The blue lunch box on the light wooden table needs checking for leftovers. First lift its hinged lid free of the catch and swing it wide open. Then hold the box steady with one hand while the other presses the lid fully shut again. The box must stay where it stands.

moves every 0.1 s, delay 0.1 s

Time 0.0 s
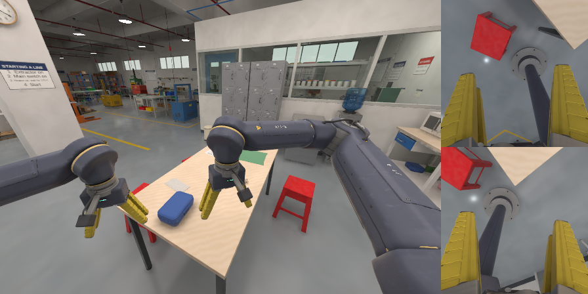C525 R504591332500600500595500532110e589539350 L423602325500600500595500533110e352557278

hold
R499502502500502500500 L499501502
R498504504499504501494 L498504505501499498492
R495508508498508503500 L496507511502497497500
R492513513498513504494 L494511515503495496488
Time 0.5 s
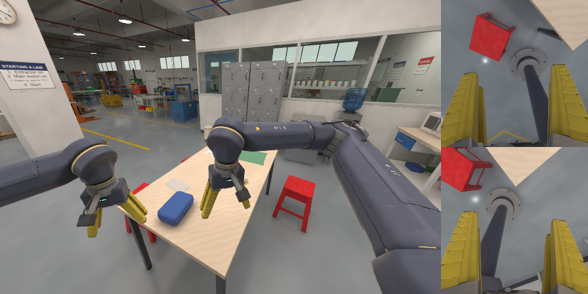C525 R504592333499600499596501528104e589540350 L422603327502600501594498534102e351558278

R490518518497517505500 L493514521505494494500
R487521521496521506492 L490518526506493492484
R484524526495525507500 L489521531506492491500
R483528529494529508490 L487524536507490490482
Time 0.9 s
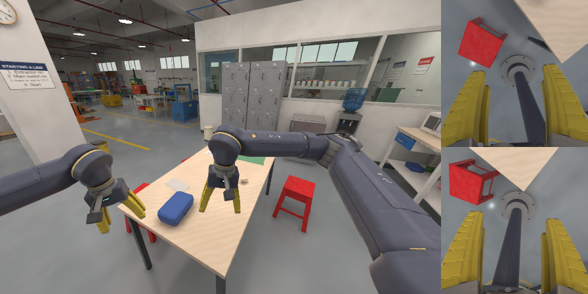C525 R498600341490599495600510499091e590550351 L418610337511599508590486542081e349566275

R482530531494531509500 L486525538508489489500
R482530531495531509489 L486525538509490489482e500536490
R482530531495531509500 L486525538509490489500
R482530532495531509490 L486526538508489489482
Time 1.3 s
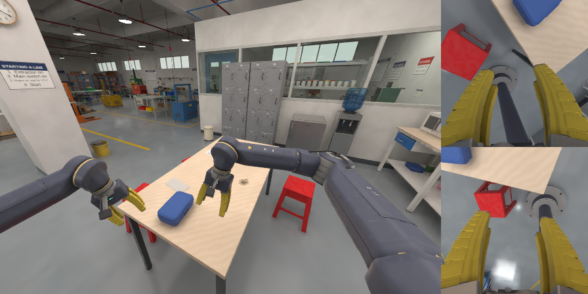C525 R491613355475597493587519454074e590567351 L412621353525594521579467552058e349579272

R481530532495531509500e496543494 L486525538508489489500
R481530531495531509490 L487525538509490489482
R481530531495531509500 L486525538509489489500
R482530532495531509490 L486525538509489489482
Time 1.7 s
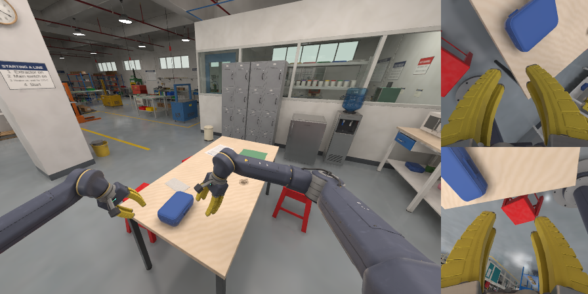C525 R482626368461592500553522418059e588584349 L406632370535586536563449559035e352592270

R482530532495531509500 L486525538509489489500
R482530532495531509490 L487525538509489489483
R481530532495531509500 L487525538508489490500
R481530532496530509492 L488525537508490490491e524529509
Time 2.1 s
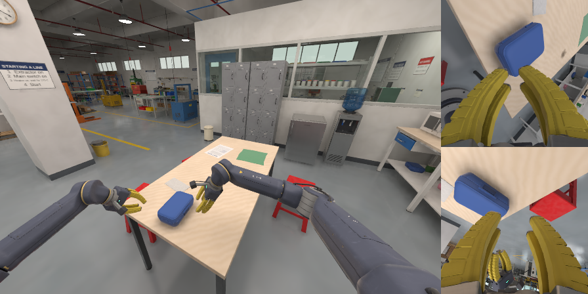C525 R475640383453587512508517402044e583600345 L400643386542575552544433561013e358605271

R481530530496528509500 L491526534507491491500
R481531526496525507496e474533488 L494528530506492493493
R482530522497520505500 L497526526505494495500
R483528519499515504500 L500525522504495496500
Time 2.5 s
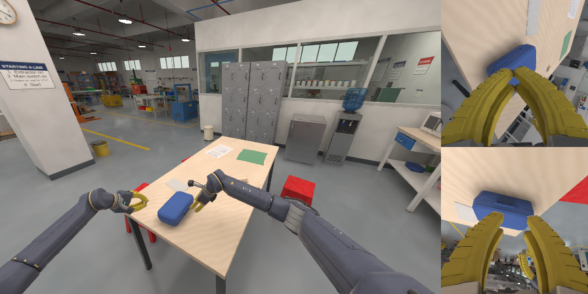C525 R466653395451584524468508406036e573614341 L396654400544564563528424559000e368615276

R486524514500511503500 L503521517
R488520509500507502500 L505518511501498499500
R490514506 L504513508
R493510503501501501497 L503510505
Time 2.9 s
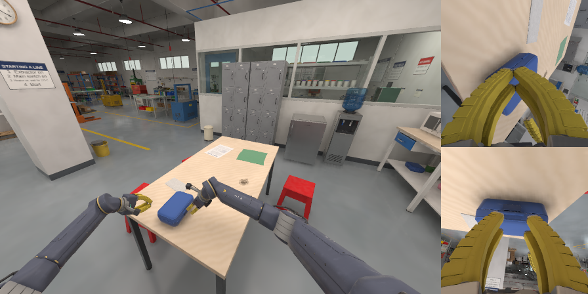C525 R461664400451582529454505411036e564621338 L396663406543561566523421558000e376619281

R497506501 L502504503
R499502500 L501501501
hold
hold
hold
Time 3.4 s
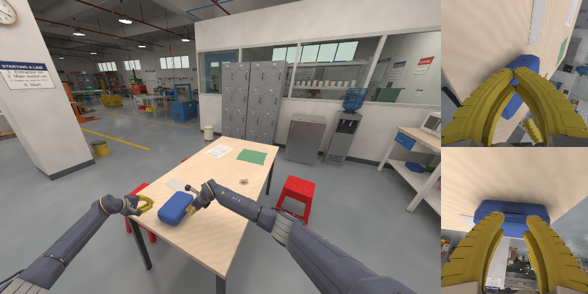C525 R460666401451582530454505411034e562623337 L397665408543561567523421557000e378620283

hold
R498505501 L501506501
R497512501 L503512502
R495521502500500499500 L505521504
R493528503501500499500 L506527505
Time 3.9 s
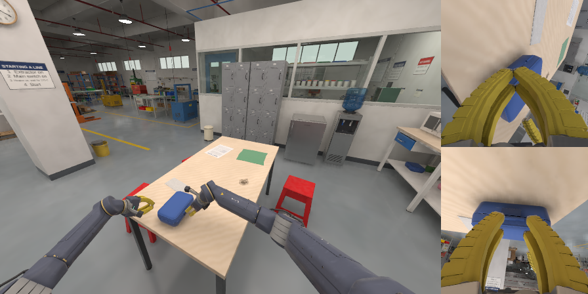C525 R459669401451582530454505411034e560624336 L398669408543561567523421557000e380621283

R492530503 L507530506
R491528503501500500500 L508528507
R491519504 L511520506500500500500
R489511504 L512512505
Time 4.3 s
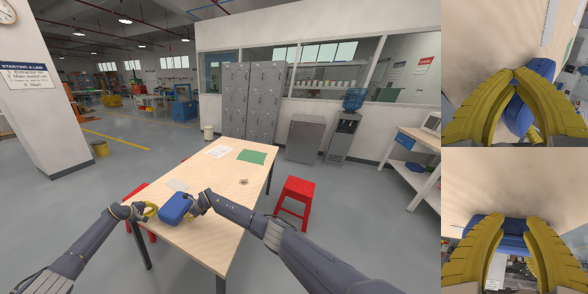C525 R455682402451582531455506411034e554627333 L401681411544561566523421557000e389623289

R490504504e488495503 L511506503
R490501504e490492505 L512504501
R492500504e491493504 L512504497
R490500504501500500500 L514506495
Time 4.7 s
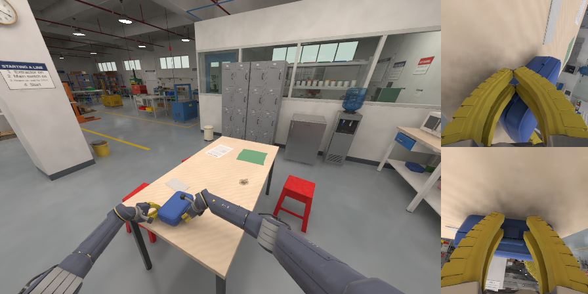C525 R451684404451582531455507411034e548626334 L405683412543561567523421557000e393624291

R489500504 L517510494
R487500504502501499500 L520514494
R486500503505502498500 L521515494
R485499503507502497500e488497501 L521515494
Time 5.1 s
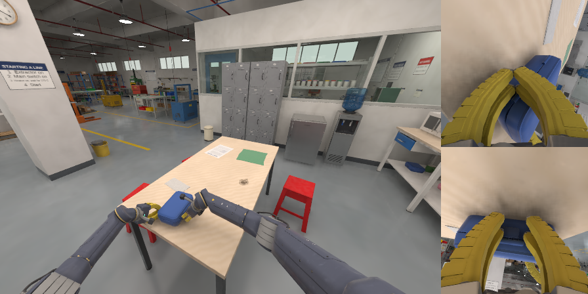C525 R451684405452582532456509411033e547625335 L406684412542560568521421557000e392626289

R485498502508502497500e489494503 L521515494
R485497502509501496500e489495503
R485497501509501496500e488495502
R486496501509501496500e489495502
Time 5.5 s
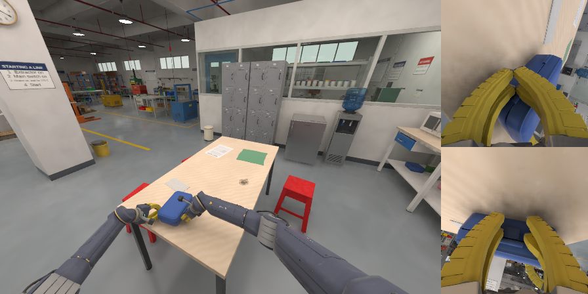C525 R451684406456581540456519412034e548624336 L406684411542560568520420557000e392626288

R487496500508500497500e490495502 L518513496
R489496500e492494503 L516511498
R492497499e496494504 L511508500
R496497498501501500505e500495504 L505504502
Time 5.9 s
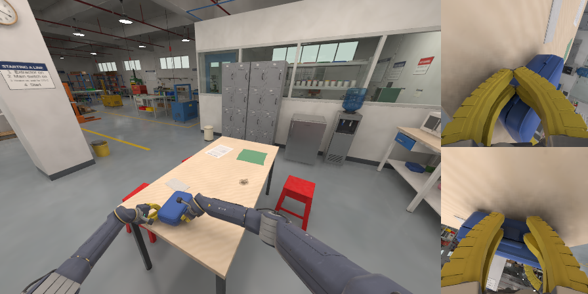C525 R451683406458580544456525414033e549622337 L406684411543560568520421557000e392626289

R501496497499501501500e505496503 L499500503
R507495497498500501511 L493496502500501502510
R514494497499498501500 L486489496501502504506
R516493497500495501510 L482485488502505507511
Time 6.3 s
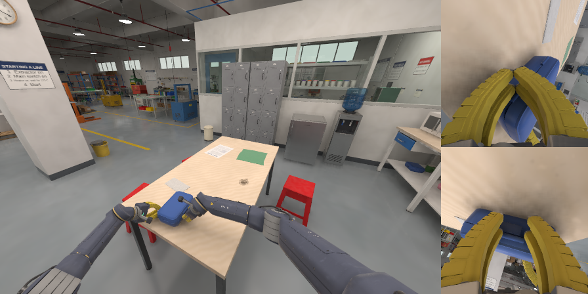C525 R454681404456580541457522412046e555619339 L403682411543561566524421557000e390624289

R511493498506489500500 L484476479504509511500e466501473
R504493501514483499500 L488472470506514516512
R499494503519479498500 L495476466508518520500
R497494504522477497504 L503484468509521523519
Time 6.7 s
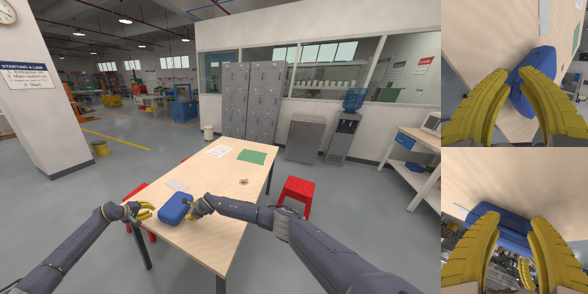C525 R457678404449574543474534410048e562619339 L398672401541565564547424546022e378623279

R496494504524476496500 L511495474510522524500
R496494504524476496500 L516504479510522524513
R495494504523476497500 L519510483509522524500
R495494503523475497504 L519510484509521525514e489488497
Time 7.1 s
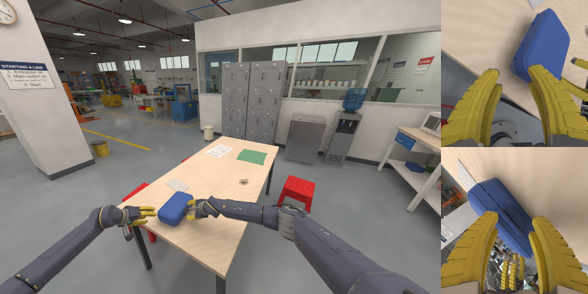C525 R455676406436562546508565424053e567617340 L403671390537570561581444515049e367621270

R496494504523475496500 L519510484510521525500e485479501
R496494504523476496500 L519510484509521524513e485473505
R496494503521478497500 L518511485508520523500e488472509
R497495502519480497500 L516509486508518520505e492474511
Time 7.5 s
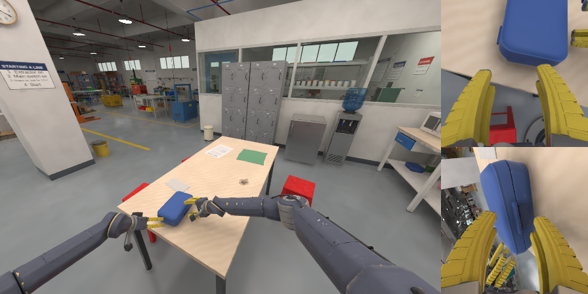C525 R453673407423550540534585460058e567609344 L412675383528574561596479481072e362613270

R498496502513485498500 L511507489505513514500e495480509
R498497501508491499500 L507504494503508509500e498486508
R499499500503496499500 L504502498501504504500
hold
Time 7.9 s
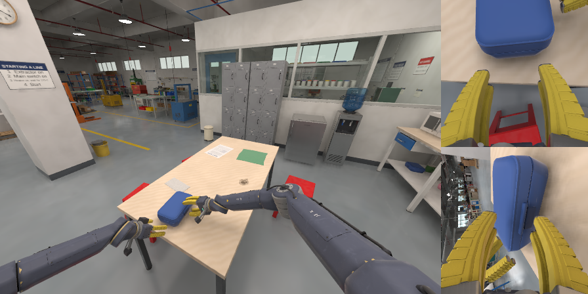C525 R452672408417545533542589483058e563599349 L416678380524574563593500463076e359605273

R499499500500500500500
hold
hold
R501501500496504501500 L497498502499497497495e499494503
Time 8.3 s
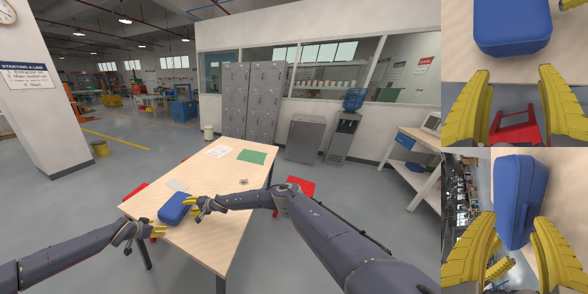C525 R452671408417545533542589483058e563599349 L416678379525574562593500463076e359604274

R502502499492508501497 L494496505497493492484e497487505
R502504498486514502500 L489493508495488486500e497482507
R502505497481520503500 L485491511493484481473
R504506496479523503500e511537482 L482489513491482479500
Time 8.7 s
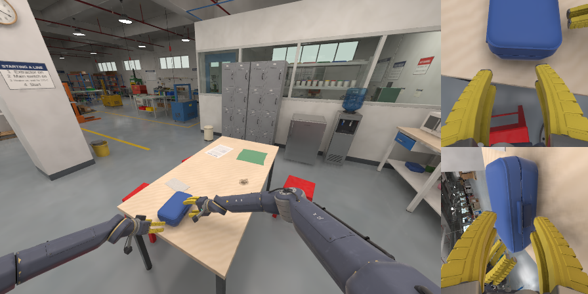C525 R453673407422549538536585462057e565602347 L413676382528573562596484476062e358599276

R506506497478524504494e505531483 L482489514491481477481
R505506497477524504500e499525486 L482489514491480477500
R504507496477524504496e495520489 L482489514491480477481
R504506496477525504500 L482489515491480477500
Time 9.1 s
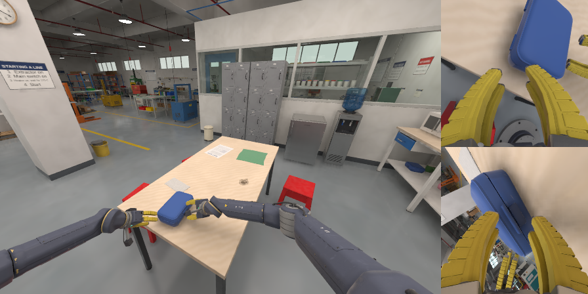C525 R455675405434561545512567427049e568616341 L405671388535571561586450508035e358598276

R504506496476525503496 L483491516491479477483
R504507496476524503500 L487498520492480477500
R504507496477524503495 L492507526492481478488
R502507496479521503500 L499518533492482479500
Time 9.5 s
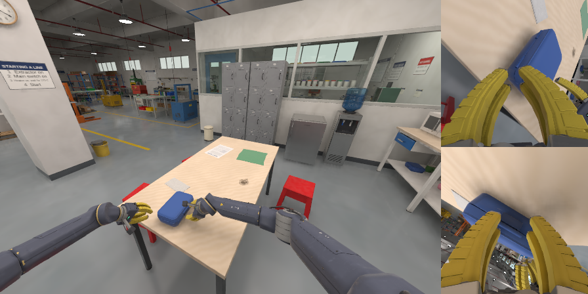C525 R457678404448574543477536410044e564620338 L398669396540566564557428539014e361602277

R499507496482517503494 L505526536493483481491
R497509499486511503500 L509528532495486485500
R493509499490505503497 L511524525497490490500
R492507501494502502500 L511517515498495496500
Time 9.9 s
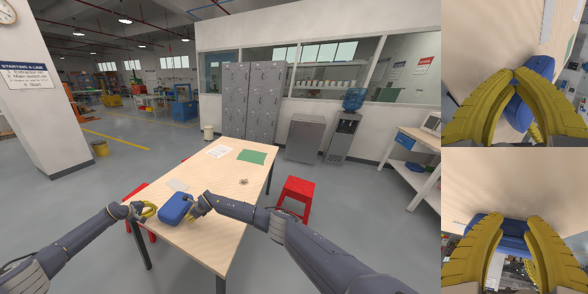C525 R456682403452581534456511411035e558621338 L400679410543561567525421556000e379612289

R490505502497501501500 L511511508
R490502503 L510506503
R491501503 L510504500
R491501503 L510504498
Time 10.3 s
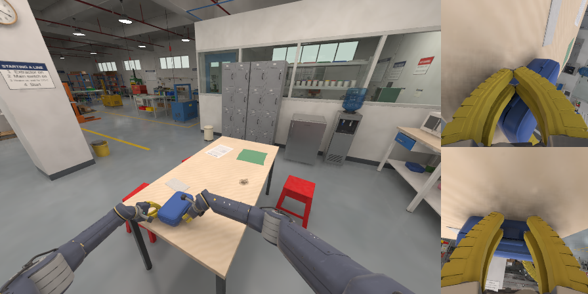C525 R452684403452582531455507411035e552621338 L405683413543561567522421558000e388615294

R492501503 L511504496
R491502504 L514508495
R489504504501500500500 L517512494
R488504504502501500500 L520516493
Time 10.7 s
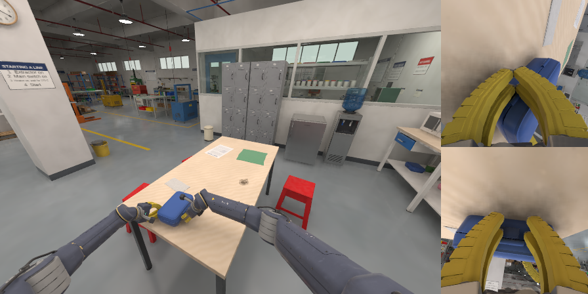C525 R450684404451582530456507411035e549620338 L406684413541560569521421557000e387616293

R487505504 L522519493499503500500
R487504504 L523519493
R487504504501501499497
R487503504501501499508 L522518492
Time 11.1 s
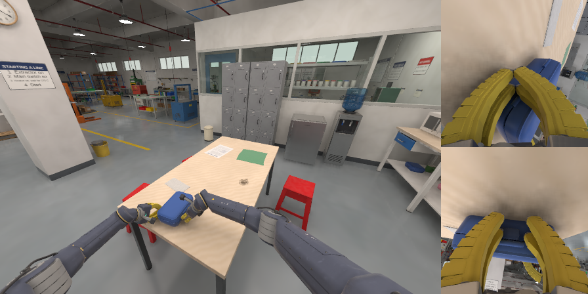C525 R450685405451581531456507410035e549621338 L406685413541559570518420557000e387617293

R487503503
hold
hold
hold
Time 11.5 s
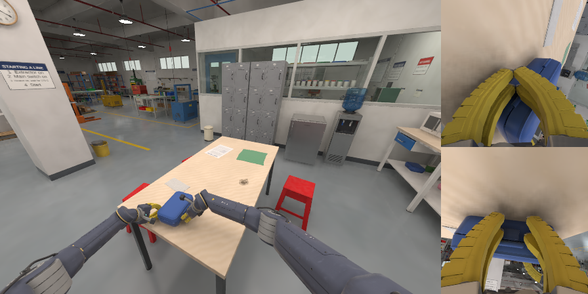C525 R450685405450581530457507410034e548621338 L406685413541559570518420557000e387617292

hold
hold
hold
R500501501500500500500 L500501501500500500500
hold
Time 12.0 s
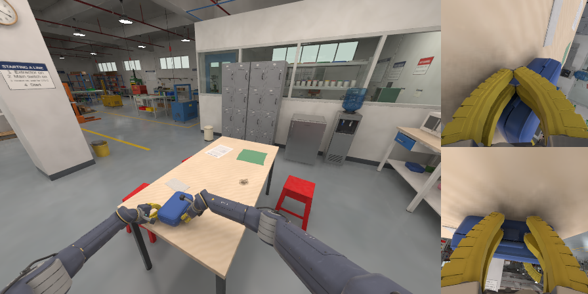C525 R450685405451581530457507410034e548621338 L406685413541559570518420557000e387618292

hold
R496501500500501499490
hold
L503502499
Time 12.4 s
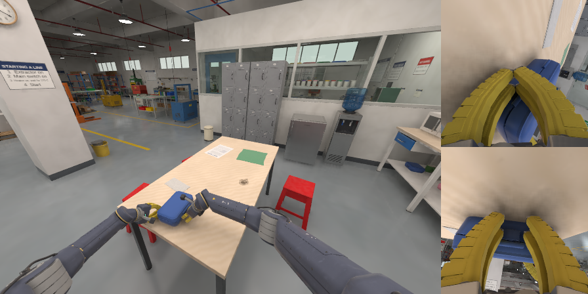C525 R451685405450582530457506410034e549621338 L406685413541559570516420558000e387617292

R492502501502501499500 L511508496499503502500
R486502504503503499508 L523516492499506504500
R485502504502503499500 L526519490498506503500
R485501503
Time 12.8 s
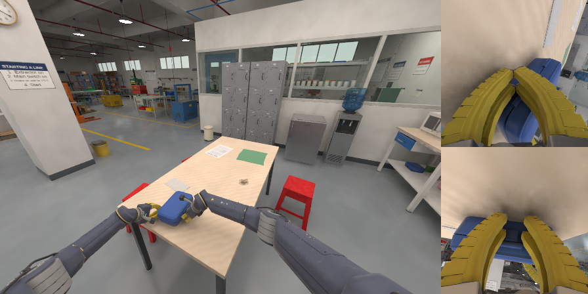C525 R450685405452582531456508410025e548621338 L406685413540559570519420557000e387617292

R485500503 L524517492
L524516493499505502500
L524516494
hold
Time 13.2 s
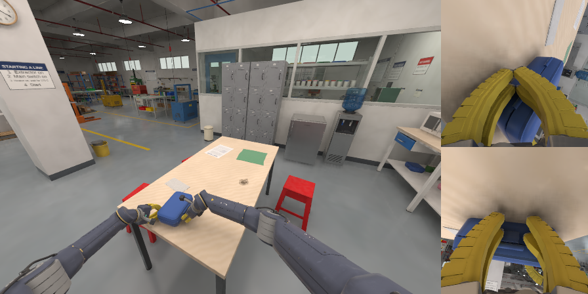C525 R450686405452582531456508410033e548621338 L406686412541560569519420558000e387618292

hold
R484498502502502499500
R484498502504503498500
R484497502507503497500 L523516494
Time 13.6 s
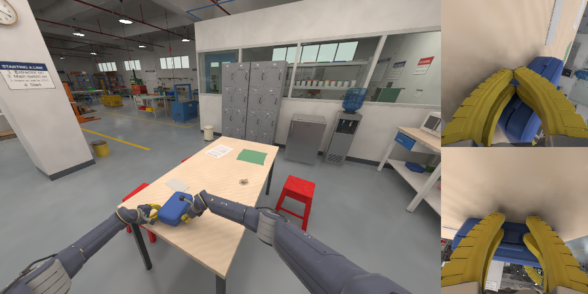C525 R450686405452582531457509410033e547621338 L407686412541559569519420557000e387618292

R484496501509502496500
R484496502510502495500
R484496502510502495500e484496501 L523517494
R484495502511502495500e484491504
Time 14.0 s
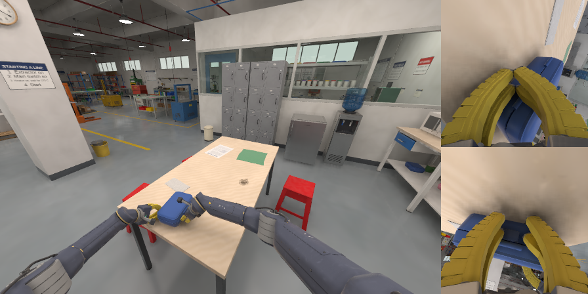C525 R450685405458581541457522413033e548620338 L407686412541559569519420557000e387618292

R484495502512501494500e484487506
R484495502513500494500e482482509
R484495502512500494495e480472513
R484496502510499495500e478471512 L524518495
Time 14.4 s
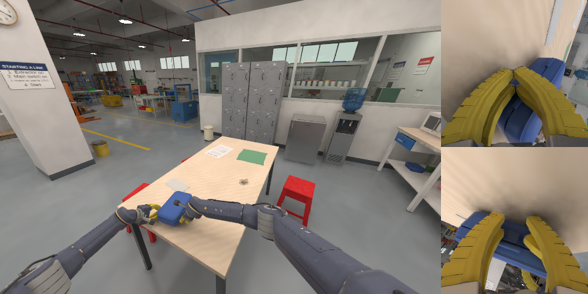C525 R450684405465578552457535417032e546612343 L406686412542559569518420557000e387618292

R484496502508498496500e478477508
Re481488503
hold
R485497501
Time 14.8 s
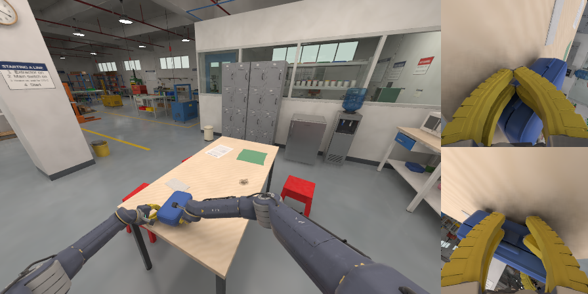C525 R450684405468577556458541419031e544606346 L406686412542559569518420557000e387618292

hold
hold
hold
R485497500505499499500e484495500
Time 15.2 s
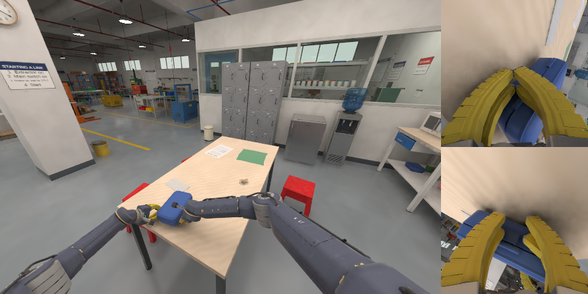C525 R450684405468577556458541419031e544606346 L406686412542559569518420557000e387618292

R485498500505500499500e481490501
R485498500505501498500e477487502 L524517496
R485499499505502498500e474484502 L524518496
R485499499506502498500e473484501
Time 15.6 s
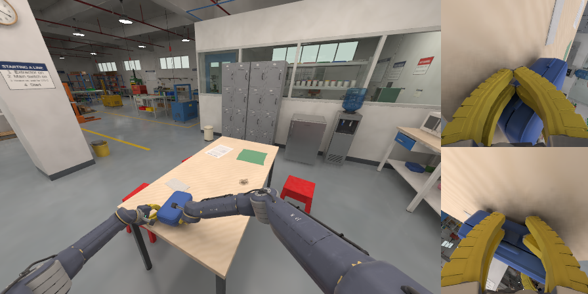C525 R450684405470576558456543421030e542602347 L406686412542559569518420557000e387618292

R486499499505502498500e473487500
R486500500505502498500e475492498
R486500500504502498500e477496497
Re481499496 L523517496
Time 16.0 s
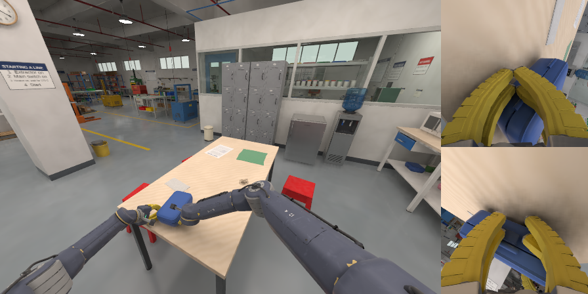C525 R450684405474574562454546424029e537595349 L406686412542559569518420557000e388618292

hold
hold
R487500501501500500500 L522515496
R488501500498499503500 L521514496
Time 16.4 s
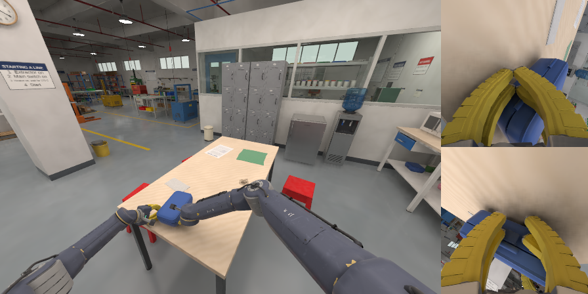C525 R450684405474574561454546424029e537595349 L407687412542559569518420557000e388618292

R489501500494498506500 L519511497
R491501500491497508500 L516508498
R493500500491497508500 L512504500
R496499499491497507503 L508500502
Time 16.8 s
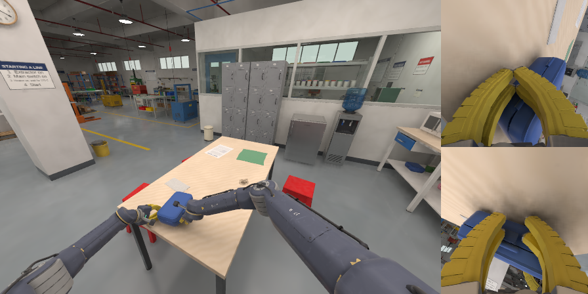C525 R450684404464578551454532417029e542596349 L407687412542560568520421558000e388618292

R500496498493498506500 L503497504
R504493499495498505512 L499495504
R509491499497498503500 L496495504
R513489500501497501525 L494495504
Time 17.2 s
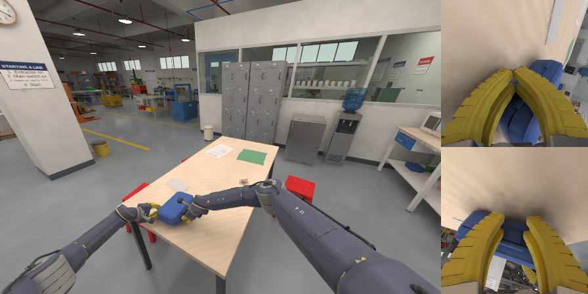C525 R452683404456580541456521413038e548595350 L406685413543561567522421558000e389616294

R512488500508493500500 L496496504
R507488500514487500514 L498498503
R502489501519482500500 L498499502500501500500
R499490501523479500514 L499500502
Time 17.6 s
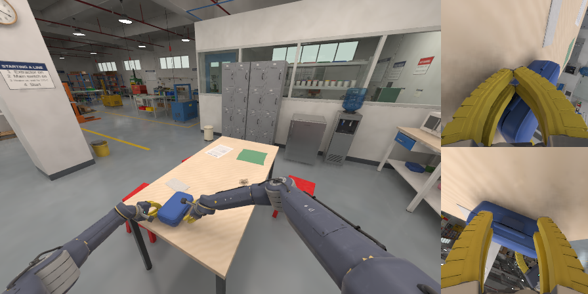C525 R456677404448571547472538412072e559594351 L404684415543561566523421557000e391615297

R496492500521481500500e524534486
R497493500517484500500e525550478 L501500501
R500494502516486500510e521549476 L500500501
R499493502519485500500e517543476
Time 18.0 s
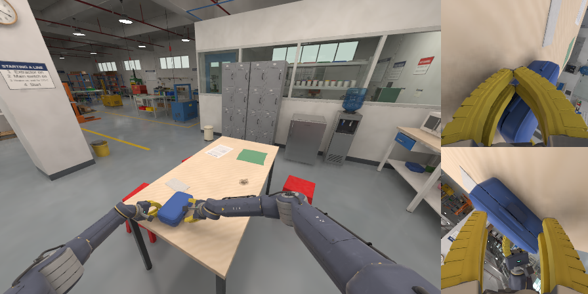C525 R455673404436558550495562421092e568610344 L404684415543561566523421557000e393614298

R497491502524482500508e512535478 L500500502500501499500
R495491502528481500500e507533478 L500500502
R494492503530483499505e501533478 L501500502
R492493503531485500500e496529480 L502498503500501500500e509501504
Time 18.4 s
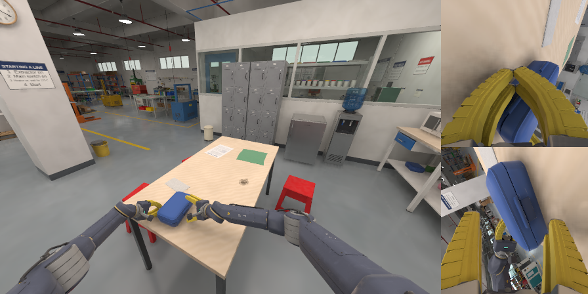C525 R453670405424542550512584447103e571620337 L404684416544561566523421557000e395614299

R491493503531486500504 L501498502e513505504
R492494503528488500500 L500502500499500500500e510505502
R493494502525489500500
R495496501518492500500
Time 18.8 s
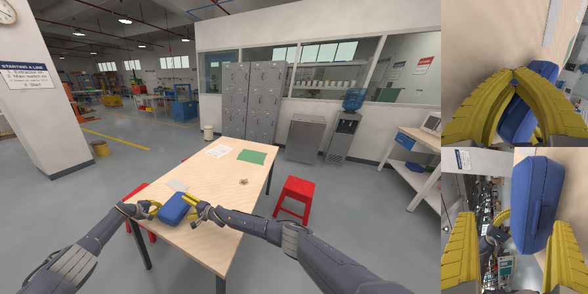C525 R450667406414521547519598492109e569629331 L405684416545561565523421557000e399615301

R497498501510496501500e495499501
R498499501504499501500
R499499501501500500500
R500500500
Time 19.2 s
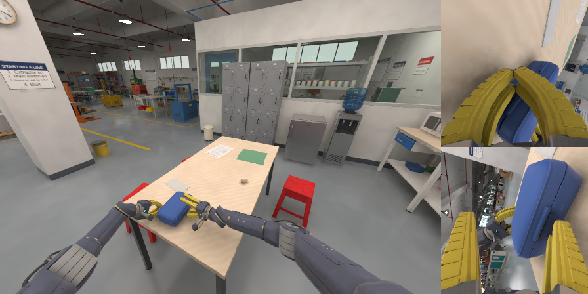C525 R448666406412514545519598507109e566630331 L405684416545561565523422557000e399615300

hold
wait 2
R499500500 L501500500
R497500501 L502500500
R494501502500501500500 L503500499500501500500
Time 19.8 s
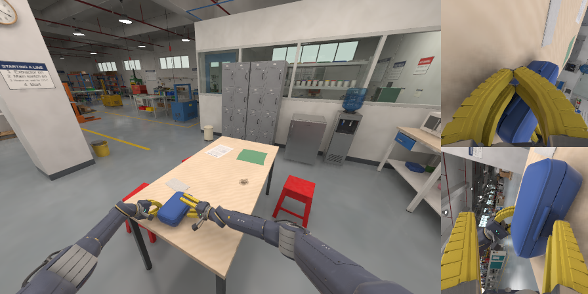C525 R448666407412514545519598507109e566629331 L405683416545561565523422557000e399615300

R492501502 L505500499
R490501502 L507501499500501499500
R490500503500501500500 L508503498
R490501503e489497503 L510504497500501500500
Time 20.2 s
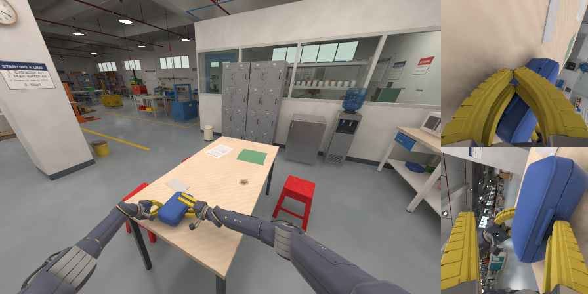C525 R444666408412514546519598507110e562630331 L407684416546561565524421557000e399616300

R488500502 L514506496
R485499503 L519509496
R482498503 L522512495
R480496503 L524514495
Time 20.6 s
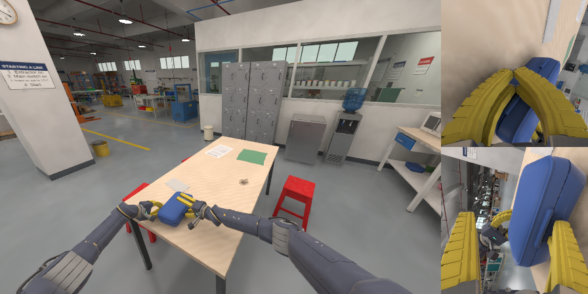C525 R444668409413519546523597505110e561628333 L408684415545560566523421557000e397618297

R479494502e477501499 L524516496
R479492501e478502499 L523516496
R479491500e478504497 L523515496
L522514497
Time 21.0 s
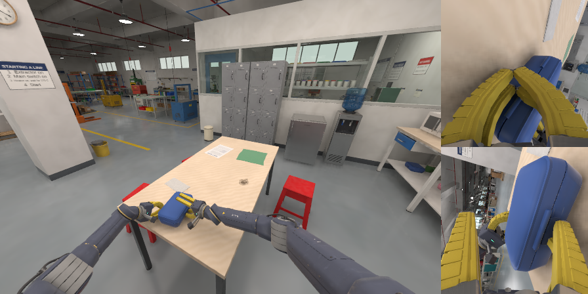C525 R443669410414522546527596504110e559625335 L409685415546560566521421557000e397619297

hold
hold
R478490498504499509500
R478490497506499508500
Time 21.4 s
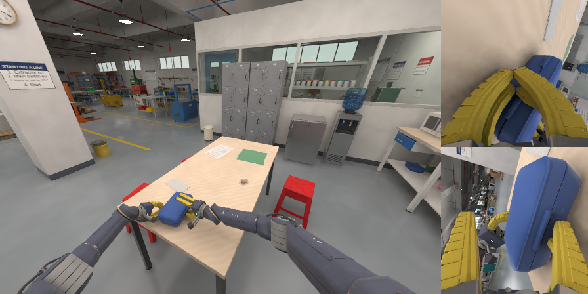C525 R443669410414522546527596505110e559625335 L409685415546559566521420557000e397620297

R477491495509499507500
R476491494511499505500e479513490
R476491492512498505500 L522514498
R476491492513498505500
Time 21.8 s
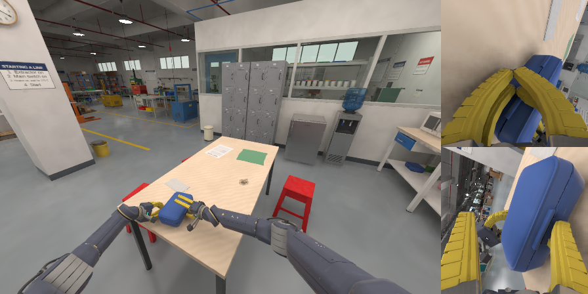C525 R442669408415522548533593515110e559628333 L409685415546559566521421557000e397620297

R475491491513498504500
R475491490513498504500
R475491489513497504500 L522513498
R476491490512497505500
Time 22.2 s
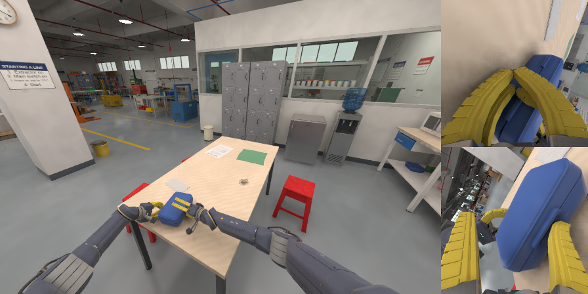C525 R441669406417521552540587530110e558635327 L409686414547559566522421557000e397620297

R476491491510496506500 L522513499499502502500
R476491492508496507500e483498502
R477491493505496507500
hold
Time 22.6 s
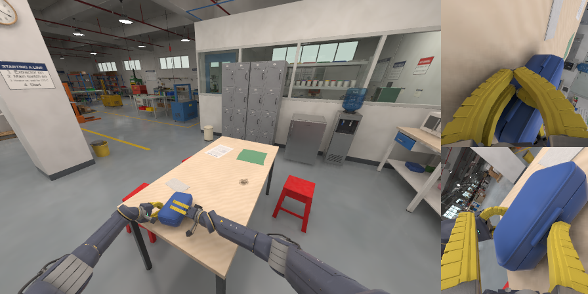C525 R440669405418519553543582538110e557639323 L409686414547559566521420557000e397620296

hold
L522512500
hold
hold
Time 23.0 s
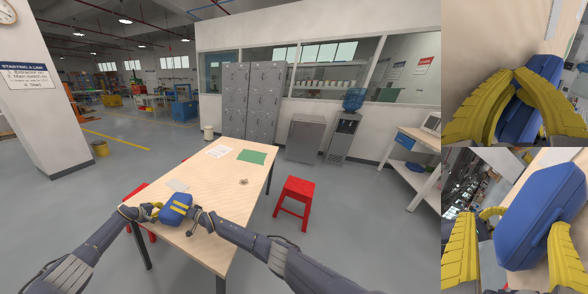C525 R440670405418519554544582538110e556640322 L410686414547559565521421557000e397620296

hold
hold
hold
hold
hold
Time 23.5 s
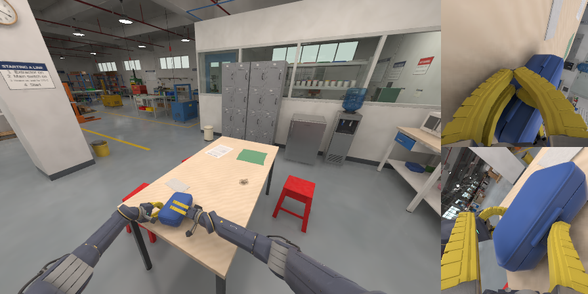C525 R440670405418519554544582538110e556640322 L410686414547559565521421557000e397620297

hold
hold
hold
hold
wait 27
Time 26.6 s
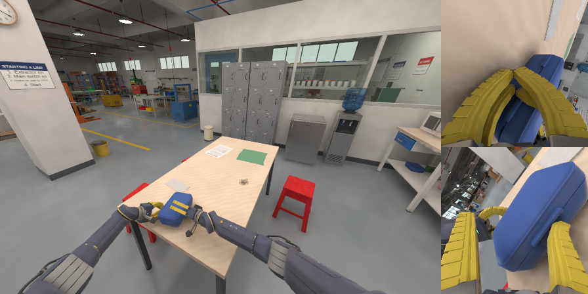C525 R440670405418519554544582538110e556640322 L410686414547559565521421557000e397620297

hold
hold
hold
hold
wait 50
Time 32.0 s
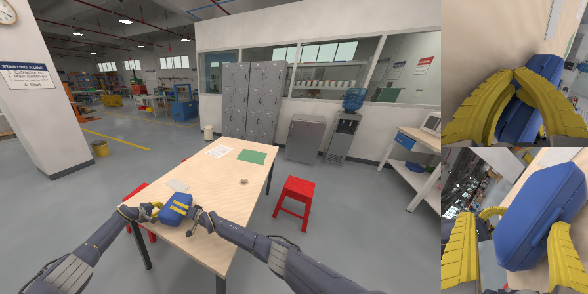C525 R440670405418519554544582538110e556640322 L410686414547559565521421557000e397620297

R477491493503496508500 L522512500
R476491493504497507500 L523513500
R474492492505497507500 L524513500
R473493491506498507500 L525513500
R471493491506498506500 L526514500
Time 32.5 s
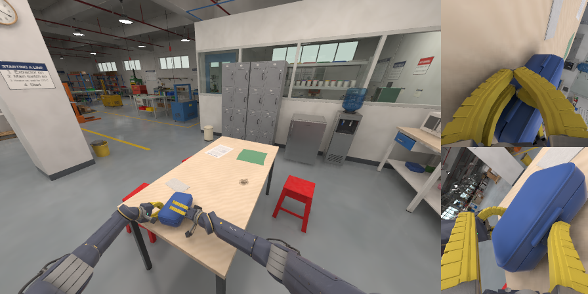C525 R440670405419519556545580539110e554642320 L410686414547559565521421557000e397620297

R470493490506498506500 L526514500
R469493490506497507500 L527515500
R469494490504497507500 L528515500
R469493490503496507500
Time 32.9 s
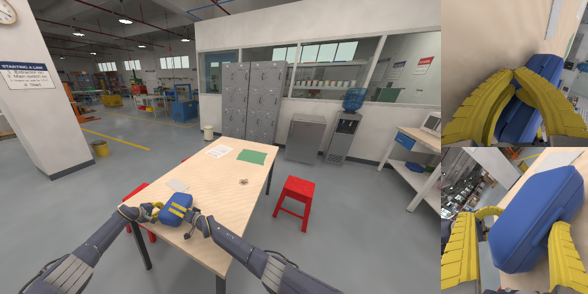C525 R439671404423517561550576542110e549648312 L410686414547559565521420557000e397620296

L528515500
hold
hold
hold
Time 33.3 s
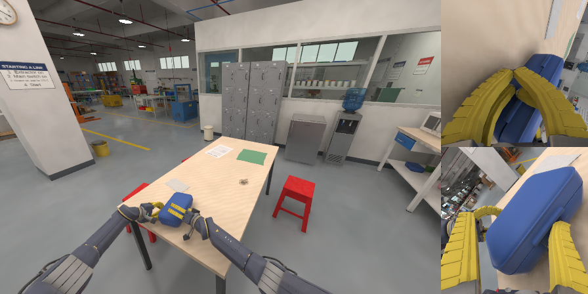C525 R439672404424517563552575542110e547650309 L410686414547559565522420557000e397620296

hold
hold
hold
hold
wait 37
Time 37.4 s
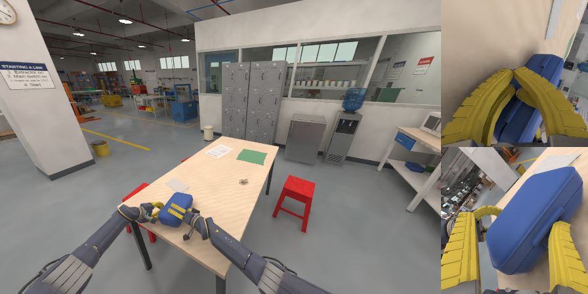C525 R439672404424517563552575542110e547650309 L410686414547559565522421557000e397620296

hold
hold
hold
hold
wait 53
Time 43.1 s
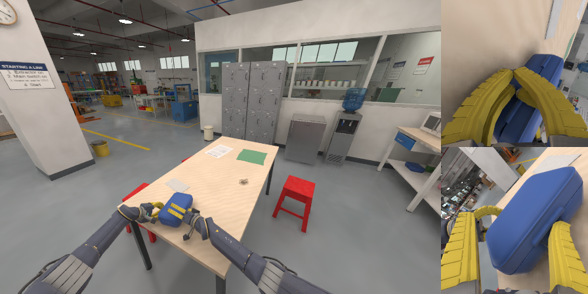C525 R439672404424517563552574542110e547651309 L410686414547559565522421557000e397620296

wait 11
R468490491502494507500
R467490491503495505500
R466490490504495503500
R465489489506496502500
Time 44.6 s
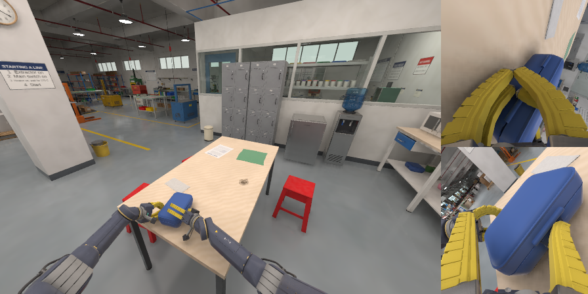C525 R439672404426519564555573542110e545652307 L410686414547559565522421557000e397620296

R464488489507496502500
R463487489507496502500 L528516501
R464488491506495503500e479493504
R464487493510494500500
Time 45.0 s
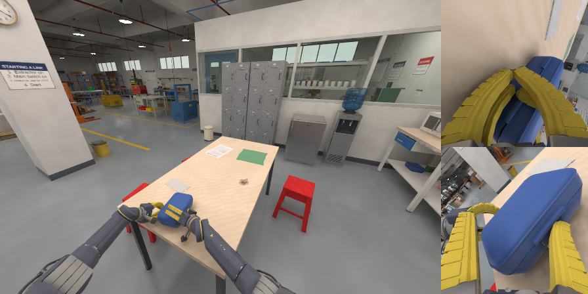C525 R437672402431523568561568540110e537655299 L410686414547559566521420557000e397620296

R466488496 L531515501
hold
hold
hold
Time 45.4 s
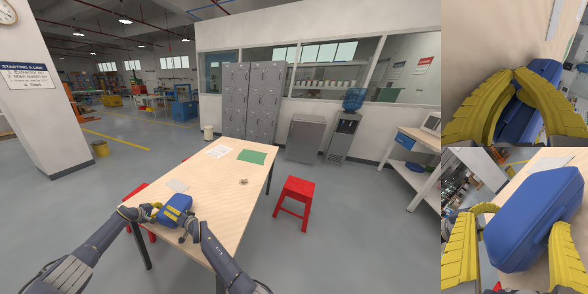C525 R436672401432523569562568538110e532657294 L409686414547559566520420557000e397620296

hold
hold
hold
hold
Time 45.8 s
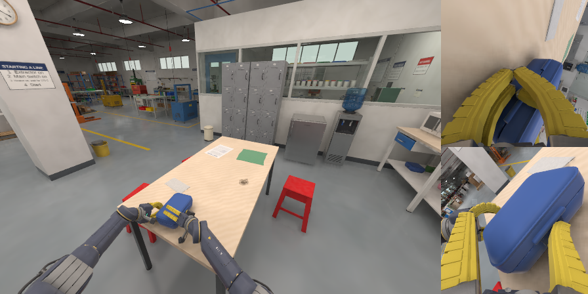C525 R436672401432523569562568538110e532657294 L409686414547559566520420557000e397620296

hold
hold
hold
hold
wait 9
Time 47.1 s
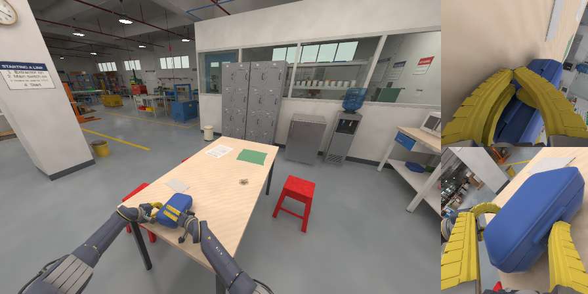C525 R436672401432523569562568538110e532657294 L409686414547559566520420557000e397620296

hold
hold
hold
hold
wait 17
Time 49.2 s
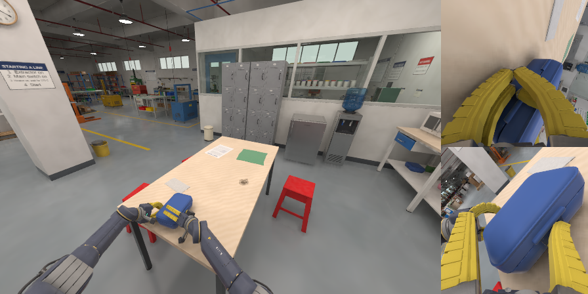C525 R436672401432523569562568538110e532657294 L409686414547559566520420557000e397620296

hold
hold
hold
hold
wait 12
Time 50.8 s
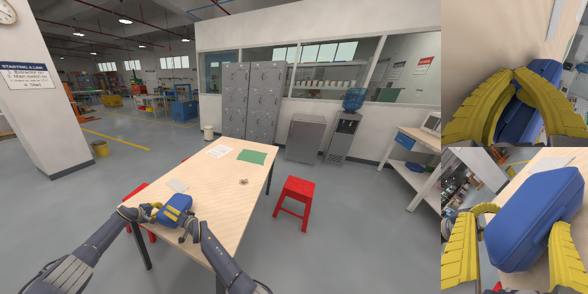C525 R436672401432523569562568538110e532657294 L409686414547559566520420557000e397620296

hold
hold
hold
hold
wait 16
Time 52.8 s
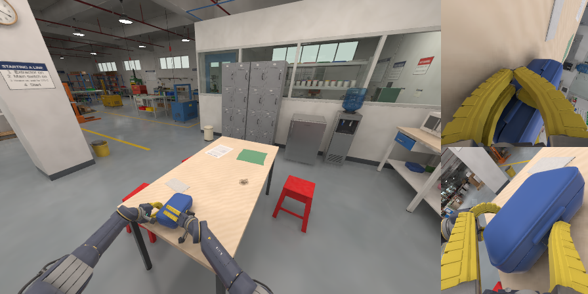C525 R436672401432523569562568538110e532657294 L409686414547559566520420557000e397620296

hold
hold
hold
hold
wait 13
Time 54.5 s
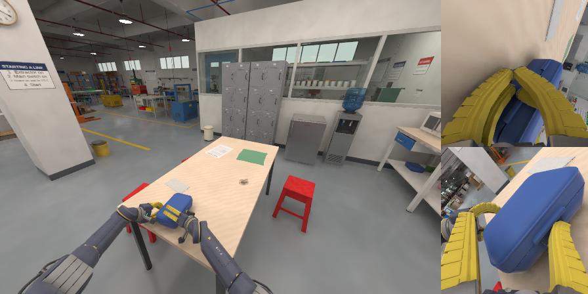C525 R436672401432523569562568538110e532657294 L409686414547559566520420557000e397620296

hold
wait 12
R471489501509491502500 L533514501
R474489502507489505500 L532513502
R479489503502488510500 L529512502
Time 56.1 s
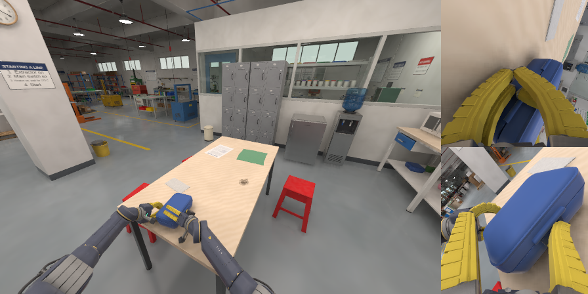C525 R436671401431523569562567540110e533656295 L409686414547559566520420557000e397620296

R483488501494486517500 L525510502
R487487500491486519500 L519508503
R492487500490488519500 L515505504
R497487499488490519500 L509502504
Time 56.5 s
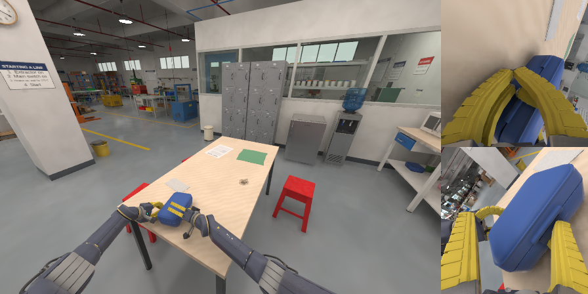C525 R439670404422520559549578538110e548650310 L409686414547560565521421557000e398619297

R502485500488493518500 L503499504
R507486501487495516500 L500498503
R511489500486496513497 L496497503
R516493500485499510500 L494496502
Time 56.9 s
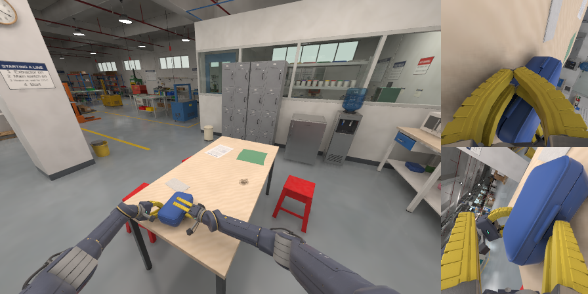C525 R443667405415515550530593523110e561635327 L408685415547561564523421557000e399616300

R517499498482502506491 L493497501500499501500
R511501495480504503500 L495499500
R508503496480505501500e501527475
R507504496482506501500e497523478
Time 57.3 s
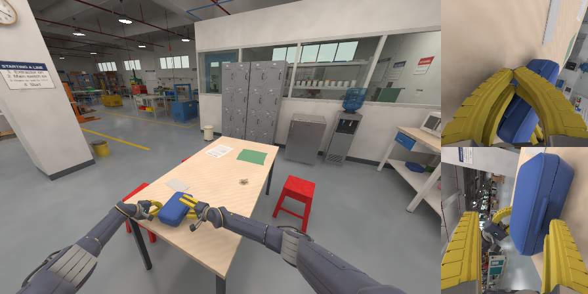C525 R449666404416523548523597494101e568634327 L406684416546561564524422557000e399615300

R505502499489504500500e497512488
Re498504496
L500500500
hold
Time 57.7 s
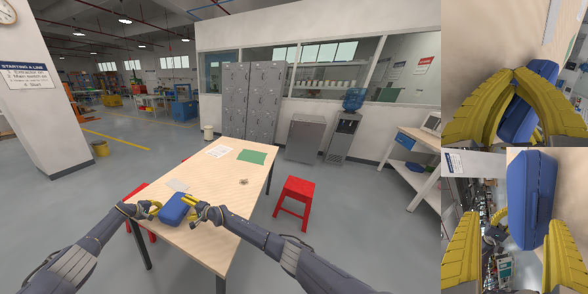C525 R451667403418530549523595480101e567640322 L406683416546561564524422557000e399615300

R500501499497501500492 L499499500
R503504497485505500500 L497498500
R506506495474509500483 L495497500
R507508495469512499500
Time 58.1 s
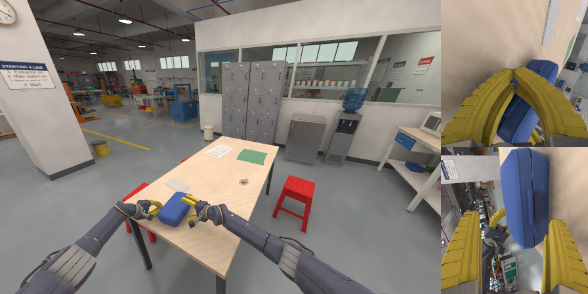C525 R451668402420537547521591465101e566641320 L405683416546561564524422557000e398615300

R506509496469514499473
R504509496471517500500
R503510496472519500480
R503511497473520499500 L499500499
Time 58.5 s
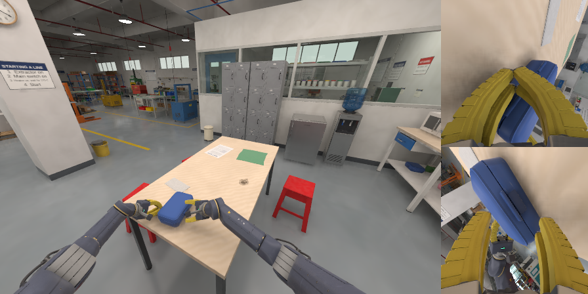C525 R454673400432560542506561421068e559644318 L404683416546561564524422557000e398615300

R502510498474521499484e489488513
R501510497474522499500e495479522
R502511497474522499483e496475525 L501500501
R502510497476520499500e495474525
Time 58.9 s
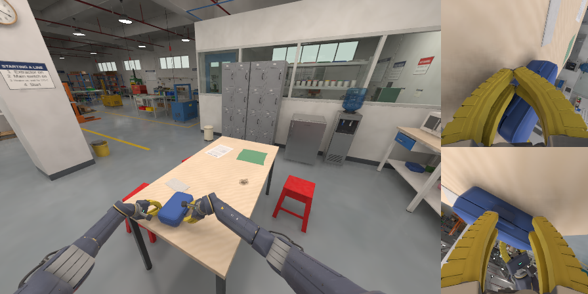C525 R455677399444575536481531407051e556639323 L404683416546561564524422557000e397615300

R501509498478518499484e494474523
R500507499484513499500e494479517
R499505500491507499493e496485512
R499503500496503500500e498490507
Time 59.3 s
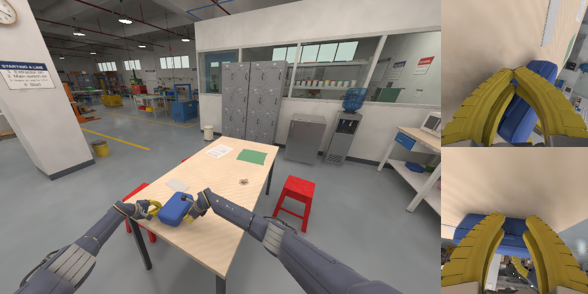C525 R455680398453584526459505409030e553629332 L404683416546561564524422557000e398615300

R499502500e500494504
hold
hold
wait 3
Re503490507
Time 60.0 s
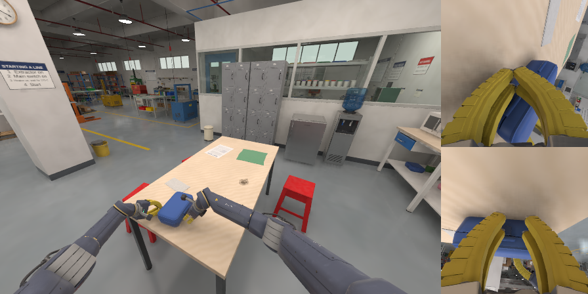C525 R455681398453585525458504409029e553626334 L404683416546561564524422557000e398615300

Re506482513
Re506479514
Re504479514
Re503478513
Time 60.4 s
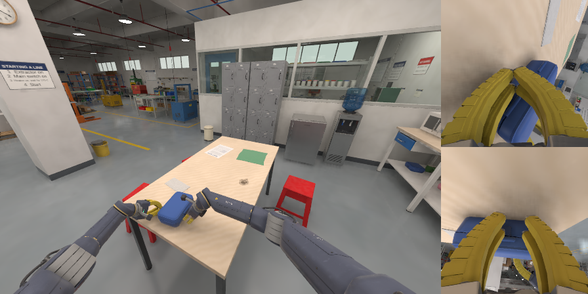C525 R455681398453585525458504409029e556618340 L404683416546561564524422557000e398615300

Re502477513
Re500477512
Re499477512
Re498477511
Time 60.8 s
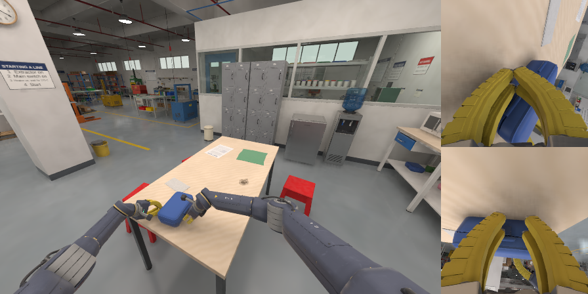C525 R455681398453585526458504409029e556611344 L404683416546561564524422557000e398615300

Re497477510
Re496483507
hold
hold
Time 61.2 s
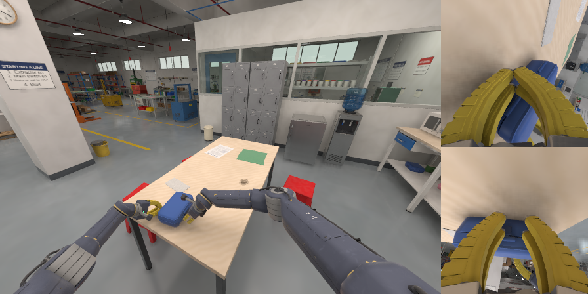C525 R455681398453584525458504409029e556602348 L404683416546561564524422557000e398615300

hold
R499501501 L500501499500499500500
R498501502500499500500 L501501499501498500500
R496502503500497500500 L501501498501496501500
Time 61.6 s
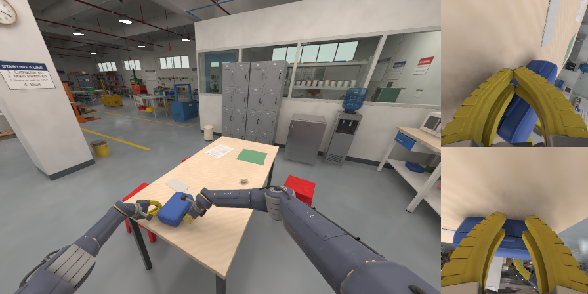C525 R454681399453585525458504409029e555601348 L404683416546561565523422558000e397615300

R494503505500497500500 L504500495500495501500
R493503505501498499500 L506501494501495501500
R492502504503499499500 L508503494501496501500
R493502503505501498500 L510504496501497501500
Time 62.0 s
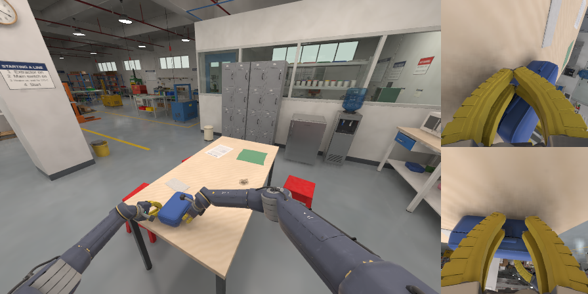C525 R452682400452585524461504408029e551602348 L406683414540561568521421558000e391620292

R492502502506504497500 L511506497
R490502501508505497500 L514509496
R488502501509505497500 L517511496
R486501501509505497500 L519513496
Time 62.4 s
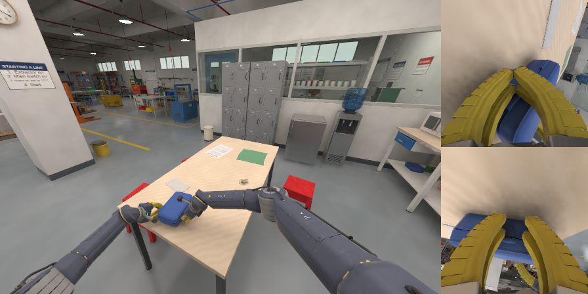C525 R451683402457584533458513410029e549602348 L407684413536560571519421558000e389623289

R485501502509505497500 L521515495
R484500503509505497497 L522516495
R483500503509504498496 L523517495
R483499503507503498508 L524517495
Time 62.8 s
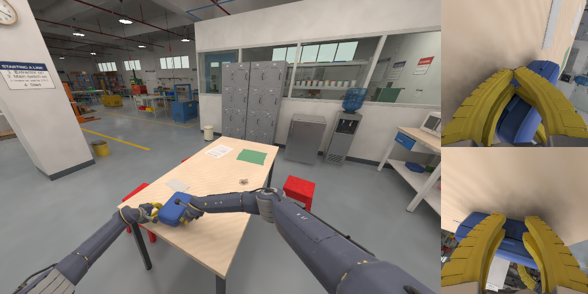C525 R451683402464582545452524416029e547602347 L407684414536560572517420558000e390623289

R483499503505502499500 L524517494
hold
hold
R484498504
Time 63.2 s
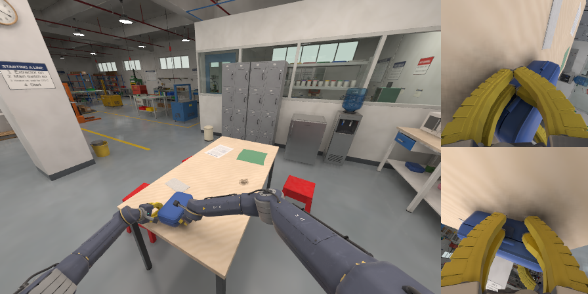C525 R450684402466580549450529418028e546603347 L407685414536559572516420558000e390623289

hold
hold
R483498503 L524518494
R483498503503500499500 L525519495
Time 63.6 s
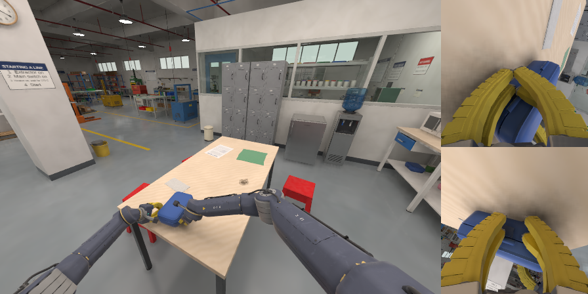C525 R450684402466580549450529418028e546603347 L407685414536559572516420558000e390623289

R482498503504500499500 L526520495
R481498502505500499500 L527520496
R480498502506501498500 L527521495
R479497502507501498500e474498497 L527521495
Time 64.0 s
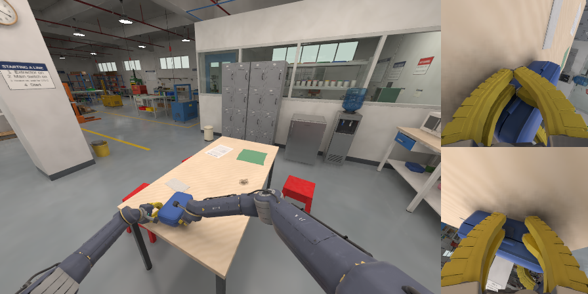C525 R450684402467579552449532420028e545604347 L408685414537559572516420558000e391624290

R478497502508502498500e469488500 L527521495
R478497503509502497500e461477503 L528521495
R477496504509502497500e456473502 L528522495
R478495505509502497500e454474499
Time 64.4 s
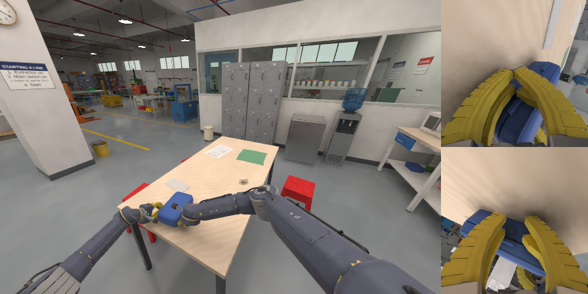C525 R450684401471576558447538424028e541598348 L408685414537559572516420558000e392624291

R478495506508502497500e459483496
R478496506506502498500e467493494 L528522495
R478497507503502500490
hold
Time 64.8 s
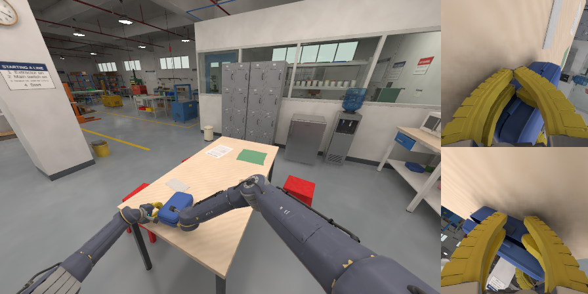C525 R450683401474572564448546428025e533590350 L408686415537559572516420558000e392624291

hold
R478497507502503501510
hold
R480496509502502501509
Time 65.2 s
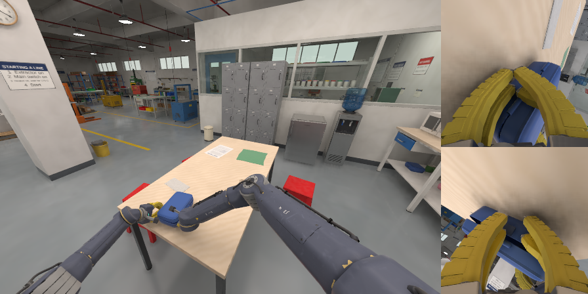C525 R450684401474572564448546428018e533590350 L408686415537559572516420558000e392624291

hold
R479496507
hold
R500501501500500500500 L500501501500500500500
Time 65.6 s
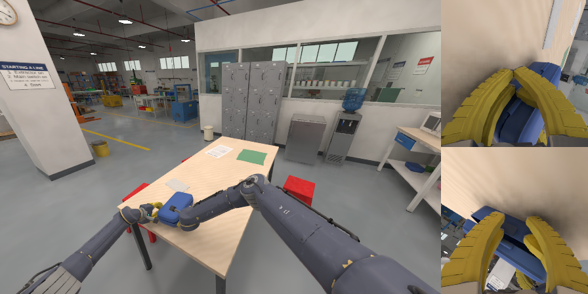C525 R450683402474572565448546428033e533590350 L408686415537559572516420558000e392624291

hold
R499503505500503500497
L503503500
hold
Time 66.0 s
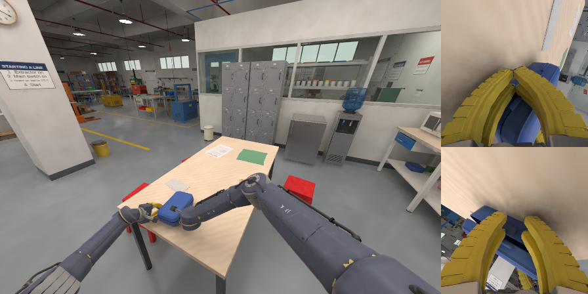C525 R451683402473572564449546427027e535589350 L407685415537559572514420558000e392623291

R497501501 L504504499
R489500502501503500500 L516513497499502502500
R479499504502504500500e473502493 L530524494498505504500
R477498504502503501500 L534526492
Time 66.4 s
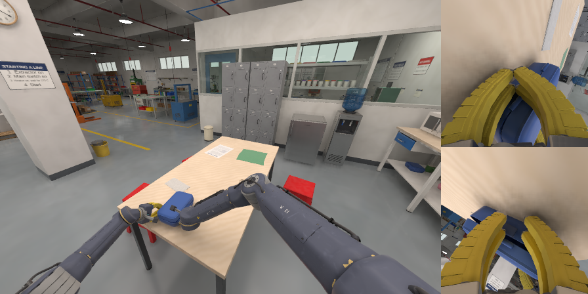C525 R450683402475572565447546429026e532589349 L407685415536559572516420557000e392623291

R478496504501501502503 L534525491497505502500
R500501501500500500500 L500501500500500500500
hold
hold
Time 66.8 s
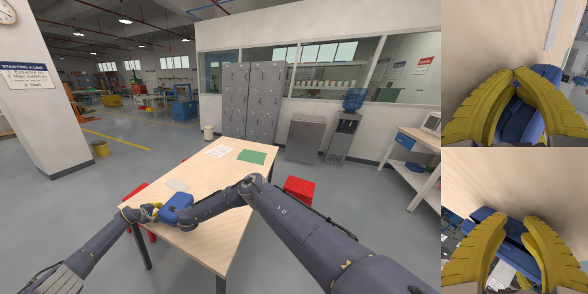C525 R450683401475572564449547428026e532588350 L407686415537559572514420558000e393623291

L503502501
R497502500
hold
R498501500499500501500 L502501500
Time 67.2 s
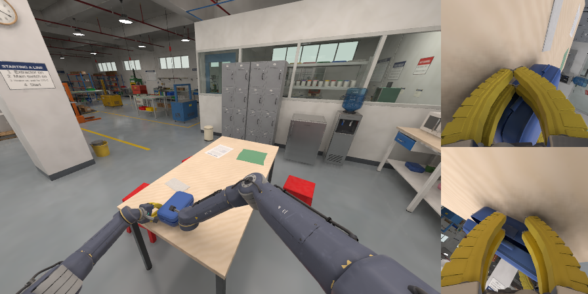C525 R451683402477572565448547429028e532589349 L407686415536559572516420558000e393623291

R500500499497499502504 L501501500
R503498498493498504500 L498499500500501501500
R506496496490497506510 L495496499500503501500
R510495497487495507500 L490491496499505501500
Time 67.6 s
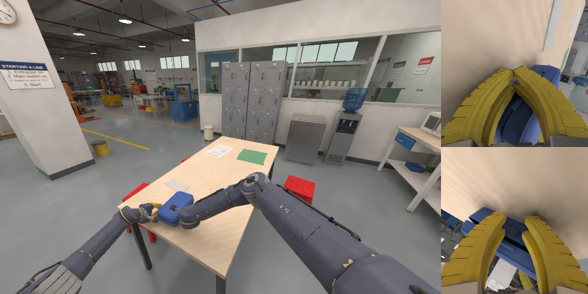C525 R451683401473575560448542425029e535588350 L407686415536559572516420557000e392623291

R510495496486492507511 L487486492499507502510
R508493498491488506500 L486481484501510506508
R505493500498484504500 L488478476502514511516
R503494502507479501500 L490475467504516516500
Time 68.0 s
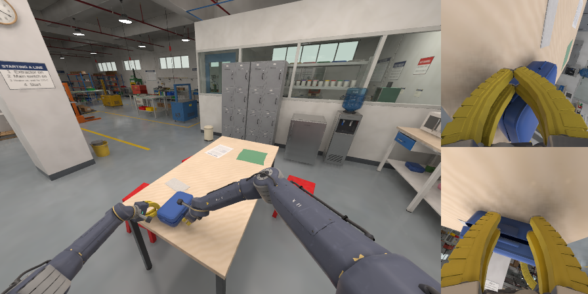C525 R455681400460581543455524414046e547585353 L402680411541561568526421555000e385620288

R501494504516476499505 L493474463507518519528
R499493504520474499500e520512498 L500482464508520522500
R498493505521474499500e523520495 L508492471509521523533
R498494506522474499500e523524493 L515502478509522524500
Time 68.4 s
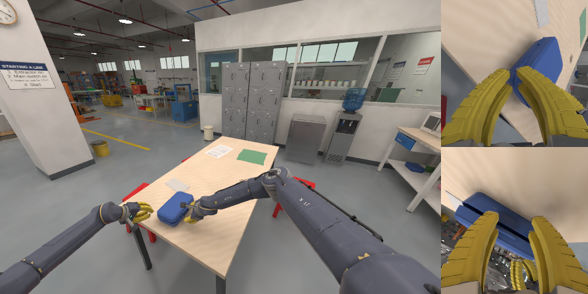C525 R455678401446573542486541410052e555586353 L399670397539567563560430537015e366614275

R498494506523475498504e521525492 L518509482509522524525
R497494508523476498500e517525491 L520511484509522524500
R496494508524476498500e513524491 L520512484509522525513
R496494508526477499500 L519511484509522525500e495488503
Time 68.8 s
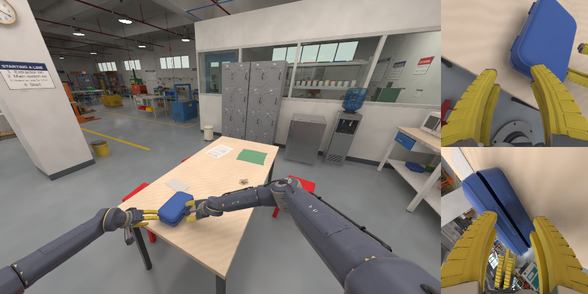C525 R454675404432561540520569430057e563595350 L407673388534572561589455504054e362611272

R496494507525478499500 L519511484509521524511e494480508
R496495506522481499500 L516509486508518520500e495478511
R496496505518485499503 L513508489506514516500e498482510
R498498502511491499500e497503499 L508505493503509510500e500489507
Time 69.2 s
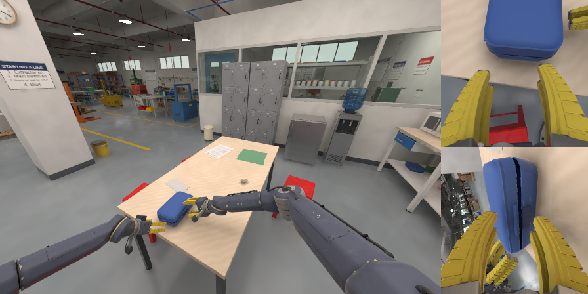C525 R452672407420548536539587469057e564601348 L415677381526574562595491471075e360604274

R499498502506496500500e498498501 L505502497501504505500e500496503
R499499501502498500500e499499500 L501500499
L501501499500501500500
L500500500
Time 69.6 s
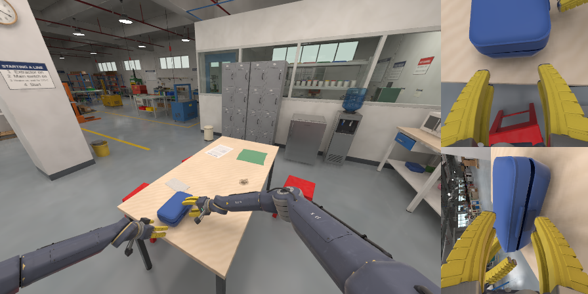C525 R451672408417545533542589483061e563602348 L417679379524575562593502463075e359601276

hold
hold
hold
R498500500500501500500 L500501501500500500503
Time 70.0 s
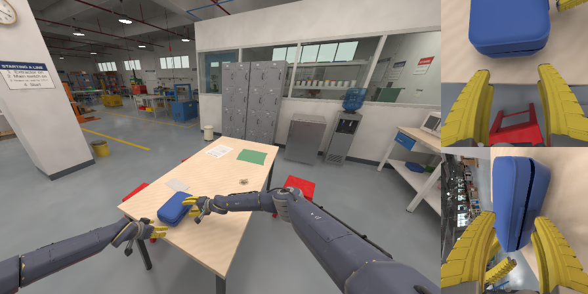C525 R451672408417545533542589483061e563602348 L417679379524574562593501462075e359601276

R495501501 L500502502500500500508e501496504
R491502501500502500500 L501503503e502496506
R490502502 L500504504500501500515
R488502502500502500500 L500505505
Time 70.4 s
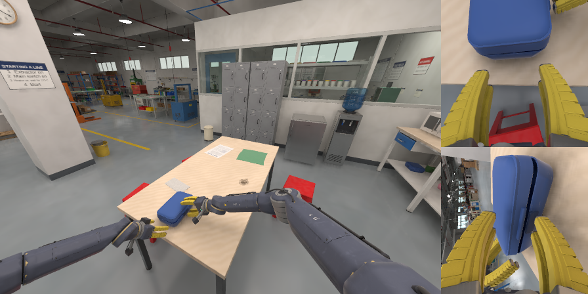C525 R449673408418545535541589482061e562603347 L417680380524574562593501462082e360600277

R488501503500502500500 L501505506500501500509e505496508
R491498502500502500500 L502506506500501500500e505494510
R494493502 L502506506500501500507e506494510
R495488502 L501506506500501500500e506495510
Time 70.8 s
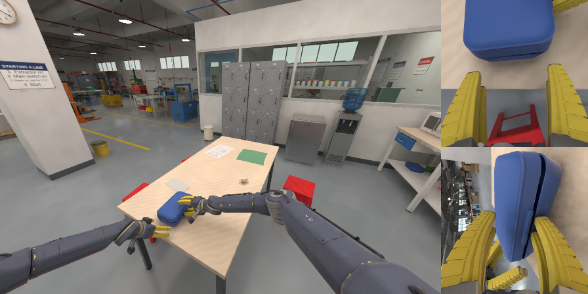C525 R444672409419545537541589481061e557604347 L418683383526574562592501460104e363598282

R495483502 L501505506500501500505e506495509
R495477502 L501505506500501500500e506495509
R493472504501501500500e502486505 L501504506500501500500e506495509
R489470505501502500500 L501504505e506495508
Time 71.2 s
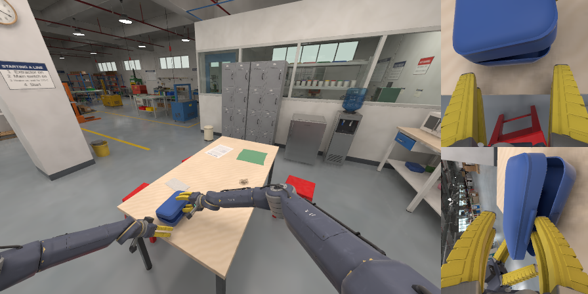C525 R442664410419545538541589481061e557599349 L418685386527574561591501459109e365597285

R485468506501503499497 L502503504e505496508
R481468508502504499500 L502501504e505497506
R477472510502504499493 L502501504e504499505
R474477512502505499500 L502502504e504501504
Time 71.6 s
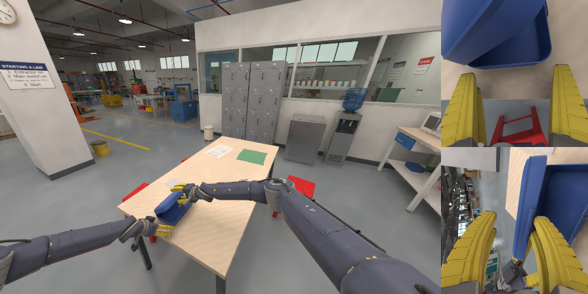C525 R435650413421545542541589481056e555594351 L419686387527574561591501459109e367595288

R472480513503505499491 L502502504e504501504
R470487514503505499500 L502502504e504501504
R468492515502505499491 L502501505e505500504
R468497514502505499500 L501501504e505498505
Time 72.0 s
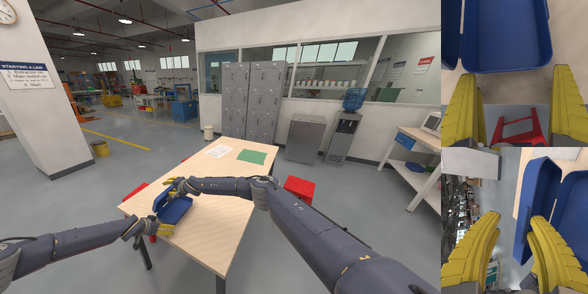C525 R422643419425545549541589481045e541591350 L420686389527574561591501459109e369595290

R470502514502505500492 L502501504
R474506513502504500500 L502501504
R478508511501502499487 L502500504
R486506508 L501500503
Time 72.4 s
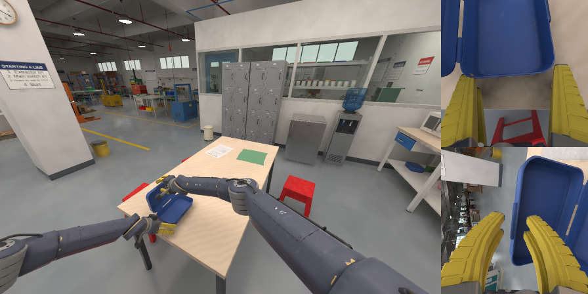C525 R410644424428544554541589481032e522591346 L420687391527574561591501459109e371595292

R493502506501501500500
R496505502500501500500 L500500501
R495507500e478491492 L501499501
R495502504500500500484e474486490 L501500502500500500497
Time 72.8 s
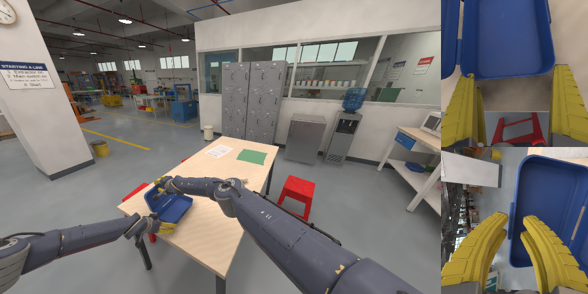C525 R406646426429544555541589481023e510588342 L421687392527574561591501459109e371595292

R497498507501501500500e476491489 L501500502
R498500505e481499489 L501500502
R498503502e488503492 L501500502
Re494503495 L501500502
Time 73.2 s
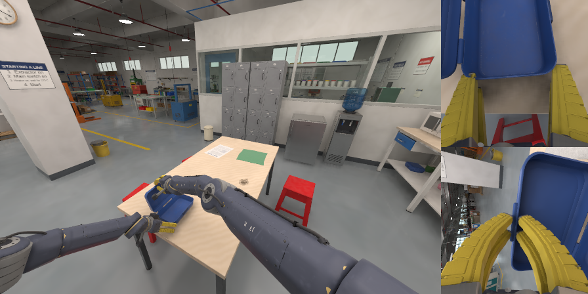C525 R405646428429543556540590482008e500585337 L421687393527574561591501459107e372594293

R500501500500500499497
hold
hold
R504504499e510502505
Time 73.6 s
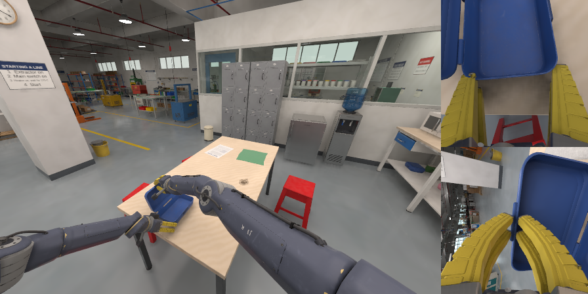C525 R405646428429544556541589482007e499585336 L421687393527574561591501459107e372594294

R505503497499500500500e520502511
R507505495e526506513
R507503495e528511512
R508502495e527513510
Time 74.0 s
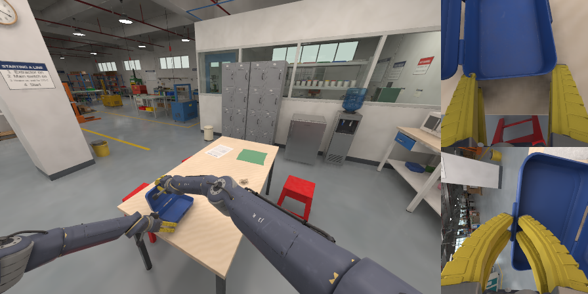C525 R407645427429544556540589481007e506585340 L421687393527574561591501459106e372594294

R508502496e524513507
R513502494
R521502490
R528504488
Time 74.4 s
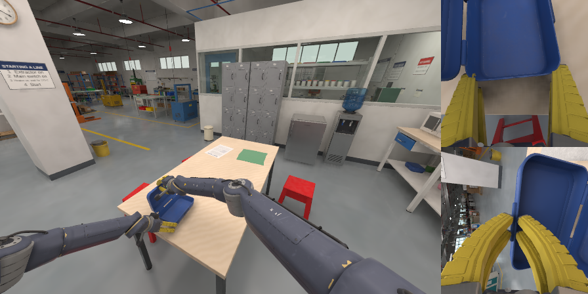C525 R411645425429544555540589481006e517591344 L421687393527574561591501459106e373594294

R530507487 L500500501
R528510488
R525512489501500499521
R519510492 L501501500
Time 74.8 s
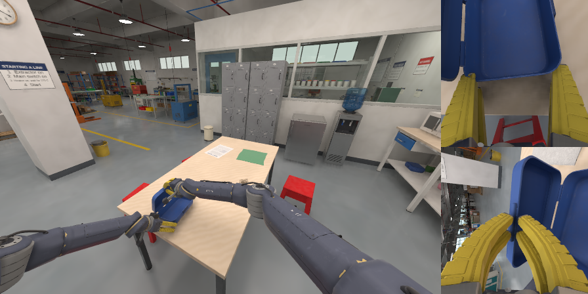C525 R423646420429544555540590481006e537598348 L421687393527574561591501459107e372594294

R512508494500499499538
R506506496 L502500501
hold
R501501500500500500500
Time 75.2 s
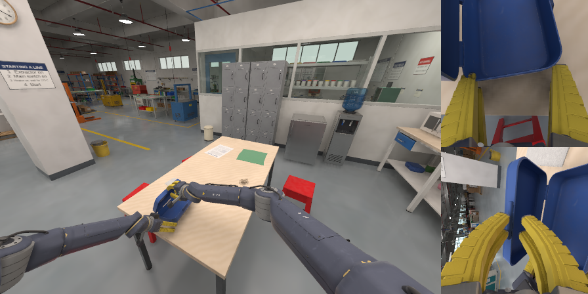C525 R428648417429544555541589481024e545601347 L421687393527574561591501459106e373594294

hold
hold
R500500500500500500505
hold
hold
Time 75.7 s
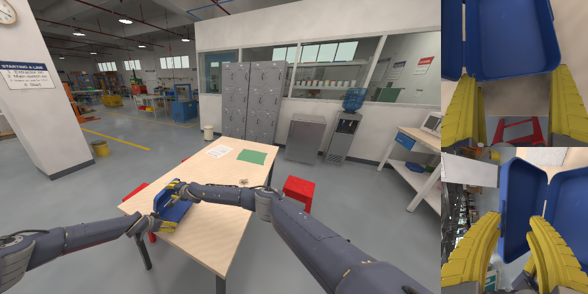C525 R428649417429544555541589481045e545602347 L421687394527574561591501459106e373594294

hold
hold
hold
R501500499499499498500
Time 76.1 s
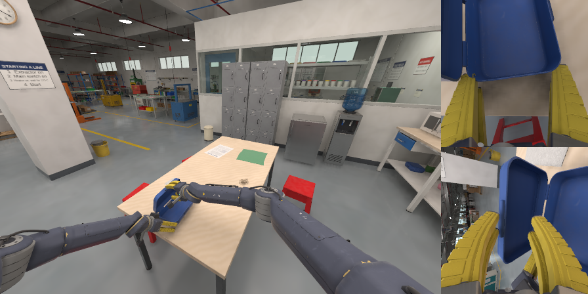C525 R428649417429544555541589481051e545602347 L421687394527574561591501459106e373594294

R503501499497498496500
R506504497495497494500
R509509495493496492500
R514514493491495491500
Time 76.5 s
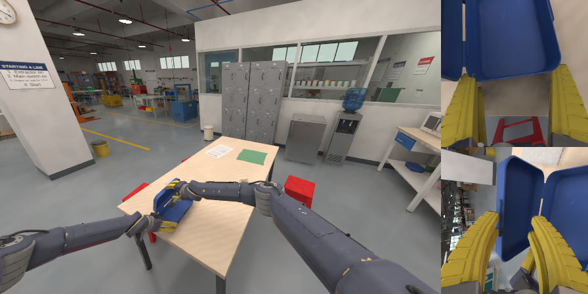C525 R429649416430550551546586479051e545595350 L421687394527574561591501459106e373594294

R518519492491494490500
R520525491492495491500
R519529490492496492500
R516531491493497493500
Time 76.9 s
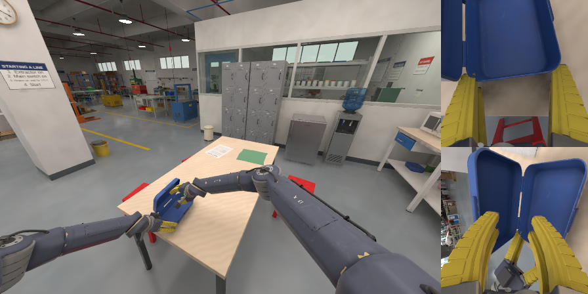C525 R436658413434564540558577473051e543581353 L421687394527574561591501459106e373594294

R512528493494497494500
R510525493494498495500
R509519495495498496500
R507514495497499497500
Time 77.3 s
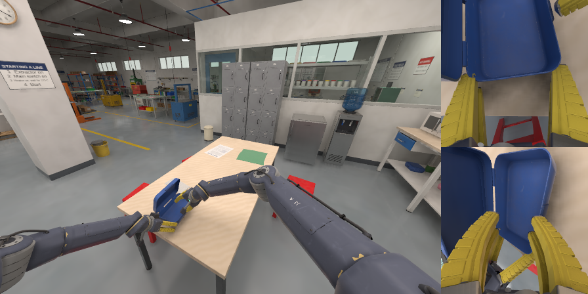C525 R442670410439573531566569469051e542584352 L421687393527574561591501459106e373594294

R507511496498499498500 L501500501500500500497
R505508497
R504508499499500499500
R501508499 L500500501500500500496
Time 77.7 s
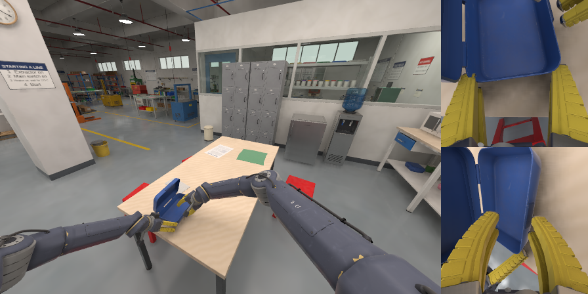C525 R445675409441576527569565468051e543587352 L422687394527574561591501459106e373594294

R500507499
R500506500
R500505501
R500504500 L500500501
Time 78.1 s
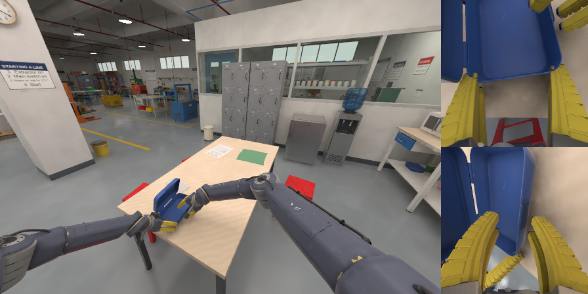C525 R446678409441576527569565468051e543590351 L422687394527574561591501459103e373594295

hold
R500501500
hold
hold
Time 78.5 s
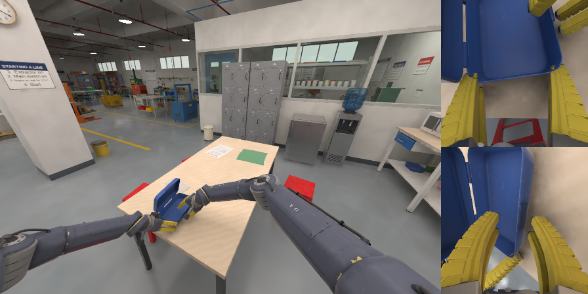C525 R446679409441576527569565468051e542591351 L422687394527574561591501459103e374594295

hold
R501495500
R501488500
R499477500502501499500
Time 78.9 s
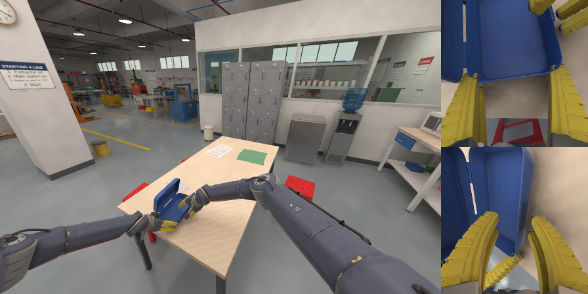C525 R446678409441576527569565468051e543590351 L422687394527574561591501459103e374594295

R497468501503503499506
R493463503505505499500e496463506
R491463505506506498500e496471504
R487462506507506497509
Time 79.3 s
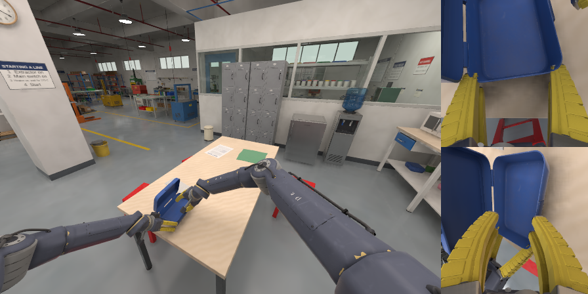C525 R443662410445575536568566469058e542573354 L422687394527574561591501459103e374594295

R479460510508507497500
R472461513508508498500
R468470515507507499500
R468483516504504499500
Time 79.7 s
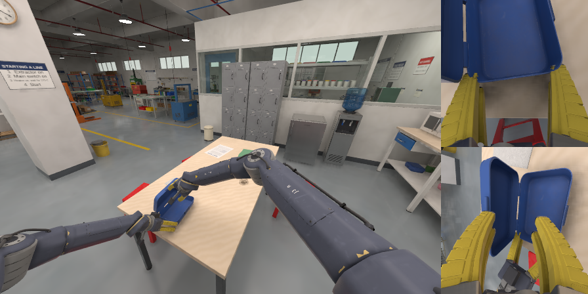C525 R434647414451572549567567469063e535566354 L422687394527574561591501459103e374594295

R470497516502502499500
R474507514
R480515512
R486517510
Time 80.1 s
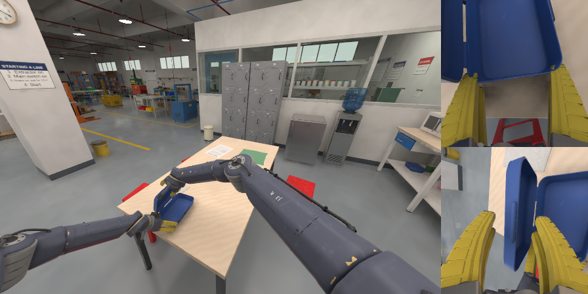C525 R422647420453571552567567469063e519570349 L422687394527574561591501459103e374594295

R490515507
R494511505
R497506503
hold
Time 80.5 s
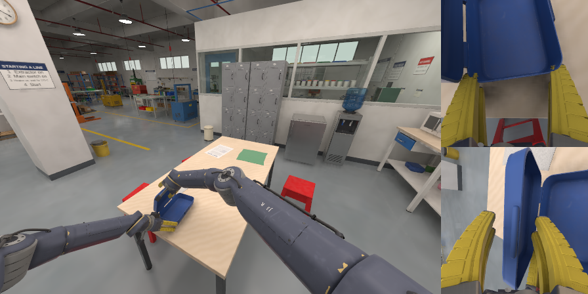C525 R418652423453571552567567469063e511579344 L422687394527574561591501459103e374594295

hold
R502502499
R504502498500500500495
R506500497
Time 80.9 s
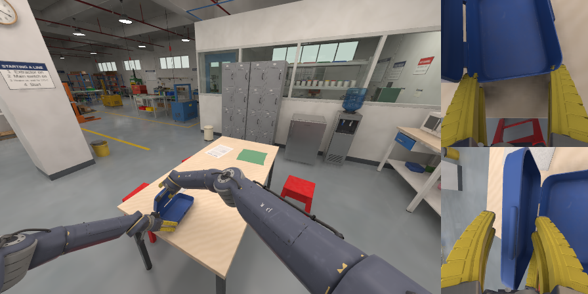C525 R418653423453571552567567469063e510579344 L422687394527574561591501459103e374594295

R509497496499499500489
R512495494497497501500
R516495492496496501490
R519498489496496501500
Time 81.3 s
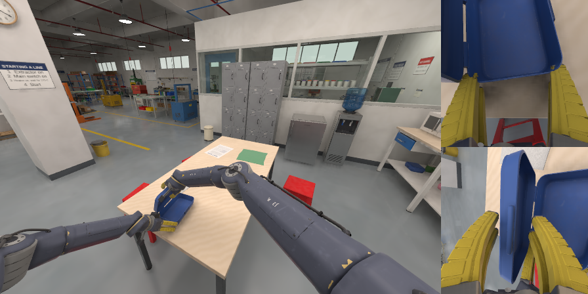C525 R423652421451572549567567469051e517576347 L422687394527574561591501459103e374594295

R522504486495495502500
R526515485494495502500
R528525485494495501500
R525531486494495501500
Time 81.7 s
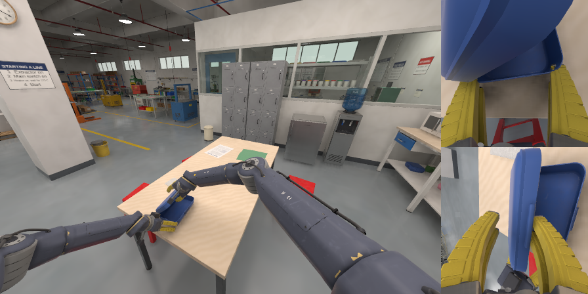C525 R433655415446574540568566469051e531574352 L422687394527574561591501459103e374594295

R521533489494495502500
R517531491495496502500
R513527493496497501500
R510520495497497501500
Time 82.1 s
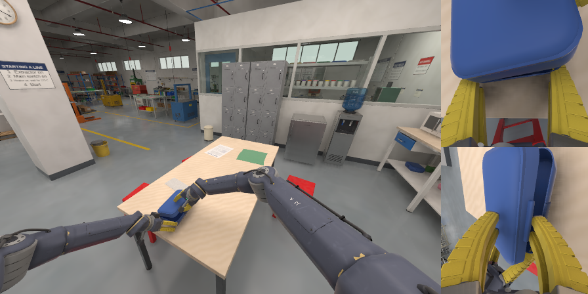C525 R442669410442576531569565468051e541583352 L422687394527574561591501459103e373594295

R509515496
R507511496499499500500
R505509497
R503509499
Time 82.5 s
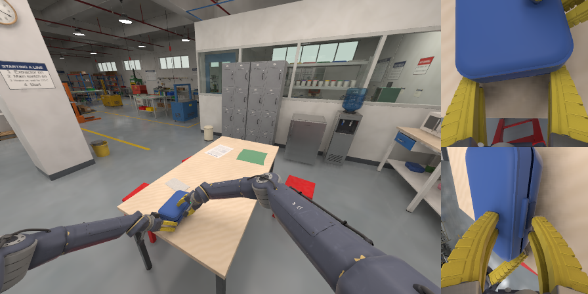C525 R445675409441576528569565468052e544589351 L422687394527574561591501459103e374594295

R503512499
R502514499499500499500
R503516499499500498507
R502516499
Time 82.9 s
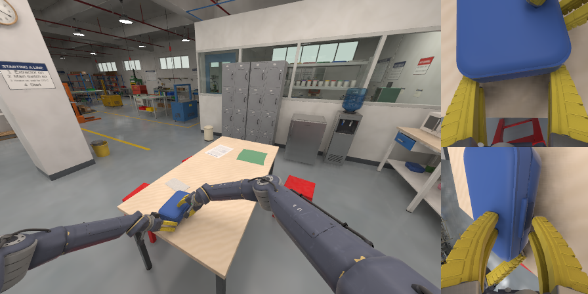C525 R445676409439574528568567470053e545592351 L422687394527574561591501459103e373594295

R503518499
R503518498
R503519498
hold
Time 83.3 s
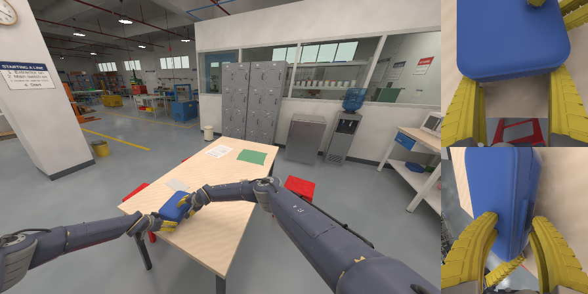C525 R445677410438573529567568470053e545593351 L422687394527574561591501459103e373594295

hold
R504515498 L499501498
R504511498 L497500494500500500497
R503504498497501496500 L494496488
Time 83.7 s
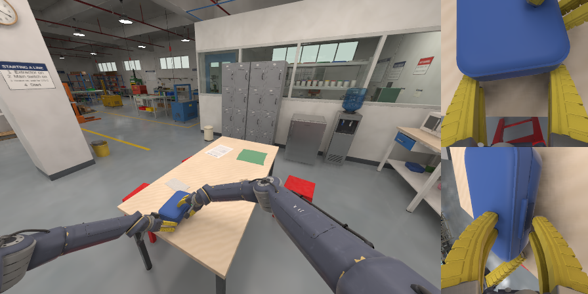C525 R445676409439574528567568470053e545593351 L421687394527574561591501459103e373594295

R503497498497502497500 L492492482500500500476
R505491497495505499500 L488486477499499499500
R506488495493509501506 L486482476498498497469
R510490492490515503500 L484482484497494492500
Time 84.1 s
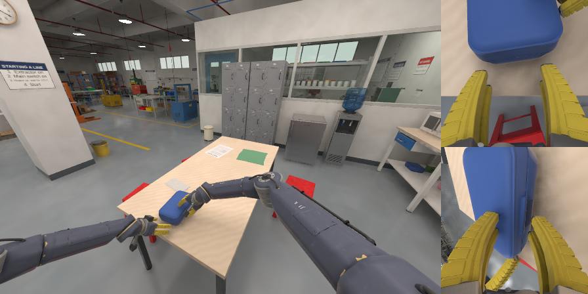C525 R447674408442576527567564462051e546589352 L417682385527575561592500460075e365593287

R514493490488519505504e514481505 L484485495495489487483
R516495489487521505500 L484487506492485482500
R515497488486521505500 L484488513491482479484
R512498490486521505500 L484488515491481479500
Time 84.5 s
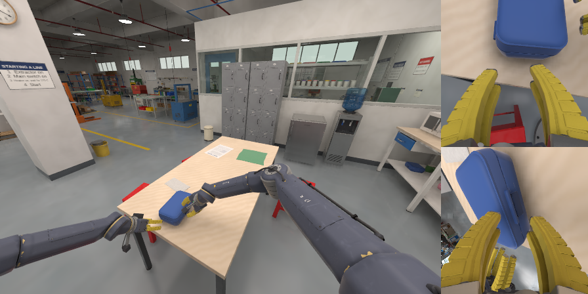C525 R453671404445578530547559435046e552581354 L410675384532573560595477479050e359588282

R509500491485521505505 L484489514491482479485
R505503493485522505500 L484489515491481478500
R502506495486522505507 L483489516490480478484
R501507496486522505500 L484491517490480478500
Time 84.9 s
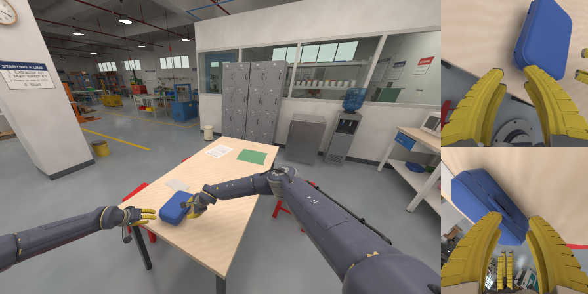C525 R456672400449581530518544412041e558584354 L403671390538571560584446511030e359589282

R500507497486522505506 L487494519491481478485
R499508496486522505500 L492503525492481479500
R499507496486522505506 L499512531492482481492
R499507496486521505500 L505521533493484483500
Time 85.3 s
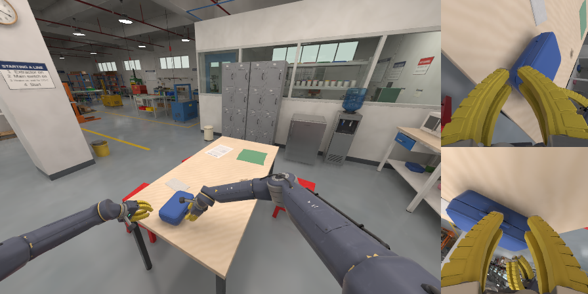C525 R456675398453583529484524404036e558589352 L398670400543566562555427540010e363596283

R498507497488519505505 L509525533494486485494
R497509498490516504500 L511525529495489488500
R496510500493512503506 L511520524498492493500
R495509500496507501500 L510514516499495497500e542519516
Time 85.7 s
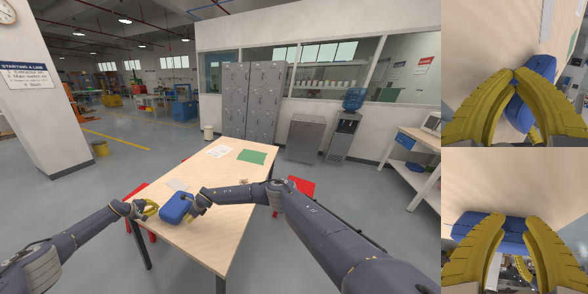C525 R455678397455585527457506410029e556595351 L402679413545562564530422555000e383607295

R495508501 L508510508e530519506
R497504501500500500500 L504509501e517513501
R499502501 L501504500
hold
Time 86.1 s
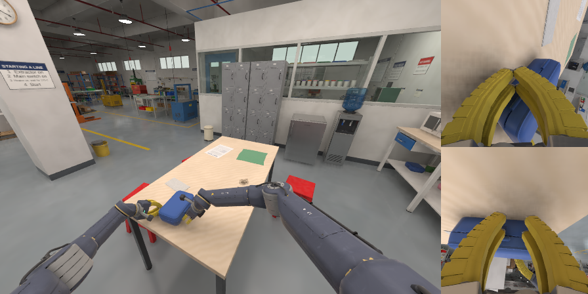C525 R454681398455585526454503411028e553597350 L404683416544562565527422556000e397614300

hold
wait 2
R499501502 L501500501500499500500
R498502506500498500500 L504500502500498499500
R496503510500497500500 L506501502500497500500
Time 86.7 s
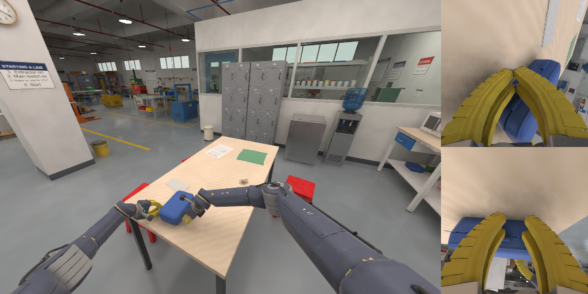C525 R453681398455585526454503411028e552598349 L405683416543562566526421556000e396615299

R495504512501497500500 L508501501500496500500
R494504510503499499500 L510503500
R493503506506502497500 L512505499500498500500
R492502504508505496500 L514508498
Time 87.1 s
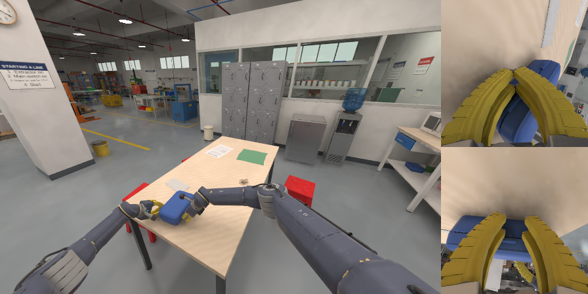C525 R451683402455585526458505410028e548599349 L408684417541561568524421557000e395617297

R489502504509506496500e482496500 L519512496
R486501504511506496500 L522515496
R484500503512505495500 L524518496
R483500504512505495500 L527521495
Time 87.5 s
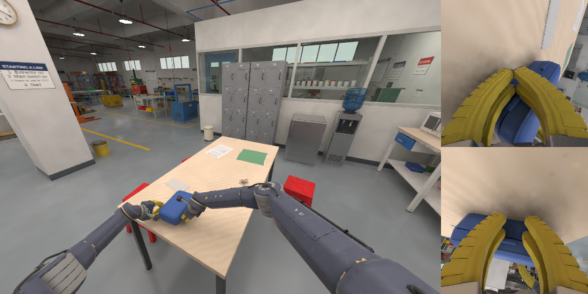C525 R451683403462584539451517414028e545597349 L408684418538561570521421557000e394618296

R481499505512505496500 L528522495
R481498505512505496500 L529522495
R481497505511504496500 L528522494
R480497505510504496500 L528522494
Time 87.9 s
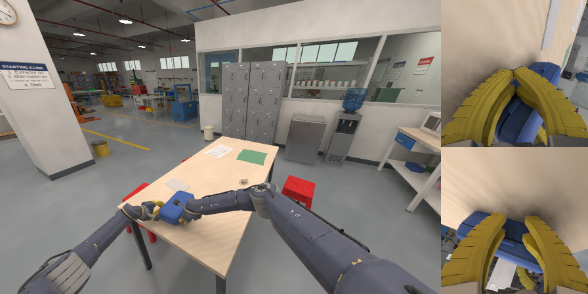C525 R451684403471579554446533423028e541598348 L409685418539559570519420557000e396619297

R480496505510504496500e466496495 L529523494
R479496505511504496500e459486496 L529523494
R479495507511504496500e454481496 L529523494
R479496508509503497500e459487494
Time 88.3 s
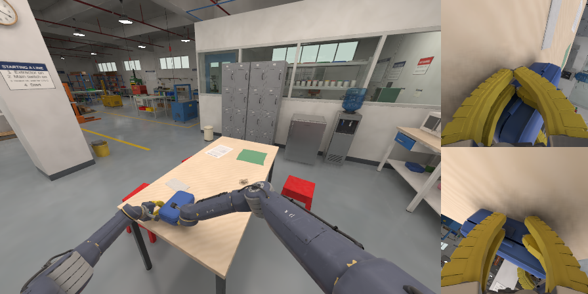C525 R450684403477574563444543429025e533593349 L409686418539559570518420557000e398618298

R480496510506505499500e467496492
Re473502492
hold
L528522494
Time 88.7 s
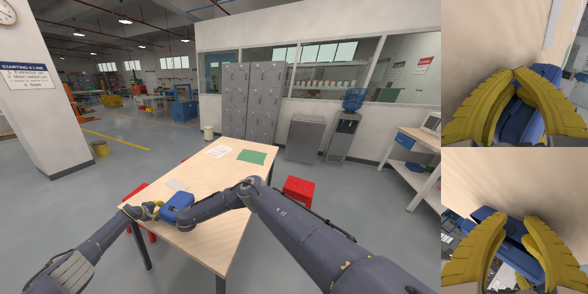C525 R450684403480572567445548432025e530591349 L409686418539559570518420558000e398618298

hold
hold
R482497510501503502500 L526519494
R485497510500502503500 L522517494
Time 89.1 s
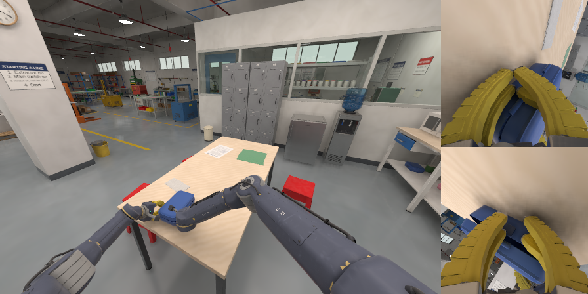C525 R450684403480572566445548431025e530590349 L409686418539560570518420558000e398618298

R489498509497501503500 L517512495
R494498508494500504503 L510507495
R500498506492499505500 L503503496
R506497504490498506511 L497498495
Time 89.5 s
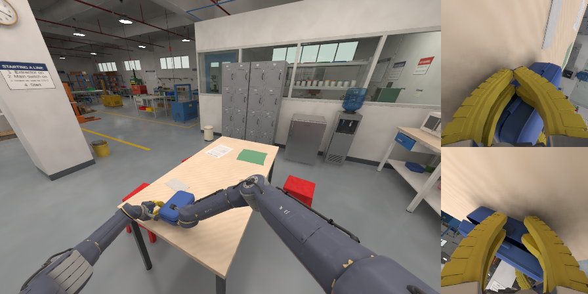C525 R450684402475575561446541426026e534590350 L409685418540560569520421558000e397618298

R511495501489495506500 L490492493501503503500
R512493497490491506505 L485485489502504504509
R512491498497486505500 L482479480503507508500
R508491500505481503500 L486475471504511512518
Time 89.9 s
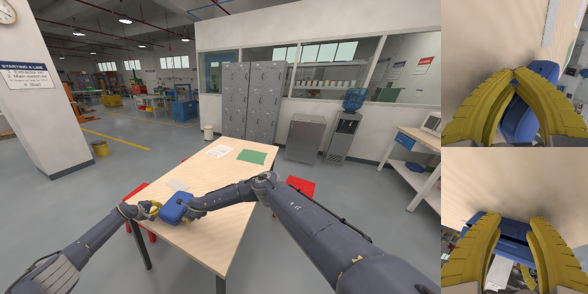C525 R455682402464581546452526416047e545587352 L405682414540561568525421557000e389617293

R503492502512476500500 L490474464506515517500
R500493504518474499505 L495476462507518520513
R499494505520474499500e519511497 L503486466507520522500
R499494505521473498500e521518495 L510496474508521523512e481490485
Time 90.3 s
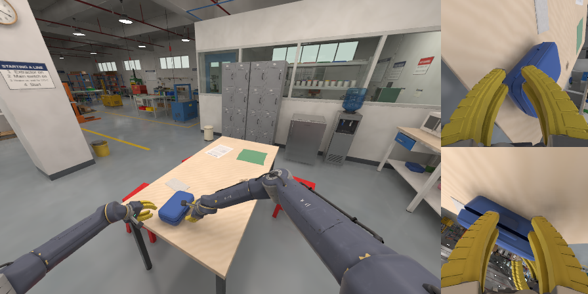C525 R456678403448574543481540410053e555587353 L400671400538566565553427542030e367610279

R498493506522474498500e520522493 L516505480508522524500
R497494506523475498504e517522492 L518510482508522525513
R496494507524476498500e513521492 L520511484509522525500
R497494508524477498500e509519493 L519511485509522524514
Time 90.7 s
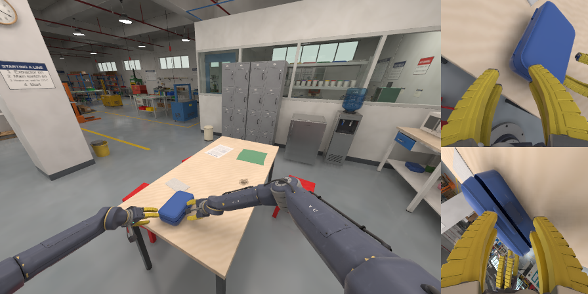C525 R455675405433561542517567428058e562594351 L406672390533571562586450512053e361606275

R496495507524477499500e504515494 L519511484508522524500
R495495507524478499500e498509497 L519511485508521524510
R496496505520482499500e495504499 L516509487507517520500e501494505
R497496505515487499503e495500500 L512506490505513515500e500491507
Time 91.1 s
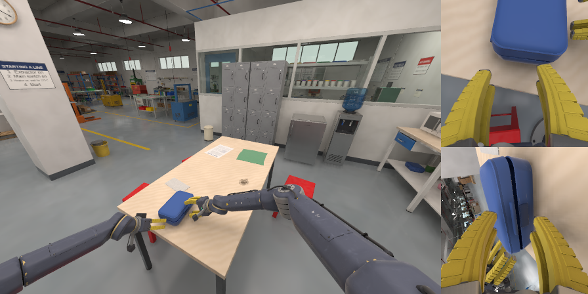C525 R453673408421549536538586465058e564600348 L415677383526574562596485477075e361604275

R498498503508493499500e496499500 L506504495503507509500e500493505
R499499501503497500500e498499500 L503502498501503503500e501497503
Le500499501
hold
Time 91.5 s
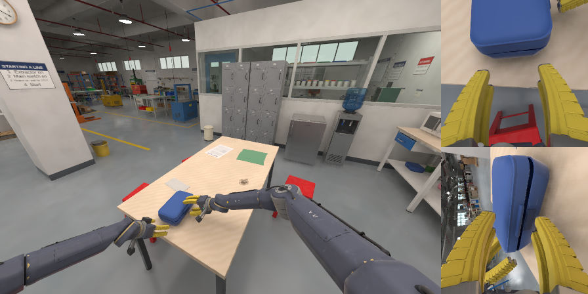C525 R452672410417545532542589484062e562600349 L418679381523574563593501464075e361602277

hold
hold
R500500500500500500497
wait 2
R498501500 L500501501
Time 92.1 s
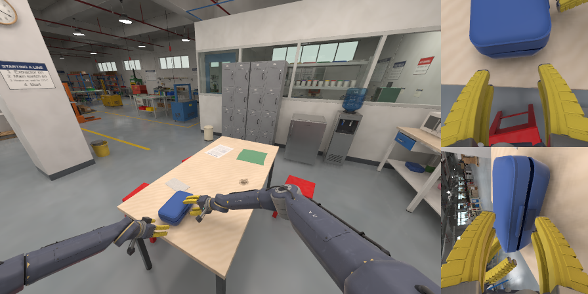C525 R453672410417545532542589484062e562600349 L418679381523574563593501464075e361602277

R495501501 L500502501500500500507
R492502502500501500500 L501503502
R489501502 L501504504500500500515
R488502502500501500500 L502505505
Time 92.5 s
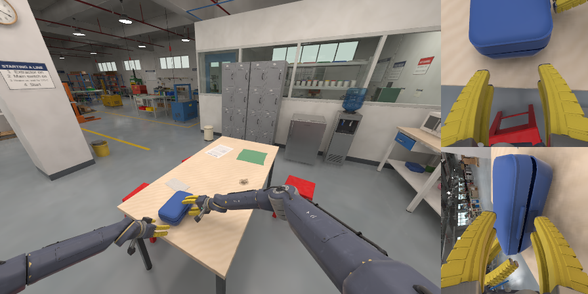C525 R450673410417545533541590484060e560600349 L418680381523574563593501464078e361602277

R488501503e485497501 L502506505500501500515e505498508
R490498503 L502506506
R493493503 L501505506500500500507
R496488502 L502506505
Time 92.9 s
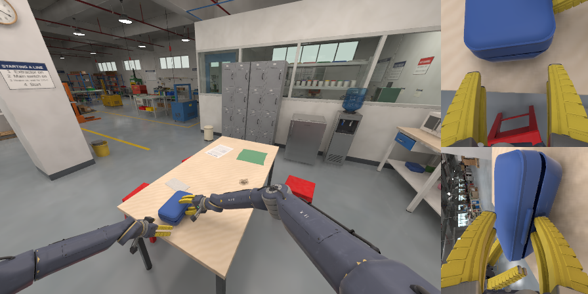C525 R445672411417545533541589483060e554600349 L419682384524574562593501463101e363602280

R496483501 L502506506500501500504e506498508
R495478502500501500500 L502505506e506497509
R492473503 L501503506e505498507
R488470504501502499500 L502503504e505499506
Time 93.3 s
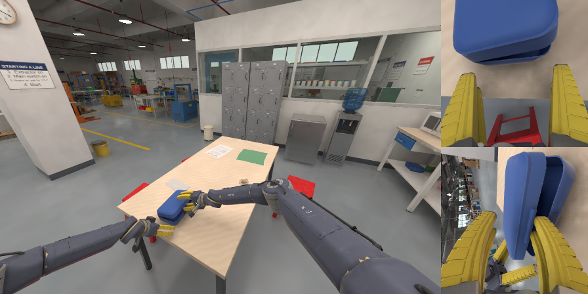C525 R443664412417545534541589483060e554595350 L420685386524574562593501462109e366602283

R485468506502503499500 L502503504e505497506
R481469508502504499500 L502502504
R478472509502505499494 L501501505
R473476510502505499500 L501502505
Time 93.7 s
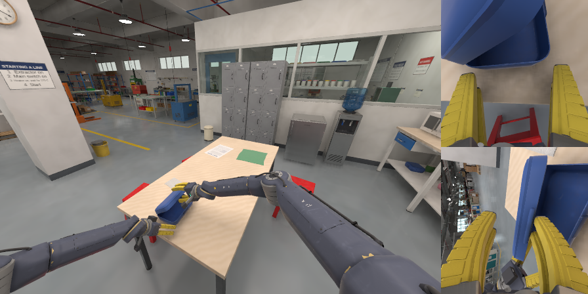C525 R436650415420545539542589483059e552588352 L421686388524574562593501462109e368601286

R472481512502505499486 L502502504
R468486513502505500500 L502501504
R468492513503505499491 L501501505e504496507
R468497513503505499500 L502501505
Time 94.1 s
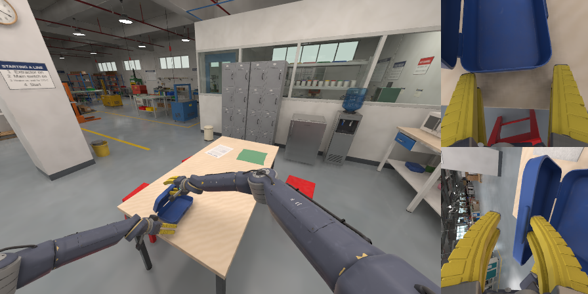C525 R423643420423545546541589483045e540585352 L422687390524574562593501462109e369601287

R470502513502504499492 L502501504
R473507511501503499500 L502501503
R477507511501503500487 L501500504
R483507509 L501500504
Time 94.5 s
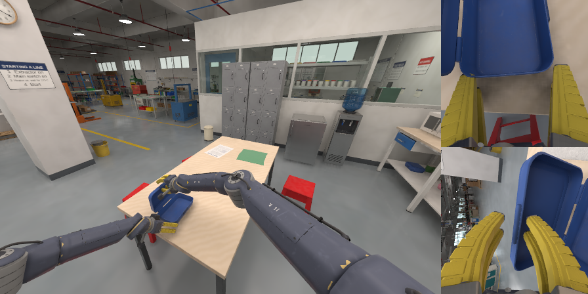C525 R411644425426544551542589483032e519584347 L422687392524574562593501462109e371600290

R487505508501501500479 L502500503
R491502507 L502500503
R494502504 L501500503e503495505
R497504502 Le503493506
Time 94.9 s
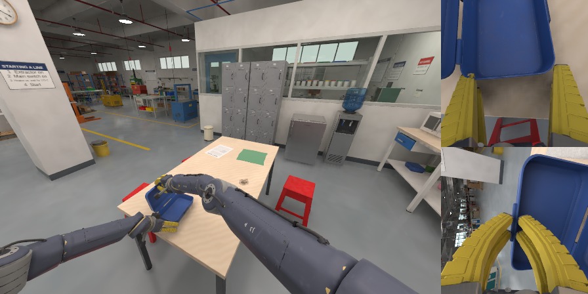C525 R405645428426543552541590484007e501585338 L423687394524574562593501463109e373600291

L501500502
L501500501
hold
hold
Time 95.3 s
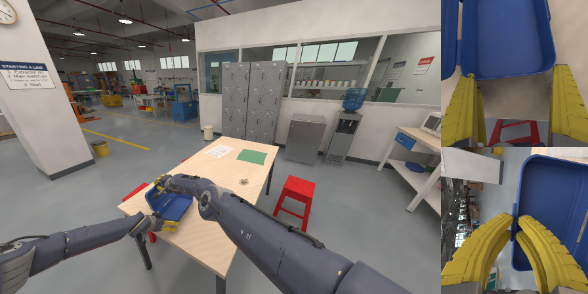C525 R405646428427543552541590483007e498589335 L423687394524574562593501463109e373598292

R501502500500500499513
hold
hold
hold
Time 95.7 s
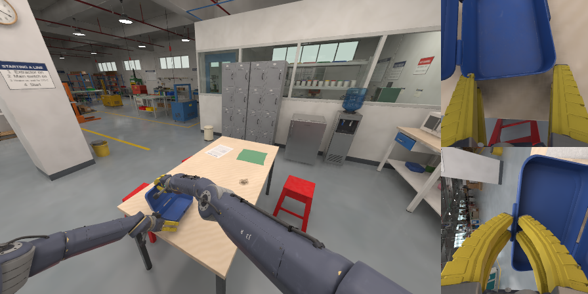C525 R405646428427544552542589483007e498589335 L423687394524574562593501463109e373598292

hold
R501501500
R500501500
R498500499
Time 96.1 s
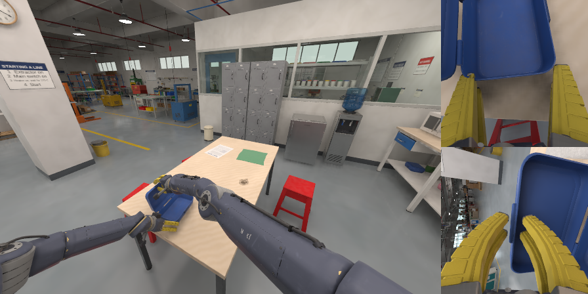C525 R405646428427544552542589483021e498589335 L423687394524574562593501462109e373598292

R495500497
R493500497e492511491
R492500496e490515487
R493500496e491512489
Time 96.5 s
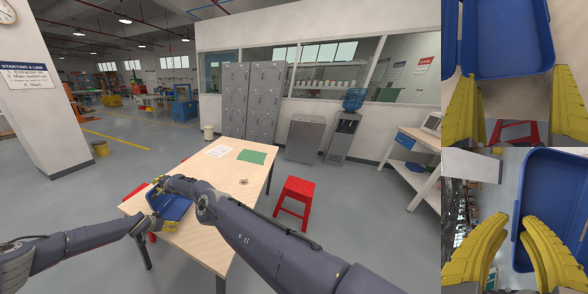C525 R402646427427544552542589483021e496591333 L423687394524574562593501462109e373598292

R495499497e493508492
Re496505495
hold
hold
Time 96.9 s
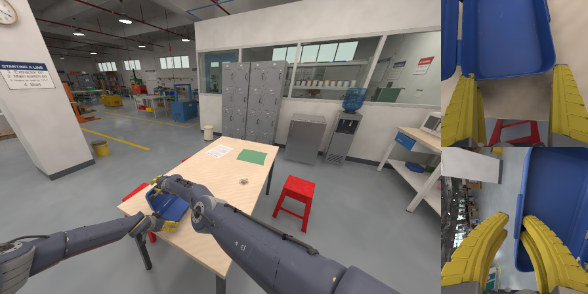C525 R401646426427544552542589483021e493595329 L423687394524574562593501462109e373598292

R500500500500500500478
hold
hold
hold
hold
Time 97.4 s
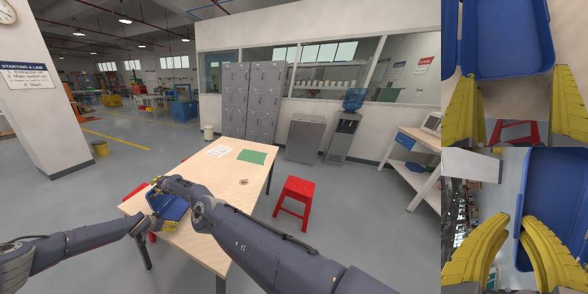C525 R401646426427544552542589483013e493595329 L423687394524574562593501462109e373598292

R500499500
hold
hold
hold
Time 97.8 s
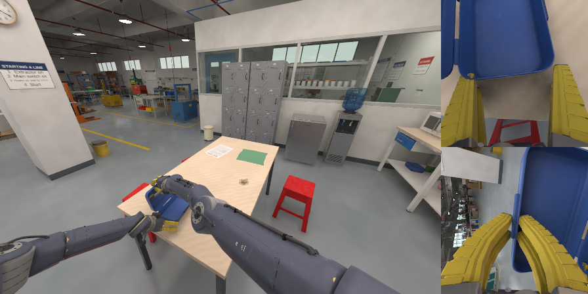C525 R401646426427544552542589484007e493595329 L423687394524574562593501463109e373598292

hold
hold
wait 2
R506505502500501502500e513490513
R507503500500500504500
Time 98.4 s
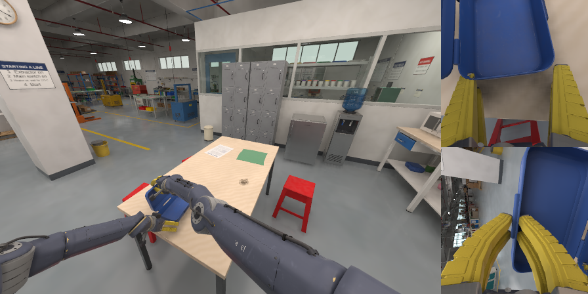C525 R402647427427543553541590484007e495593331 L423687394524574562593501463109e373598293

R506502495500500505500
R504499494500500505500
R505499494500499505500
R507498495500499506500
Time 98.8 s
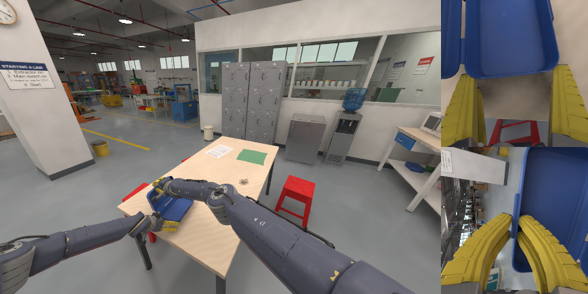C525 R403646425425538554536592486007e505592338 L423687394524574562593501462109e373598292

R509498495501500507500
R511498496502500509500
R513499496503500510500
R515500496503500510500
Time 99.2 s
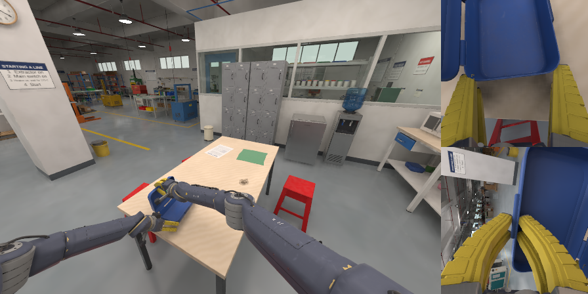C525 R407645423421528554527596490007e517602340 L423687394524574562593501462109e373598292

R518501494504500512500
R524503491506500517500e523549478
R527505490507501519500e520545477
R526507491507501517500e515532481
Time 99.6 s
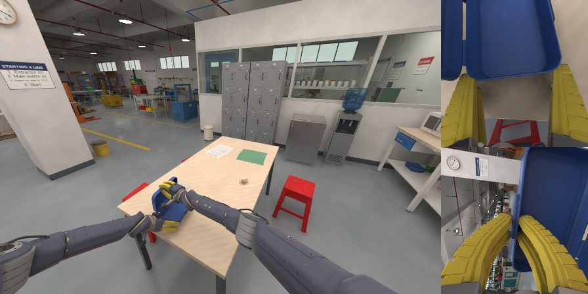C525 R416645420417506555506600498007e528620334 L423687394524574562593501462109e373598293

R519507492505501513520e509519488
R512507494503500508500
R506506496502500504536
R503505498
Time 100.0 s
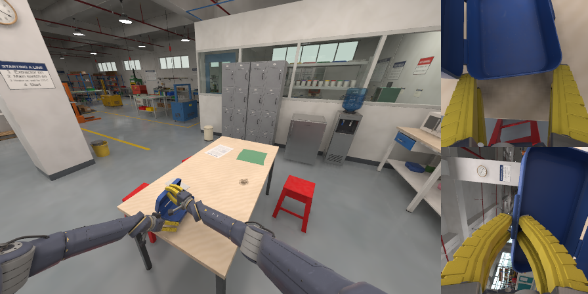C525 R424646418418487556487599505007e533629328 L423687394524574562593501462109e373598292

R501504498500500500540
R500501499500500500530
hold
hold
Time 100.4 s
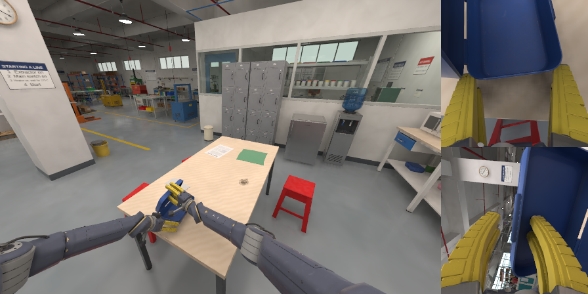C525 R424647417418486556487599506050e533630328 L423687394524574562593501462109e373598292

hold
R500501501499500498500e505495505
R500501501498500495500
R501502502496500490500 L501500501500499500500
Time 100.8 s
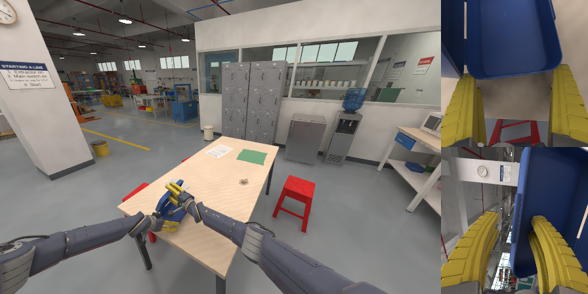C525 R424647417418488556489599505051e534630328 L423687394524574562593501462109e373598292

R501503503494500486500
R503503504493500483500 L501500501500499500500
R503504503493499480503 L501500501
R503505503492499479500e505484513 L502500501500499500500
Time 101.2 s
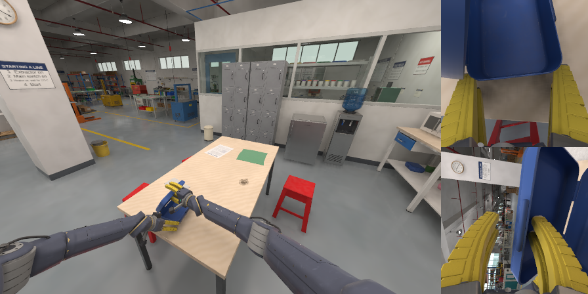C525 R425649418418511556511599496051e539627331 L423687395524574563593501464109e374599293

R503506504491500479500e500479514 L501500502500498501500
R502507503491500478500e495473517 L501500501
R503507504492500478500e491467519 L501500501
R504506503492499479500
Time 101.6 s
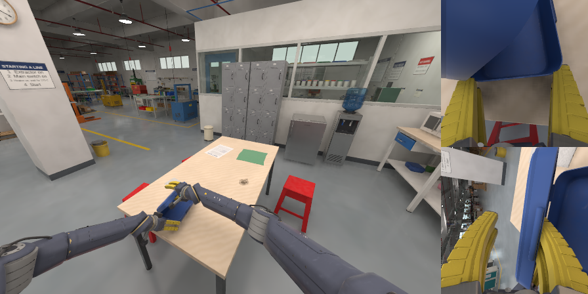C525 R426652420429547552545588484055e539615340 L424687395522575563594502465109e374600293

R506506503491499481497 L500500501
R510505500490497484500
R514504497490496487495
R519508493491495492500
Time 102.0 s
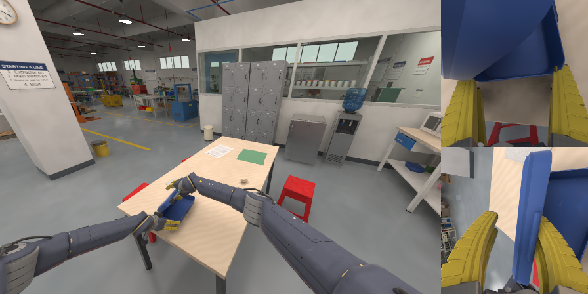C525 R430654421440567543564573476055e535604344 L424687395522575563594502465109e375600293

R522514490492493496500 L500500501
R524523489493494498500
R522528490494495500500
R517530492495496500500 L500500500
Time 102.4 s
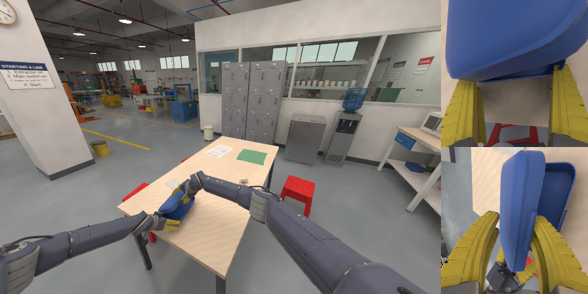C525 R439662416441575531570566474051e541603346 L424687396522575563594502465109e375600293

R514527495496497500500 L501500501500500500497
R511521495497498500500
R510516496498499500500 L500500500500500500496
R508512497499499500500 L500500501
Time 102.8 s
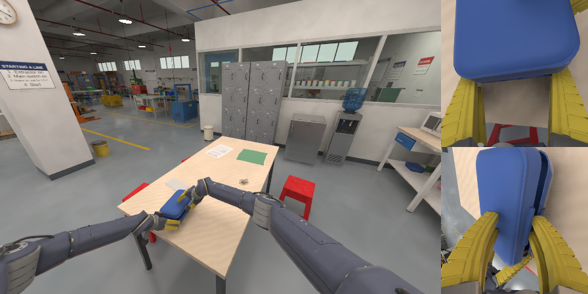C525 R445672414440576524571565473051e544609344 L424687396522575563594502465105e375600293

R506509498499499500500
R504507499
R503508499 L500499501500500500497
R503509499
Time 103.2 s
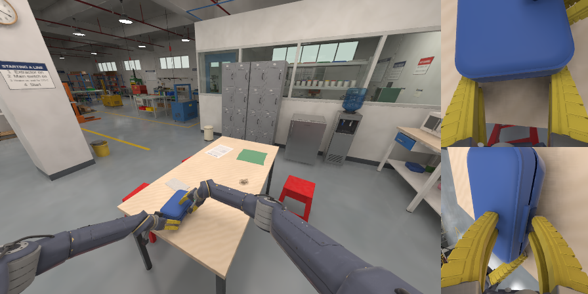C525 R447675413439576523571565474052e545610343 L425687396522575563594502465104e375600294

R502510499 L499500502
R502511499 L500500502500499499500
hold
R503511499499500498507
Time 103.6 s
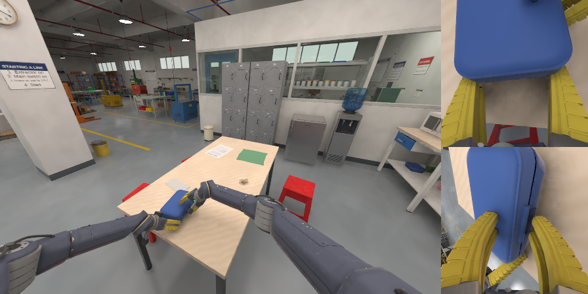C525 R447675414438575523570566474053e545611343 L425687396522574563594501465103e375600294

hold
hold
R502510499
hold
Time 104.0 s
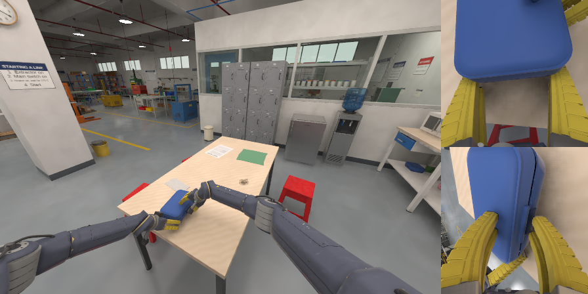C525 R447676414437574523570567475053e546612343 L425687396522574563594501465103e375600294

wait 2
L499500503500499500495
hold
L500500503
hold
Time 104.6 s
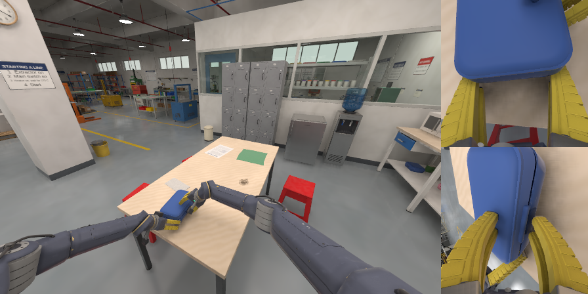C525 R447676414437574523570567475053e546612343 L425687396522574563594502465103e375600294

hold
hold
hold
L500500504
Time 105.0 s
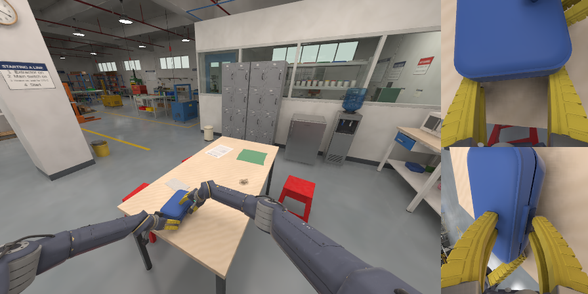C525 R447676414437574523570567474053e546612343 L425687396522574563594502465101e375600294

R502511498 L500500505
R502512498 L501500505
R502514498 L501500505
R501515498
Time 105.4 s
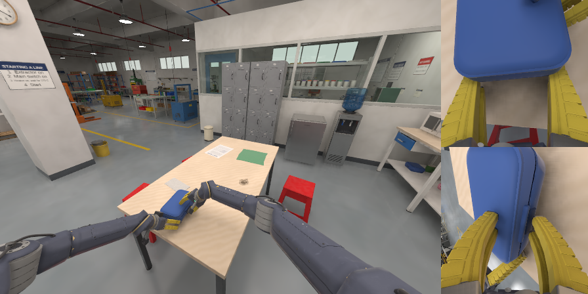C525 R447676414438574523570567474053e546612343 L425687397523575563594501465101e376599294

R501515497
R501516497 L501500505
R501518497
hold
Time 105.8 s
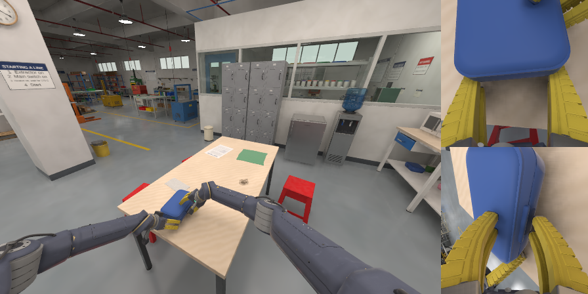C525 R447676414437574524569568475053e545612343 L425687397523575563594501465101e376599295

R502518497
hold
hold
R502517497 L500500503
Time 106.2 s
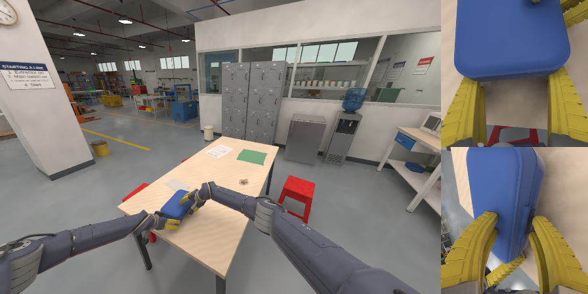C525 R447677414436573524569568475054e545613343 L425687397523575563594501465101e376599295

R502514497 L500500501500499500507
R502511497 L498499498
R501508496 L497499495500499500510
R500506494 L496499492
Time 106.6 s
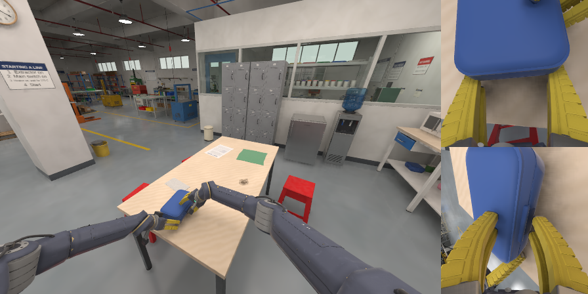C525 R447676414437574524570567474053e546612343 L424687396522574563594501465103e375599294

R499506492 L497501491
R498506491 L497500492
R497506490 L498499493
R497506492 L497499494
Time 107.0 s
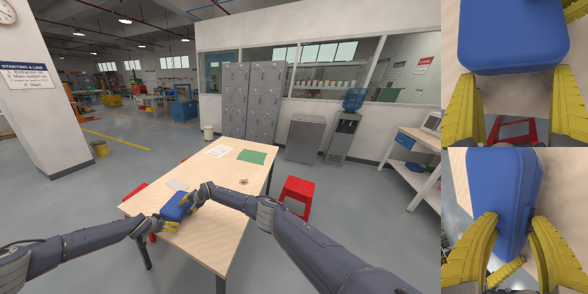C525 R447676411438575523570566474052e547612343 L423686392522575563594501466110e372600291

R497506494 L498500496
hold
hold
L500501500
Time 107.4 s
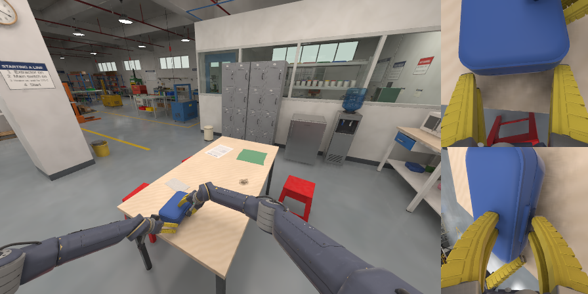C525 R446676410438575523570566474051e547612343 L422686391522574563594501466110e370600289

hold
R499506497
R500504497 L499500499
R500501497499499498510 L499498496
R502495497 L497494492
R505487497500500499517 L495490488
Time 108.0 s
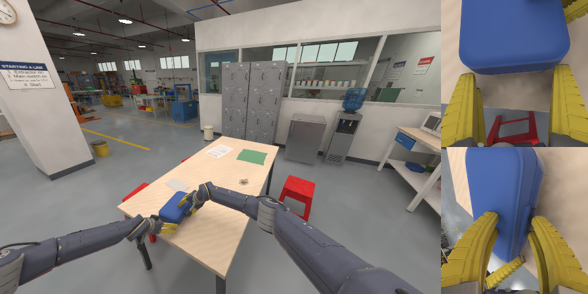C525 R446676410439576523571565474051e548612343 L422686390522575563594501466110e370600288

R511479496e521494504 L493483482
R517474494500500500529 L493478478
R521471492 L492475476
R524470492499500500526 L491474475
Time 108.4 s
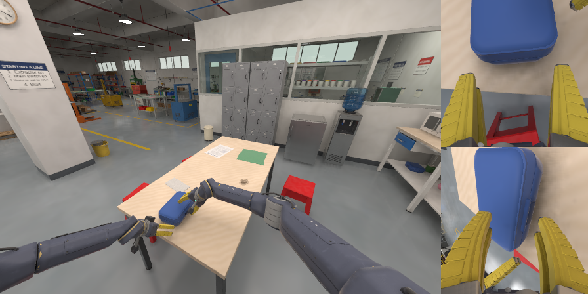C525 R451668408439576523571565474078e556609345 L420679382522574563594502466110e362596282

R522472492 L492476477
R519477492500499500512 L493479481
R514484494 L495485487
R509489497 L497491491
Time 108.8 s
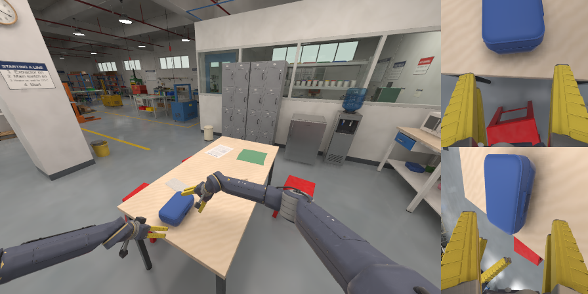C525 R460656404439576523571565474110e570603347 L416669373522574563594502466110e353590274

R504495499 L499496496
R501499500499500500500
R500500500 L500500500
hold
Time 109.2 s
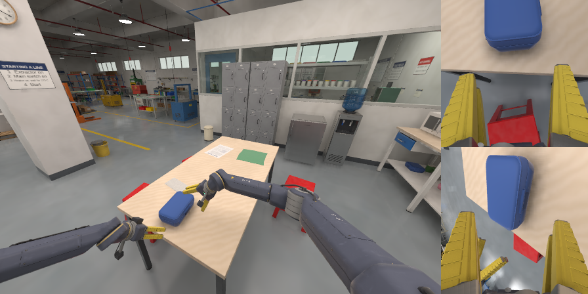C525 R463653403439576523571565474110e573602347 L415666370522574563594501466110e352588272

hold
hold
hold
hold
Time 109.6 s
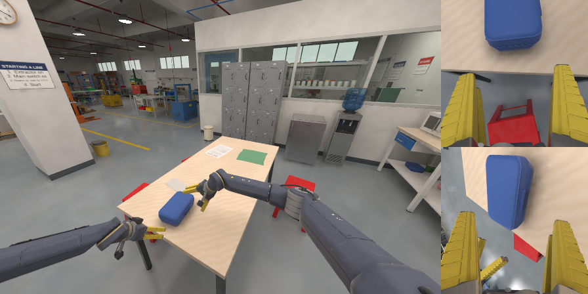C525 R463653403439576522571565474110e573601347 L415666370522575563594501466110e352588272

hold
hold
hold
hold
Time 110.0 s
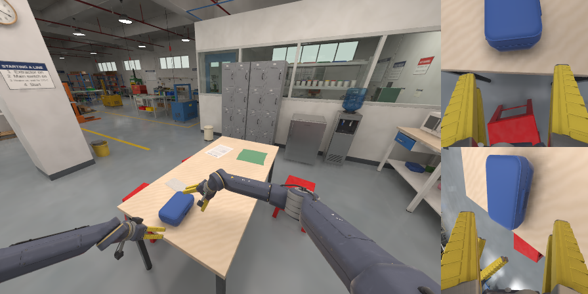C525 R463653403439576522571565474110e573601347 L415666370522575563594501466110e352588272

done
